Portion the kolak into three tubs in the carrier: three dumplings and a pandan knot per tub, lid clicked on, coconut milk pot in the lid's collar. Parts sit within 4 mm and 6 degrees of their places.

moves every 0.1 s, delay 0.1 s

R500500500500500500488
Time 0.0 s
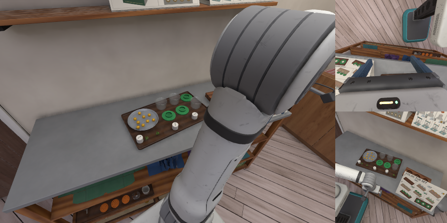C542 R596598344500600499417500445110e527517287

R495500503
R486500508
R474499515
R463499520
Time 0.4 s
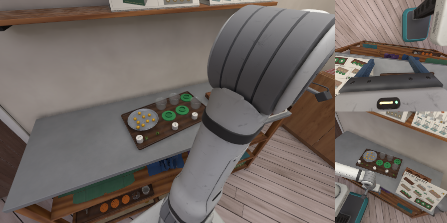C542 R592598347500600499417500445098e526517287

R455500524
R450500526
R447500525
R446500523
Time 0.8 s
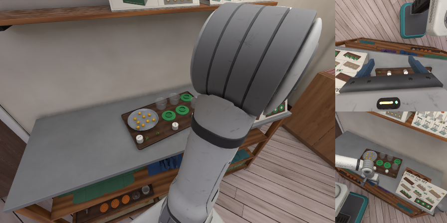C542 R574598357501600499417500445098e520516285

R445500520
R444500519
R443500516
R442500513
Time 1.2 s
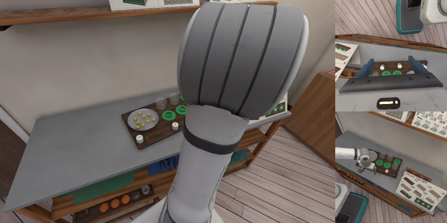C542 R551599365501600499417500445098e516516283

R442500510
R441500507
R441500504
R441500500
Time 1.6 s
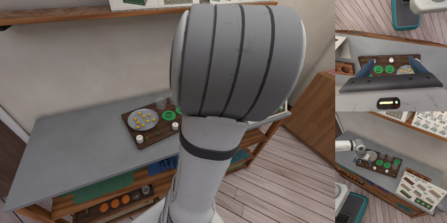C542 R527599369501600499417501445098e513516281

R441500497
R441501494
R442501491
R442500488
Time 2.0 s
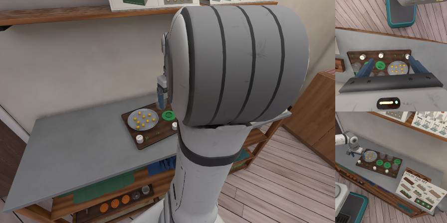C542 R502599367501600500417501445098e512516279

R443500485
R444500483
R445501480
R445501477
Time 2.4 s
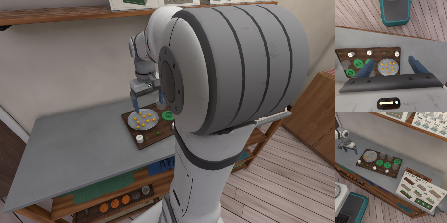C542 R479599361501600500417501445098e511516278

R446501475
R447500473
R451500473
R456500474
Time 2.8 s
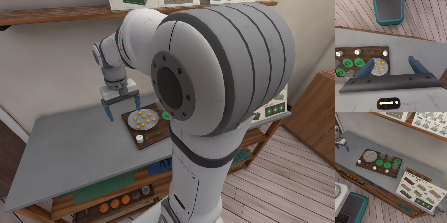C542 R457599350501600500417501445098e510516278

R465501479
R476501486
R486500492
hold
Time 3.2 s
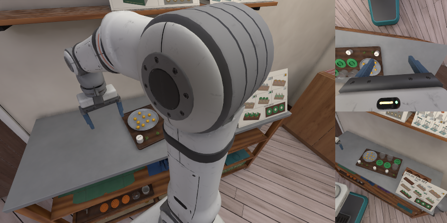C542 R444600343501600500417501445098e507516280

hold
hold
hold
B500500497
B500500491
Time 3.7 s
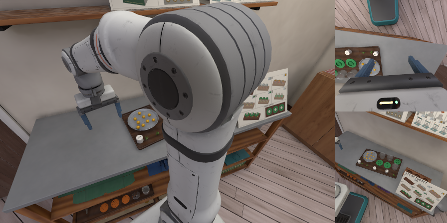C542 R443600342501600500417500445098e507516280

B500500483
B500500473
B500500465
R501500501 B500500456
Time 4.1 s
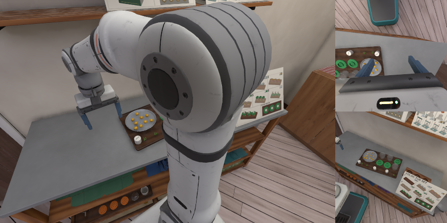C542 R443600342501600500417500445098e507516280

R501500501500501501500 B500500449
B499499440
R500500500500500500500 B500499432
R500500500 B500499423
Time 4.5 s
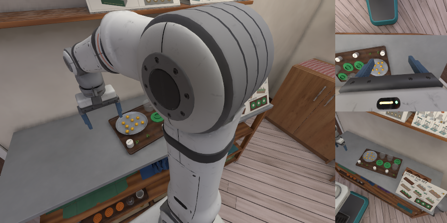C542 R444600342500600500416500445098e507516279

B500498416
B500499409
B500498402
R501500501 B500497397
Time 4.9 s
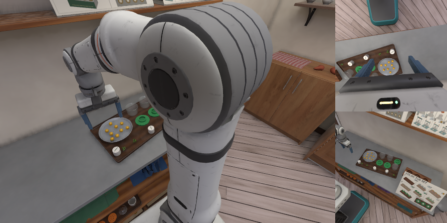C542 R444599342500600500416500445098e507516280

B499497390
B499497385
B500495382
B500495377
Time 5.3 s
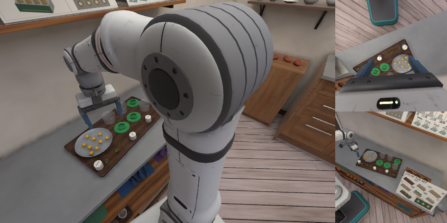C542 R444599343500600500416500445098e507516280

R500500500 B498496373
B501492376
B503490378
B500494381
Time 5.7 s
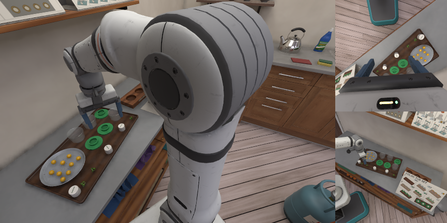C543 R444600343500600500416500445098e506516278

B500492381
B503487389
B501490389
B500491386
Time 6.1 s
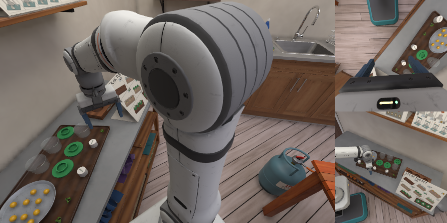C543 R444601342500600499416499445098e506516277

B505484401
B502488408
B500491406
B501485411
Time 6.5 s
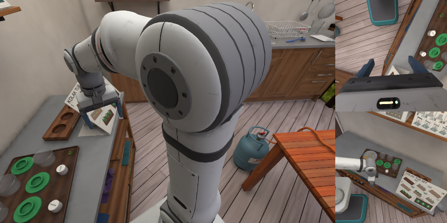C542 R444600343500600500416500445098e507516280

B499485414
B496487413
B497484415
B498481421
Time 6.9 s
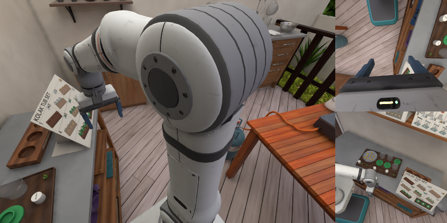C542 R444599343500600501416500445098e507516281

B496484424
B496482427
R500500501 B498479439
B496480442
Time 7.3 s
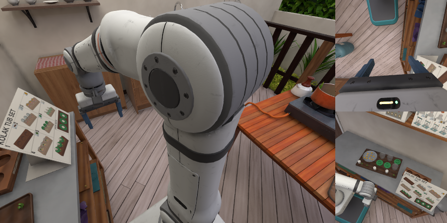C543 R444600343500600500416500445098e507516279

B496479446
R500500499 B497478457
B497478460
B497478466
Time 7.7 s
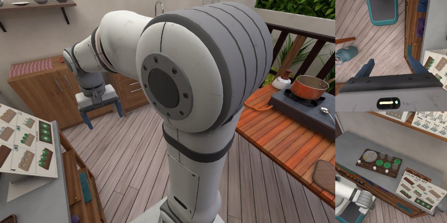C543 R444600342500600500416500445098e507516279

B497477473
R500500500
hold
hold
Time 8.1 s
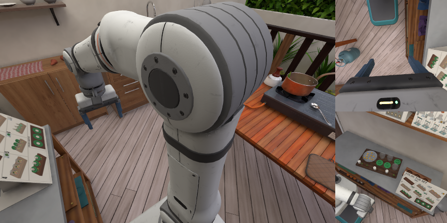C542 R444600342500600500416500445098e507516280

hold
hold
hold
hold
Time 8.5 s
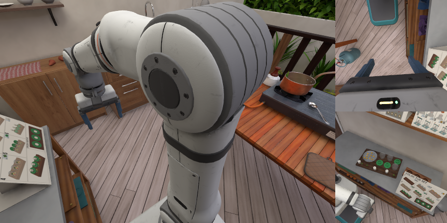C542 R444600342500600500416500445098e507516280

hold
hold
hold
B501500500
B505500500
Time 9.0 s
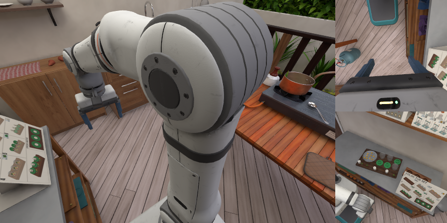C542 R444600342500600500416500445098e507516280

B511500499
B517500499
B523501500
B529501500
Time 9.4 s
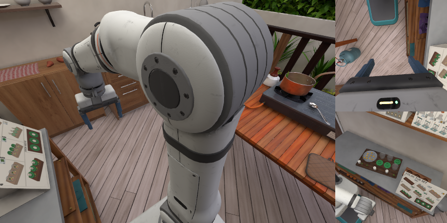C542 R444600342500600500416500445098e508516279

B535501499
B540501498
B544501497
B548501495
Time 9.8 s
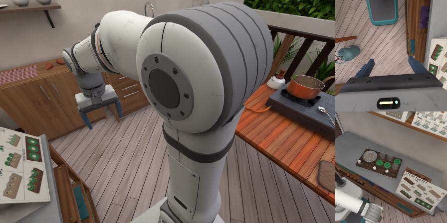C542 R444600342500600500416500445098e507516280

B551501493
B554501492
B555501491
B556501490
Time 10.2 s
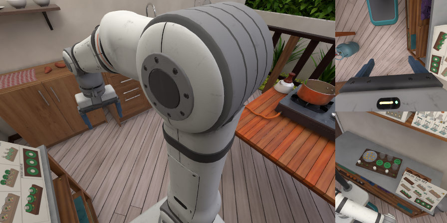C542 R444600342500600500416500445098e509516277

B556500490
B555500490
B553500491
B552500492
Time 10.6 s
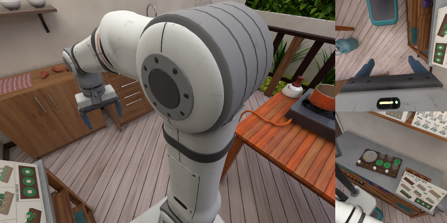C543 R444600342500600500416500445098e509516277

B549499492
B545499492
B540499494
B536499496
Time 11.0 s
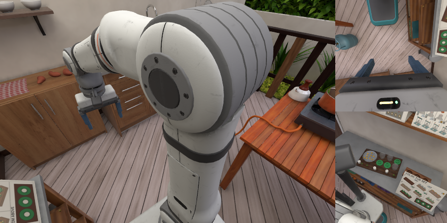C542 R444600342500600500416500445098e508516278

B530498497
B524498499
B518498501
B512498503
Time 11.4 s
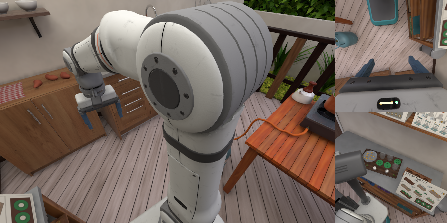C542 R444600342500600500416500445098e508516279

B506498503
B502498505
B500498511
B500498519
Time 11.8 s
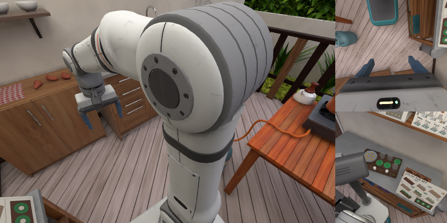C542 R444600342500600500416500445098e507516280

B500498527
B500498536
R500500499 B500498546
B500498555
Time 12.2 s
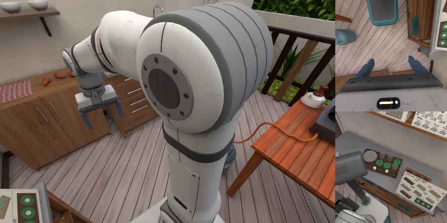C542 R444600342500600500416500445098e507516279

B500498563
B501499571
R499500500 B501499581
B501499589
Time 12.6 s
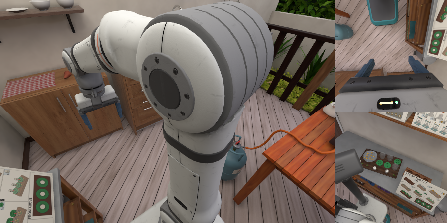C542 R444600342500600500416500445098e507516279

R500500499 B501500597
B502501602
B502501608
R500499500500499500500 B502501614
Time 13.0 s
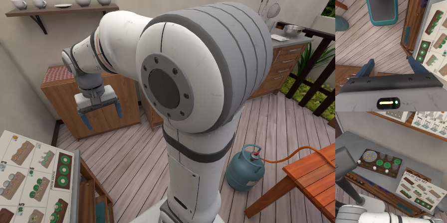C542 R443600342500600500416500445098e507516280

B501502620
R500499499 B502503624
B502505627
B501504630
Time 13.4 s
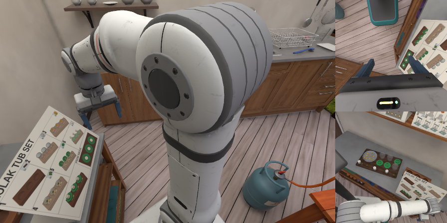C542 R443599342500600500417500444098e508516280

B500504629
R503499499 B501508625
B501508623
B498505618
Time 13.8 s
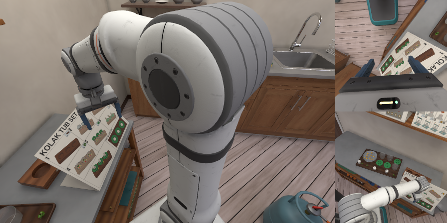C542 R444600342500600500417500444098e509516280

B500509616
B502512610
B500508605
B500508603
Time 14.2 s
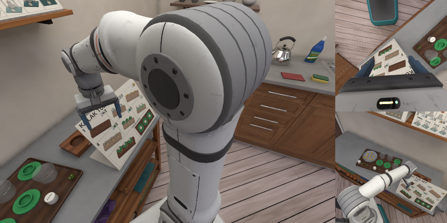C543 R444600342501600500417501445098e510516280

B503513595
R490504502 B500510586
B498508585
B500513577
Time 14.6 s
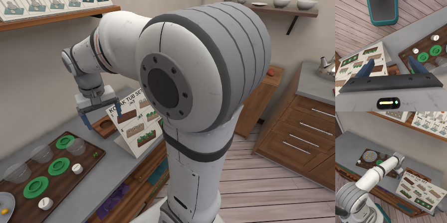C542 R443599342500600500417500444098e504516280

B499513571
B497510565
B498513562
B497515553
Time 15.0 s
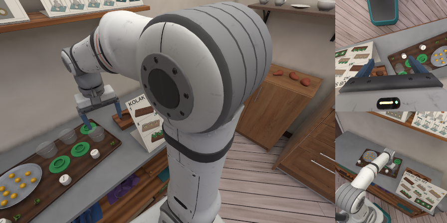C542 R443599342500600500417500444098e506516280

B495513549
R506498499500501501500 B497514546
R500500500 B497515537
B497514529
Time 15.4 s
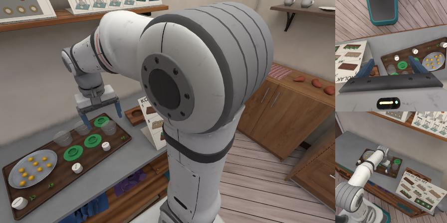C542 R444600342500600500416500445098e508516280

B498514523
R502499500
R499501502
hold
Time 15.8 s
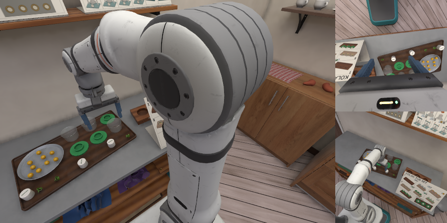C542 R444600342500600500416500445098e508516280

hold
hold
hold
hold
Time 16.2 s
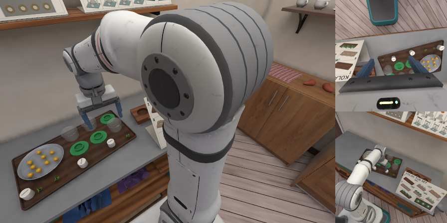C542 R444600342500600500416500445098e507516279

hold
hold
B500500500
B504500500
B514500501
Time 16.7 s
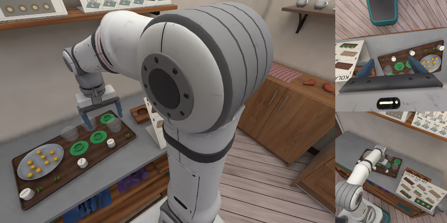C542 R444600342500600500416500445098e507516280

B525500501
B534499498
B537499497
B533499498
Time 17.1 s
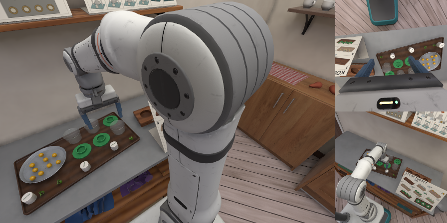C542 R444600342500600500416500445098e507516280

B524499499
B512499499
hold
hold
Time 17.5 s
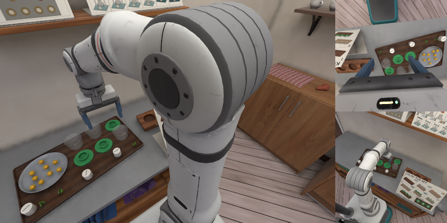C543 R444600342500600500416500445098e507516279

hold
hold
hold
hold
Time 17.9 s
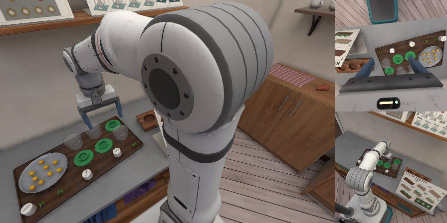C542 R444600342500600500416500445098e507516279

hold
R498507506 B500500500
R497516513
R494528523
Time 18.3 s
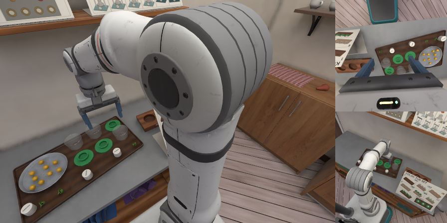C542 R443601344500600500416500445098e505516282

R493536529500501500500
R491542533
R491544535
R491545536
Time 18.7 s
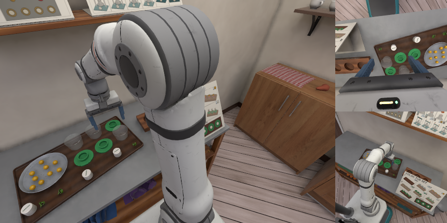C542 R441614354500600499416500446098e497518291

R491545537501501500500
R490546537
R490546536501501500500
R491546535
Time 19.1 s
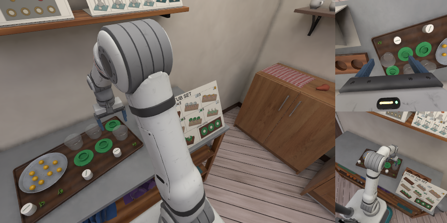C542 R436636371500600499415500447098e483528313

R491544533
R493539528500501500500
R494532521
R497522513
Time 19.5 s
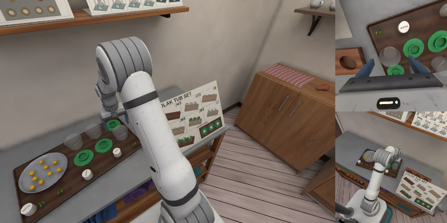C542 R433652382501600499415500447098e476536324

R499513506501500501500
hold
R500501500
hold
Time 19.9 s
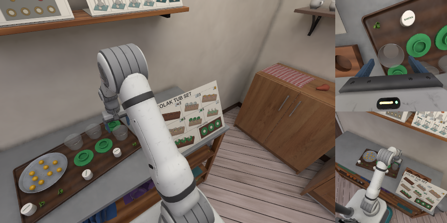C542 R432658386500600499415500448098e474540328

hold
R500500500
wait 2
R501508499
R501516498
R501518498
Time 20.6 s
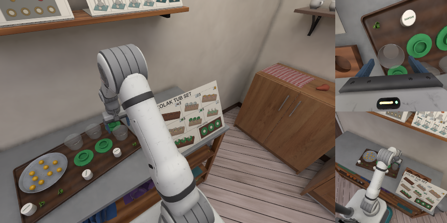C542 R433661386500600500415500448098e473540329

R500514499
R500510499
R500507500
R500504500
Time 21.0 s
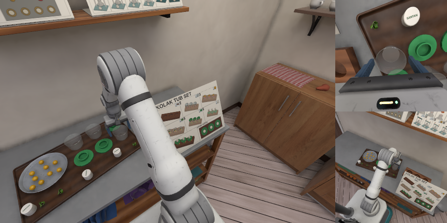C542 R433666386500600500415500448098e472543331

hold
hold
R501500500500500500482
hold
hold
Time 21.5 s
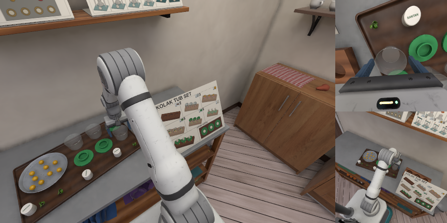C542 R433667386500600500415500448098e472544332

hold
hold
R500499500500500500496
hold
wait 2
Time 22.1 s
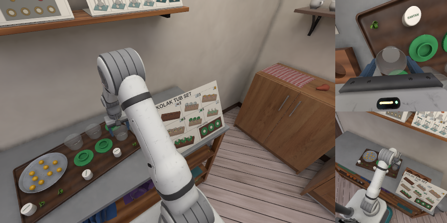C542 R433667386500600500415500448082e472544332

R500493500
R501485500
R507475504
R516470510500501500500
R528473520500502500500
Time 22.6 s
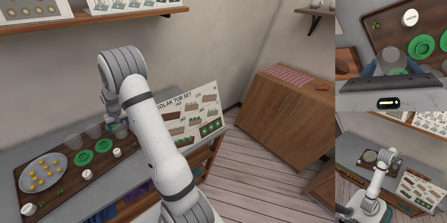C542 R435659387500600500415500448082e476539329

R537480527500503500500
R542488530500503500500
R544493531500503499500
R545497531500503499500
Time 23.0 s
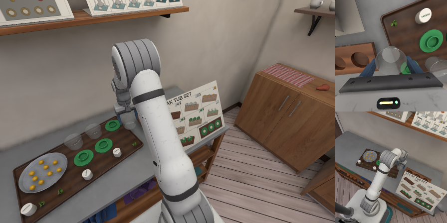C542 R448652396499600500413499451082e483538331

R545499532
R545499531500502500500
R545499531501503500500
R545499531501503499500
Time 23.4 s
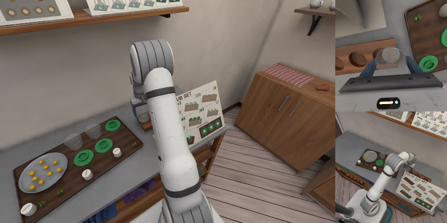C542 R466651409500600499411499454082e491540337

R545499531500503499500
R544499531500503500500
R544499531500503500500
R545499531501503500500
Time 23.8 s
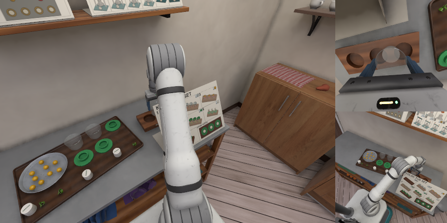C542 R485651422500600499409499458082e500545344

R545500531501503499500
R544501530500503499500
R541502529
R535504525501502500500
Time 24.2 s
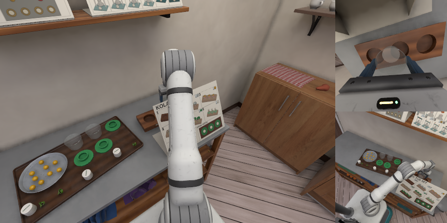C542 R504651435500600499408500462082e508552352

R527505519
R516505511
R508505505
hold
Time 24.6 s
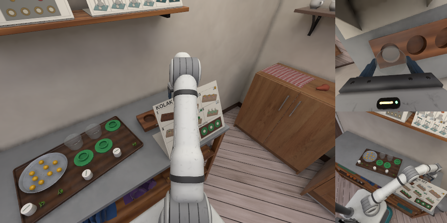C542 R515653443500600500407500463082e514559357

R501501501
hold
R500500500
hold
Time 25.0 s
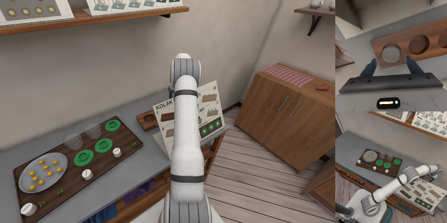C542 R516654444500600500407500463082e514560358

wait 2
R499506499
R498513498
R499516498
R500513499
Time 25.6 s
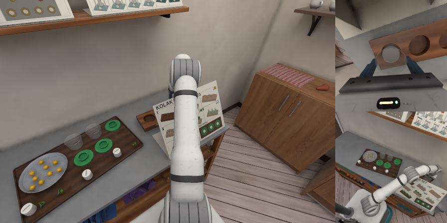C542 R516656443500600500407500463082e514560358

R500512500
R500511500
R500511500
R500509500
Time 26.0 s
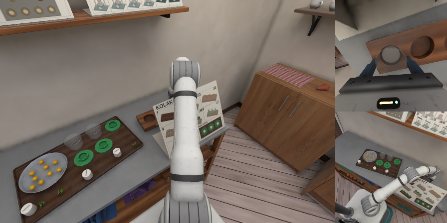C542 R516662443500600500407500463082e514563360

hold
R500502500
hold
hold
R500501500500500500512
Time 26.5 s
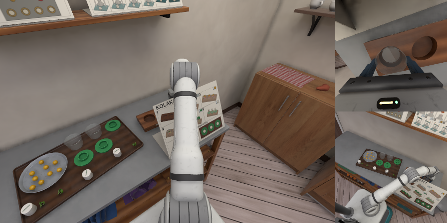C542 R516664443500600500407500463082e514564361

hold
hold
hold
hold
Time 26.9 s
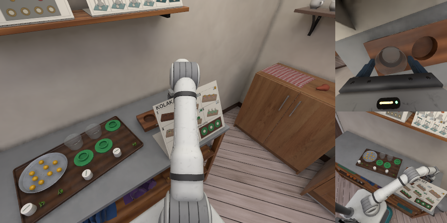C542 R516665443500600500407500463094e514564361

hold
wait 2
R500489500
R497479498
R483477492
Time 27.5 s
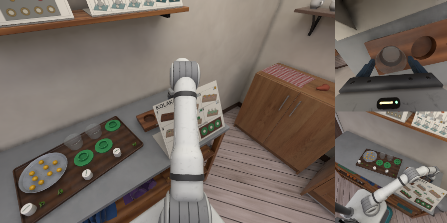C542 R515662443500600500407500463094e514563360

R467483485500499500504
R455490480499498500500
R451494477499498500500
R450497477500498500500
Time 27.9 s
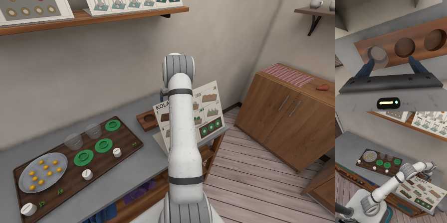C542 R501656437500600500408500462098e508556355

R449499477500498500500
R448499476500498500500
R448499477500497500500
R449499477
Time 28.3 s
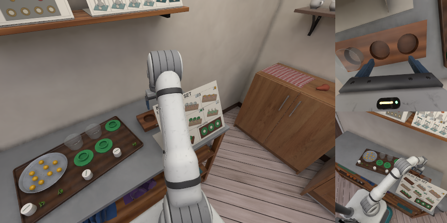C542 R480655427501600500409501459098e498550349

R450499477499498501500
R449499477499498501500
R449499476500497501500
R448499477500497500500
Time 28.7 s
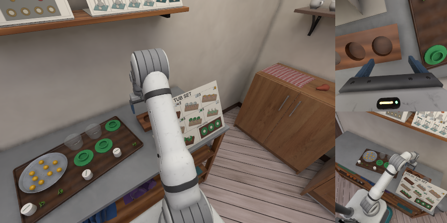C542 R456655416500600500411500455098e485547343

R449499477500498500500
R449500477500498500500
R449499477500498501500
R449499477499497501500
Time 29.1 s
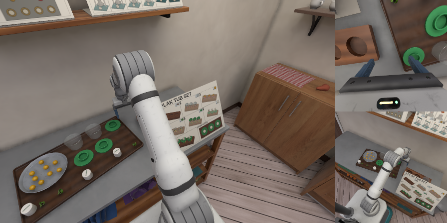C542 R437655408501600500412501453098e477548340

R449499477
R449500477500498500500
R449500476500498500500
R450501477500497501500
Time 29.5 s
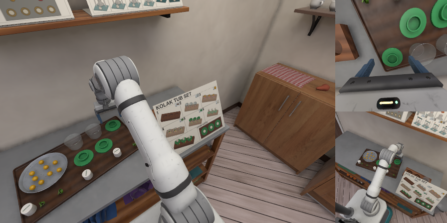C542 R416655399501600500413501450098e467550335

R452502478
R459503481500498500500
R468505485
R481506491
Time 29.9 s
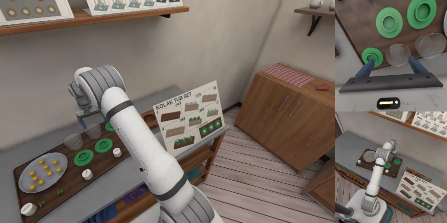C542 R396656390501600500415501447098e455556331

R491506496
R496503498
hold
R500500500
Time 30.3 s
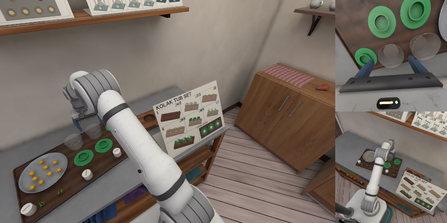C542 R393658388501600500415500447098e453557331

hold
hold
hold
R501507500
R501514500
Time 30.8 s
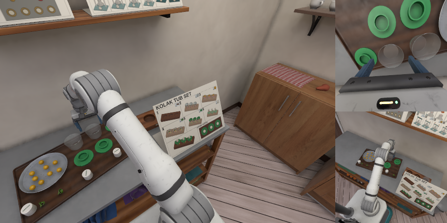C542 R393658389500600500415500447098e453558331

R501518500
R500516500
R501513500
R500510500
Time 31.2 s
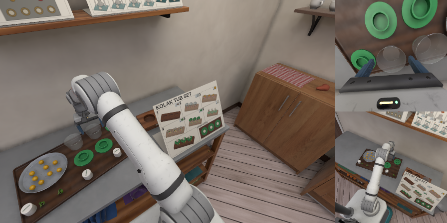C542 R393665389500600500415500447098e452560333

hold
R500501500
hold
R501500500500500500481
R500500500
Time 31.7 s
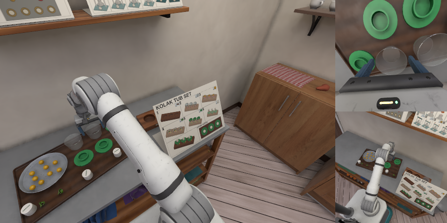C542 R393667389500600500415500447098e451561333

hold
hold
hold
hold
hold
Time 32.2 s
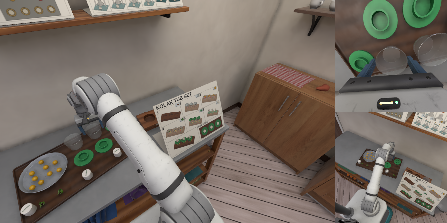C542 R393667389500600500415500447085e451561333

hold
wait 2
R500493500
R502485500
R511477504
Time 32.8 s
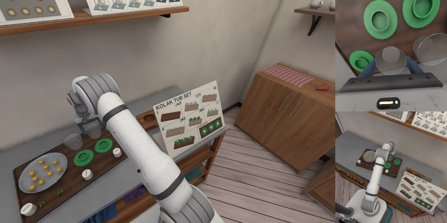C542 R394664389500600500415500447082e452560333

R523474509
R536477515
R546483519
R551490521
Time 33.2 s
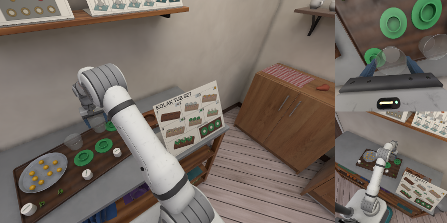C542 R407655394500600500415500447082e461552333

R552494522
R552497522
R552497522
R553497521
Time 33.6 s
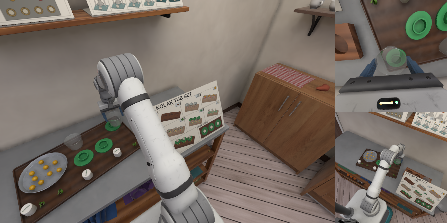C542 R429653403500600500415500447082e472547336

R553497521
R552497522
R552498522
R552498522
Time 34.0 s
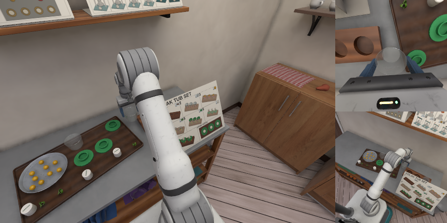C542 R448652411500600500415500447082e480546339

R553497522
R553497522
R552498521
R551500521
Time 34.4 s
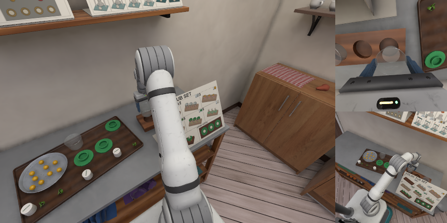C542 R470651420500600500415500447082e491545343

R550501520
R543503518
R533504514
R520505508
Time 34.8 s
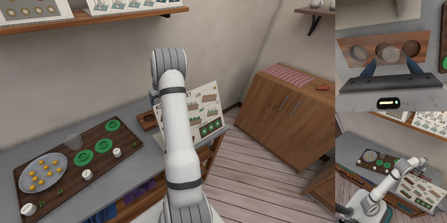C542 R489652428500600499415500447082e500548348

R510505504
R504502502
hold
R500500500
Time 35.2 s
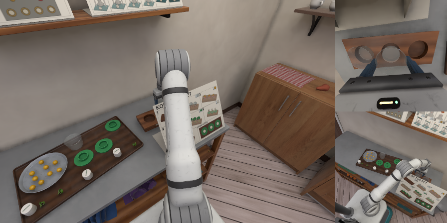C542 R493654430500600499415500447082e503550350

hold
hold
hold
R500506500
R500513500
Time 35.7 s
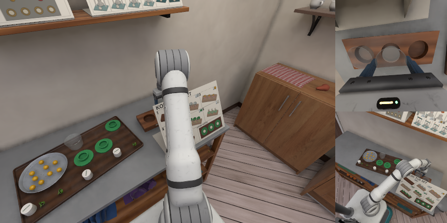C542 R493654430500600500415500447082e503550350

R501515500
R501513499
R500512499
R500512500
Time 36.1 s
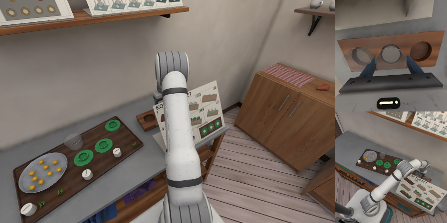C542 R493659430500600499415500447082e503552352

R500511500
R500509500
R500506500
hold
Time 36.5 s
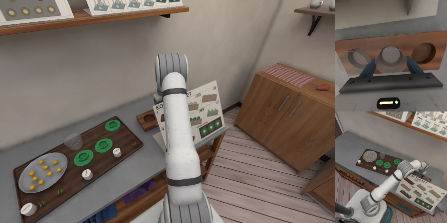C542 R493664430500600500415500447082e502554353

hold
R500501500500500500512
hold
hold
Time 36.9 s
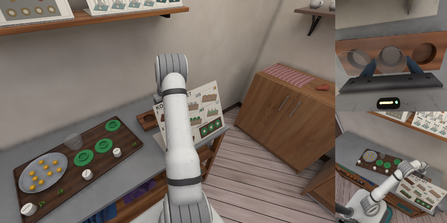C542 R493664430500600500415500447086e502554354

hold
hold
hold
R500490500
R497480498
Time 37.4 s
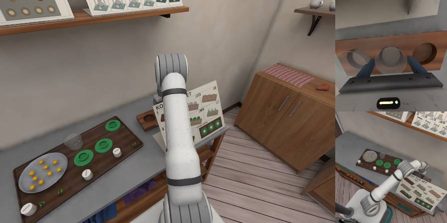C542 R493665430500600500415500447094e503554353

R484477491
R468483483500500500504
R455490478
R451494476
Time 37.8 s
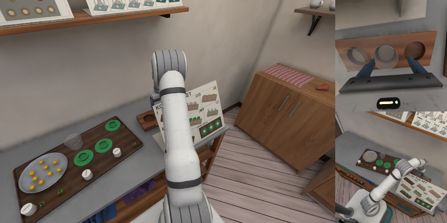C542 R487657426500600500415500447094e500549349

R450497475
R450498475
R450499474
R450499475
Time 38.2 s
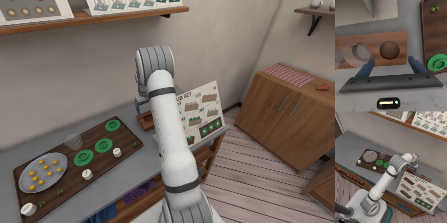C542 R466655416501600500415501447098e490545343

R450499475
R450499475
R449499474
R449499474
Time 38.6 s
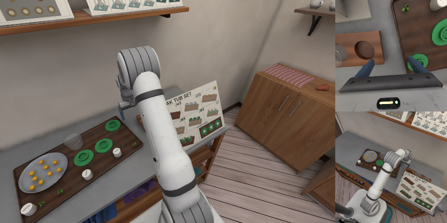C542 R445655406501600500415501447098e480544337

R450500474
R450500475
R450499475
R450499475
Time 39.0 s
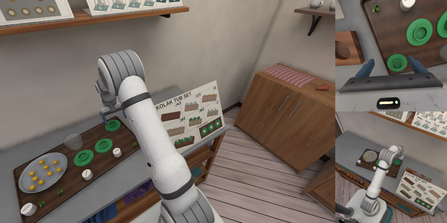C542 R421655394501600500415501447098e467546331

R450499474
R450499474
R450499475
R450500475
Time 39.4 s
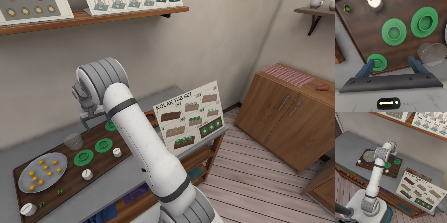C542 R403655385501600500415501447098e459549328

R450501475
R453502476
R460504480
R469505484
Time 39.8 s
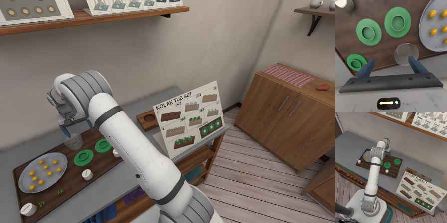C542 R383655375501600500415501447098e448556324

R481506490
R491505495
R497503499
hold
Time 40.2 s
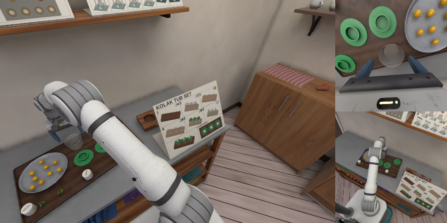C542 R373657370501600500415501447098e443561322

hold
R500500500
hold
hold
R501507500
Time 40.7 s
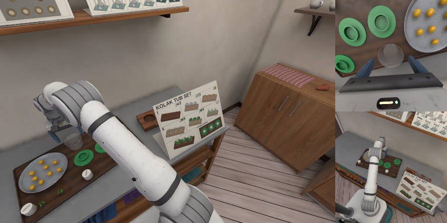C542 R373658370500600500415500447098e443561322

R501514500
R501518500
R500516500
R500513500
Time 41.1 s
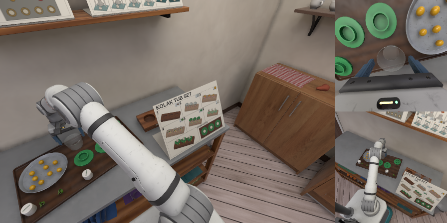C542 R373664370500600500415500447098e441563323

R500509500
R500505500
hold
hold
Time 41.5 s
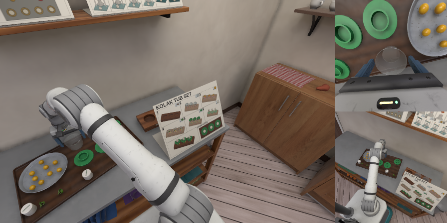C542 R373667370500600500415500447098e441565324

R500499500500500500482
hold
hold
hold
hold
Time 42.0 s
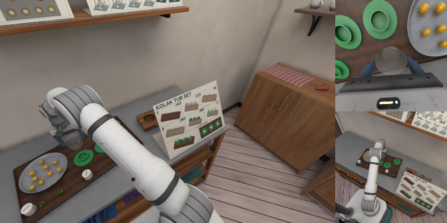C542 R373667370500600500415500447082e441565324

R500500500500500500497
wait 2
R500493500
R502485501
R511477505
R523474510
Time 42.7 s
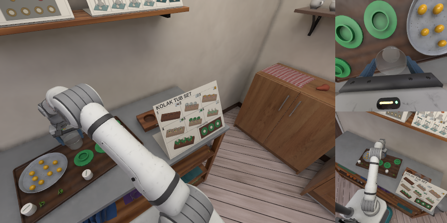C542 R373664370500600500415500447082e442563323

R535477516
R544484521
R550491524
R552494525
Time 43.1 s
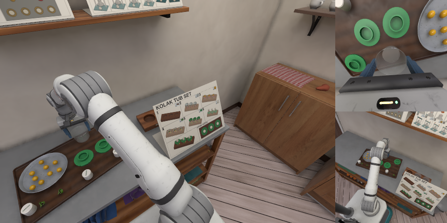C542 R386655376500600500415500447082e451554325

R552496524
R551497524
R551497524
R551497524
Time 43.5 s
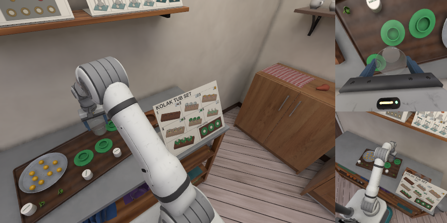C542 R408653386500600500415500447082e462547328

R552498524
R551498525
R551497525
R551497524
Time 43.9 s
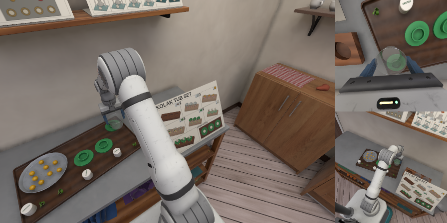C542 R429653397500600500415500447082e473543332

R551497524
R551498524
R551500524
R549501523
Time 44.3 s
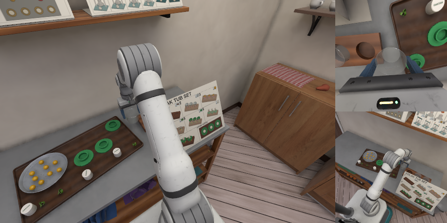C542 R451652407500600500415500447082e483542336

R542502520
R532504516
R520505510
R510505505
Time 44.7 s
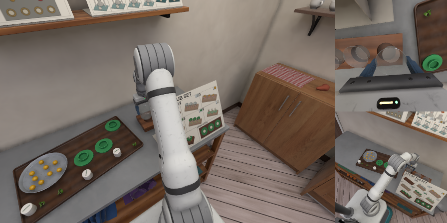C542 R468653415500600499415500447082e491543341

R504503501
R501502500
hold
hold
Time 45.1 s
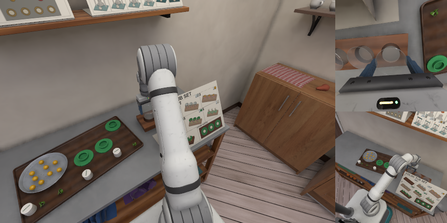C542 R471654416500600500415500447082e492544342

hold
R501506500
R502512500
R501515500
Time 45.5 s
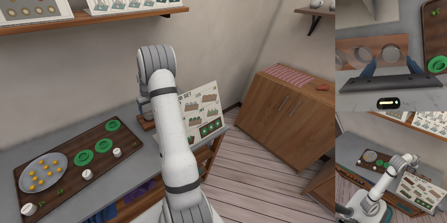C542 R471656416500600500415500447082e492544343

R500513500
R500512499
R500511500
R500510500
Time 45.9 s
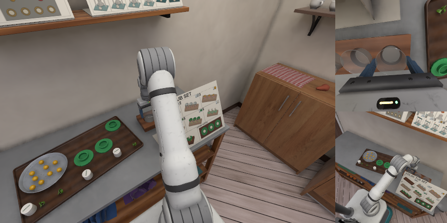C542 R471662416500600500415500447082e492547345

R500509500
R500506499
hold
hold
R500502500500500500512
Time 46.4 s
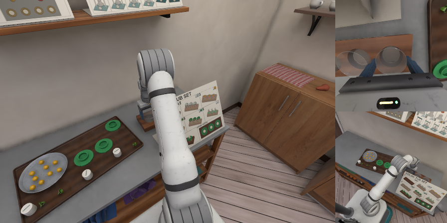C542 R471664416500600500415500447082e491548346

hold
hold
hold
hold
hold
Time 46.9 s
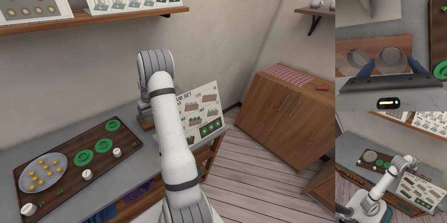C542 R471665416500600500415500447094e491549346

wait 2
R501489500
R500479499500501500500
R495477496500507500500
R490483493500513500500
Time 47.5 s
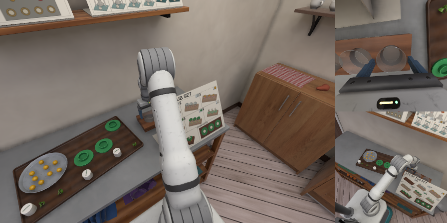C542 R471661416500600500415500448094e492547345

R488491492500517500500
R489495492500519500460
R489498491499520501460
R489499491499520501460
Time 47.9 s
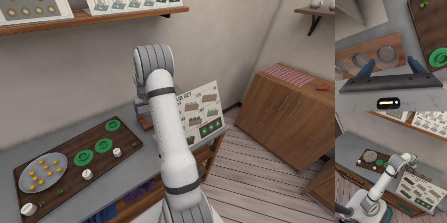C542 R467656413500600500405501468094e490544341

R490499490500520500460
R491499489500520500460
R492499488500520500460
R493499488500519500466
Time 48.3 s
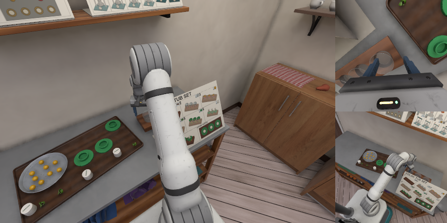C542 R463656409500600500400500497065e489542339

R494500487500519500500
R495500487500520500500
R496499487500520500500
R496499486500519500500
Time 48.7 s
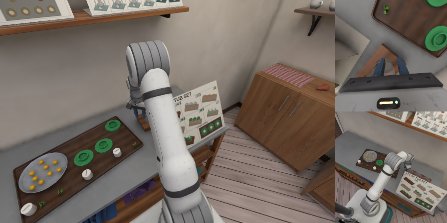C542 R460656403500600500404500529031e487539335

R496500486500519501500
R496500487500520501500
R497499486499520500500
R497499486499519500500
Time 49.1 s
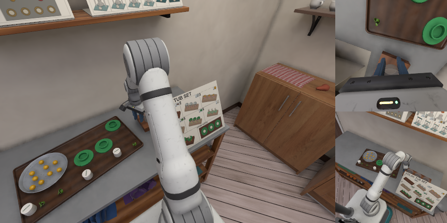C542 R458656398500600500414499552031e487538333

R498499486500519500500
R498499486500520500500
R498499486500520500500
R498500486500519500500
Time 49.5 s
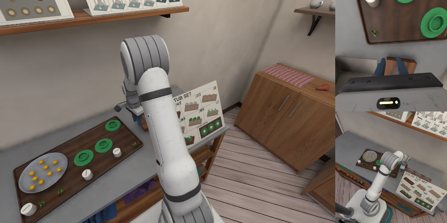C542 R457655392500600500435500576031e487535328

R498500486500519500500
R498499486500520500500
R498500486499520500500
R499500486500519500500
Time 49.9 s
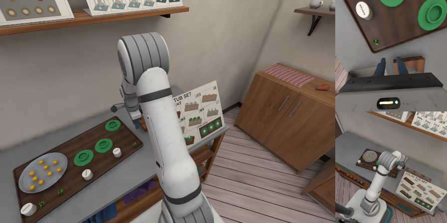C542 R456655387500600500456500590031e487533326

R499501486500519500500
R499501486500520500500
R498503486500520500500
R498503486500520501500
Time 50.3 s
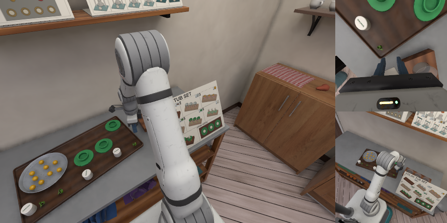C542 R456656381500600500483500599031e487531323

R499504487500519501500
R499506488499519500500
R499508489500520500500
R498509489500520500500
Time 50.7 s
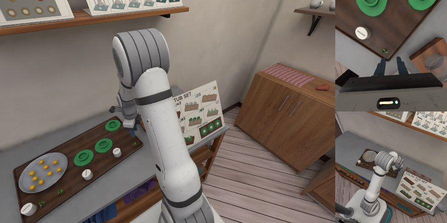C542 R455657375500600500512500599031e486530321

R499509490500519500500
R499511492500519500500
R500515493500519500500
R500517494500517500500
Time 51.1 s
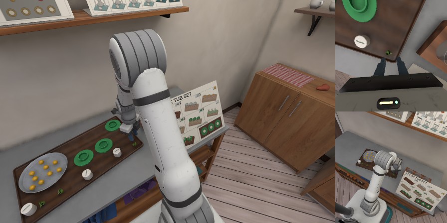C542 R455662371500600500539500592031e485531321

R500515496500510500500
R500511498500504500500
R500505500
hold
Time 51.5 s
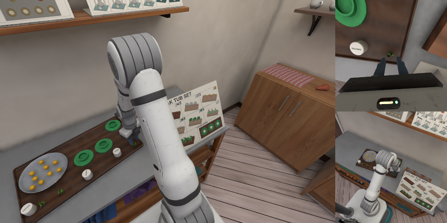C542 R455668370500600500554500584031e482533324

R500500500
hold
hold
R501510499500496500500
R501518498500492500500
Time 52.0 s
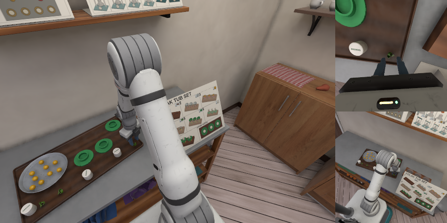C542 R455670370500600501552499585031e482534325

R501520499
R500514500
R500507500
R500502500
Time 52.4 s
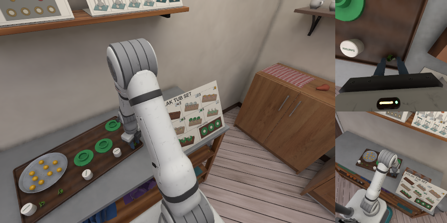C542 R455676369500600500548500588031e480537328

hold
R500500500500499500488
R500500500
hold
hold
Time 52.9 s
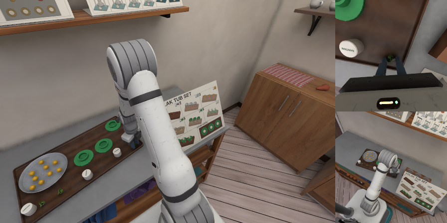C542 R455676369500600500547500588023e480537328

hold
R500500500500500500495
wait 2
R500493500
R500485500
R500474502500495500500
R499467506500490500500
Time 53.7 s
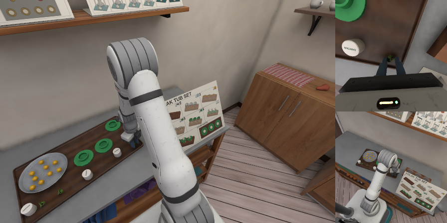C542 R455673369500600500547500588022e481536327

R498467511500485500500
R497474515499482500500
R496481520499481500500
R496486524500480500500
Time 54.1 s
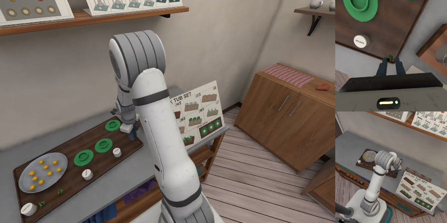C542 R454661373500600500529500596022e485531322

R495490526501480500500
R495493527500480500500
R495496529500480500500
R497498529500481500500
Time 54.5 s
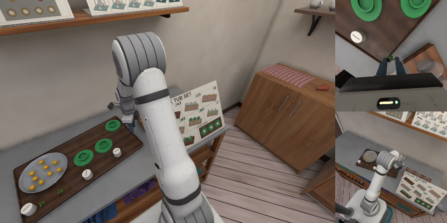C542 R452656384500600500500500600022e485533325

R500499528501481500500
R503499528501480500500
R507498528501480500500
R510498527500480500500
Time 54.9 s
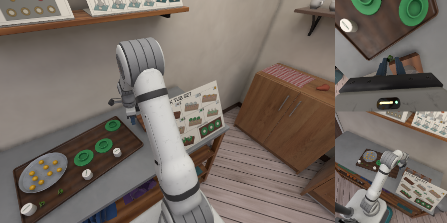C542 R452655397500600500469500595022e484539333

R513498525500480500500
R516498524500481500500
R518498523501481500500
R520498521501480500500
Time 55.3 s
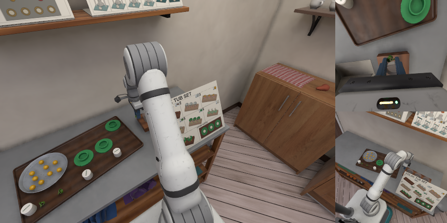C542 R457654407499600500446500584022e486542337

R521499519500480499500
R522498518500480499500
R524499516500480500500
R525498515501481500500
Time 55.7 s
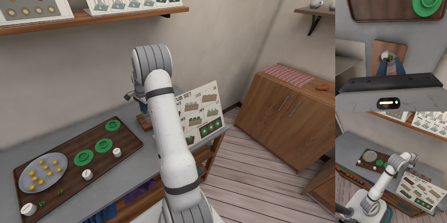C542 R467654416500600500422500562022e491545342

R525498515501481500500
R525498514500480500500
R525499513500480500500
R526499513500480499500
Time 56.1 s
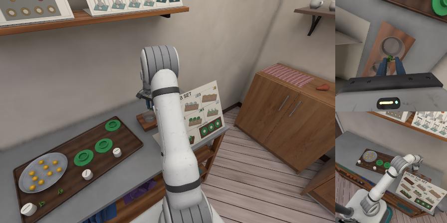C542 R476653421500600500409500541022e495546345

R526499513500480499500
R526498513500480500500
R526498513500481500500
R526498513501481500500
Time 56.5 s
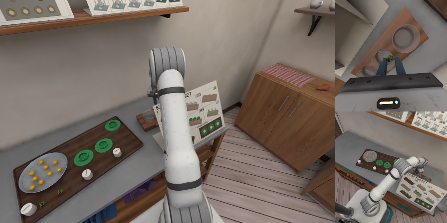C542 R487653426500600499401500513022e500548347

R526499513501480499500
R526499513500480499500
R525499512500480500500
R525499513500481500500
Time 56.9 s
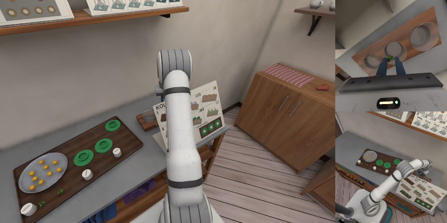C542 R498652432500600500401500484022e505550350

R526500513500481500500
R527501513500481500500
R528503514500483500500
R528504514501488499500
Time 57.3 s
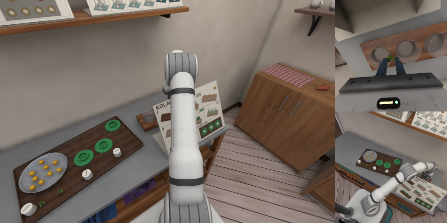C542 R508652437500600499409500458022e510554354

R520505510501493499500
R511505505
R503503502500500500500
hold
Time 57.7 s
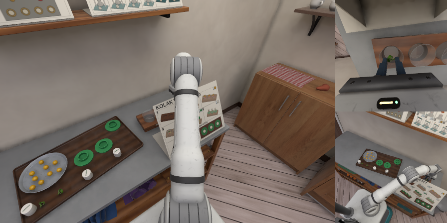C542 R517654441500600500415500447022e514558357

hold
hold
hold
R500508499
R500518498
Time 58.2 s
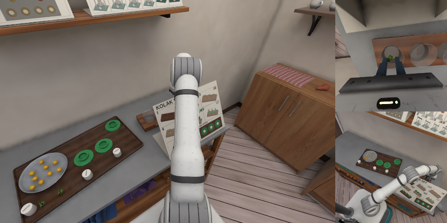C542 R517656442500600500415500447022e514559357

R500528498
R500532500
R500529500
R500522500
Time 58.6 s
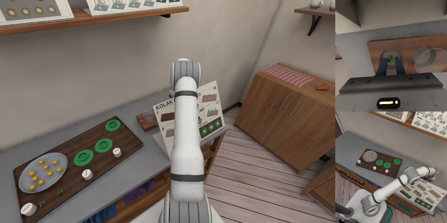C542 R517667441500600500415500447022e515562360

R500514499
R500510500
R500505500
hold
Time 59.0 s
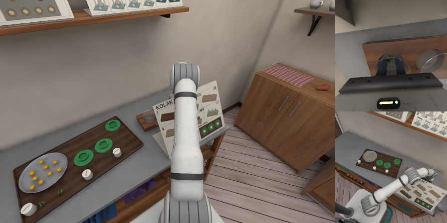C542 R517672441500600500415500447022e515566362

hold
R500500500500500500510
R500500500500500500504
hold
hold
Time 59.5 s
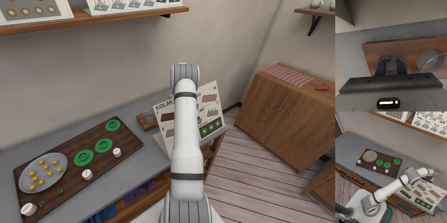C542 R517672441500600500415500447029e515566362

hold
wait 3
R500492500
R500482500
R500469500
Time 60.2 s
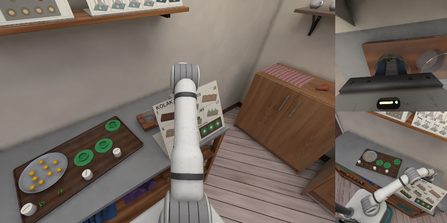C542 R517671441500600500415500447026e515564361

R498462498
R485462493500499500500
R470468486500497500505
R457480481499495500500
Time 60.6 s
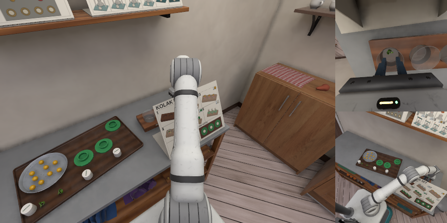C542 R515658440500600500415500447026e513558357

R451491478499493500500
R449500477500492500500
R449502475500492500500
R450503472500492501500
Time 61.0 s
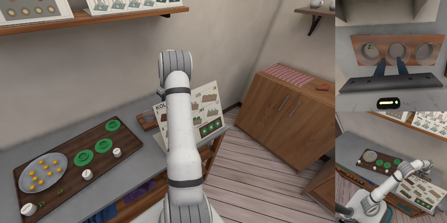C542 R493653430501600500421501438031e501549349

R452504471500492501500
R454504468500492500500
R455504466499492500500
R456504463499492500500
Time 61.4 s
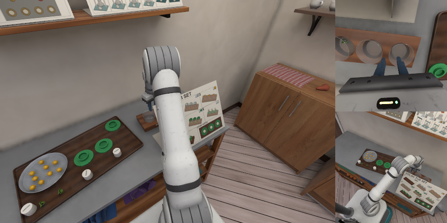C542 R473654418501600500429501430031e492544342

R458504461500492501500
R461503460500492501500
R462503458500492500500
R463504457499492500500
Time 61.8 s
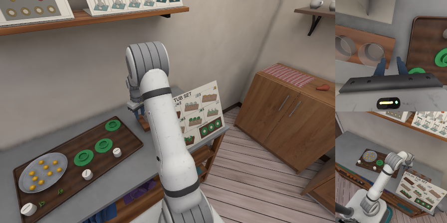C542 R458656404500600500437500423031e486541336

R464504456499492500500
R465504456500492501500
R465503456500492501500
R465504456500492500500
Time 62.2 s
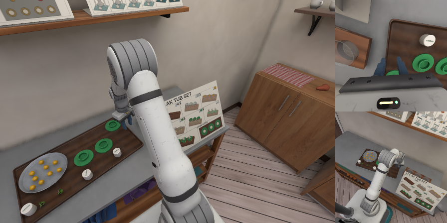C542 R442658386500600500446500416031e479537327

R465504456499492500500
R464504456499492500500
R465503456499492500500
R465503455500492501500
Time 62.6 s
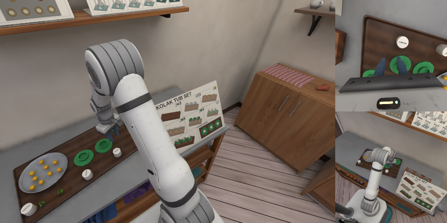C542 R428659367501600500456500410031e472535319

R465504455500492501500
R464504456500492500500
R464504456499492500500
R464504456499492500500
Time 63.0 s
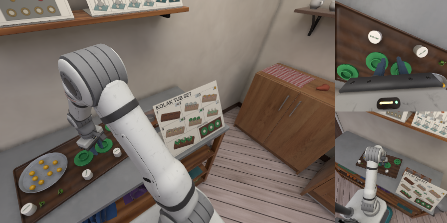C542 R413661349501600501467501406031e464535311

R465504456499492501500
R465504456500492501500
R465504456500492501500
R465505456500493500500
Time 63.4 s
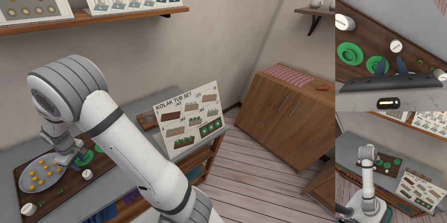C542 R398663331500600500478500402031e456537302

R467507458499493500500
R472508464
R478508472499498500500
R486507483
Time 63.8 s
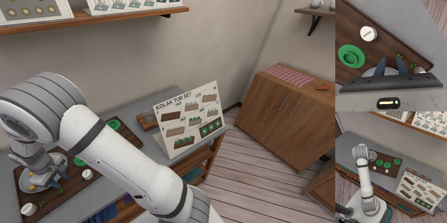C542 R383666312501600500487500401031e446543293

R493506492
R498504498500500501500
hold
hold
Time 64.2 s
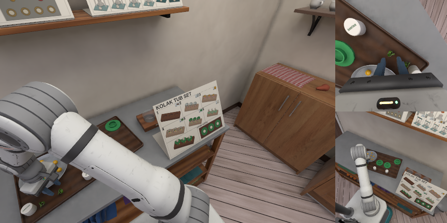C542 R380668309501600500488500401031e444544292

hold
R500500500
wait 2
R501509500
R501518500
R501520500
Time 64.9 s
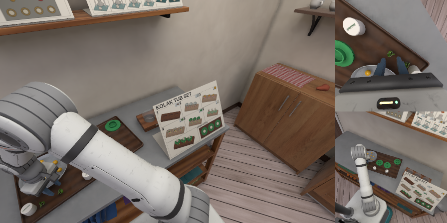C542 R380669309500600500488500401031e443545293

R500515500
R500508500
hold
hold
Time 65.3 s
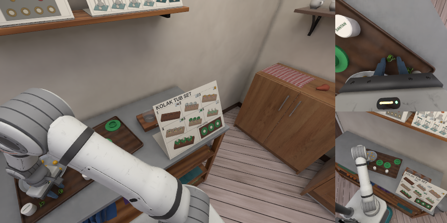C542 R381676309500600500488500401031e440548294

R501499500500500500488
hold
hold
hold
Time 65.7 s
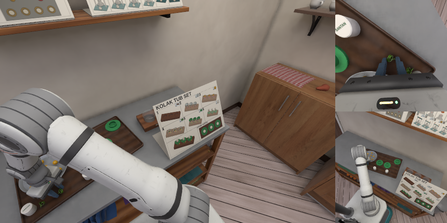C542 R381676309500600500488500401024e440548294

hold
R500500500500500500495
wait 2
R500493500
R501485501
R507476509500501500500
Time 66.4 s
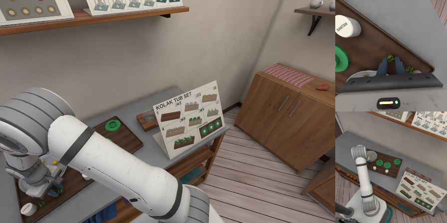C542 R381674309500600500488500401022e441548293

R514472520500502500500
R523475532500505500500
R529483541500507500500
R532489545500509499500
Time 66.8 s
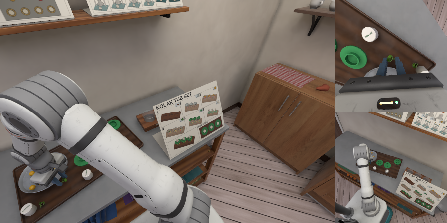C542 R388664319500600500483500401022e449541296

R533493546500509499500
R534494546501509500500
R534495547501509500500
R533495547500509499500
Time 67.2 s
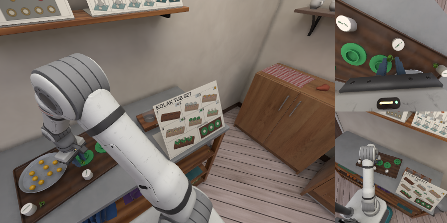C542 R402661338500600500470500405022e457537304

R533496546500510499500
R533496546501510500500
R534496546501509500500
R533495547500509500500
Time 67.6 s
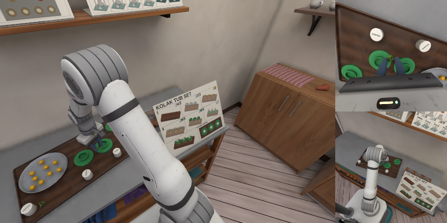C542 R415659357500600500457500410022e465536313

R533496547500509499500
R533496546501509499500
R533496546501509500500
R533495546501509500500
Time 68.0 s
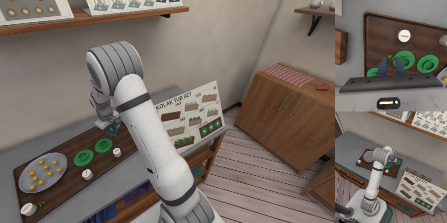C542 R429658376500600500446500416022e472537322

R534495545500510500500
R536496544500510500500
R537496543500509500500
R539496542501509499500
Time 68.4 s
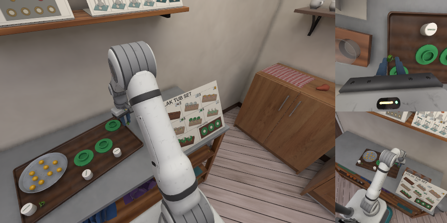C542 R444656395500600499435499424022e479539331

R541495539501509499500
R544495536500509500500
R546495534500509500500
R547495531501509500500
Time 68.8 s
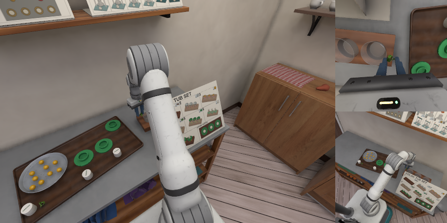C542 R464654413500600499424499435022e489543340

R549496527501509499500
R551497524500509499500
R550498523500508500500
R543500518500506500500
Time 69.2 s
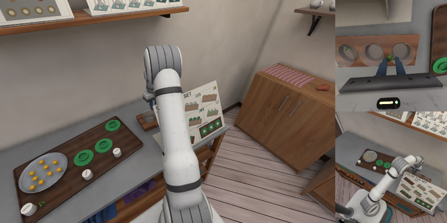C542 R482653422500600499417500444022e497545344

R533503514
R520505509
R510506504
R504504501
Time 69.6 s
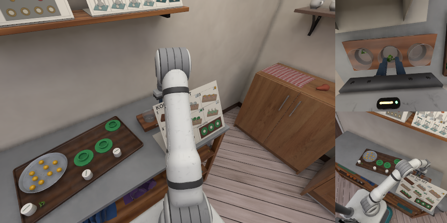C542 R494654427500600499415500447022e503548348

hold
R500500500500501500500
hold
hold
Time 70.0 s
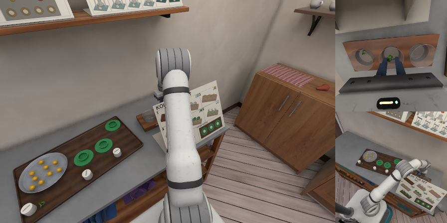C542 R495655428500600500415500448022e504548349

R500508500
R500517500
R500528500
R500532500
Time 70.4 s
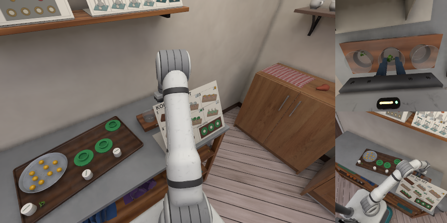C542 R495659428500600499415500448022e504550350

R500530500
R500522500
R500514500
R500509500
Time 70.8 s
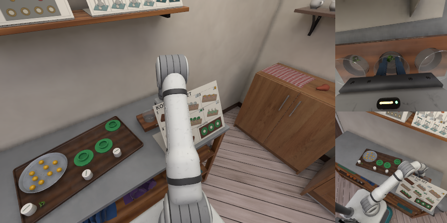C542 R495671428500600499415500448022e503555354

R500505500
hold
hold
R500499500500501500510
R500499500500501500504
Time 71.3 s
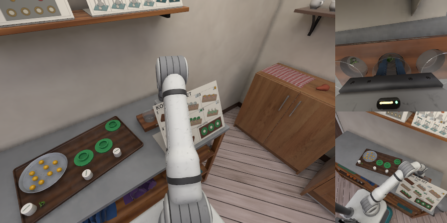C542 R495673428500600500415500447022e503557355

hold
hold
hold
hold
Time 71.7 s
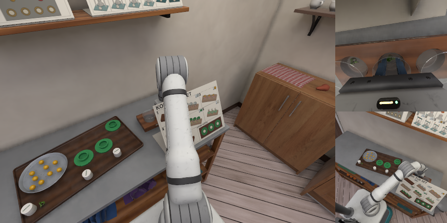C542 R495672428500600500414500448026e503557355

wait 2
R500492500
R500482500
R500470500
R497463498500499500500
R482465491500497500500
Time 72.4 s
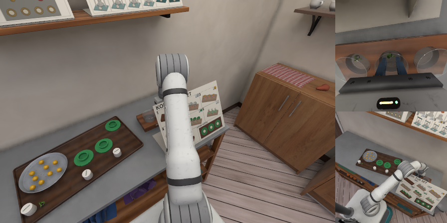C542 R495666428500600500414500448026e503553353

R466474483500494500505
R454487478500490500500
R450496476500487500500
R448501474500485500500
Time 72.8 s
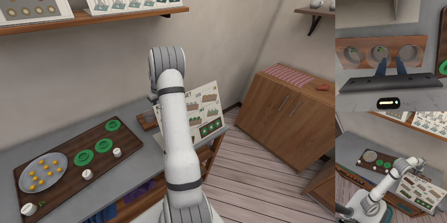C542 R480655421500600500421500439026e495545344

R449503473500485500500
R451503470499485500500
R453503467499484500500
R455503464500484501500
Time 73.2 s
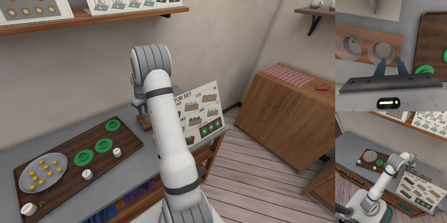C542 R461656411501600500434500425031e488543340

R457503462500484501500
R459503460500485500500
R460504458500485500500
R462503456500485501500
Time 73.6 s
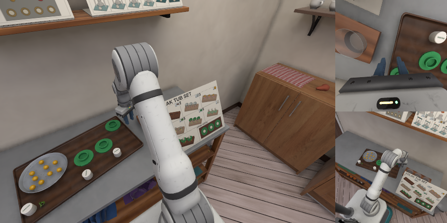C542 R443657395501600500453500412031e479540332

R465503455499484501500
R466503454499484500500
R465503454500484500500
R465503454500485500500
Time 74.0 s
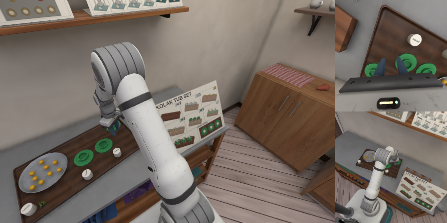C542 R428659377500600500474500404031e472538323

R466504453499485500500
R466504454499484500500
R466503454500484501500
R466503453500485501500
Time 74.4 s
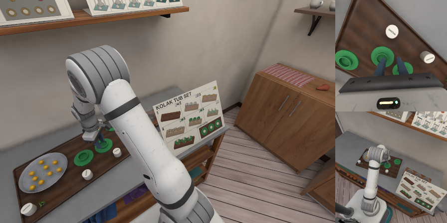C542 R413660357501600500496500400031e464537315

R466503453500485500500
R466503454499485500500
R466503454499484500500
R466503454499484501500
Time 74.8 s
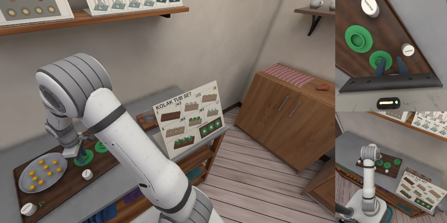C542 R399661338501600500518500402031e457538306

R466503453500484501500
R466504453500485500500
R466504454500485500500
R466505454499486500500
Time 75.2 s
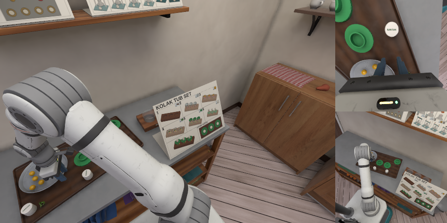C542 R385663319501600501540500408031e449541297

R468506456499487501500
R473507462500491501500
R479508471500495500500
R487508482
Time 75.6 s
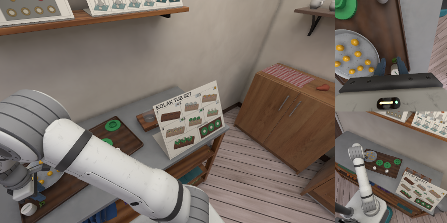C542 R371666300500600501556500417031e439548287

R493506491
R498504497
R499501499
hold
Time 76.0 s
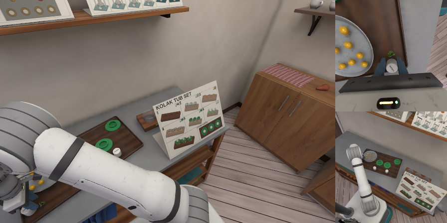C542 R368668296501600500557500418031e437549286

hold
hold
R500510500500501500500
R501519500500502500500
R501520500500502500500
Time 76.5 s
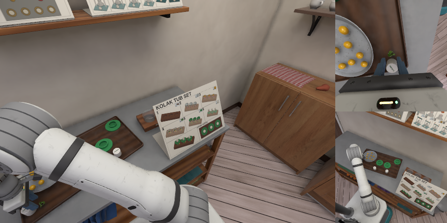C542 R368671296501600500556500417031e436551286

R501514500
R500507500
hold
hold
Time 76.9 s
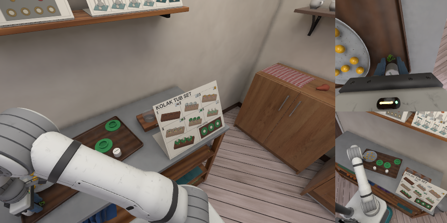C542 R368676296501600500555500417031e434553286

R501499499500500500488
hold
R500500500
hold
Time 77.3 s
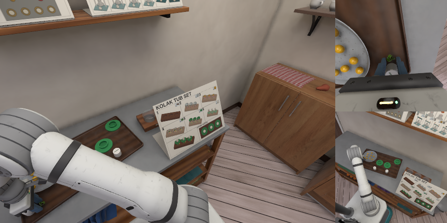C542 R368676296501600500555500417023e434553286

hold
hold
R500500500500500500495
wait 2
R500494500
R500487500
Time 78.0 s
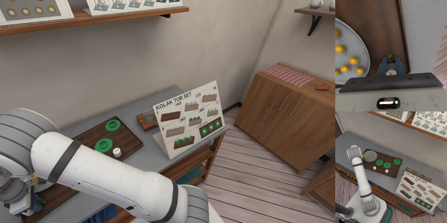C542 R368675296501600500555500417022e435553286

R500478500
R502473502
R512474516500503500500
R524479532500507500500
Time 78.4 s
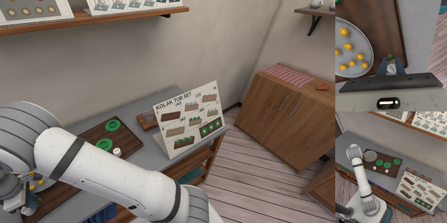C542 R369667297500600500555500417022e438549286

R532486542500512500500
R534491544500516500500
R534494545500518500500
R534495546500518499500
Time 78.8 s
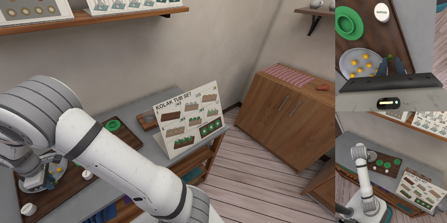C542 R383661316500600500535500406022e449540295

R533495545500517499500
R534496545500517499500
R534496545501518500500
R534496545501518500500
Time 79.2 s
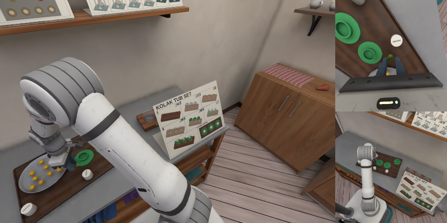C542 R396659332500600499514499401022e455538302

R534495545500517500500
R534495545500517500500
R534496545500518499500
R533496545501518499500
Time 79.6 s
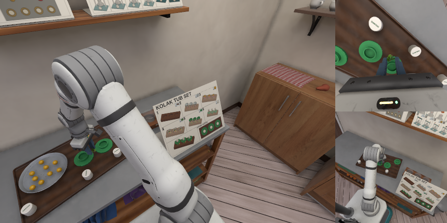C542 R410658351500600499488499401022e463535310

R533496545501517499500
R534496545500517500500
R535496544500518500500
R536496543500518500500
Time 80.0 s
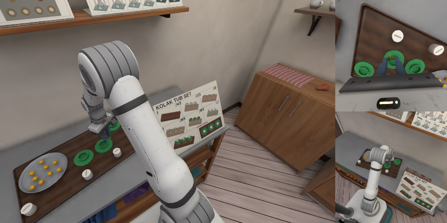C542 R424656370500600499463499407022e470536318

R537495542501517499500
R538496542501517499500
R538496541501518500500
R539496539500518500500
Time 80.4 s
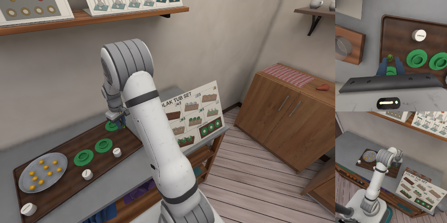C542 R442654389500600500438500421022e479537328

R541495538500517500500
R543496537500517499500
R544496534500517499500
R543498532501515500500
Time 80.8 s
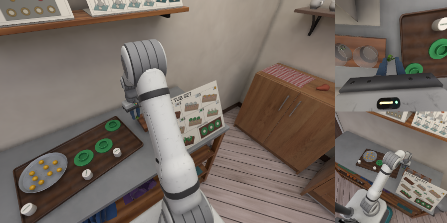C542 R457653403500600499423500437022e485539334

R537501527501511500500
R528504521500506500500
R517505513
R508505506
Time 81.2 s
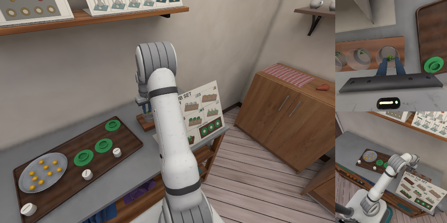C542 R471653413500600499415499448022e492542340

R503503502
hold
hold
hold
hold
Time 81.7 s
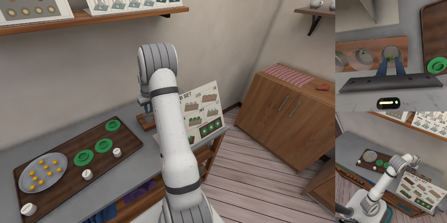C542 R472654414500600499415500448022e493543341

R501508500
R501518500
R501528500
R500532500
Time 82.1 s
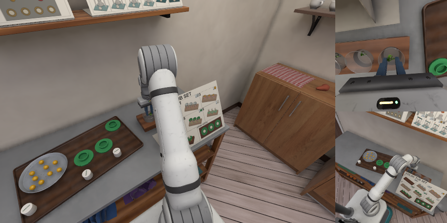C542 R472661414500600499415500448022e492546344

R500529500501499500500
R500522500
R500515499
R500509499
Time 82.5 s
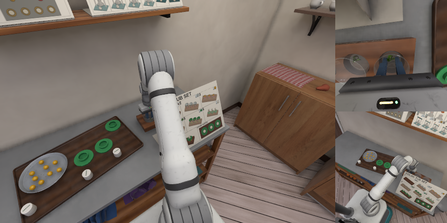C542 R472670414500600500415500447022e491550347

R500505500
hold
hold
hold
R500500500500500500510
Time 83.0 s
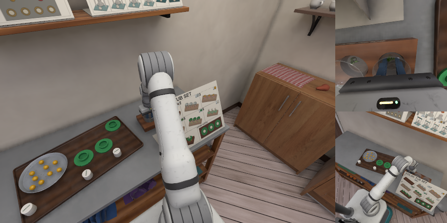C542 R472672414500600500415500447022e491551349

R500500500500500500504
hold
hold
hold
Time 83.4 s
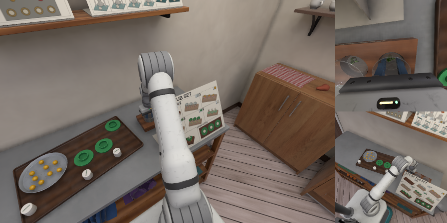C542 R472672414500600500415500447026e491551349

hold
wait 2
R500491500
R500482500
R500470499
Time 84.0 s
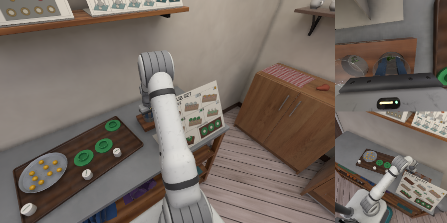C542 R472669414500600500415500447026e492549347

R498464498
R483466490
R467475481499500500503
R455486474
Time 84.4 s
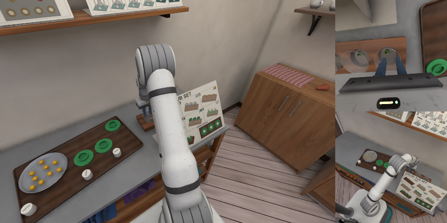C542 R468657412500600500415500447026e491544342

R451495473
R450500472
R450503472
R450503471
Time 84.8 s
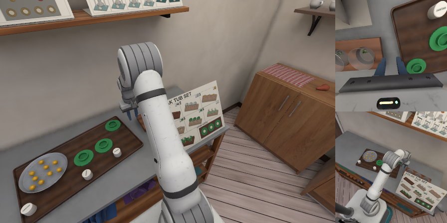C542 R448655401500600500415500447029e483541335

R450503471
R450503472
R451503472
R451503472
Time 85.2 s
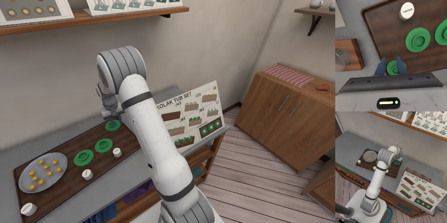C542 R427656389500600500415500447029e473542330

R450503472
R450503472
R450504471
R451503471
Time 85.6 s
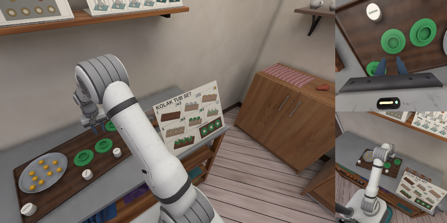C542 R403658376500600500415500447029e459546324

R451503471
R451503472
R450504472
R450503472
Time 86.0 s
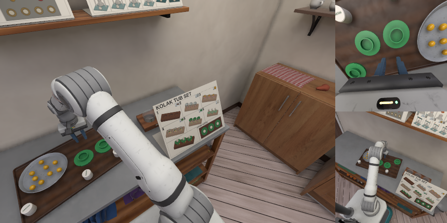C542 R385659365500600500415500447029e451551320

R450503472
R451503471
R451504471
R451505472
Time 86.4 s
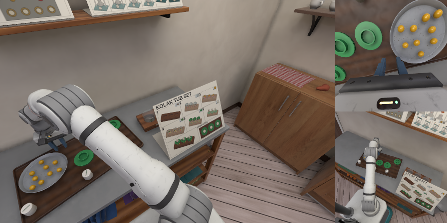C542 R362661352501600500415500447029e436563314

R453506474
R460507477
R469508482
R481508489
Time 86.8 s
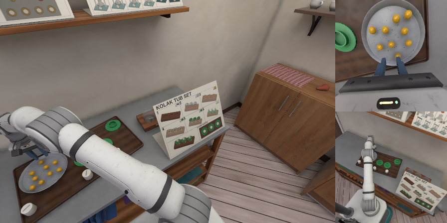C542 R346663344501600500415500447029e428573310

R491506495
R497503498
hold
hold
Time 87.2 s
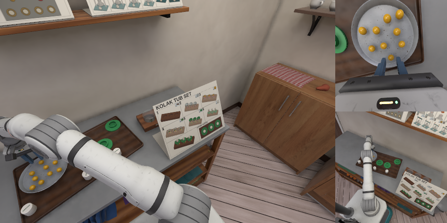C542 R342665341500600500415500447029e425579309

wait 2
R500507500500500500497
R500513500500500500496
R501517500
R501515500500500500503
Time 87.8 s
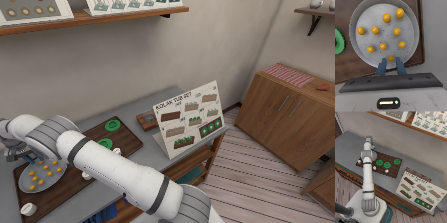C542 R342669341500600500415500447025e424581309

R501512500
R500509500
R500505500
hold
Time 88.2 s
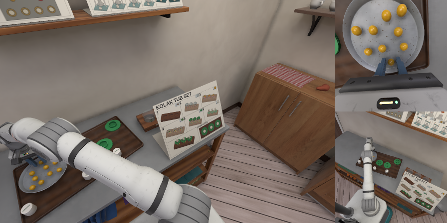C542 R343673341500600500415500447028e424583310

hold
R500500500500500500497
R500500500500500500496
hold
R500499500500500500497
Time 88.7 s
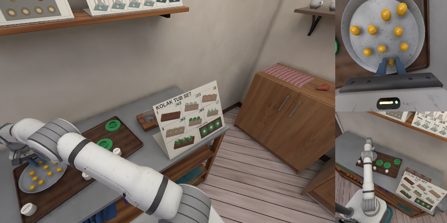C542 R342674341500600500415500447024e424583310

hold
hold
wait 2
R501500499500500500497
R501500499500500500496
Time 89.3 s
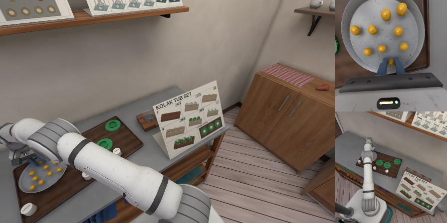C542 R342674341500600500415500447021e424583310

hold
hold
R500492500
R501483501500500500496
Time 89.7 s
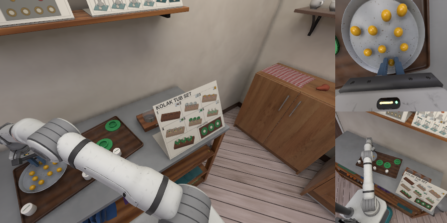C542 R343673341500600500415500447018e424583309

R508472505500500500509
R518468511500500500497
R531471520500500500496
R541479525500501500509
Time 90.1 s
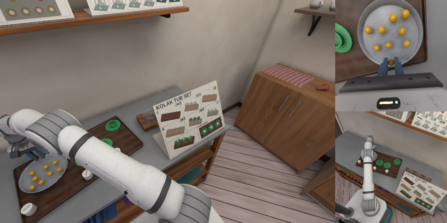C542 R347663344500600500415500447017e427575310

R547487528
R548492529500500500497
R548496530
R548497530
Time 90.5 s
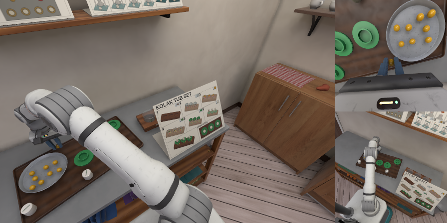C542 R367658356499600500415499447017e439560315

R549497530500500499509
R549497529
R548497529500500499497
R548497530
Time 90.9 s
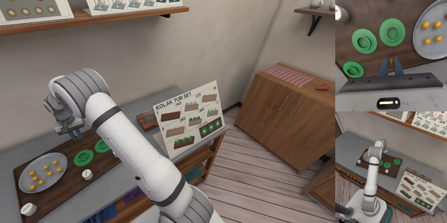C542 R387657368500600499415499447016e450551320

R548498530
R549498530501500500509
R549497529
R548497529
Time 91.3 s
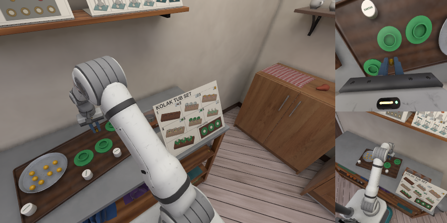C542 R407656381499600500415500447016e460546325

R548498529500500499509
R548498530500500499509
R549497530500500500509
R548497530500500500509
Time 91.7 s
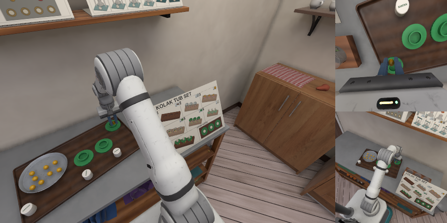C542 R427655393500600500415500447017e471543331

R548497530
R548498530500500499509
R549498529
R549497529
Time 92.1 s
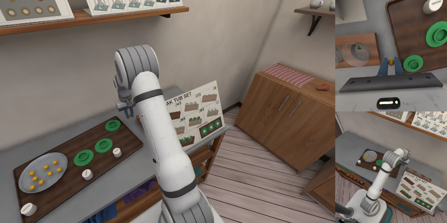C542 R448654405500600499415499447017e480543336

R548497529501500500509
R548498530
R548498529
R548498530
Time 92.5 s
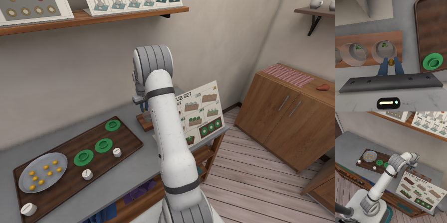C542 R468653418499600500415499447017e490544342

R548497529
R549498529
R549498529500500499509
R548498529
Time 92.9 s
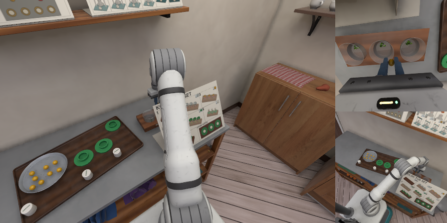C542 R488652430499600500415499447017e500549348

R547499530
R546501528
R540503524
R531504518
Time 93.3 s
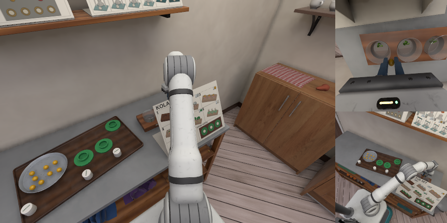C542 R507652441500600499415500447017e509556356

R519505511
R509505506
R503504502
hold
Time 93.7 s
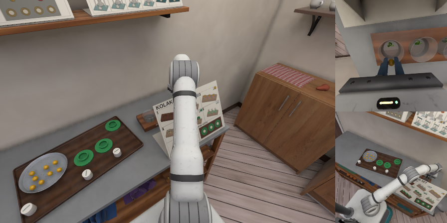C542 R515654446500600499415500447017e513562360

hold
R500499500
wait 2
R500508499
R499516499
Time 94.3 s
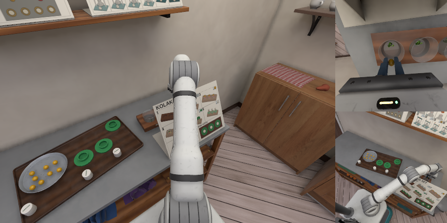C542 R515655446500600500415500447017e513563360

R499526499
R499531500
R500530499
R500523500
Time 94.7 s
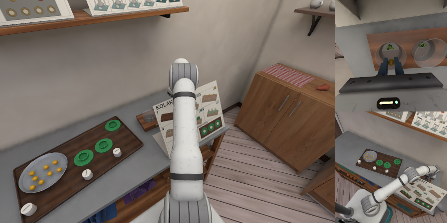C542 R514664446500600499415500447017e513566362

R500515500
R500509500
R500505500
hold
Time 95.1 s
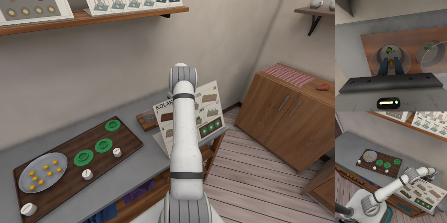C542 R514671446500600499415500447017e513569364

R501501500500501500509
hold
R501501500500500500500
hold
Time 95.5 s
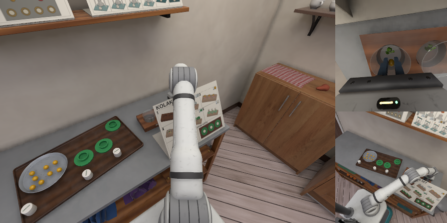C542 R514672446500600500415500448017e513570364

hold
R500501499500500500510
R500501499500500500506
R500499500
hold
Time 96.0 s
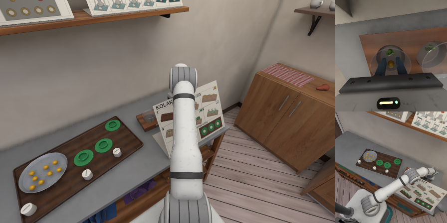C542 R514672445500600500415500447027e513570364

hold
hold
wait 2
R500492500
R500482500
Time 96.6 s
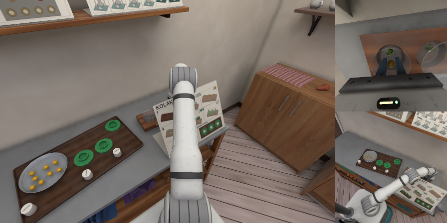C542 R514672446500600500415500447023e513570364

R500470500
R497464498
R484466489500501500500
R468474478500503500505
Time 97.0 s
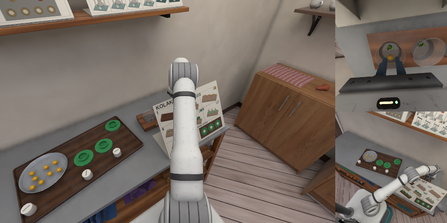C542 R513659445500600500415500448023e513564361

R457485471500505500500
R453493469500506500500
R452499469499507500500
R451500468499508500500
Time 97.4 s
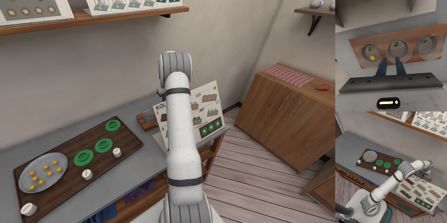C542 R493654432500600500411500455023e503551351

R452501468499508500500
R452501468500507501500
R452502468500507501500
R452502468500507500500
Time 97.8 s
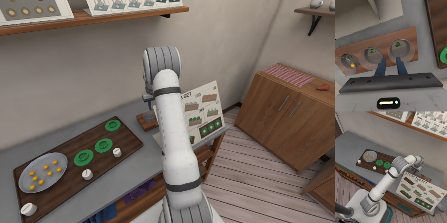C542 R475655420500600500407500464028e496546345

R452502468499508500500
R452502468499508501500
R452502468500507501500
R452501468500507500500
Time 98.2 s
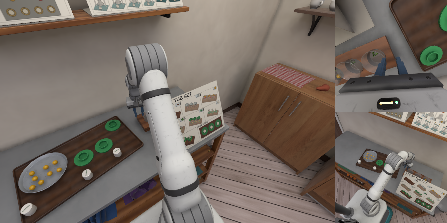C542 R455656407500600500403500475028e486543339

R452501467500507500500
R452502468500508501500
R452502468499508501500
R452502468499507500500
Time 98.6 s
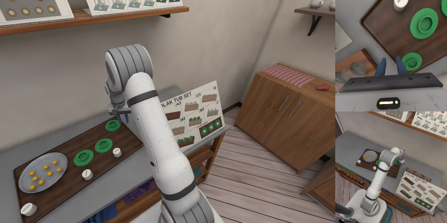C542 R435656394500600500401500486028e477541332

R452502468500507500500
R452502468500507501500
R452501468500507501500
R452502468499507501500
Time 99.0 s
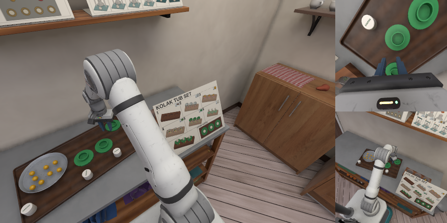C542 R415657380500600500400500496028e467543326

R452502468499508500500
R453502468500508500500
R452501468500507501500
R452502468500507501500
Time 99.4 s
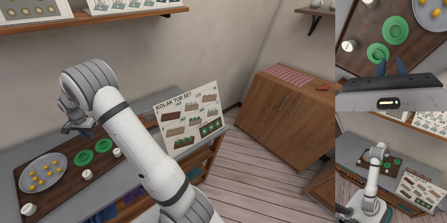C542 R395658367501600500400501507028e456546320

R452502468500507500500
R452503468500507500500
R453505468499507501500
R455507470499507501500
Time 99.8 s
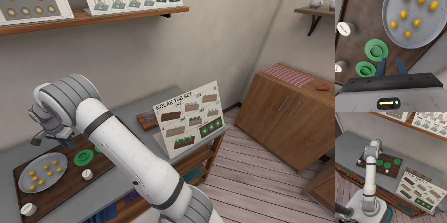C542 R375659354501600500402500517028e445552315

R462511475
R471513481500502500500
R484512489
R493508495
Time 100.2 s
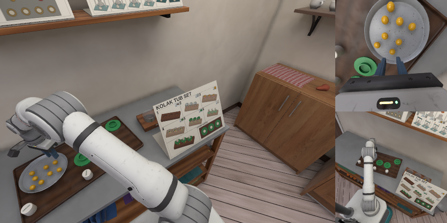C542 R360664344501600500403501523028e435563310

R498504498500500501500
hold
hold
hold
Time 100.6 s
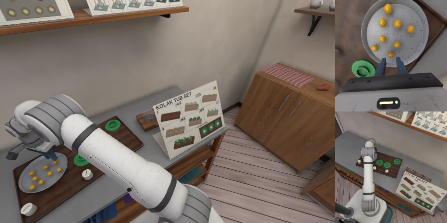C542 R359665344500600500403500523028e434563310

hold
R500507500
R501514500
R501518500
R500516501
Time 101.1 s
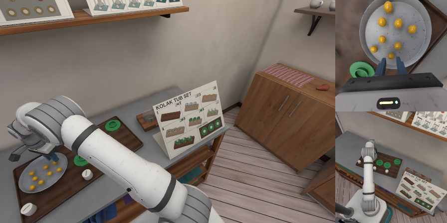C542 R360669343500600500403500523028e434564310

R500513500
R501509500
R501505500
R500501500
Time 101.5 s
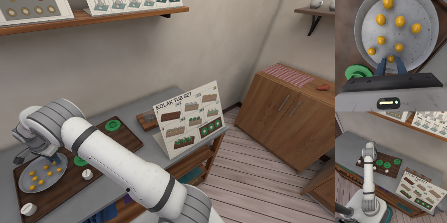C542 R360674344500600500403500523028e432567311

hold
R500499500500500500497
R500499500500500500496
hold
R500500500500500500497
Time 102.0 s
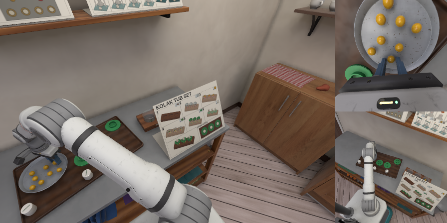C542 R360674344500600500403500523024e432567311

hold
hold
hold
hold
R500500500500500500497
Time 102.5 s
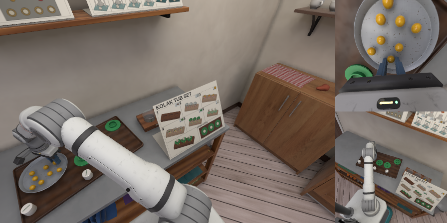C542 R360674344500600500403500523022e432567311

R500500500500500500496
hold
hold
R500492500
R502484501500500500496
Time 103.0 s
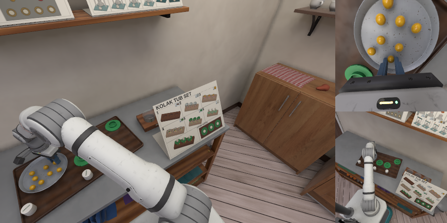C542 R360674344500600499403500523019e432568311

R514480509500501500509
R529482518500502500497
R540485526500504500496
R546488529500506500509
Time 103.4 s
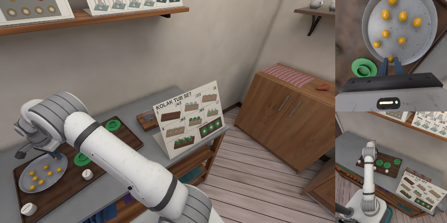C542 R367667349500600500403500525018e439558313

R548491531500507500500
R548492532500508500497
R549492531500508499509
R549493531500507499509
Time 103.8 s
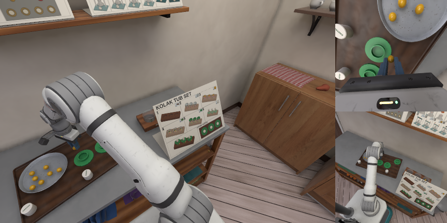C542 R385664360499600499406499534017e448551318

R548493531500507499500
R548493531501508499500
R548493531501508500500
R548493531500507500500
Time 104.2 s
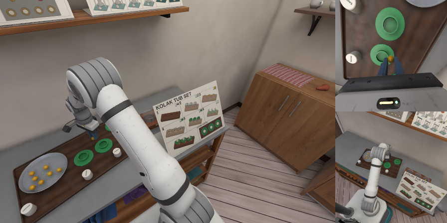C542 R407660374500600500411500545017e462544324

R548493531500507500509
R548494531500508499500
R548493531500508499500
R549493531500508499509
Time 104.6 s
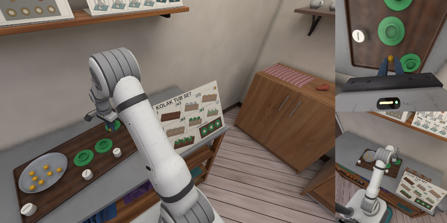C542 R427658387499600500416500555017e473541330

R549493531500507500500
R548493531501507500500
R548493531501508499500
R548493531500508499500
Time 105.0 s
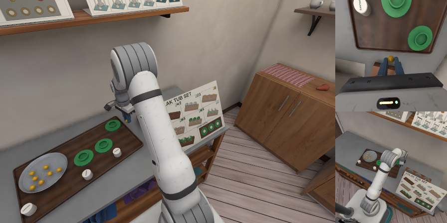C542 R445655398499600500422500562017e481541333

R548493531500507500500
R548494531500507500500
R548494531500508499500
R549494531500508499500
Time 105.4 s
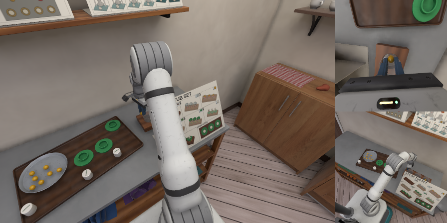C542 R465652411499600500429500570017e490542339

R549493531501508500500
R548493531501507500500
R548494531500507500500
R548495531500508499500
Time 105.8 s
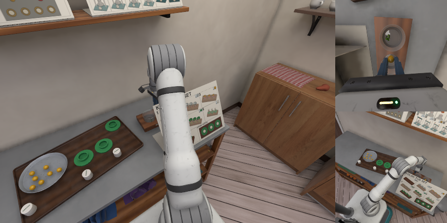C542 R488649426499600500438500579017e502547347

R548498530500507499500
R546502529500506500500
R538509524500504500500
R528514518501503500500
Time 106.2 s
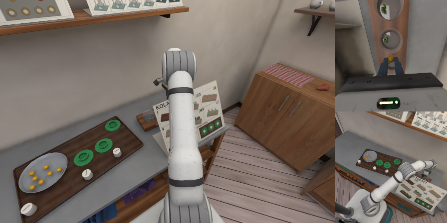C542 R505649437499600499445500584017e509552353

R515513510
R506509504
R501505501
hold
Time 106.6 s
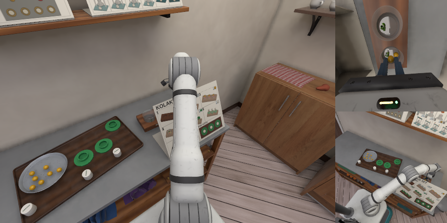C542 R513654442499600500448500585017e513558357

hold
hold
hold
R500510499
R500521499
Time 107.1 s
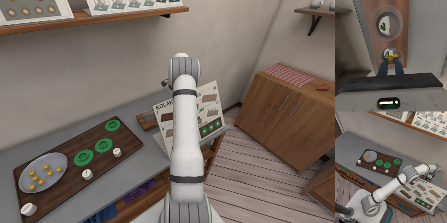C542 R513654442499600500448500585017e513558357

R500528500
R500527500
R500522499
R500514500
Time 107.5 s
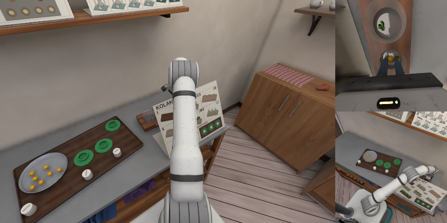C542 R513664442499600500448500585017e513563360

R500506500
hold
hold
hold
hold
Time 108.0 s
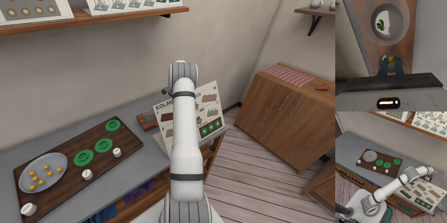C542 R513668442499600500448500585017e513564361

R500500500500500500510
R500500500500500500505
hold
hold
hold
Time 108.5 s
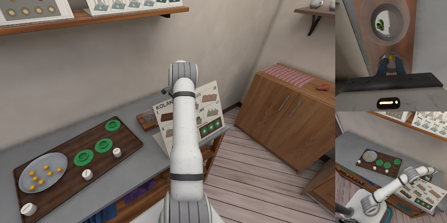C542 R513668442499600500448500585022e513564361

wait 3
R500494500
R500487500
R500479500
R498475498
R486474489
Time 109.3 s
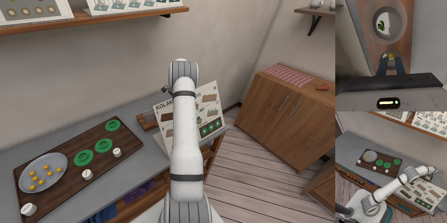C542 R513664442499600500448500585022e513562360

R471477477500500500506
R460485469
R456493466
R455499466
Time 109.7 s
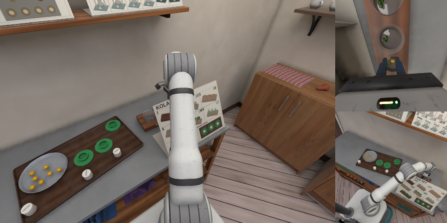C542 R503654434500600501448499585026e508552352

R455501466
R455501465
R455501465
R455501465
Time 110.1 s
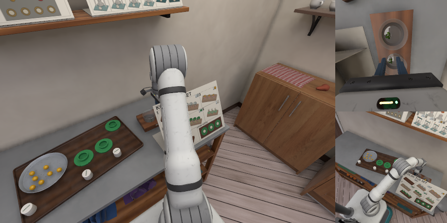C542 R482655418500600501448499585028e497543342

R455502466499500500500
R455502466
R455502466
R455502465
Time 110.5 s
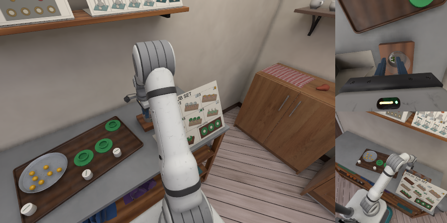C542 R463656404500600500448500585028e488539335

R455502465
R455502465
R455502466
R455502466
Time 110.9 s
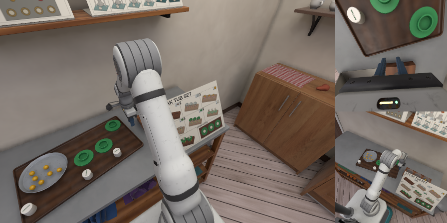C542 R446656391500600500448500585028e481538330

R455502465
R455502465
R455502466
R455502466
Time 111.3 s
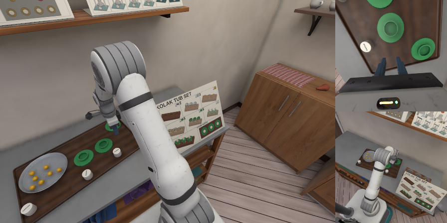C542 R428657377500600500448500585028e472537323

R455502465
R455501465
R455501466
R455502466
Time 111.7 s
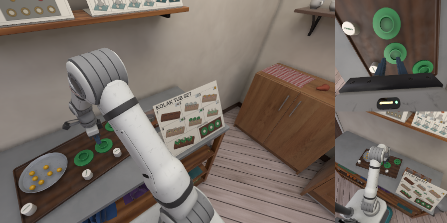C542 R409658363500600500448500585028e462539317

R456503465
R456502465
R456503466
R455505467
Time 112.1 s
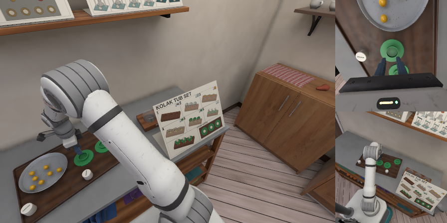C542 R390659348500600500448500585028e452543311

R458508468
R465510473
R474512479
R485511488
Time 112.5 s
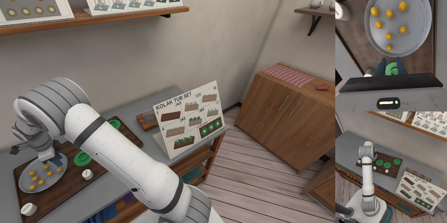C542 R373662336501600500448500585028e442550305

R493509495
R498504499
R500502500
hold
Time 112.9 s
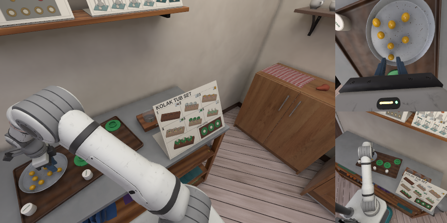C542 R368666332500600500448500585028e439554304

hold
hold
hold
R500506500
R500513500
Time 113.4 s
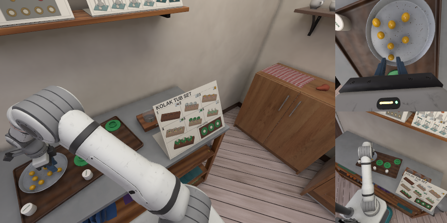C542 R369666332500600500448500585028e439554304

R500516500
R500515500
R500512499
R500509499
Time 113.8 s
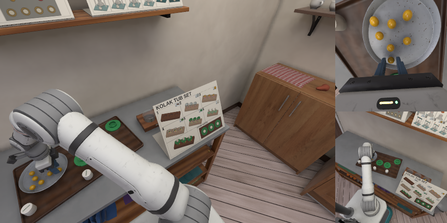C542 R369673332500600500448500585028e436557305

R500504500
hold
R500500500
R500500500500500500497
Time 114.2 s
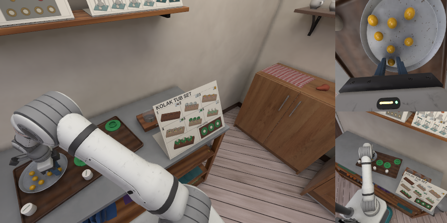C542 R368674332500600500448500585028e436558305

hold
hold
R500500500500500500497
hold
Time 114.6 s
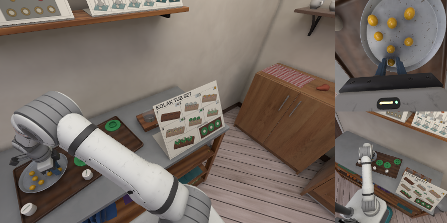C542 R368674332500600500448500585023e436558305

R500500500500500500497
hold
hold
hold
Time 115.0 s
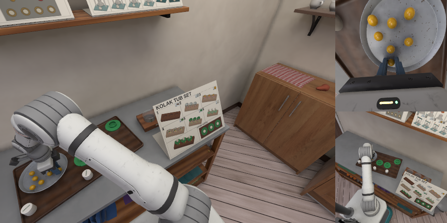C542 R368674332500600500448500585020e436558305

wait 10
R500487500
R502475501
R513466509
R525468518
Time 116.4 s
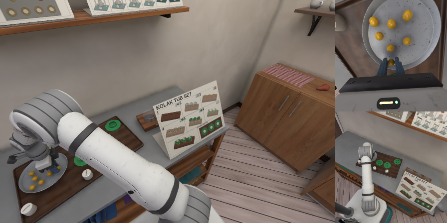C542 R369669332500600500448500585020e438555305

R536475528
R543485532
R546492535
R546495536
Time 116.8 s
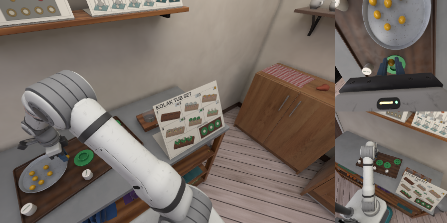C542 R382659343500600500448500585020e449545308

R547496535
R547497535
R547497535
R547497536
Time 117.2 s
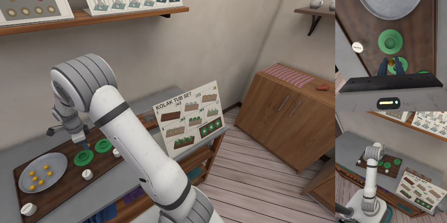C542 R402658357500600500448500585020e459540314

R547497536
R547497536
R547497535
R546497535
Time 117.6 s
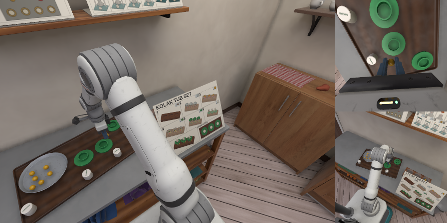C542 R421656372499600500448500585020e470537321

R546497535
R547497535
R547497536
R547497536
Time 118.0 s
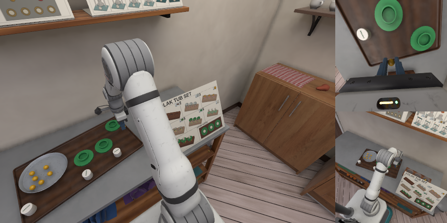C542 R441655387500600500447500585020e479537327

R547498535
R547497535
R547497535
R546497535
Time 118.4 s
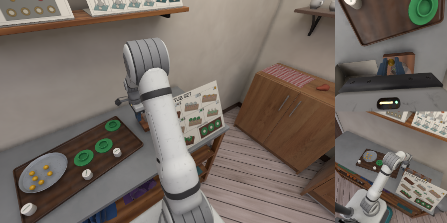C542 R463654403499600500448500585020e490539336

R546498535
R547498535
R547497536
R547497535
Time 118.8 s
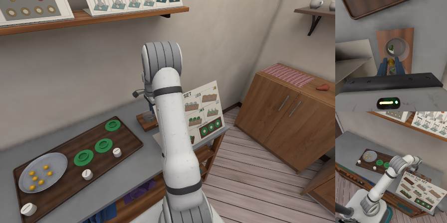C542 R482653418500600499448500585020e499544343

R547497535
R547498535
R546499535
R544500534
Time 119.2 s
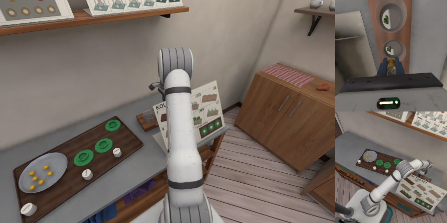C542 R499652431500600499448500585020e506549350

R539502529
R531504523
R519505514
R509506507
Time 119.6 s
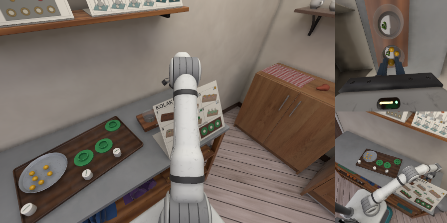C542 R516653443500600499448500585020e514559357

R503504502
R501501501
hold
hold
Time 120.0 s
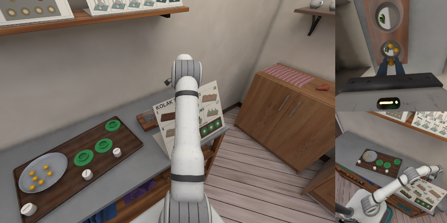C542 R518654445500600500448500585020e515561359

R500500500
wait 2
R501510500
R501520500
R500528500
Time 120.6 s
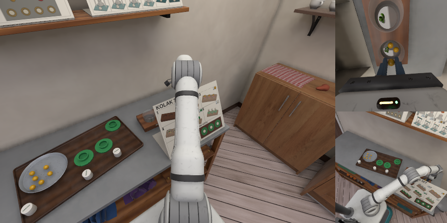C542 R518657445500600500448500585020e515562360

R500527500
R500522499
R500513499
R500506500
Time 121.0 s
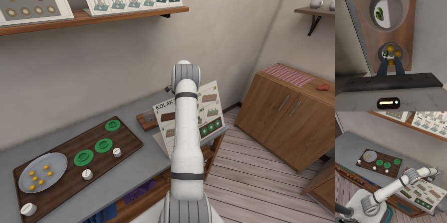C542 R518667445500600500448500585020e515566362

hold
R500500500
hold
R500499500500500500503
hold
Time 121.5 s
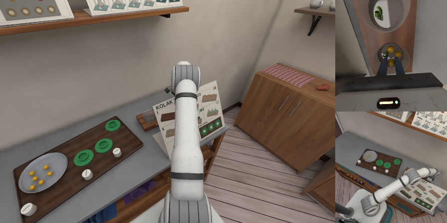C542 R518668445500600500448500585020e515567363

hold
R500500499
hold
hold
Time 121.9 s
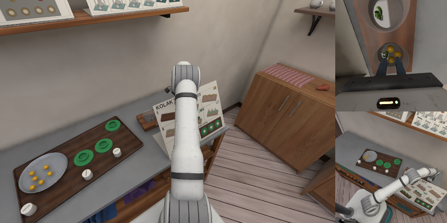C542 R518668445500600500448500585023e515567363

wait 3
R500494500
R500487500
R500479500
R498475498
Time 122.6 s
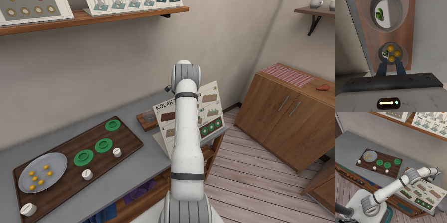C542 R518663445500600500448500585023e515565361

R485474489500499500500
R470477477500497500505
R459485469500496500500
R455493466500494500500
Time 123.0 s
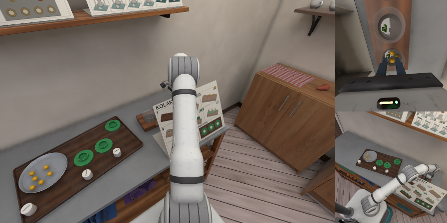C542 R510655439500600500445500584023e512558357

R454499465500493500500
R454500465500493500500
R454501465499493500500
R454502465499493501500
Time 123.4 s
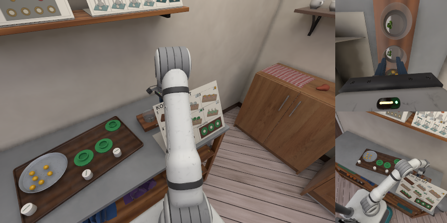C542 R491654425500600501438500578028e503547347

R454502465500493501500
R454501465500493500500
R454501466500493500500
R454502466499493500500
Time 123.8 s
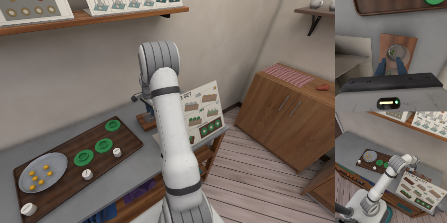C542 R472655410500600500430500571028e494541340

R454502465499493501500
R454502465500493501500
R454502465500493500500
R454501465499493500500
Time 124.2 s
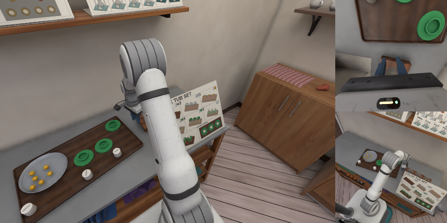C542 R452656396500600500423500564028e485538332

R454501465499493501500
R455502465500493501500
R455502465500493500500
R454502465500493500500
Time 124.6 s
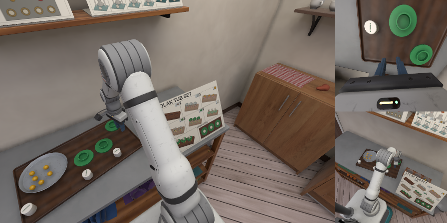C542 R431657379500600500416500555028e474537324

R454502465499493500500
R454502465499493501500
R454502465500493501500
R454501465500493501500
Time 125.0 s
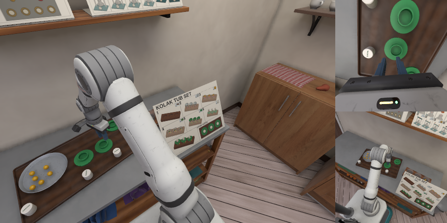C542 R414658367500600500412500547028e467538319

R454501465500493500500
R454502466499493500500
R454502465499493500500
R454502465500493501500
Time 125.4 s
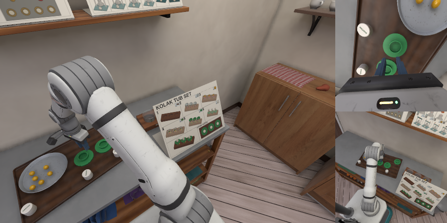C542 R395658352501600500407501538028e457541313

R455502465500493501500
R455503465500493501500
R455505466500493500500
R457507467500494500500
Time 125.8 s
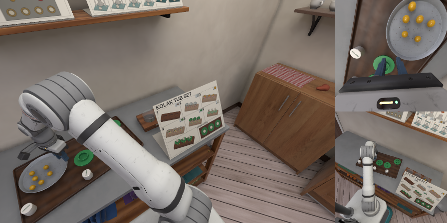C542 R373660336500600500404500527028e443549305

R463510472
R472512479499498501500
R484512488
R493509495
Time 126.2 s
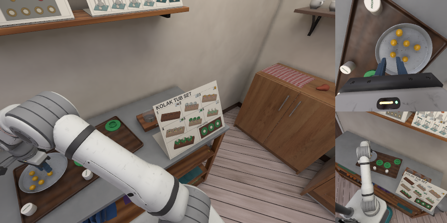C542 R361665327500600500403500523028e436557302

hold
R500501500
hold
hold
hold
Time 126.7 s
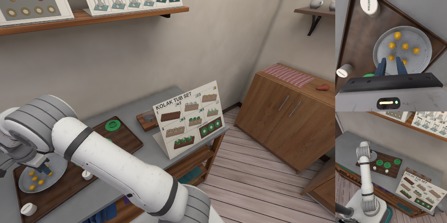C542 R361666327500600499403500523028e435557301

R500506500
R500513500
R500517500
R500516500
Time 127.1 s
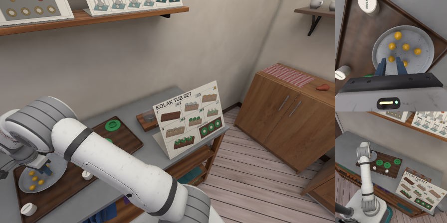C542 R361669327500600499403500523028e434559302

R500512500
R500509500
hold
R500501500
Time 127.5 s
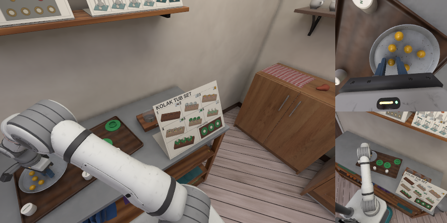C542 R361674327500600499403500523028e432561302

hold
R500500500500500500497
R500500500500500500496
hold
R500499500500500500497
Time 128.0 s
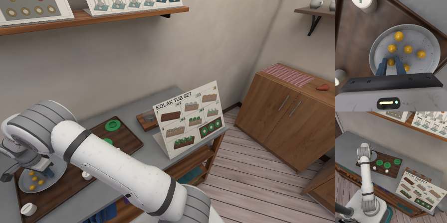C542 R361674327500600499403500523024e432562303

hold
R500499500500500500497
hold
hold
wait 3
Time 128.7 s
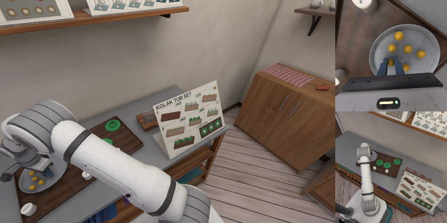C542 R360674327500600499403500523019e432562303

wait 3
R500492500
R502484501
R510475507501499500500
R520472516500498500500
R531475526500495500500
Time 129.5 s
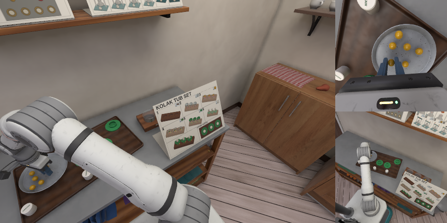C542 R362668328500600500403500523019e435558302

R540483532500493500500
R544490534500492500500
R544493535500492500500
R544495536500492499500
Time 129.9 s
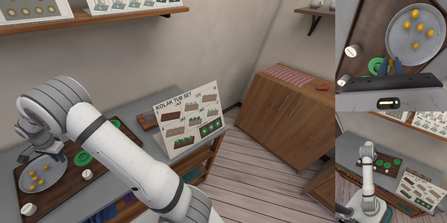C542 R377661340499600500401499514019e445548307

R544495537500492499500
R545496536501492499500
R545496535501492500500
R544496535500492500500
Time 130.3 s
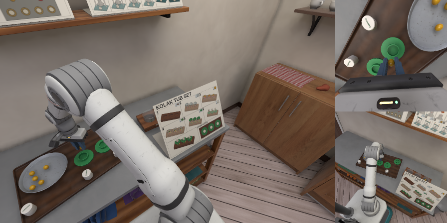C542 R396659355500600499400500502019e456542314

R544496536500492499500
R544496536500492499500
R544496536501492500500
R545496536501492500500
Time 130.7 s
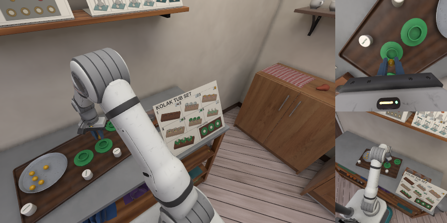C542 R414657370500600499400500490019e466539320

R545496535500492499500
R544496535500492499500
R544497536500492500500
R545497536501492500500
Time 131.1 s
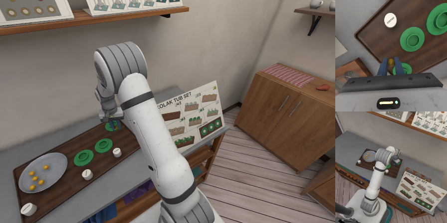C542 R433656384500600499402500479019e475538327

R545496536501492499500
R544496536501492499500
R544496535500492500500
R544496535500492500500
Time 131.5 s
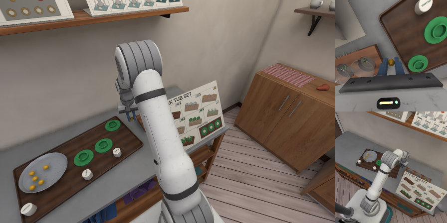C542 R451654399500600500406500467019e484539333

R544496535500492499500
R544497536501492499500
R545497536501493500500
R545498535500493500500
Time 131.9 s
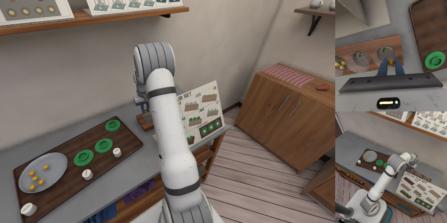C542 R470653414500600499410500456019e492543341

R542499534500493499500
R536502529501495499500
R528503522
R518504513500499500500
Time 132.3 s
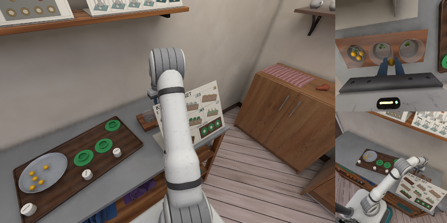C542 R489653429500600500415500448019e501550349

R509505507
R503504503
hold
hold
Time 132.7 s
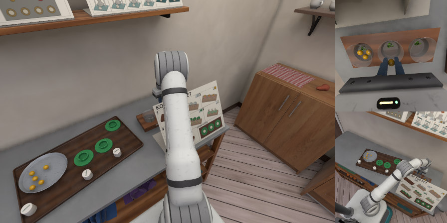C542 R492654432500600499415500447019e502552351

hold
hold
R500508500
R500517500
R500527500
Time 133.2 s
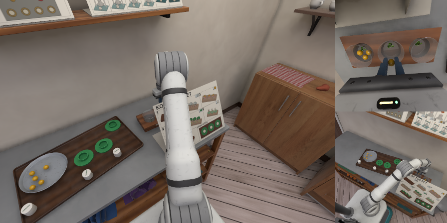C542 R492658432500600499415500447019e502553352

R500531500
R500529500
R500522500
R500515500
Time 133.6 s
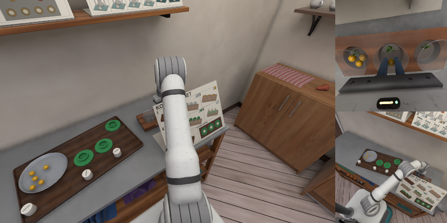C542 R492668432500600499415500447019e502557356

R500510500
R500505500
hold
hold
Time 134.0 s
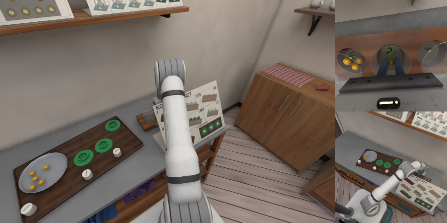C542 R492672432500600499415500447019e502560357

hold
R500499500500500500504
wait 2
R500500500
hold
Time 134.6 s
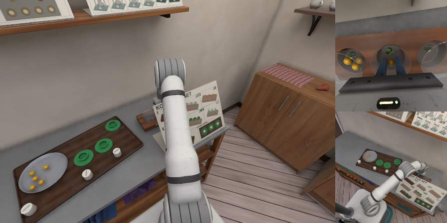C542 R492672432500600499415500447023e502560357

hold
R500492500
R500483500
R500470500
R498464498
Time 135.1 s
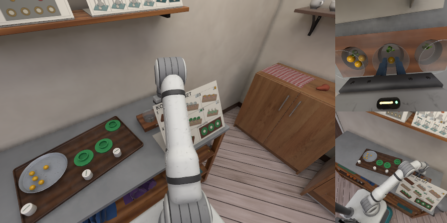C542 R492665432500600499415500447023e502556355

R484466489500502500500
R469475478500503500505
R458487471500505500500
R455495469500507500500
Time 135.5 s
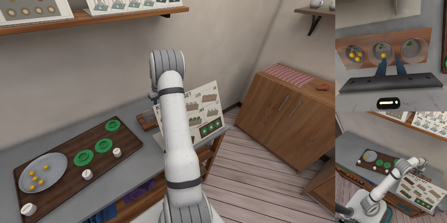C542 R481655425500600500413500451028e497548347

R454500469500508500500
R453501468499508500500
R454503468499508501500
R454503468500508501500
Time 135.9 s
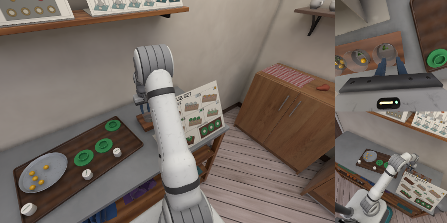C542 R464655413501600500408500460028e490544342

R454503468500508500500
R453502468500508500500
R454503469499508501500
R454503469499508501500
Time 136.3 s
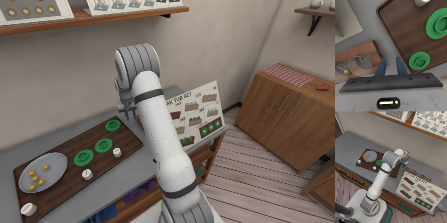C542 R445656400500600500404501471028e481542335

R454503468500508500500
R454503468500507500500
R454503468500507501500
R454503469499508501500
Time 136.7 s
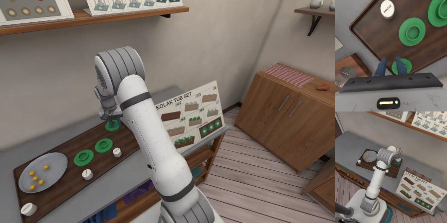C542 R426658387500600500402500482028e472542330

R453502468499508500500
R454502468500508500500
R454503469500508501500
R454503469500508501500
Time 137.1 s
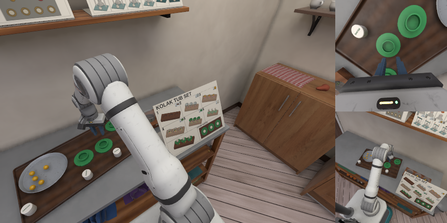C542 R406659374501600500400501494028e462544324

R453503469500508500500
R454503468500508500500
R454503468499508501500
R454503468499508501500
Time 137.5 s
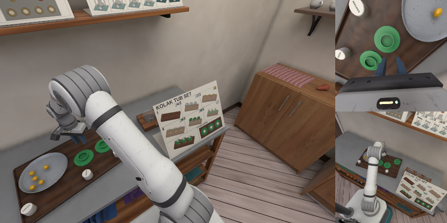C542 R387660361501600500400501506028e451549318

R454503468500508500500
R454504468500508500500
R455505469500507501500
R457505470500506501500
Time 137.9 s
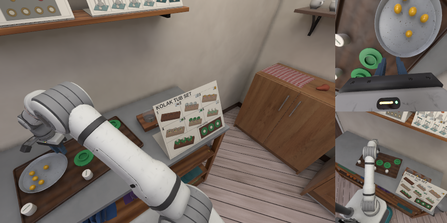C542 R367662348501600500402501518028e441556312

R463506475500504501500
R471508480
R483508488499501500500
R492506494
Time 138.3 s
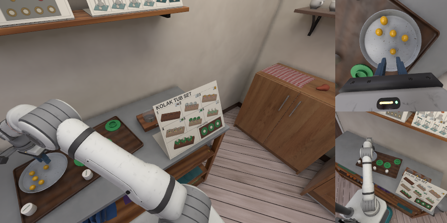C542 R353665338500600500403500522028e432565307

R498503499
R499501500
hold
hold
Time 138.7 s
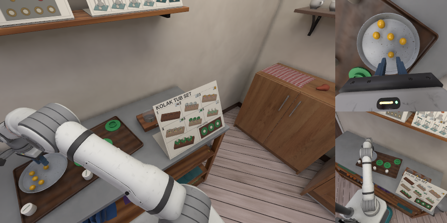C542 R352666337500600499403500523028e430568307

hold
R500506500
R500513500
R500516500
R500515500
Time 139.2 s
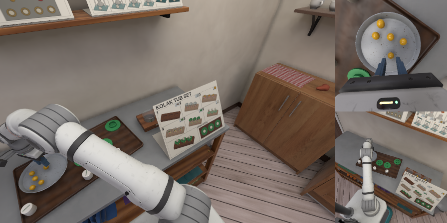C542 R352669337500600499403500523028e429570307

R500512500
R500509500
R500505500
hold
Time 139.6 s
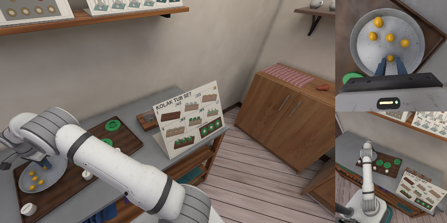C542 R352674337500600499403500523028e428572308

hold
R500500500500500500497
R500499500500500500496
hold
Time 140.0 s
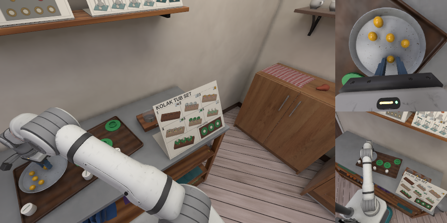C542 R352674337500600499403500523025e428572308

R500499500500500500497
hold
hold
hold
hold
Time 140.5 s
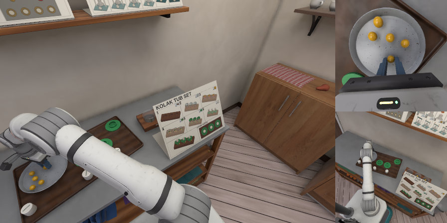C542 R352674337500600499403500523021e428572308

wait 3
R500500500501500500497
R500500500501500500496
R500500499500500500509
hold
R500500500500500500497
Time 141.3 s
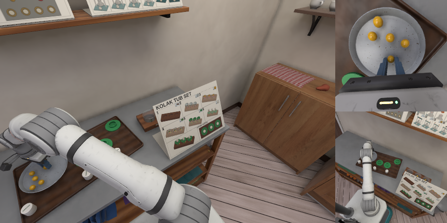C542 R352674337500600500403500523019e428572308

hold
hold
hold
hold
R500492500
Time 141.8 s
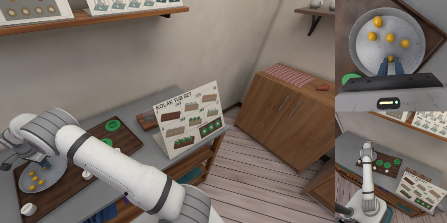C542 R352674337500600500403500523018e428572308

R503484501500500500496
R514480509500501501509
R527482518500503500500
R538485526499505500497
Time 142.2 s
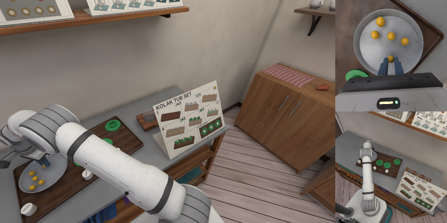C542 R354669339500600500403500523017e431568308

R544489528499506500509
R547491530500508500509
R547492531501508499500
R547493531500508499500
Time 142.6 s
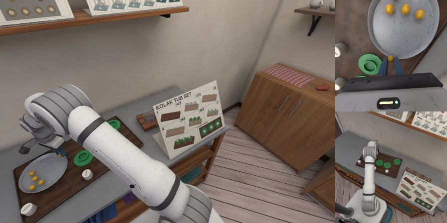C542 R371664350499600499405499532017e441556313

R546494531500508499500
R547494531500508500509
R546493530500508500500
R547493530500508499500
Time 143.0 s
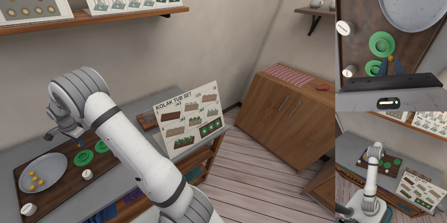C542 R391662363499600500409500542017e452549319

R547494531500508499500
R547494531501508499500
R547493531501508500500
R546493530500508500500
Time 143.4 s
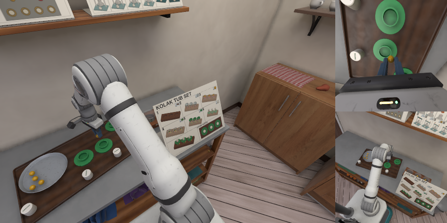C542 R410659376500600500415500553018e463544324

R546494530500509500500
R546494531500508499500
R547494530500508499500
R547494531500508500500
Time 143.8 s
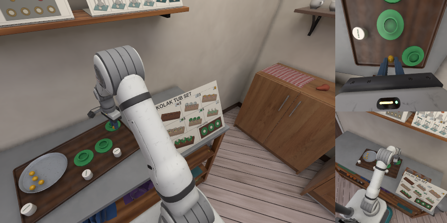C542 R432656390500600499423500564018e475541330

R547494531500508500500
R547493531501508499500
R546493530501508499500
R546493530500508500500
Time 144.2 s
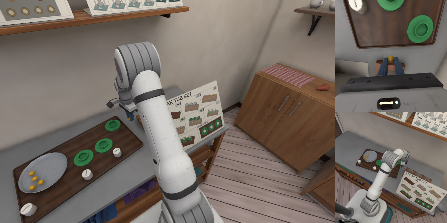C542 R452654403500600500431500572018e485540335

R547494530500508500500
R547495531500508499500
R547495530500508499500
R546497530500508500500
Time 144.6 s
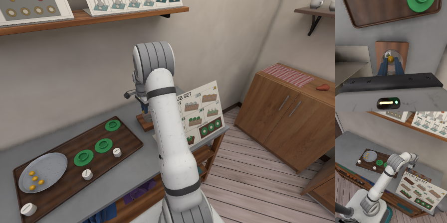C542 R468651414500600500439500579018e492542340

R544499529501507500500
R537504525501505500500
R528508519
R517509511500501499500
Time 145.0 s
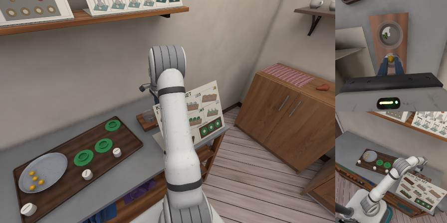C542 R486651425499600500447500585018e500546346

R508507505
R501504500
R500502499
hold
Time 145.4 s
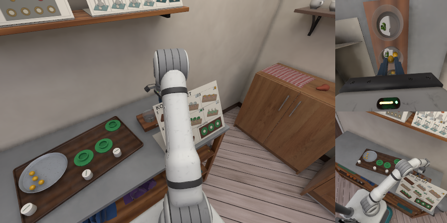C542 R491654428500600500448500585018e502549349

hold
hold
R500510500
R500520499
R500528499
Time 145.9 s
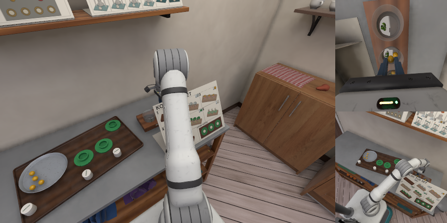C542 R491657428500600500447500585018e502551351

R500527499
R500521500
R500514500
hold
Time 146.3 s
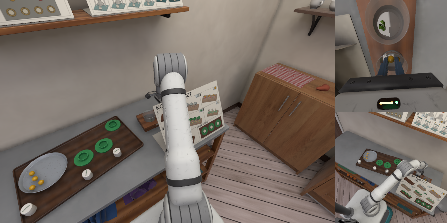C542 R491666428500600500447500585018e501554353

hold
hold
R500500500
R500500500500500500510
R500500500500500500505
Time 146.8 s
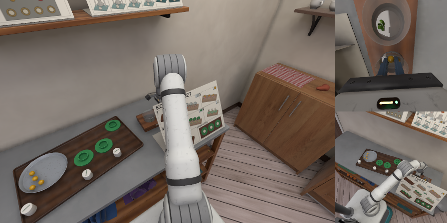C542 R491668428500600500447500585018e501555354

hold
hold
hold
hold
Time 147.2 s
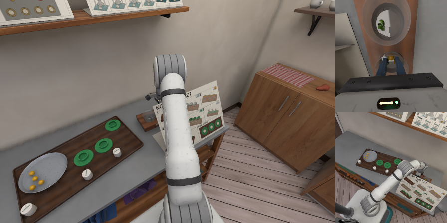C542 R491668428500600500447500585023e501555354

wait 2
R500494500
R500487500
R500479499
R498475498
R484475489
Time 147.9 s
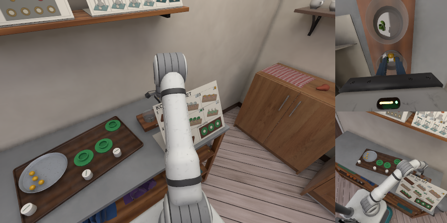C542 R491663428500600500447500585023e501552352

R469478480500500500506
R458486472
R454494470
R453500469
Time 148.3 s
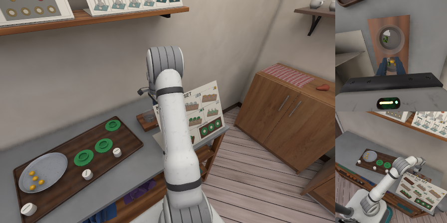C542 R478655419500600500447500585028e494544343

R453501469
R453502468
R453502469
R452503469
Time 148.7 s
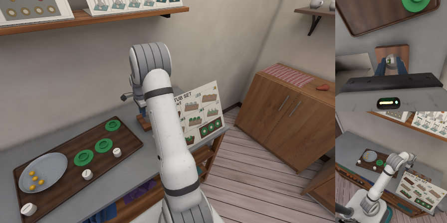C542 R460655408500600500448500585029e487542338

R453503469
R453502468
R453502468
R453502469
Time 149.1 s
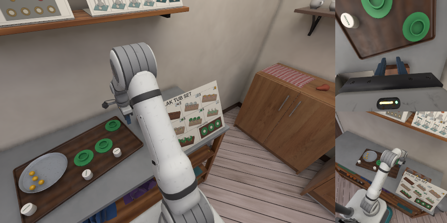C542 R441656395501600500448500585029e478541332

R453503469
R453503469
R453503468
R452503469
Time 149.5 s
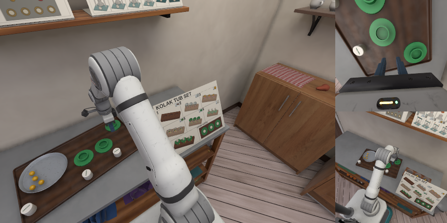C542 R421657382501600500448500585029e468542326

R452502469
R453502469499500501500
R453503468
R453503468
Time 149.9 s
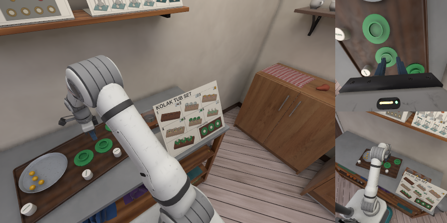C542 R401659369500600500448500585029e458545321

R453503468
R453502469
R453503469
R453503469
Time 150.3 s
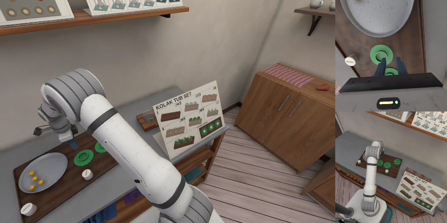C542 R381660356500600500448500585029e447551315

R453503469
R453502469
R453503469
R454504469
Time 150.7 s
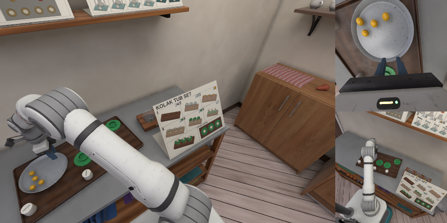C542 R359661342500600500448500585029e434562308

R456506470
R462507475
R471508481
R482507488
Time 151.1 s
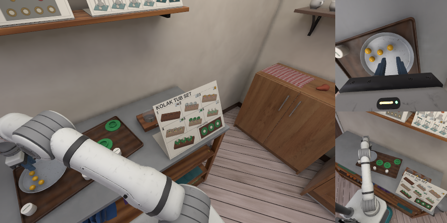C542 R343663331500600500448500585029e426573304

R491506494
R497503498
hold
R500500500
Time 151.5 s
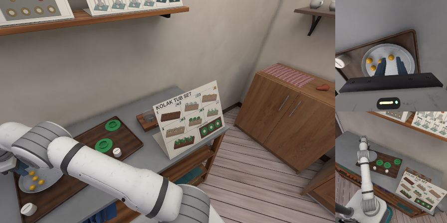C542 R338666328500600500448500585029e423579302

hold
hold
R500506500
R501513500
R501517500
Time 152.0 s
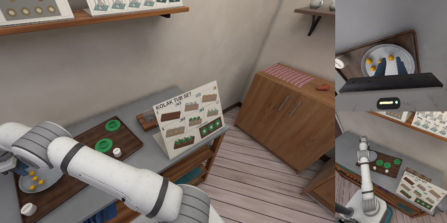C542 R338667328500600500448500585029e423579302

R500515500
R500512500
R500509500
hold
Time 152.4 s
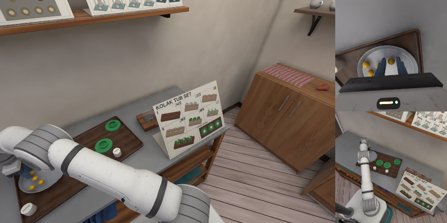C542 R338674328500600500448500585029e422582303

hold
R500500500500500500497
R500500500500500500496
hold
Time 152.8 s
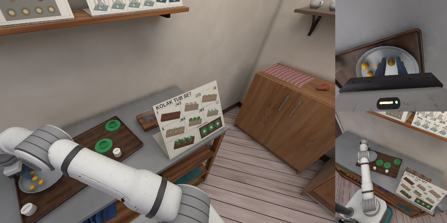C542 R338674328500600500448500585029e421582303

R500499500500500500497
hold
R500500500500500500497
hold
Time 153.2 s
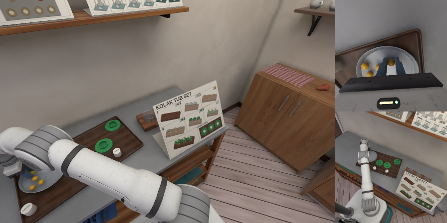C542 R338674328500600500448500585022e421583303

hold
hold
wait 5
R501492500
R502483501
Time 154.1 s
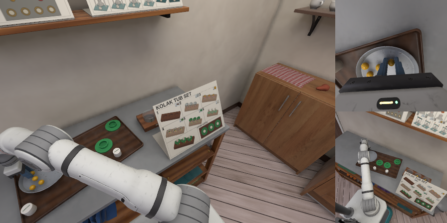C542 R338673328500600500448500585019e422582303

R510475506
R521473513
R533476522
R541482528
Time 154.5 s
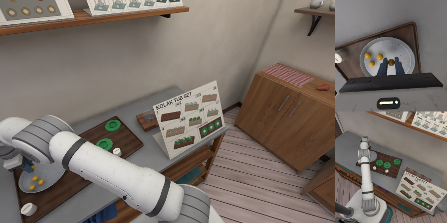C542 R344664332499600500448500585019e425574303

R545489530
R547493530
R547496531
R547496531
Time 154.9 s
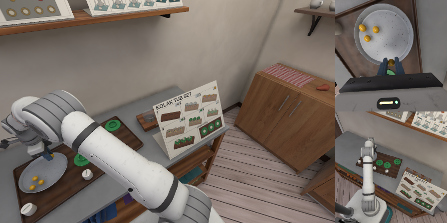C542 R363660344499600500448500585019e436559309

R547496531
R547496531
R547497531
R546497531
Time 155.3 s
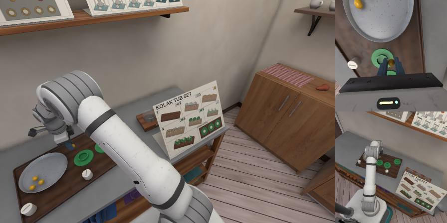C542 R383659357499600500448500585019e447550315

R547496531
R547496531
R547497530
R546497530
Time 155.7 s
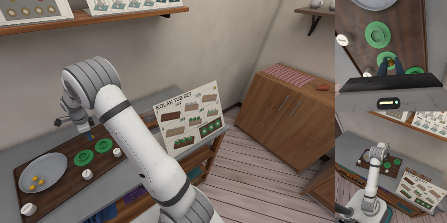C542 R402657370499600499447500585019e458545320

R546497531
R547496531
R547496531
R547496531
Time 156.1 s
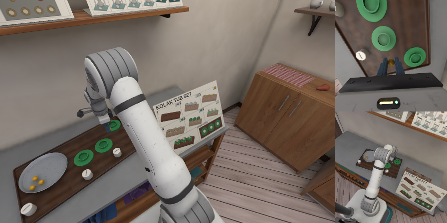C542 R422656382499600499447500585019e468541326

R547497531
R547497530
R547496530
R547496531
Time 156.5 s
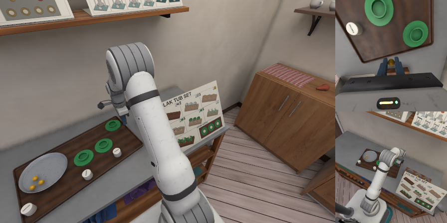C542 R441655395499600499447500585019e478540331

R546497531
R546497531
R547497531
R547497531501500499500
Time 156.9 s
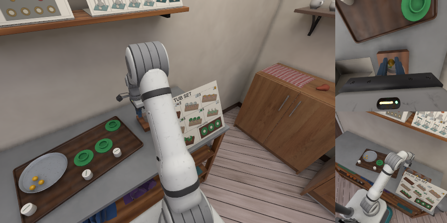C542 R461653408499600499447500585019e487541337

R547497530
R546497530
R546498530
R545500529
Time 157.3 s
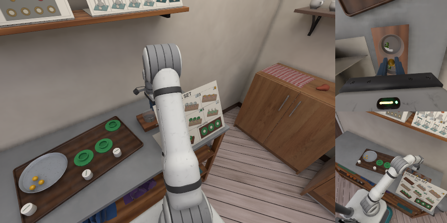C542 R480652421500600500447500585019e496544343

R538502525
R529504519
R517505512
R509505506
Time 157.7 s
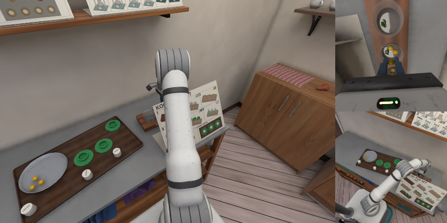C542 R495653430500600500447500585019e503549349

hold
R501501500
hold
hold
R500500500
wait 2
R500510500
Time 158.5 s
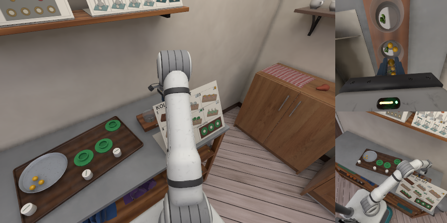C542 R496655431500600500447500585019e504551351

R500520500
R500527500
R500527500
R500521499
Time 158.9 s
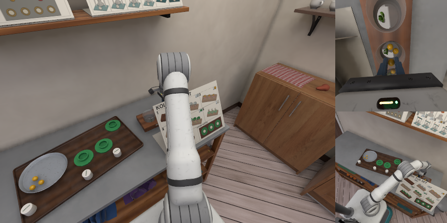C542 R496663431500600500447500585019e504555354

R500513500
R500506500
hold
hold
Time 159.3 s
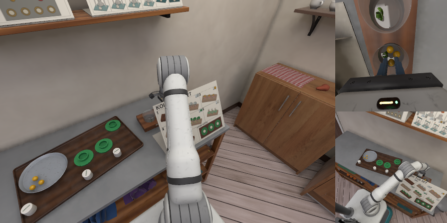C542 R496668431500600500447500585019e504557355

hold
hold
R500500500500500500504
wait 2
R500499500
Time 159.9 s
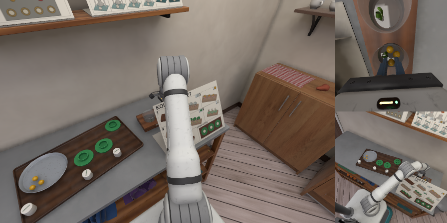C542 R496668431500600500447500585023e504557355

hold
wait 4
R500494500
R500488500
R500479500
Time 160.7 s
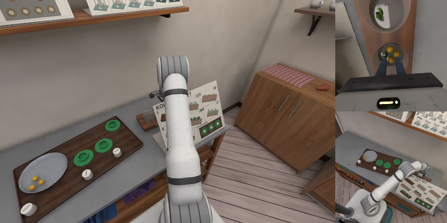C542 R496667431500600500447500585023e504556355

R498475497
R485474488500499500500
R470478477500497500505
R458486470500495500500
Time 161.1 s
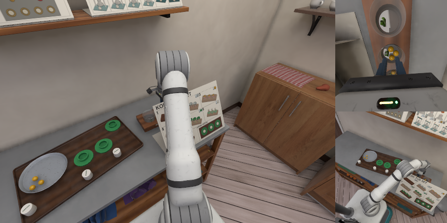C542 R490656427500600500446500584023e501548348

R455494467500494500500
R454500466499493500500
R454501465499492501500
R454502465500492501500
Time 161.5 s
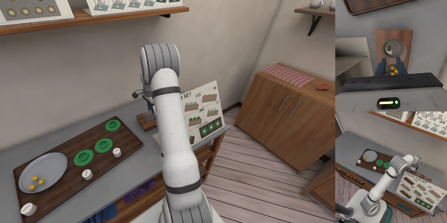C542 R471655413500600500438500578028e493542340

R454502466500493500500
R454503466500493500500
R454503466500493500500
R455502465500492501500
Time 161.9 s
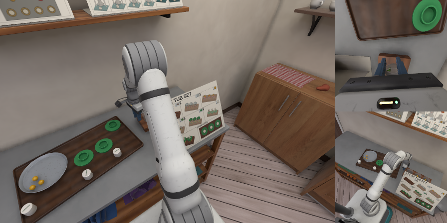C542 R454656400500600500431500572028e486540335

R454502465499492501500
R454502466499493500500
R454503466499493500500
R454503466500492500500
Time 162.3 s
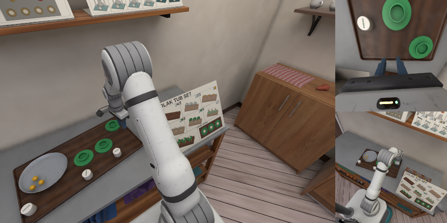C542 R435657386500600500423500564028e477539328

R454503466500492501500
R454503466500493501500
R454503465500493501500
R454502465499492500500
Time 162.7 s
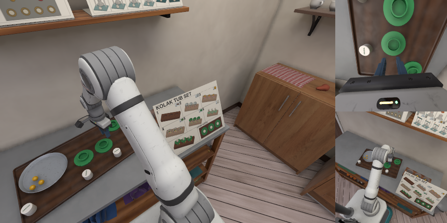C542 R413658370500600500416500554028e464540320

R454502466499492500500
R454503466500493500500
R454503466500493501500
R454502465500492501500
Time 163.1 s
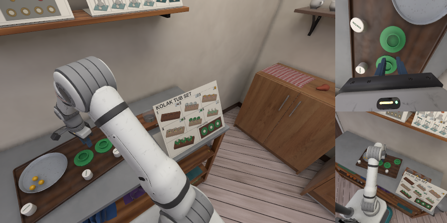C542 R396659357501600500411500546028e457543316

R455502466499492501500
R455503466500493500500
R454503466500493500500
R454503465500492500500
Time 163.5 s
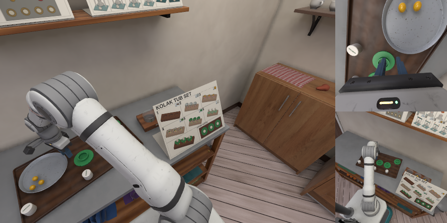C542 R377660343501600500407500536028e446548310

R454503465499492501500
R455504466500493501500
R457505468500494501500
R463507472500496500500
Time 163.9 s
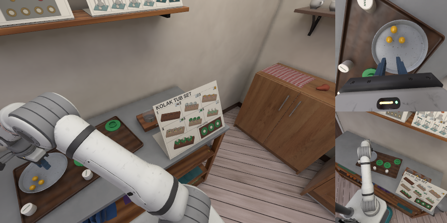C542 R358662329500600500403500526028e436557303

R471508478
R482508487500499501500
R491506493
hold
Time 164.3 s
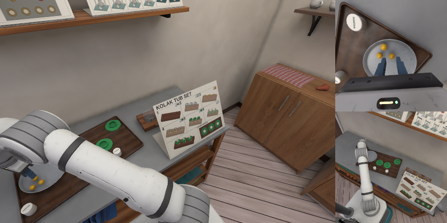C542 R348665322500600500403500523028e428566299

R499501499
hold
hold
R500500500
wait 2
R500506500
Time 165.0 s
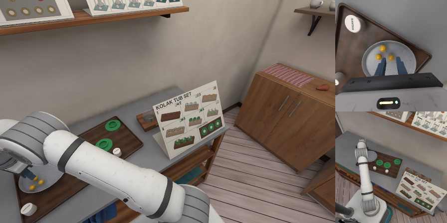C542 R347666321500600500403500523028e428567298

R500513500
R500516500
R500515500
R501512499
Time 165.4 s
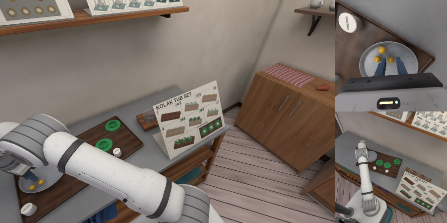C542 R347671321500600500403500523028e427569299

R501509499
R500504500
hold
R500500500
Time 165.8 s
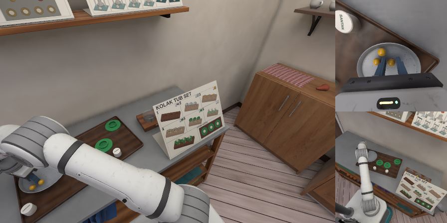C542 R347674321500600500403500523028e426571299

R500500499500500500497
R500500499500500500496
R500500500
hold
R500499500500500500497
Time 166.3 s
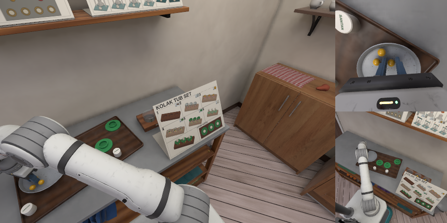C542 R347674321500600500403500523024e425571299

hold
hold
hold
R500500500500500500497
R501500500500500500496
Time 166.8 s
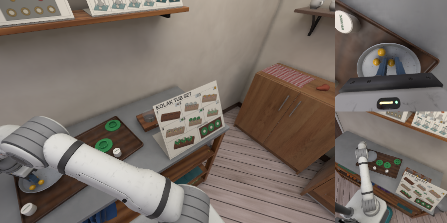C542 R347674321500600500403500523021e426571299

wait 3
R500500500500500500496
R500500500500500500509
R500500500500500500497
R500499500500500500496
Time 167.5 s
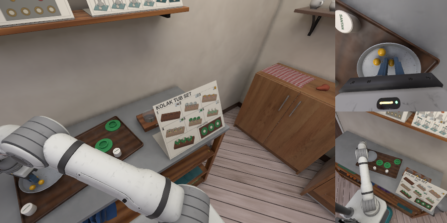C542 R347674321500600500403500523017e426571299

R500499500500500500509
hold
R500500500
hold
R500500500500500500509
hold
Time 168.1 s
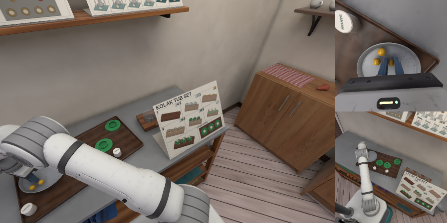C542 R347674321500600500403500523017e426571299

R500499500500500500509
R500492500
R502484501500500500509
R510475507500499500500
R520472516500497500500
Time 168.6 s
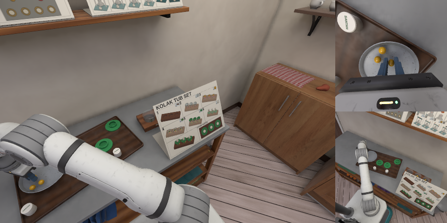C542 R348668322500600500403500523017e428567299

R531475525500495500509
R539483532500493499500
R544489535500492499500
R545493536500491500500
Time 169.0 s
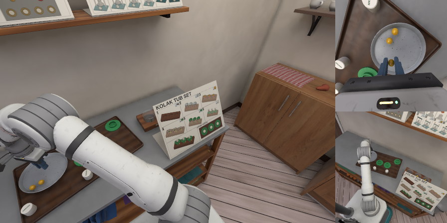C542 R361661332500600500401500515018e435558303

R545495535500491500500
R544496535500491499500
R544496536500492499500
R545495536500492499500
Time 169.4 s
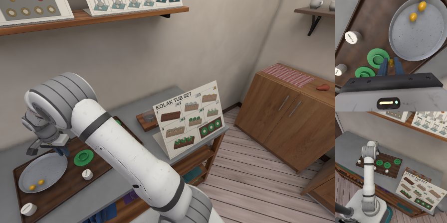C542 R380659347500600499400500502018e446549310

R545495536501491500500
R545496535501491500500
R545496535500491499500
R545496535500492499500
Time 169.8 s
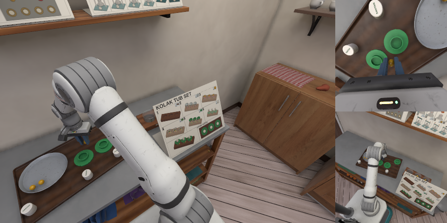C542 R398657362499600500401499489018e456543316

R544496536500492500500
R544496536501491500500
R545496536501491499500
R545496535500492499500
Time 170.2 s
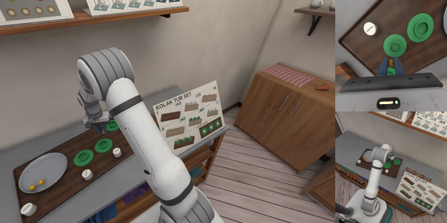C542 R417656377499600500403499477018e466540322

R545496535500492500500
R544496536500491500500
R545496536501491499500
R544496535501491499500
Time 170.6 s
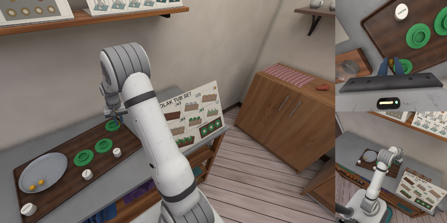C542 R436654391499600499406499465018e475540329

R545496535500492500500
R545496536500492500500
R544497535500492499500
R542499534501492499500
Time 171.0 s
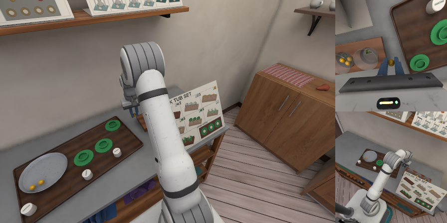C542 R454653406500600499411499454018e484541336

R536502529501495500500
R529503523501497500500
R518504514
R509505507
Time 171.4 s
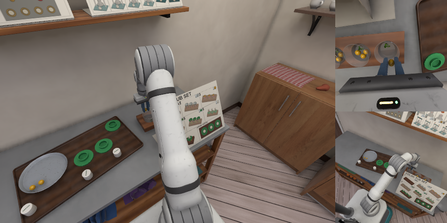C542 R468653417500600500415500447018e491544342

hold
R501501500
hold
R500500500
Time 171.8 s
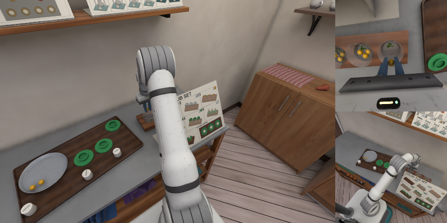C542 R470655418500600500415500447018e492545344

hold
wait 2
R500508500
R500517501
R500527501
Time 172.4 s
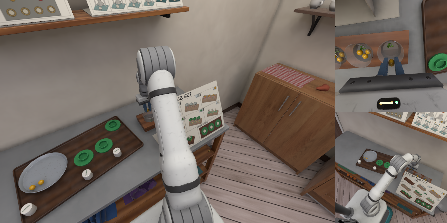C542 R470657419500600500415500447018e492546344

R500531500
R500529499
R500522500
R500515500
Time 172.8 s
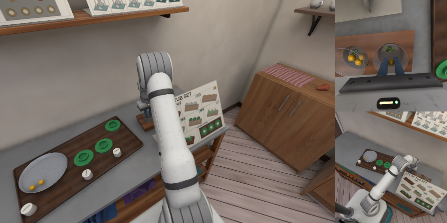C542 R470669418500600500415500447018e490551349

R500509500
R500505500
hold
R500500500500500500509
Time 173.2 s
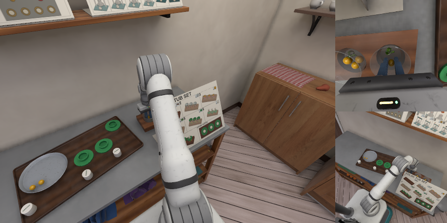C542 R470672419500600500415500447018e490554350

hold
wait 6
R500500500500500500510
R500500500500500500505
hold
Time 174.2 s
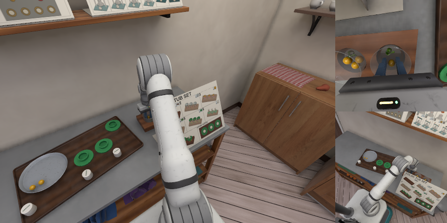C542 R470672419500600500415500447027e490554350

hold
hold
hold
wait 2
R500492500
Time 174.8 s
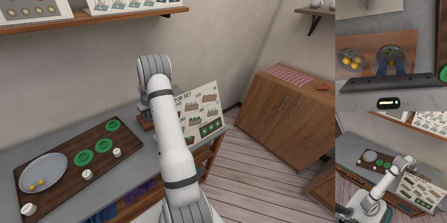C542 R470672419500600500415500447023e490554350

R500482500
R500470500
R498464497
R486467487500502500500
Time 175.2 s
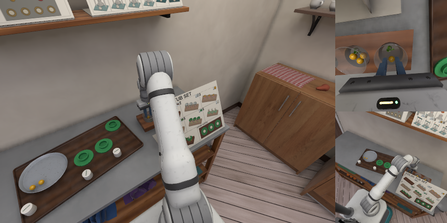C542 R470663419500600500415500447023e490550348

R471475474499504500505
R461486465499506500500
R458495463500508500500
R457501462500509500500
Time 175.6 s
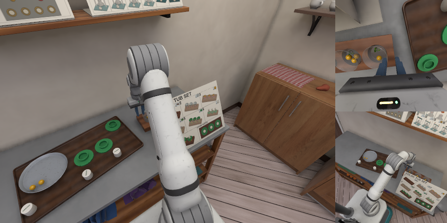C542 R457655408500600500412500453027e487543339

R457502462499510500500
R457503462499510500500
R457503462500509501500
R457503461500509501500
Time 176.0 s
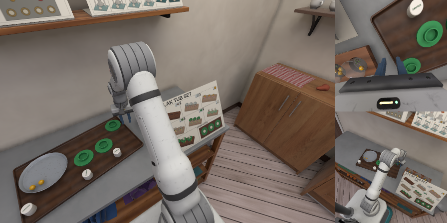C542 R439656392501600500406501466028e479540331

R457503461500509500500
R457503462499509500500
R457504462499509501500
R457504462500509501500
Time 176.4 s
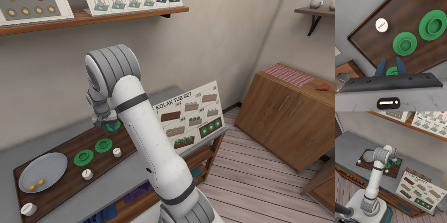C542 R419657374500600500402500480028e468539322

R457503462500509500500
R457503462499509500500
R457503462499509501500
R458503462500509501500
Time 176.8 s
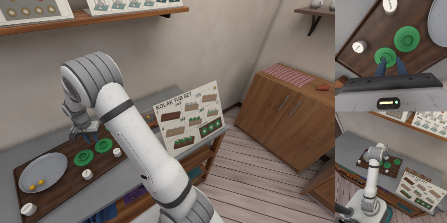C542 R403659360501600500400501492028e461541317

R457503462500509500500
R457504462499509500500
R457503462500509501500
R458503462500509501500
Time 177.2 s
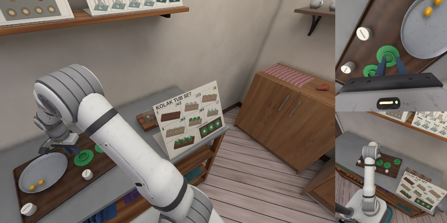C542 R385660345501600500400501505028e451544310

R457503462500509501500
R458505462499509500500
R460506463499509500500
R465507469500506501500
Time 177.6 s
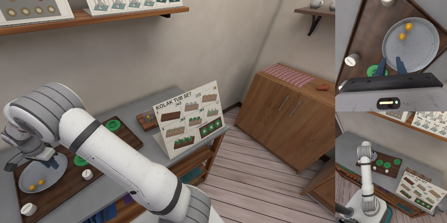C542 R368662329501600500402501519028e441551303

R473508476500503501500
R484508486
R492507493
R497503498
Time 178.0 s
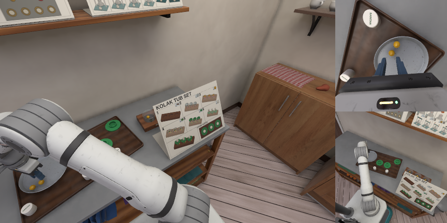C542 R358665320500600500403500523028e434557298

R499501499
hold
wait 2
R500506500
R500513499
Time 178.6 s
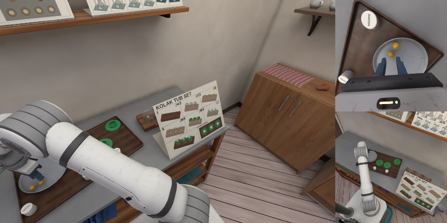C542 R357666320500600500403500523028e433558298

R500517499
R500515499
R501512500
R501510500
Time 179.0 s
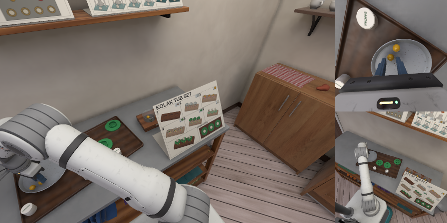C542 R357672319500600500403500523028e431561298

R500505500
hold
hold
R500499500500500500497
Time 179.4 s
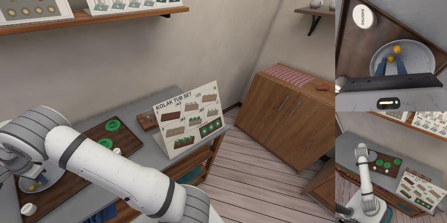C542 R357674319500600500403500523028e430562299

R500500500500500500496
hold
R500500500500500500497
hold
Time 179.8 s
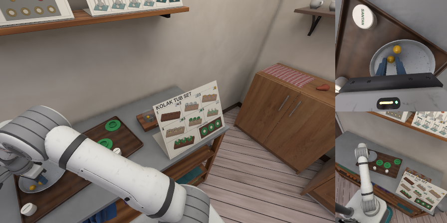C542 R357674319500600500403500523021e430562299

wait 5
R500499500500500500497
R500499500500500500496
R500500500500500500509
R500500500
R500500500500500500497
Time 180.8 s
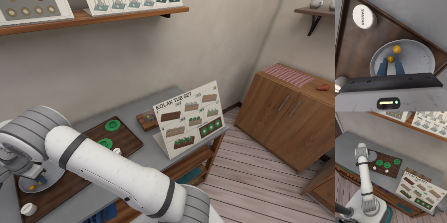C542 R357674319500600500403500523019e430562299

hold
hold
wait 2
R500492500
R502484501500500500496
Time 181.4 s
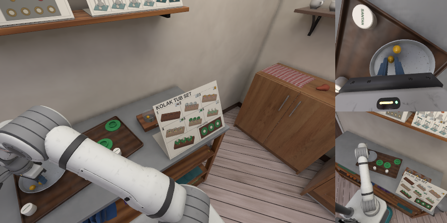C542 R357674319500600500403500523017e430563299

R510475508500502500509
R520472517500503500500
R530475527500506500500
R538482533500508500500
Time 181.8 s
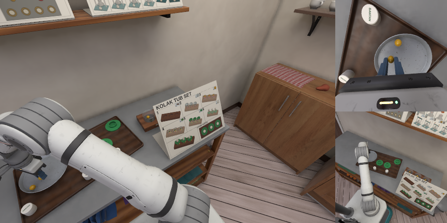C542 R361665323500600500403500525017e435556300

R543489536500509500500
R544492537500509499500
R544494538500509499496
R543495538500509500509
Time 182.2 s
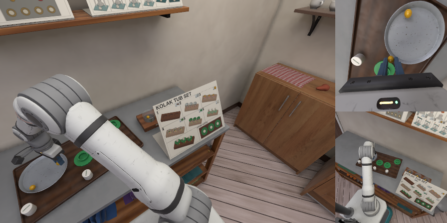C542 R378660337499600500407500537018e446547306

R544496538500510500500
R544496537500510499500
R543496538501509499500
R544496538501509499500
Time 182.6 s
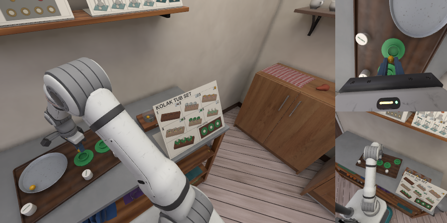C542 R396658353499600499413500549018e456541313

R544495537500510500500
R544495537500510500500
R543495538500509500500
R544496538501509499500
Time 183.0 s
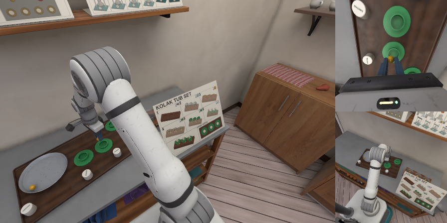C542 R414656368499600499421500561018e466538319

R544496538501509499500
R544496537500509499500
R543495537500510500500
R543496537500510500500
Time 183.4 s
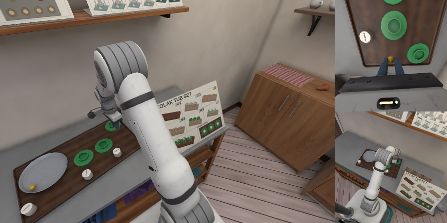C542 R433655384500600500429500571018e475538326

R544496538500509500500
R544496538500509499500
R544497537501509499500
R541498536501508499500
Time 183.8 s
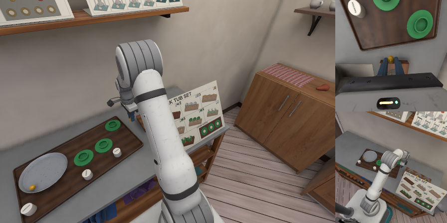C542 R453653402500600499441500581018e486540335

R536501531500506500500
R528503525500504500500
R518505515
R509505507
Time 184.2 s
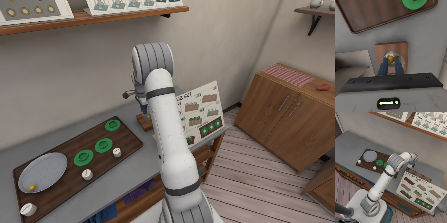C542 R467653414500600499448500585018e491543341

hold
hold
R500500500
hold
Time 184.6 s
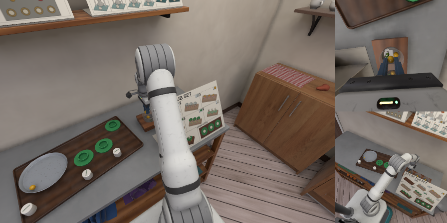C542 R468655415500600500448500585018e491544342

hold
R500510500
R500520499
R500527499
R500526499
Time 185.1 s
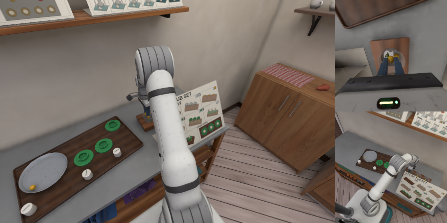C542 R469660415500600499448500585018e491546343

R500521499
R500514500
R500506500
hold
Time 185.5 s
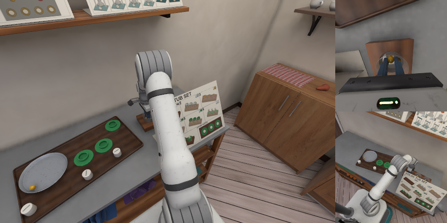C542 R468668415500600499447500585018e490549347

hold
R500500500
hold
R500500500500500500510
R500499500500500500505
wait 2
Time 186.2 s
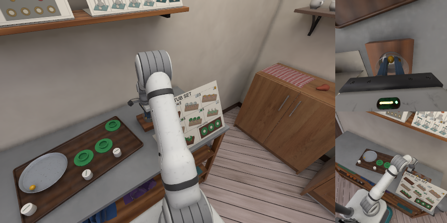C542 R468668415500600500448500585019e490550347

hold
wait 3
R500494500
R500488499
R500479499
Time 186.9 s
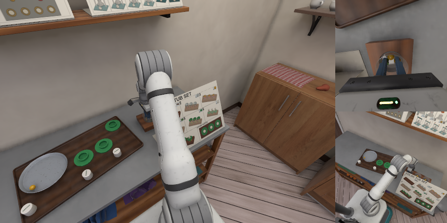C542 R468667415500600500448500585023e490549347

R499475498500499500500
R489475491500494500500
R479479482500489500505
R476486479500484500500
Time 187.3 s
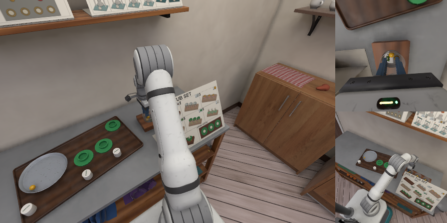C542 R464656411500600500441500581023e489543340

R479494482500481500500
R482499484500480500500
R482500484500481500500
R482499484500481500500
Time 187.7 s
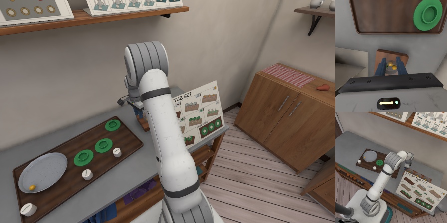C542 R457655404500600500423500564028e487541336

R482499485500480500500
R482501485500480500500
R482502484500480500500
R482501484500481500500
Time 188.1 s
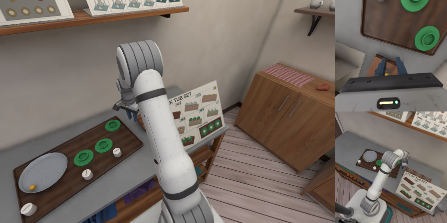C542 R449655398500600500408500540028e483539333

R482501484500481500500
R482501485499480500500
R482501485499480500500
R482501485500481500500
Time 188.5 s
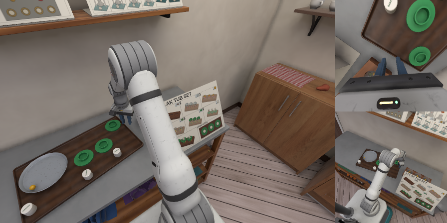C542 R442655392500600500401500512028e479539330

R482501484500481501500
R483501484500480501500
R484501485500482500500
R490500491500488500500
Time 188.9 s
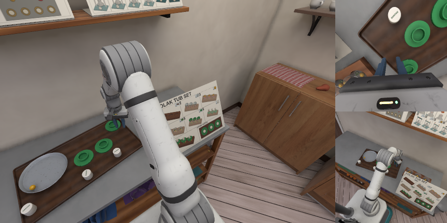C542 R434656385500600500401500484028e476538327

R496500497
R500500500
hold
R499500498500499500500
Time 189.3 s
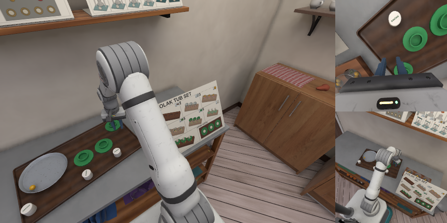C542 R432656384500600500403500477028e475538326

R493500494500492500500
R486501488500485500500
R482501485500481500500
R482501484500480500500
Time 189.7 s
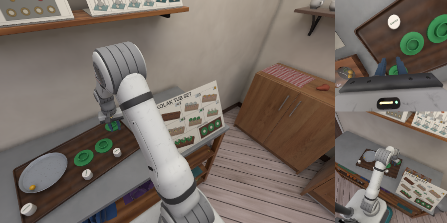C542 R428656380500600500409500460028e472538324

R482501484500480500500
R482501484500481500500
R482501485500481500500
R482501485500481500500
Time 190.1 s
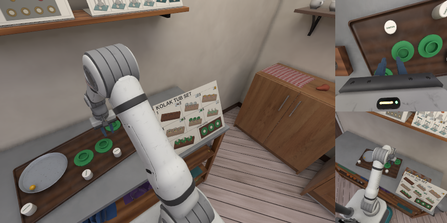C542 R420657373500600500424500436028e468538322

R482501484500480500500
R482501484500480500500
R483501485500480500500
R483502485500481500500
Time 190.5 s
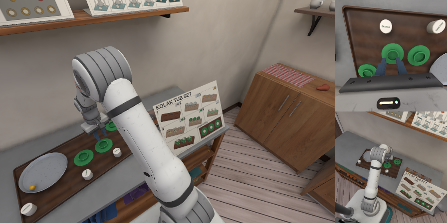C542 R413657367501600500445500416028e465539319

R482502484500481500500
R482501484500480500500
R482501484500480501500
R483501485500481501500
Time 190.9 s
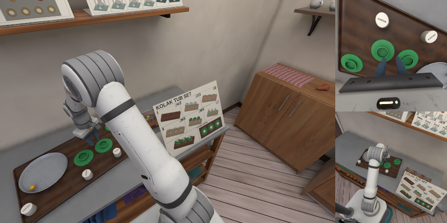C542 R405658360500600500471500404028e461540316

R482501484500481500500
R482501485500480500500
R482501484500480500500
R483501485500481500500
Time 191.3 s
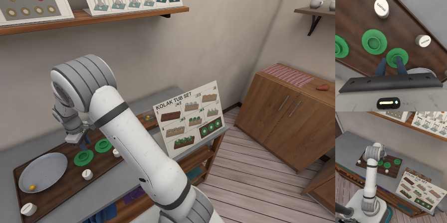C542 R399659355500600500496500400028e458541314

R482501484500481500500
R482502484500480500500
R482501484500480500500
R482501485500480500500
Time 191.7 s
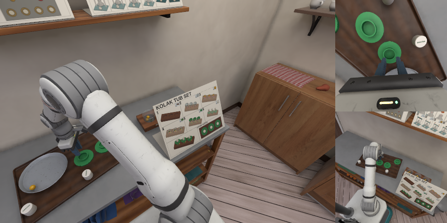C542 R391659348501600500524500403028e454543311

R483501485500481500500
R483502484500481500500
R482501484500481501500
R482501484500480501500
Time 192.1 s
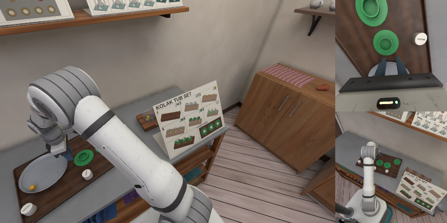C542 R384660342501600500550500414028e449545308

R482501485500480500500
R482501485500480500500
R482501485500481500500
R483501484500481500500
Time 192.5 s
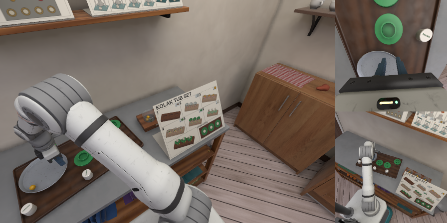C542 R376660336500600500573500432028e445547305

R483501484500480500500
R482502484500480500500
R482501485500481501500
R482502485500481500500
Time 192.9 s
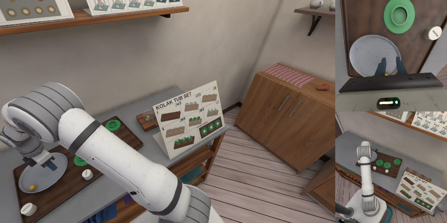C542 R369661329501600501589500455028e441550302

R482502485500480500500
R482502484500480500500
R482503483499481500500
R480503483500481500500
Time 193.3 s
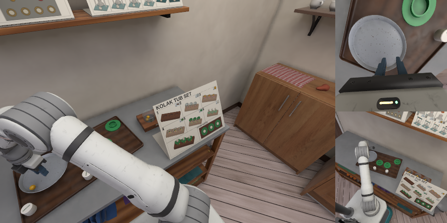C542 R361662323501600501598500482028e437554299

R477506481500484501500
R478507480500489501500
R484507485500494500500
R491506493
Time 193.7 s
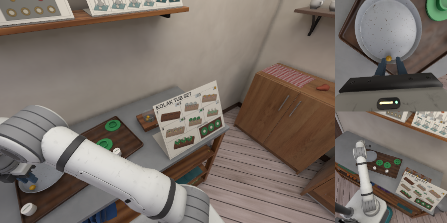C542 R352665315500600501600500503028e430561295

R497504498
hold
R500500499
hold
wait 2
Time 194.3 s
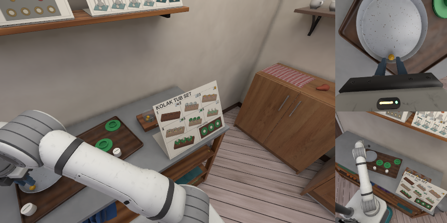C542 R351666314500600501600500503028e429562295

R500506500
R500513500
R500517501
R500515501
R500512500
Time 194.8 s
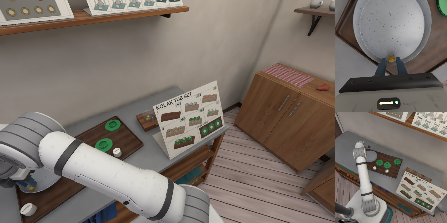C542 R351670314500600501600500503028e428564295

R500509500
R500505500
hold
hold
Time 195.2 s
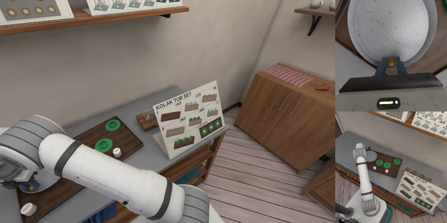C542 R351674314500600500600500503028e427566295

R500500500500500500497
R500500500500500500496
hold
R500499499500500500497
hold
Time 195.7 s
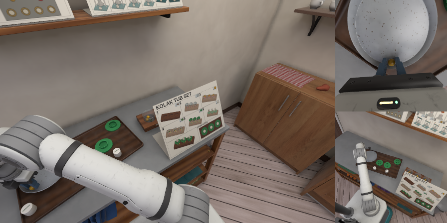C542 R351674314500600501600500503022e427566295

R500500500
hold
hold
hold
hold
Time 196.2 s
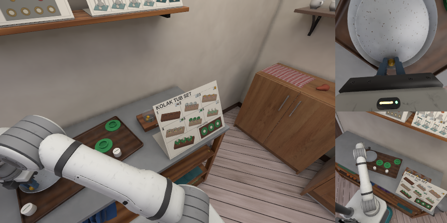C542 R351674314500600500600500503021e427567295

hold
hold
R500499500500500500497
R500499500500500500496
R500500500500500500509
R501500500500500500497
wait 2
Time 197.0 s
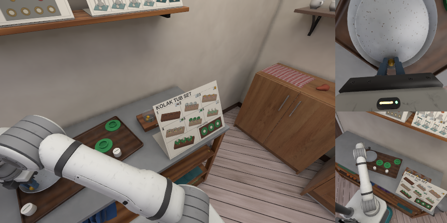C542 R351674314500600500600500503019e427567295

hold
R500500499500500500496
R500500499500500500509
R500500500500500500497
R500500500500500500496
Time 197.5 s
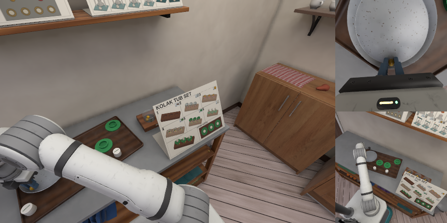C542 R351674314500600500600500503017e427566295

R500500500500500500509
R500498500
R500492500
R502485502500501500500
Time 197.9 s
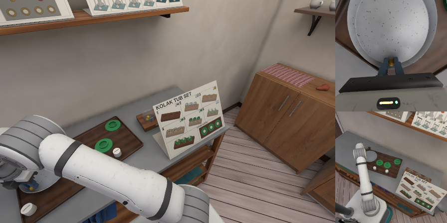C542 R351674314500600500600500503017e427566295

R511482510500505500500
R521483518500510500509
R525487521500514500500
R523492519500518500500
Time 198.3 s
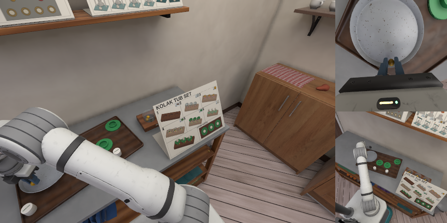C542 R356667319500600500600500493018e433558298

R520496517500519500509
R519497516500520500500
R519496516500520500500
R519496516500520500500
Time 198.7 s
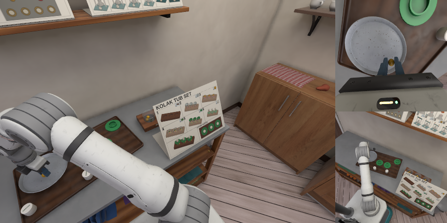C542 R364665325500600500595500470018e437555300

R518497516500519500500
R519498516500519499500
R519497515500520499500
R519497516500520500500
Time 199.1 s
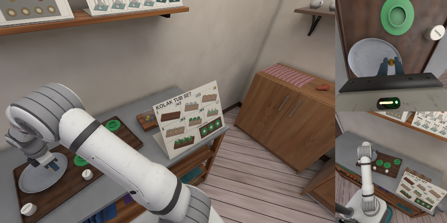C542 R372664332500600500583500444018e441551303

R519497516500520500500
R518497516500520500500
R519498515500519500500
R519498516500519500500
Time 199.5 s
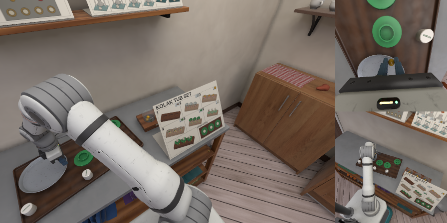C542 R380663339500600500560500420018e447547307

R519497516500520500500
R517497515500519499500
R511498509500512499500
hold
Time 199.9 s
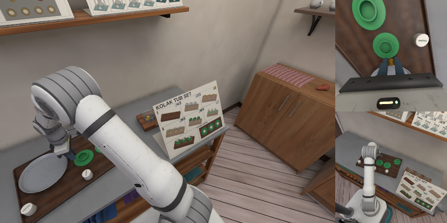C542 R387662345500600500539500408018e450545309

R501500500500500500500
hold
hold
R507498506500508500500
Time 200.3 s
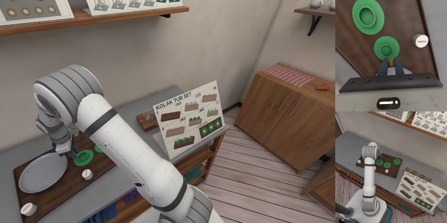C542 R388662346501600500536500407018e450545310

R515498512500516500500
R519497516500520500500
R519497516500520500500
R518497516500519500500
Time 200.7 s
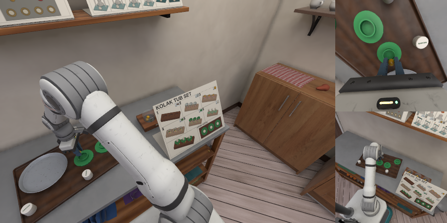C542 R393661350500600500518500402018e453543312

R519498516500519500500
R519497516500520500500
R519497516500520500500
R519497516500520500500
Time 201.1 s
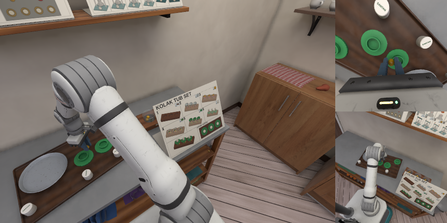C542 R401660356500600500490500401018e458541315

R519498516500520500500
R519498516500520500500
R519497515500519500500
R519497515500519499500
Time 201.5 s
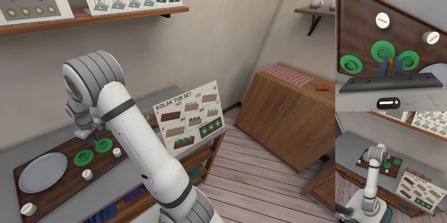C542 R409659363500600500461500408018e462540318

R518497516500520499500
R518498516500520500500
R519498516500520500500
R519497516500519500500
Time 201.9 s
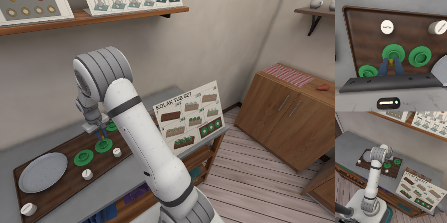C542 R417658370500600500437500423018e466539320

R519497516500519500500
R519497516500520500500
R519497516501520500500
R518497516501519500500
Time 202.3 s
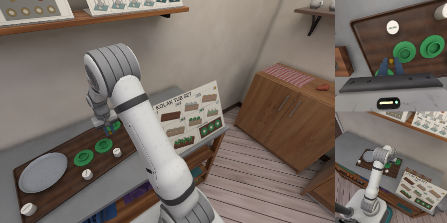C542 R424657376500600499417500444018e470538323

R518498515500519500500
R519498515500520500500
R519498516500520500500
R519497516500520500500
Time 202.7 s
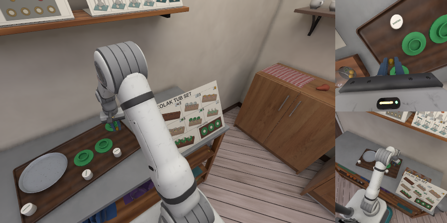C542 R432657383500600500405500469018e475538326

R519497516500520500500
R519497516500519499500
R518497516500519499500
R518498516500520500500
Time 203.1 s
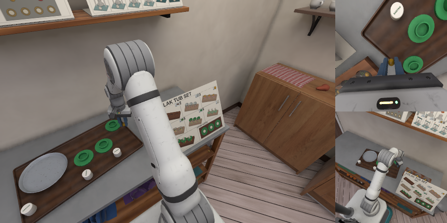C542 R440655389500600500400500497018e478538329

R519498515500520500500
R519497515500520500500
R519497516500519500500
R519497516500519500500
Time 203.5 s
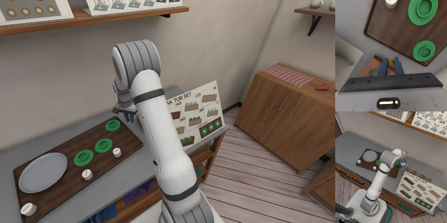C542 R448654396500600500404500526018e482539331

R519498516500520500500
R518498516500520500500
R519498516500520500500
R519498515500519500500
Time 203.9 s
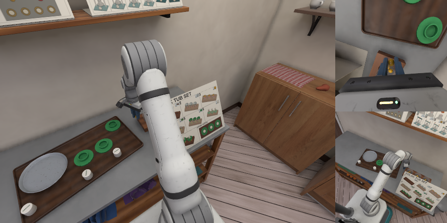C542 R456653403500600500415500553018e486540335

R519498516501519500500
R520498517501520500500
R522499518500519500500
R524501520500516500500
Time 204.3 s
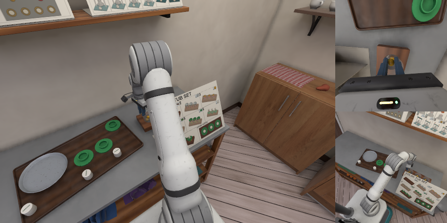C542 R464653409500600500433500574018e490541338

R524503520500511500500
R517504515500506500500
R509504508
R503503502
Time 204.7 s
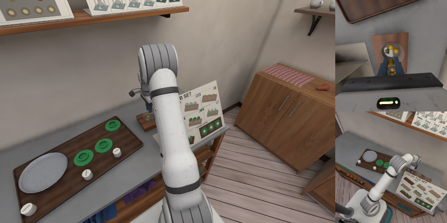C542 R473654417499600500447500585018e493544342

R501501500
R501500500
hold
R500500500
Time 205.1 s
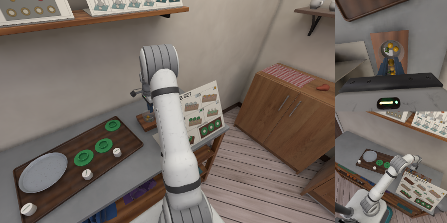C542 R474655418499600500447500585018e494544343

hold
hold
R500510500
R500520500
R500527500
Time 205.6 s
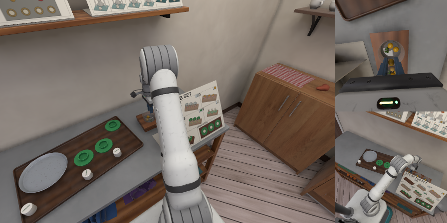C542 R474657418500600500447500585018e494545344

R500527500
R500521500
R500514500
R500506500
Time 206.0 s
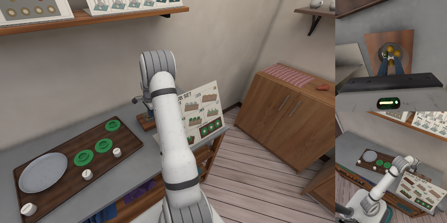C542 R474667418500600500447500585018e493550348

hold
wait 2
R500500500500500500510
R500500500500500500505
hold
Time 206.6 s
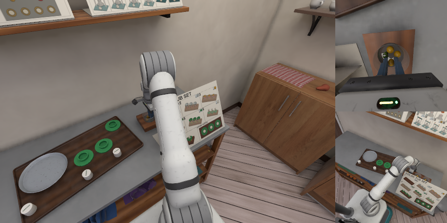C542 R474668418499600500447500585018e492551348

hold
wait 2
R500494500
R500487500
R500479500
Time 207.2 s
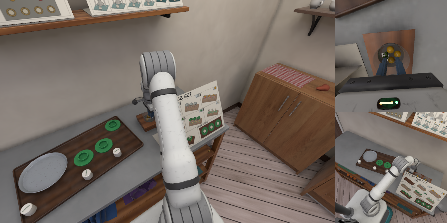C542 R474668418499600500447500585023e493550348

R499474500500499500500
R491476498500494500500
R482481497500489500538
R476489495500484500500
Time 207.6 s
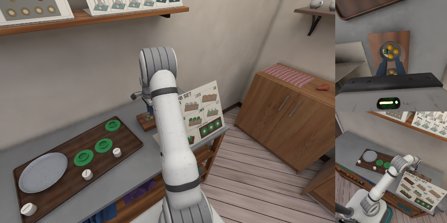C542 R472658418499600500444500583023e493546344

R475494495500482500500
R475498495500481500500
R475499496500481500500
R475500496500481500500
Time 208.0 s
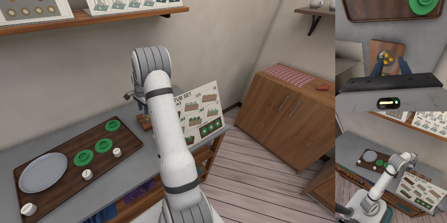C542 R462655416500600500426500567048e488546342

R476501495500481500500
R476502495500482500500
R475502495500482500500
R475501495500481500500
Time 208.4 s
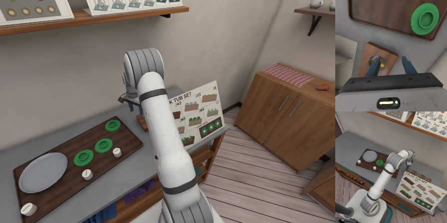C542 R452655414500600500410500544061e483547342

R475501495500481500500
R476502496500481500500
R476503495500481500500
R476503495500482500500
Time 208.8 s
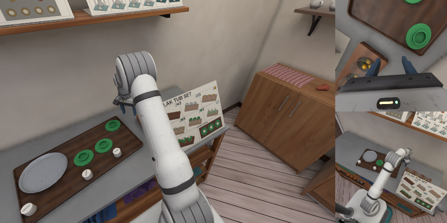C542 R440656412500600500401500515061e476550342

R475502495500482500500
R475504496500481500500
R475504496500481501500
R476505495500482501500
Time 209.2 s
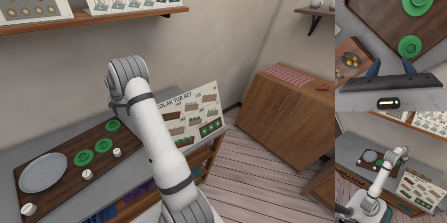C542 R431658410501600500400501491061e472552341

R477506495500482500500
R477508496500481500500
R477509496500481500500
R480513496500484500500
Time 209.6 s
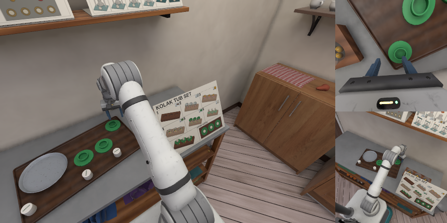C542 R421660408500600500406500465061e467556342

R482516496500487500500
R489514498500492500500
R495509499
R499504499
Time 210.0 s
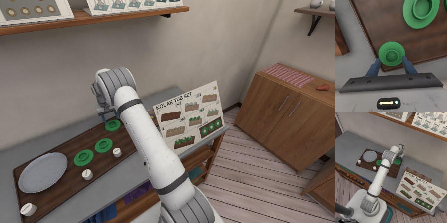C542 R414666407501600499415500447061e462562343

hold
R500500500
hold
hold
R500510500
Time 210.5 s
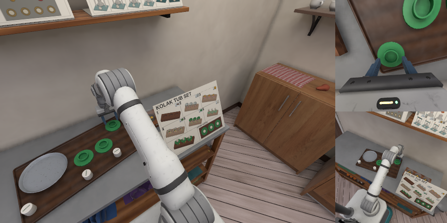C542 R414667407501600499415500447061e461562343

R500519500
R500521500
R500515500
R500507500
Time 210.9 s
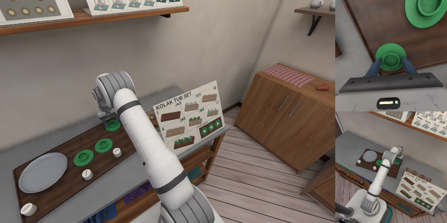C542 R414674407501600499415500447061e460566345

hold
hold
R500501499500500501483
hold
R501501500500500500500
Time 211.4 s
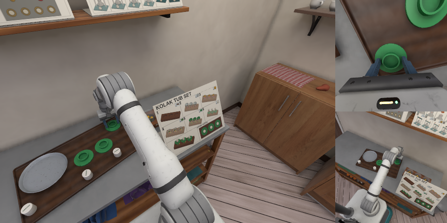C542 R414675407500600500415500447061e460566345

hold
R500501500
hold
hold
R500501500500500500495
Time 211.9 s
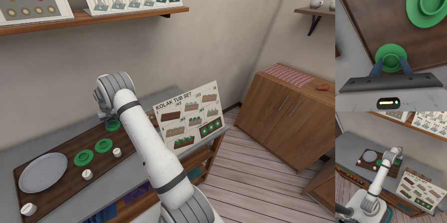C542 R414675407500600500415500447048e460566345

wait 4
R500494500
R501485500
R505472501
R511464503
R523463508
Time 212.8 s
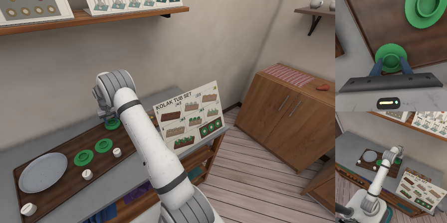C542 R415669407500600500415500447048e462563343

R535468512
R545476515
R549484516
R550490517
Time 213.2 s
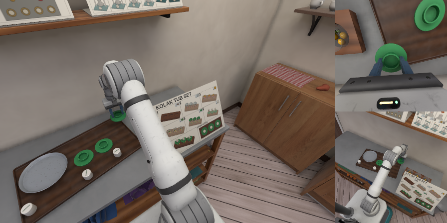C542 R430655412500600500415500447048e473552342

R551494517
R552495517
R552496517
R551496517
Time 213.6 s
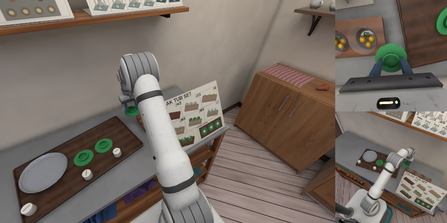C542 R449653419500600500415500447048e482550344

R551496517
R551496517
R551496517
R551496517
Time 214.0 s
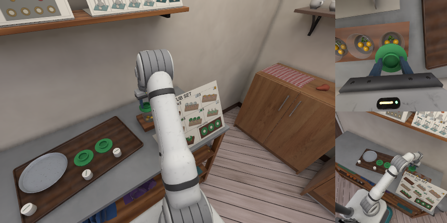C542 R470651426500600500415500447048e492549347

R551496517
R551498517
R548500516
R540502514
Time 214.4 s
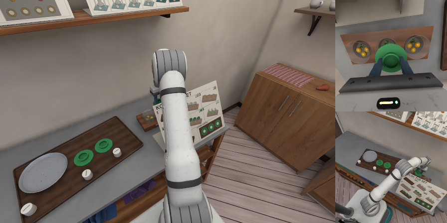C542 R494650434500600499415500447048e505551351

R531503510
R519504506
R510505503
hold
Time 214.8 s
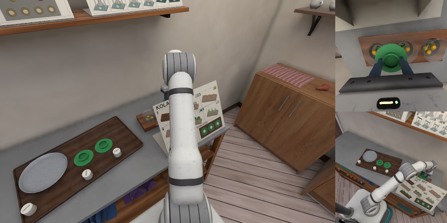C542 R505651437500600499415500447048e508553353

hold
hold
R500500500
hold
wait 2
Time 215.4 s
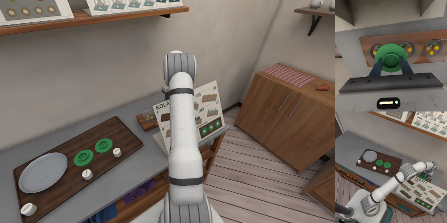C542 R506652437500600500415500447048e509554354

R507501505
R515503510
R522507514
R524510515
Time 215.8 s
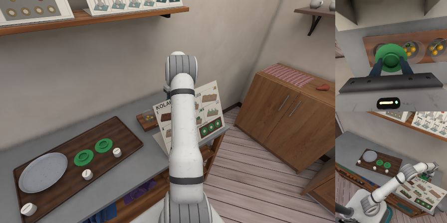C542 R511654441500600499415500447048e511557356

R517511511
R508512505
R501510501
R500508500
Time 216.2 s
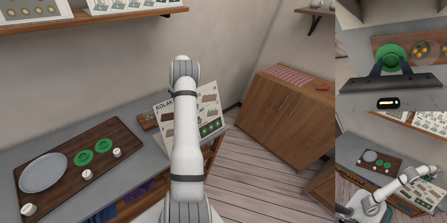C542 R515658444500600499415500447048e514561359

R500504500
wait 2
R500507500
R500511500
R500514500
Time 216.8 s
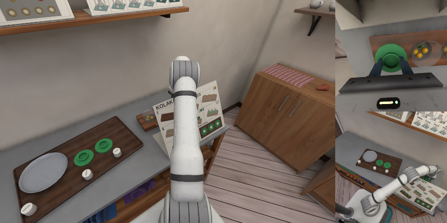C542 R515659444500600500415500447048e514562360

R500517500
R500517500
R500519500
hold
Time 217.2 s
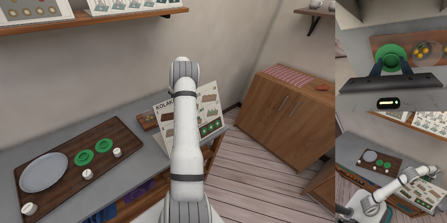C542 R515659445500600500415500447048e514563361

hold
R501511499
R501504498
R501502498
hold
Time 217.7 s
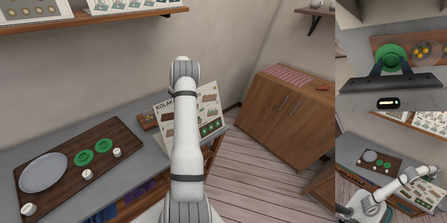C542 R516659444500600500415500447048e514562359

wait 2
R500501499499500500510
R500500499
hold
R500500499500500500500
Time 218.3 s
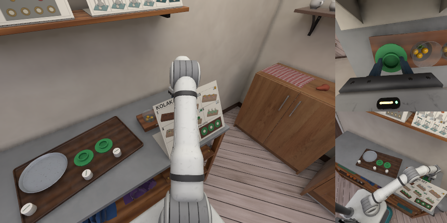C542 R516659444500600500415500447052e514562359

hold
hold
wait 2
R500493500
R498486499
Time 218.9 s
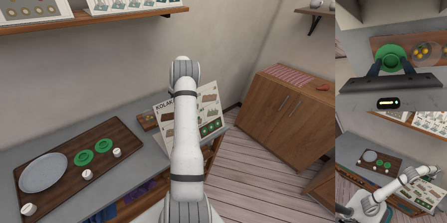C542 R516659444500600500415500447058e514562359

R488479495
R475479490500500500503
R460486485
R452496481
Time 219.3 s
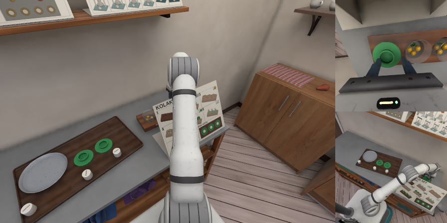C542 R509651441500600500415500447058e509555355

R449502478
R449503476
R451504472
R452504469
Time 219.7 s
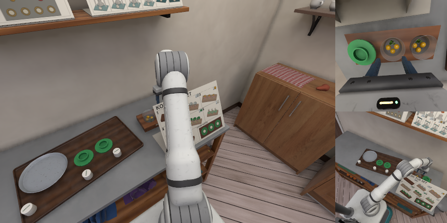C542 R490652433500600500415500447061e501551351

R454504467
R455503467
R456503465
R456504464
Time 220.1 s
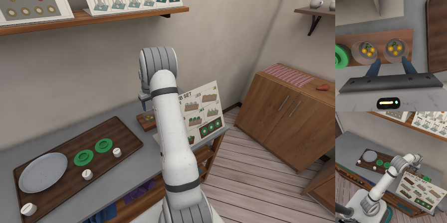C542 R471653420500600500415500447061e492546344

R457504464
R457504463
R457503463
R457503463
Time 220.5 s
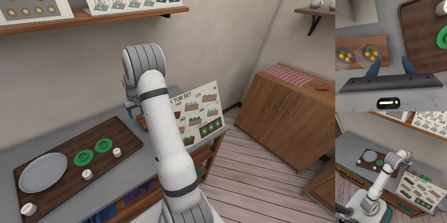C542 R450655403500600500415500447061e482541334

R458504463
R458504463
R457504463
R457506464
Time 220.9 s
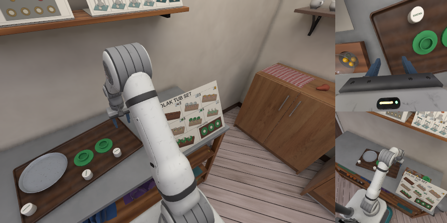C542 R435657389501600500415501447061e475540329

R459510464
R462513466
R469516473
R477518481
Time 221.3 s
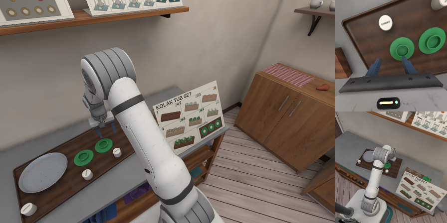C542 R417660375501600500415501447061e466541323

R488516490
R495510496
R500505499
hold
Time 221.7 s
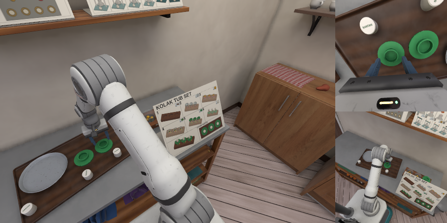C542 R411667369500600500415500447061e460545323

hold
R500500500
hold
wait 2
R500510500
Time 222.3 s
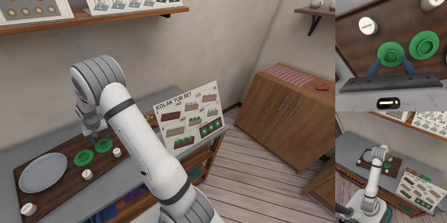C542 R411667369500600500415500447061e460545323

R501519500
R501521500
R501515500
R500507499
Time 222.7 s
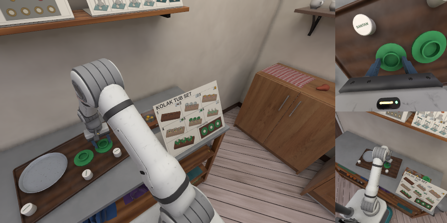C542 R411674369500600500415500447061e458548325

hold
R500501500
R500501500500500500483
hold
hold
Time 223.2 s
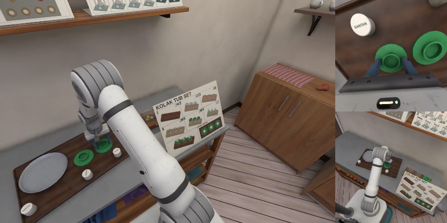C542 R411675369500600500415500447061e457549326

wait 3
R500501500500500500495
hold
hold
R500493500
R501485501
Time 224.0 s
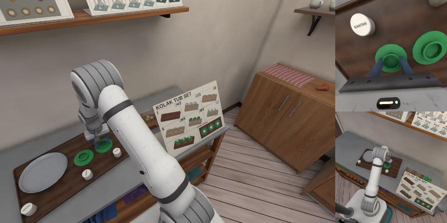C542 R411675369500600500415500447048e457549326

R507474505
R515467511
R526469520
R535475527
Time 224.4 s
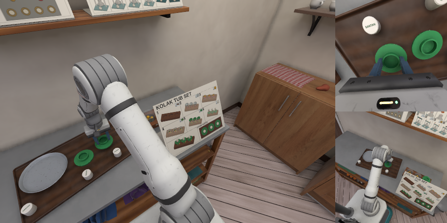C542 R415664372500600500415500447048e465542324

R541483531
R543487532
R543490532
R543492533
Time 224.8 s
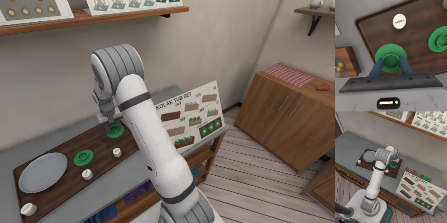C542 R430657383500600500415500447048e473539327

R544493533
R544493533
R544493533
R544493533
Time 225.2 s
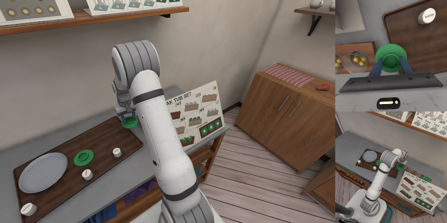C542 R448654397500600500415500447048e482539332

R543493533
R543494532
R543495532
R541496531
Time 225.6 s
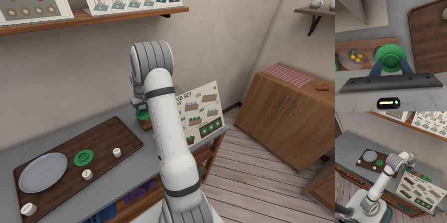C542 R466652411500600500415500447048e491541338

R535499526
R527501520
R516503513
R508504507
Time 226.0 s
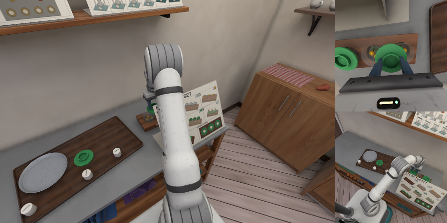C542 R481651422500600500415500447048e497545344

R503503502
hold
hold
hold
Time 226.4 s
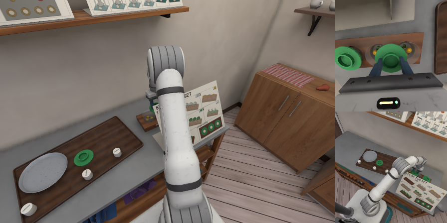C542 R483652423500600500415500447048e498546345

hold
R508501504
R516503509
R524507513
R525510514
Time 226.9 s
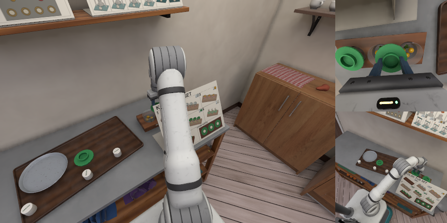C542 R486653425500600500415500447048e500547347

R518512510
R508512505
R502510501
R501508500
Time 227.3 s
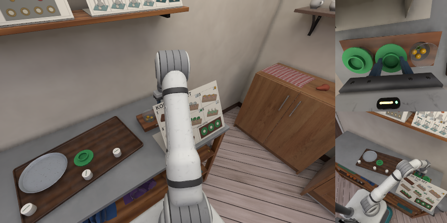C542 R494658429500600500415500447048e503551351

R501505500
hold
hold
R500507500
R500511500
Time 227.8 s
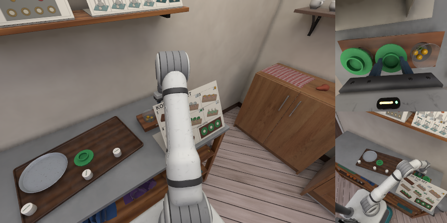C542 R494659430500600500415500447048e503551351

R500514500
R500517500
R501518500
R501519500
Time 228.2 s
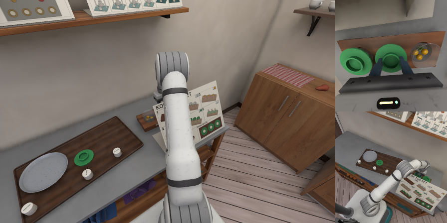C542 R493659431500600501415500447048e503552353

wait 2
R500511500
R500504500
R500502500
hold
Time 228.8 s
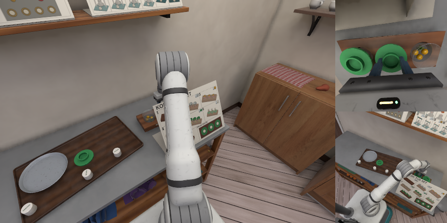C542 R494659430500600500415500447048e503552352

hold
R500501500500500500510
R500500500
hold
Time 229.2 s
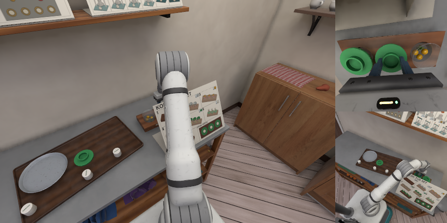C542 R494659430500600500415500447057e503551351

R500500500
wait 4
R500493500
R498486499
R488480495
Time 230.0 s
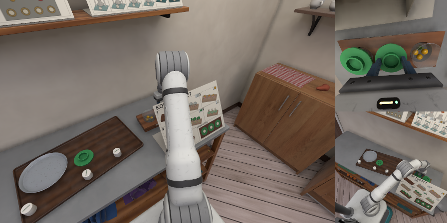C542 R494657430500600500415500447058e503550350

R475480489500500500503
R461488483
R452498479
R449504476
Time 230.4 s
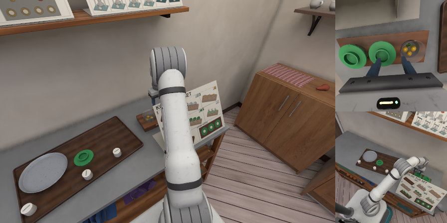C542 R484651426500600500415500447061e499547346

R450505473
R453505471
R454506469
R455507467
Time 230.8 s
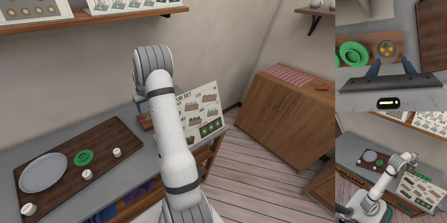C542 R464653415501600500415501447061e489544341

R456506465
R458505464
R459505463
R459506462
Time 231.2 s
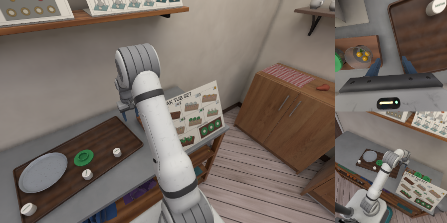C542 R443656399501600501415501447061e478541333

R459506461
R459506462
R459506462499500501500
R459506462
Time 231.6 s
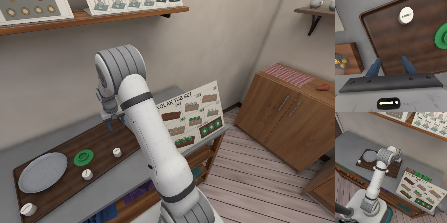C542 R428658385501600501415501447061e471541328

R459506462
R459506462
R459507462
R460508462
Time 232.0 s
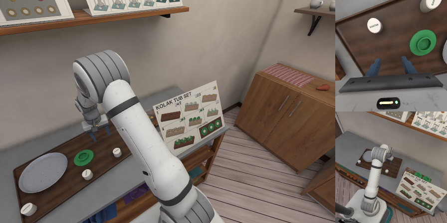C542 R411661369500600500415500447061e462542321

R462508464
R467509470
R475510477
R485508486
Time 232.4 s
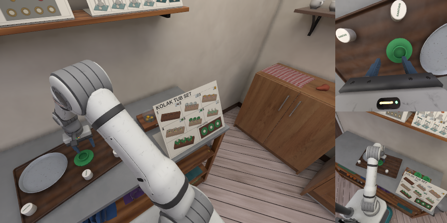C542 R395664355500600500415500447061e453545315

R493506493
R498503497
R499501499
hold
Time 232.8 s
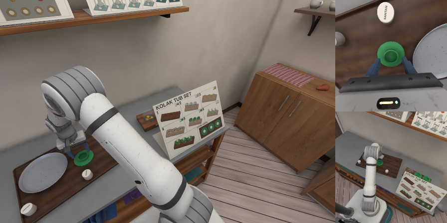C542 R391667351500600500415500447061e450547314

hold
hold
R501510500
R501519499
R500521499
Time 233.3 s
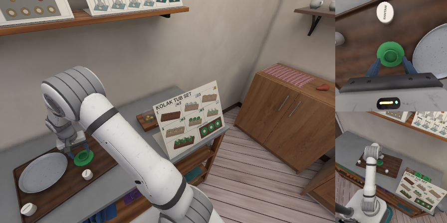C542 R391668351500600500415500447061e449548314

R500515500
R501507500
R501503500
R500501500500500500484
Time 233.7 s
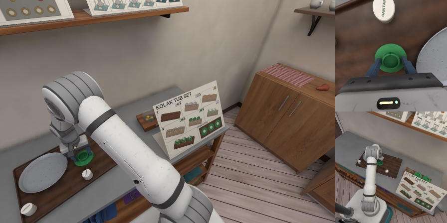C542 R391675351500600500415500447060e447551316

hold
hold
hold
hold
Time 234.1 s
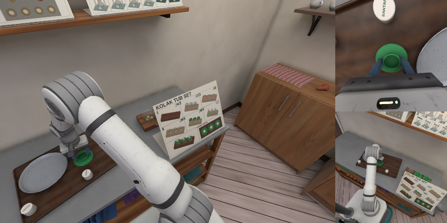C542 R391675351500600500415500447048e447551316

R500501499500500500495
hold
hold
hold
R500494500
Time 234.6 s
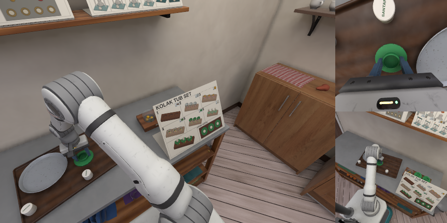C542 R391675351500600500415500447048e447551316

R502487501
R511481509
R522480519
R532481528
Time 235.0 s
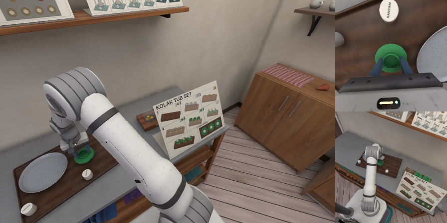C542 R394669353500600500415500447048e450548315

R538484532
R540486534
R540488534
R540488534
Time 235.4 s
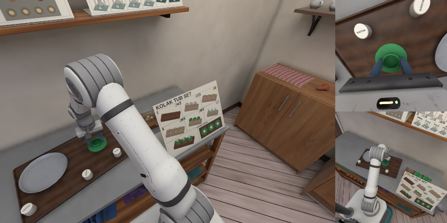C542 R409663366500600500415500447048e460543320

R541488535
R541489535
R541489534
R540489534
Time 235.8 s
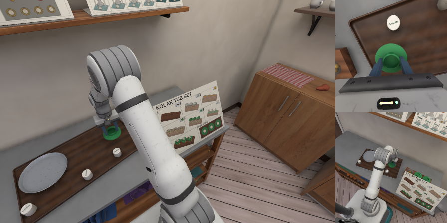C542 R426658380500600500415499447048e470540325

R540489534
R541489535
R541489535
R540491534
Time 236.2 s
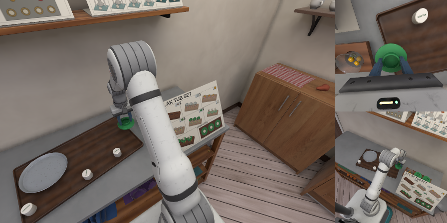C542 R443654395500600500415499447048e479539330

R538493532
R532496527
R525499521
R516502514
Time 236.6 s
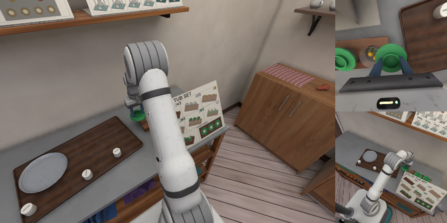C542 R459651408500600500415500447048e487541337

R508503507
R503502502
hold
hold
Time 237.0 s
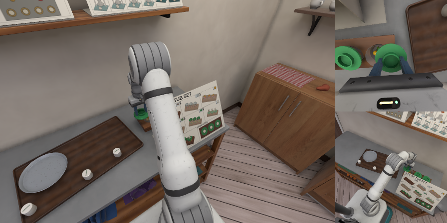C542 R461652410500600500415500447048e488542338

R500500500
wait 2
R507501505
R515503510
R522506515
R523509515
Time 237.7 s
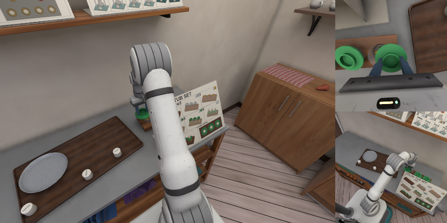C542 R464653412500600500415500447048e490542340

R517511511
R508512505
R502510501
R500508500
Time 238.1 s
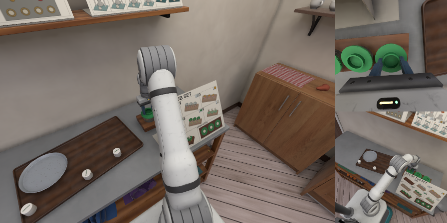C542 R471657416500600499415500447048e492546344

hold
R500503500
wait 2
R500507500
R500511500
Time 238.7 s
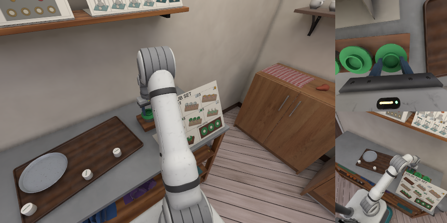C542 R471659417500600500415500447048e492546344

R500514500
R500517500
R500518500
R500519500
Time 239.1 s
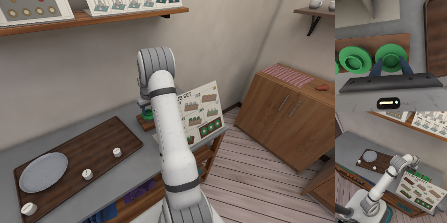C542 R471659418500600500415500447048e491547346

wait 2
R501510499
R501503498
R501502498
hold
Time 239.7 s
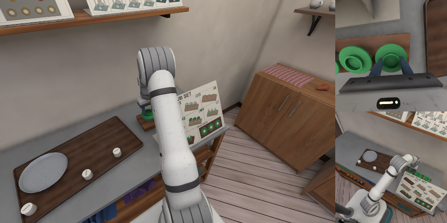C542 R471659417500600500415500447048e492546344

hold
hold
R500501499499500500510
R500500499
hold
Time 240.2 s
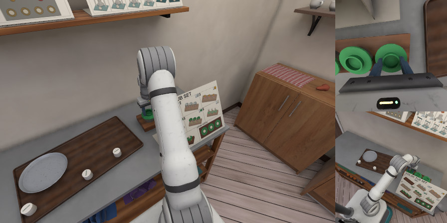C542 R471659416500600500415500447048e492546344

hold
R500500500
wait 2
R500494500
R499487499
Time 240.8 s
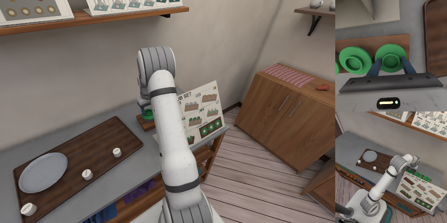C542 R471659416500600499415500447058e492546344

R490480493
R479478486500500500492
R467487475
R462499466
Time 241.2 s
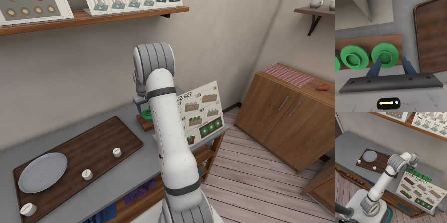C542 R465651412500600500415500447058e491542340

R463506457
R467506452
R472506449
R474506449
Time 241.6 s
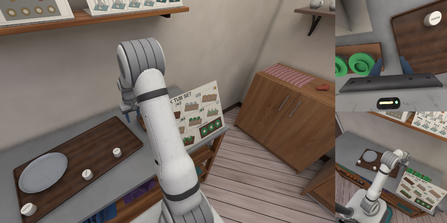C542 R450653394500600500415500447050e484538331

R476506448
R478506447
R479508447
R480511450
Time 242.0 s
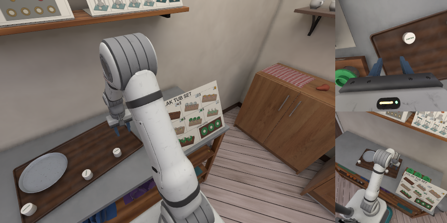C542 R441656373500600500415500447050e480532321

R483514459
R487515469
R493513482
R497509492
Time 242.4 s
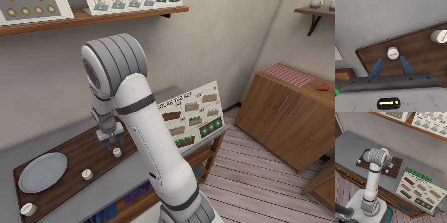C542 R434662357500600500415500447050e475531314

R499505498
hold
hold
hold
hold
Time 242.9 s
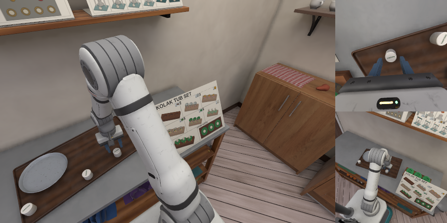C542 R434664356500600500415500447050e474532315

R500507500
R500514500
R500517500
R500516500
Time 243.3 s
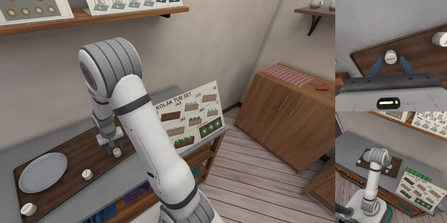C542 R434667356500600499415500447050e472533316

R500513500
R500509500
R500505500
hold
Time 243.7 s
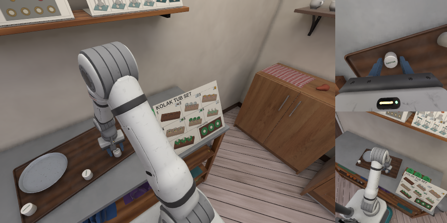C542 R434672356500600499415500447050e470536319

hold
R500499500500499500484
hold
hold
hold
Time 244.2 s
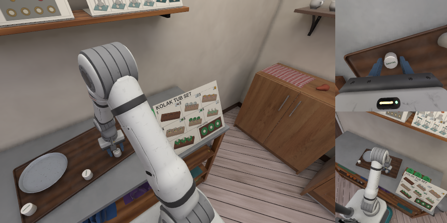C542 R434672356500600499416500447047e469536319

hold
hold
hold
R500500500500500500496
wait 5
R500493500
R500485501
R501472502
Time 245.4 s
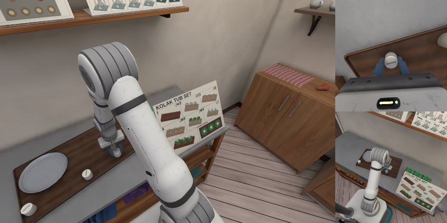C542 R434671356500600499416500446037e471535318

R502462507
R504457518
R507460531
R511472544
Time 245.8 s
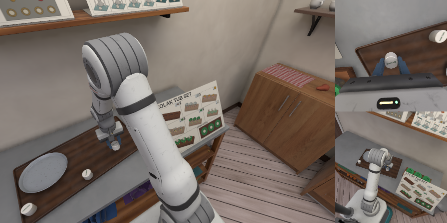C542 R434657359500600500416500446037e477530314

R514485551
R519493553
R525496551
R532497548
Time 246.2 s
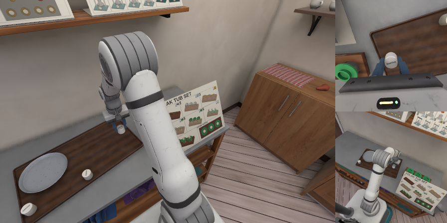C542 R441649382500600499416499446037e482533323

R536497545
R539497542
R541496539
R544497537
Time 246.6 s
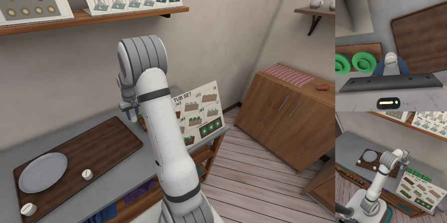C542 R457648400500600499416499447037e488537332

R546497535
R546497534
R546496534
R546497534
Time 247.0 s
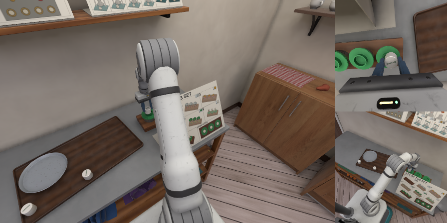C542 R473647413500600499416499446037e495539337

R547497534
R547497534
R546497534
R545498533
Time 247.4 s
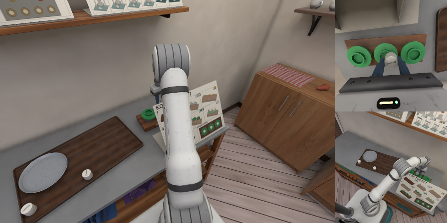C542 R495645429500600499416499446037e505547348

R544500532
R538502527
R530504521501500500500
R518505513
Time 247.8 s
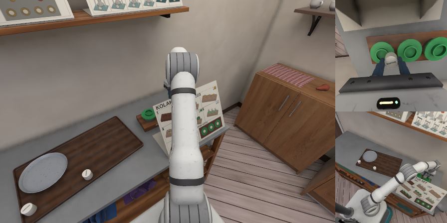C542 R510645440500600499415499447037e511554354

R509505507
R503503503
hold
hold
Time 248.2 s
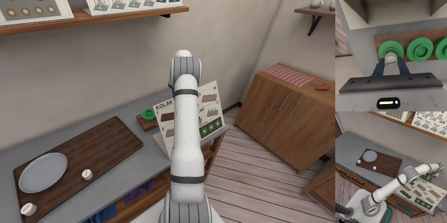C542 R516647444500600500415499447037e514558357

hold
R500500500
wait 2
R500506498
R500512497
R500513497
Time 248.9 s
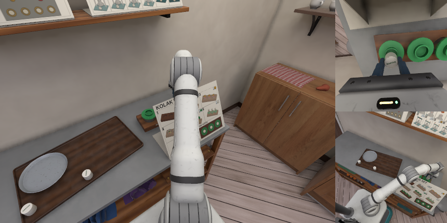C542 R516649444500600500415500447037e514558357

R500510499
R500509500
R500508500
hold
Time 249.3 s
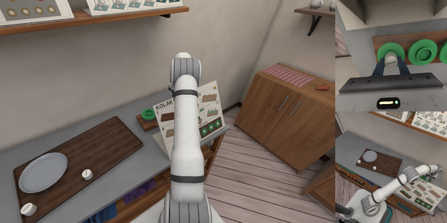C542 R516654443500600499415499447037e514560358

hold
hold
R500500500
R500500500500500500510
hold
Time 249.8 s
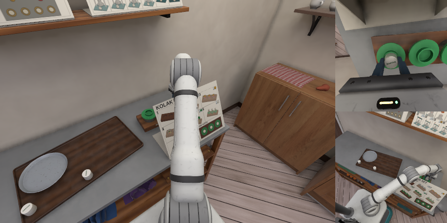C542 R516654443500600500415500447037e514560358

hold
hold
hold
hold
hold
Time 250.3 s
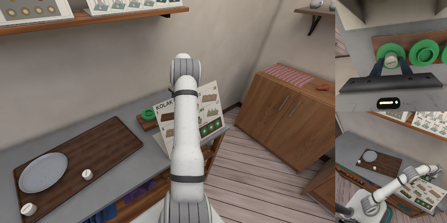C542 R516654443500600500415500447047e514560358

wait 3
R500493500
R498486499
R487481494
R474481488500500500504
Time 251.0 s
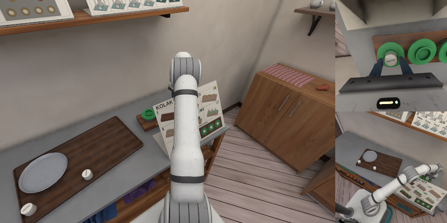C542 R515650443500600500415500447047e514558357

R461488483
R454496480
R450502477
R450504475
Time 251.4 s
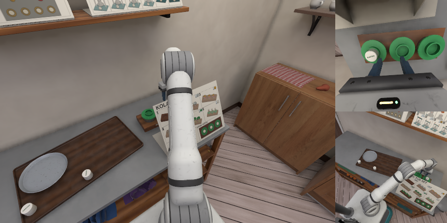C542 R498647436500600500415500447051e507552352

R453505472
R455505469
R457505465
R459504463
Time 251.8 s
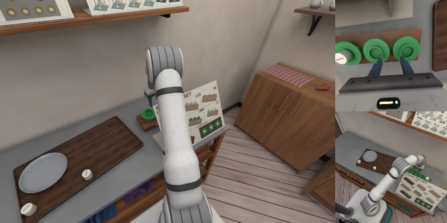C542 R479649424500600500415500447051e498546345

R462504461
R463505459
R465505457
R466505456
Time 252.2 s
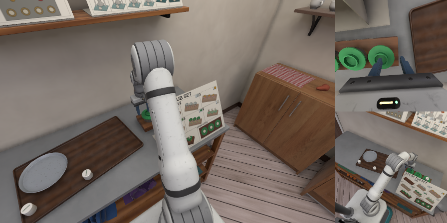C542 R463651407500600500415500447051e490540337

R468505455
R469505455
R469504455
R468505455499501500500
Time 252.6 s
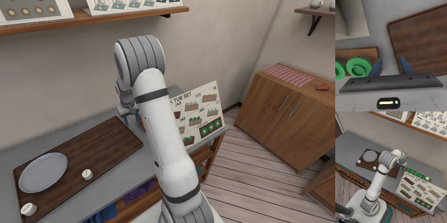C542 R448653386500600500415500447051e483534325

R468505455
R469505454
R469504454
R468504454
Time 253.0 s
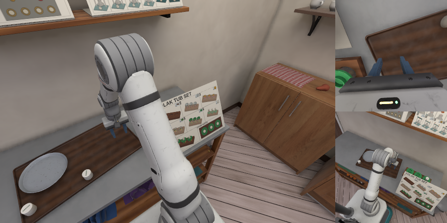C542 R436655370501600500415500447051e478532319

R468505455
R469505455
R469505455
R468506455
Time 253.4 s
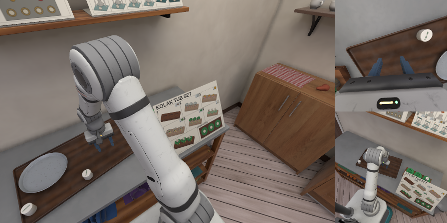C542 R423657351501600500415500447051e472531311

R469507455
R470508457
R475508464
R481509473
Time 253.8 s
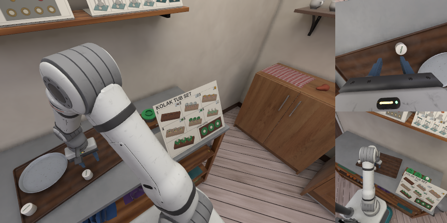C542 R410660333501600500415501447051e464532303

R489508484
R495506492
R498504497
hold
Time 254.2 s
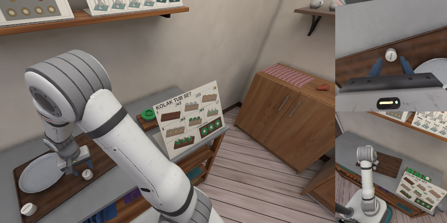C542 R406664327500600500415500447051e460534300

hold
hold
hold
R500506499
R501513499
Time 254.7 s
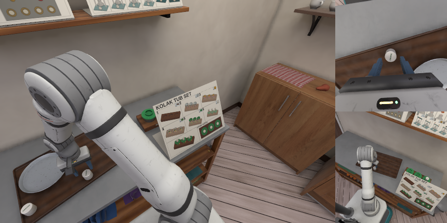C542 R406664327500600500415500447051e459534301

R501517499
R501516500
R501513500
R500509500
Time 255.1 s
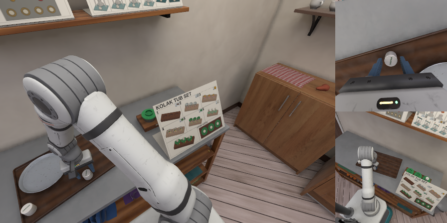C542 R406671326500600500415500447051e456537302

R500505500
hold
hold
R500499500500500500483
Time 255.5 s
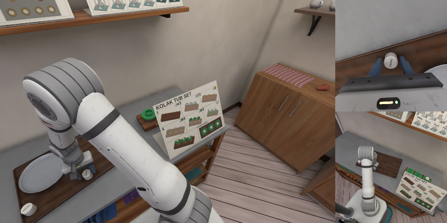C542 R406673326500600500415500447051e455538303

hold
hold
hold
hold
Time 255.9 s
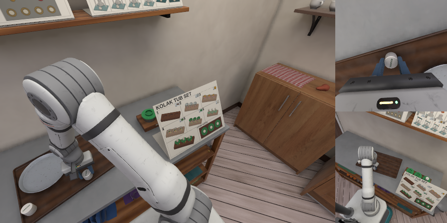C542 R406672326500600500415500447037e455538303

hold
R500493500500500500496
R501486501
R506477508
R513472518
R521473530
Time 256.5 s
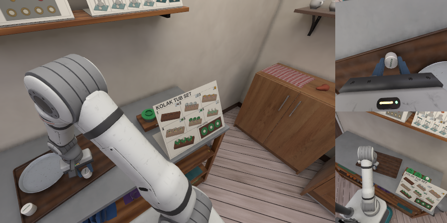C542 R407667328500600500415500447037e458536302

R527479539
R530485544
R531489545
R531491545
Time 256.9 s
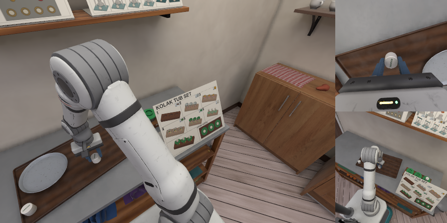C542 R417658342500600499415499447037e468531306

R532492545
R532492545
R532492545
R531493545
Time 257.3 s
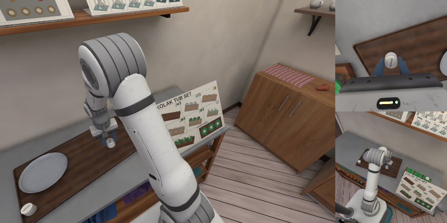C542 R430654361500600499415499447037e476531313

R531493545
R531492545
R532492545
R532493544
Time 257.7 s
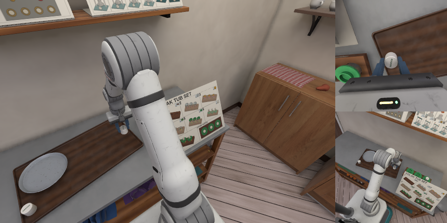C542 R445651382500600499415499447037e483533323

R533492544
R534492543
R535492542501500500500
R536492541
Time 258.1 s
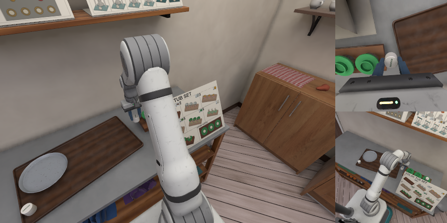C542 R457648398500600499415499447037e488535330

R537492540
R539492538
R541493536
R542494533
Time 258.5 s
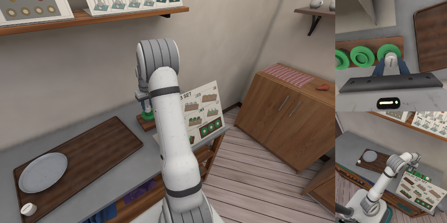C542 R473645415500600499415499447037e495540338

R541496531
R535503525
R526508518
R514510510
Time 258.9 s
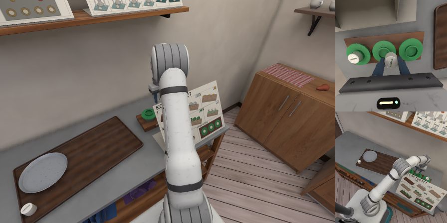C542 R489644427500600499415499447037e502545345

R506508504
hold
R500501500
hold
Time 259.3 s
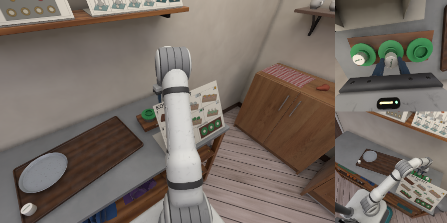C542 R493647430500600500415500447037e503547348

hold
R500500500
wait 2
R501506498
R502511497
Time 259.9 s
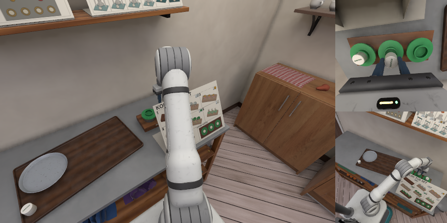C542 R493647430500600500415500447037e503548348

R502513497
R501510499
R500509500
R500508500
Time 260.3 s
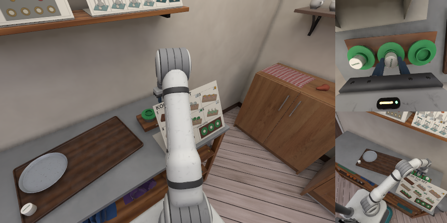C542 R494652429500600500415500447037e503549349

hold
hold
hold
hold
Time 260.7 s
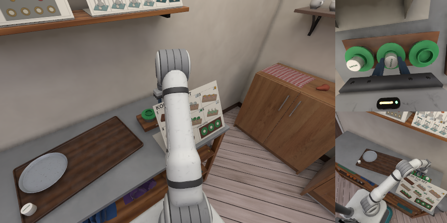C542 R494654429500600500415500447037e503549349

R500500500500500500510
hold
hold
hold
hold
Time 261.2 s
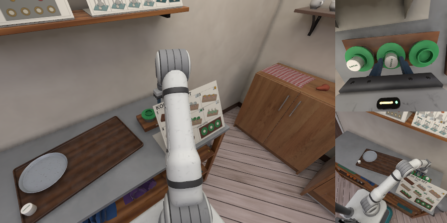C542 R494654429500600500415500447047e503549350

hold
R500492500
R498484498
R488479491
R476481482500500500503
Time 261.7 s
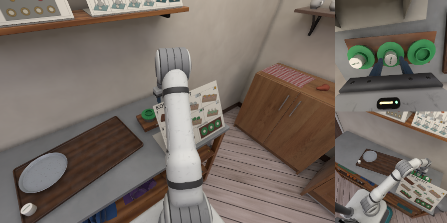C542 R493650429500600500415500447047e503548348

R464488474
R457496468
R454501466
R454503466
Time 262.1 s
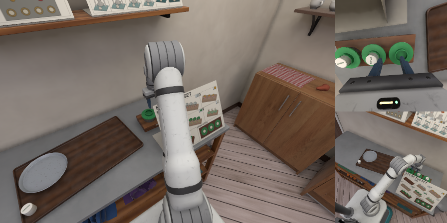C542 R475646416500600500415500447050e495540339

R456504465
R457505463
R457504462
R458504461
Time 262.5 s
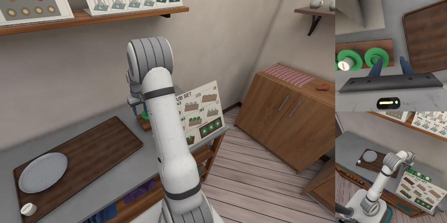C542 R459648403500600500415500447050e489537333

R460504461
R461505460
R461505459
R462504458
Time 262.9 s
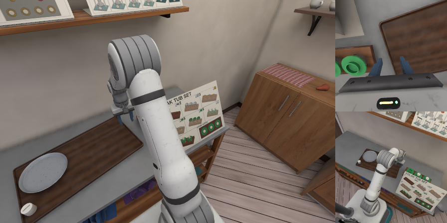C542 R442650387500600500415500447050e482534325

R463504457
R464505456
R464505457
R463504457
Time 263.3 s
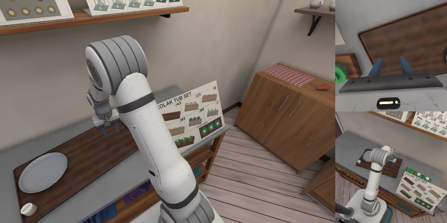C542 R425652366500600500415501447050e473533316

R463504457
R464504456
R464505457
R463504457
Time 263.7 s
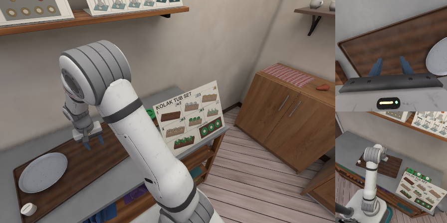C542 R409654348500600501415501447050e465533308

R463505457
R464505457
R464504457
R463504457
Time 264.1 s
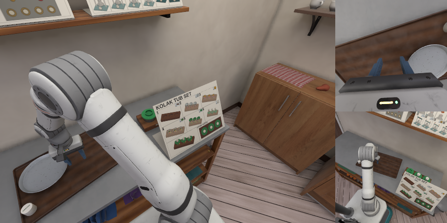C542 R396656333500600501415501447050e459535303

R463505456499499500500
R464505457
R464505457
R464505457
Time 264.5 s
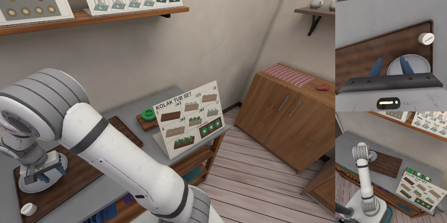C542 R379658313501600500415501447050e448541293

R464506457
R466507459
R471508465
R477509473
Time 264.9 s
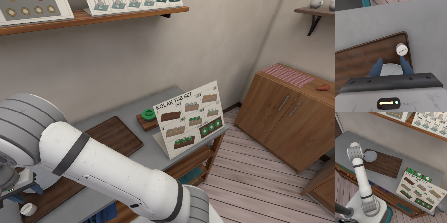C542 R366660298501600500415501447050e441546287

R486508484
R494506492
R498503497
hold
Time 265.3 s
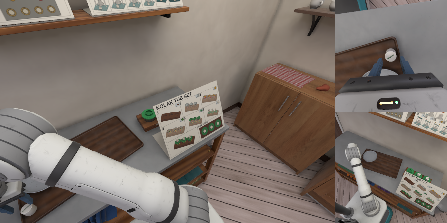C542 R361663291501600500415501447050e436551283

hold
R500500500
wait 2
R502509501
R503517501
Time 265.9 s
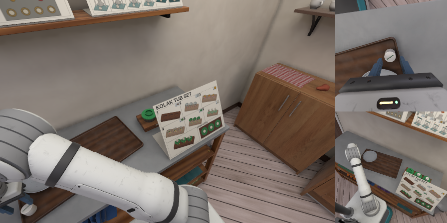C542 R361664291500600500415500447050e436551283

R502519501
R500513500
R501509500
R500507500
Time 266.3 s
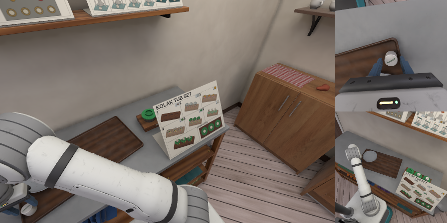C542 R361671292501600500415500447050e433554284

R500504500
hold
hold
R500499500500500500484
hold
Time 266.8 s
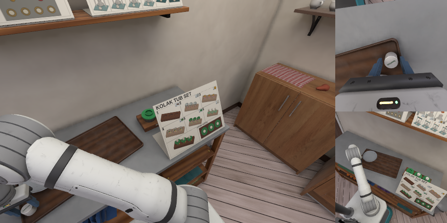C542 R361672292500600500415500447050e433555284

hold
hold
hold
hold
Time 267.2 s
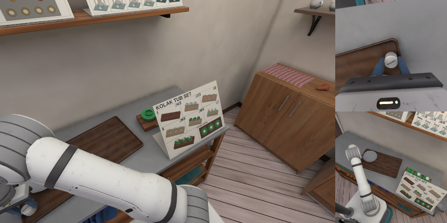C542 R361672292500600500415500447037e433555284

R500500500500500500496
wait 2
R500494500
R502487501
R509480509
R518477520
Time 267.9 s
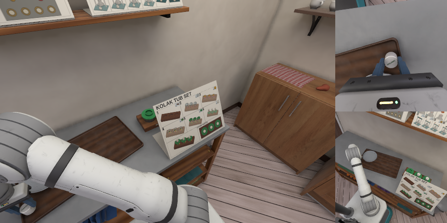C542 R362669292500600500415500447037e434554284

R527479531
R533484538
R536489542
R537491543
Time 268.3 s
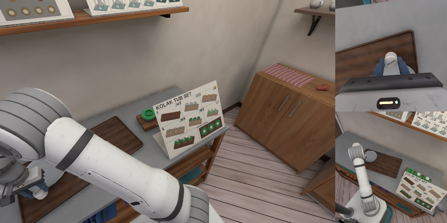C542 R375661308500600500416500447037e445543291

R537493542
R537493542
R537493542
R537493542
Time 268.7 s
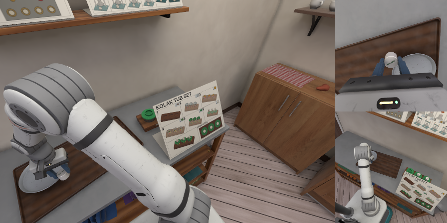C542 R391658325500600499416500447037e455537299

R537494542
R536493542
R537493542
R537493542
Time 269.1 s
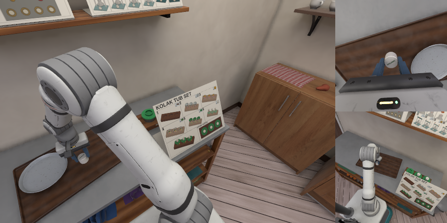C542 R406655343500600499415500447037e464534306

R537494542
R536493542
R537493542
R537493542
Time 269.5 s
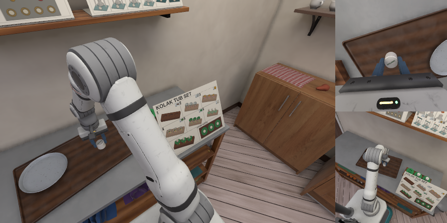C542 R422652360500600499415500447037e472532313

R537493542
R536493542
R536494542
R537494542
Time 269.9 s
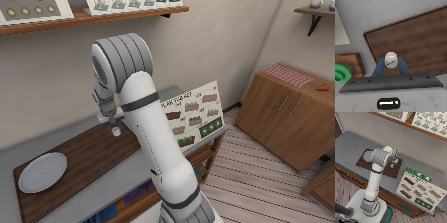C542 R435650375500600499415500447037e478532318

R537493542
R537493543
R537494542
R537494542
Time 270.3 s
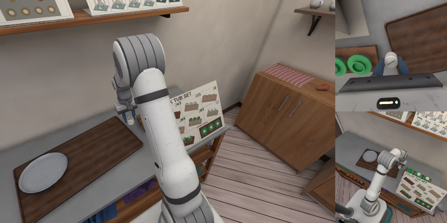C542 R451647393500600499415500447037e484534326

R536495541
R535496539
R530499534
R523502527
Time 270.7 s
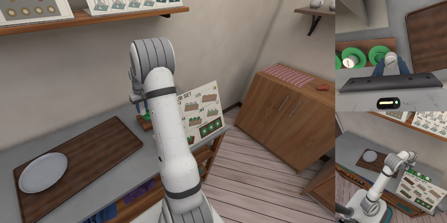C542 R465646410500600499415500447037e491538334

R514504517
R507504508
R503502503
R501501501
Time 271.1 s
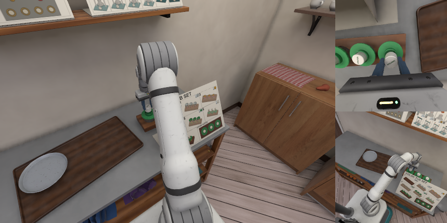C542 R471647416500600499415500447037e493541339

hold
hold
hold
R500506500
R501511501
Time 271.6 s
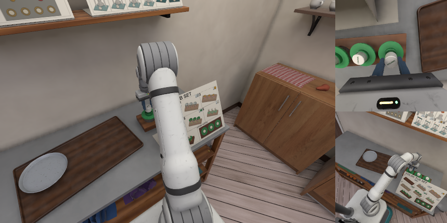C542 R471647416500600499415500447037e493542340

R501513502
R501511501
R500510500
R500509499
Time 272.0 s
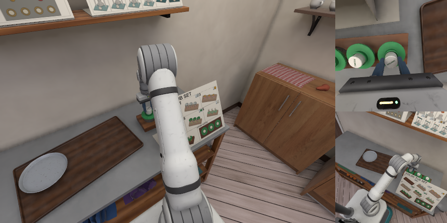C542 R471653417500600499415500447037e493544342

R500505500
hold
hold
R500501500500500500510
hold
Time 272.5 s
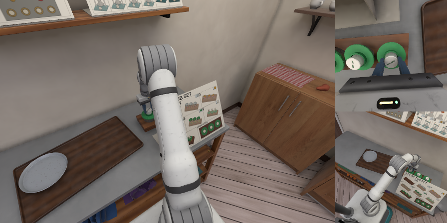C542 R471654417500600499415500447037e492545343

hold
hold
hold
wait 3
R500491500
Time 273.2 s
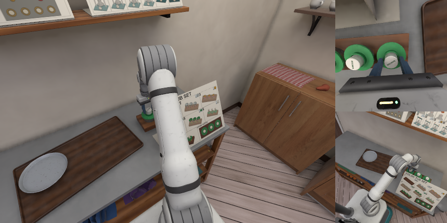C542 R471655417500600499415500447047e492545343

R500481500
R501469498
R502462494500500500533
R504458485
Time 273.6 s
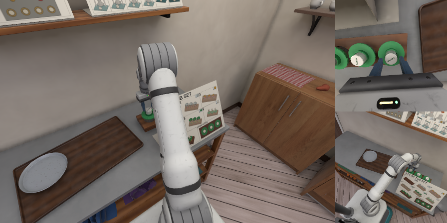C542 R471648416500600499415500447047e493542340

R507459475
R509467469
R509476468
R507486475
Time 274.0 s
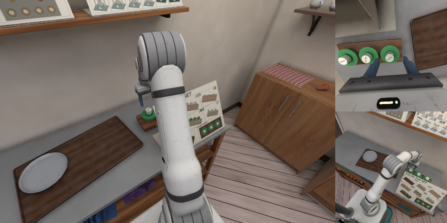C542 R474632408500600500415500447072e497532328

R505491484
R503496493
R501498498
hold
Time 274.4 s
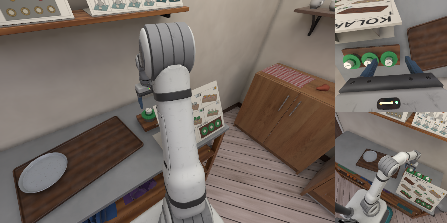C542 R476627400500600500415500447080e499527320

hold
hold
hold
hold
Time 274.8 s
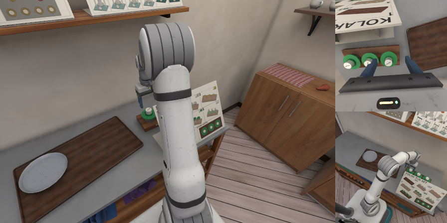C542 R476627400500600499415500447080e499527320

hold
hold
hold
hold
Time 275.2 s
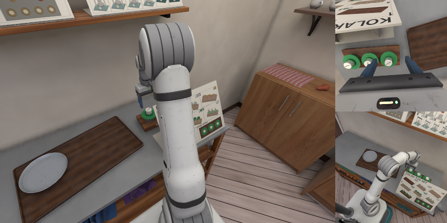C542 R476627400500600499415500447080e499527320

done
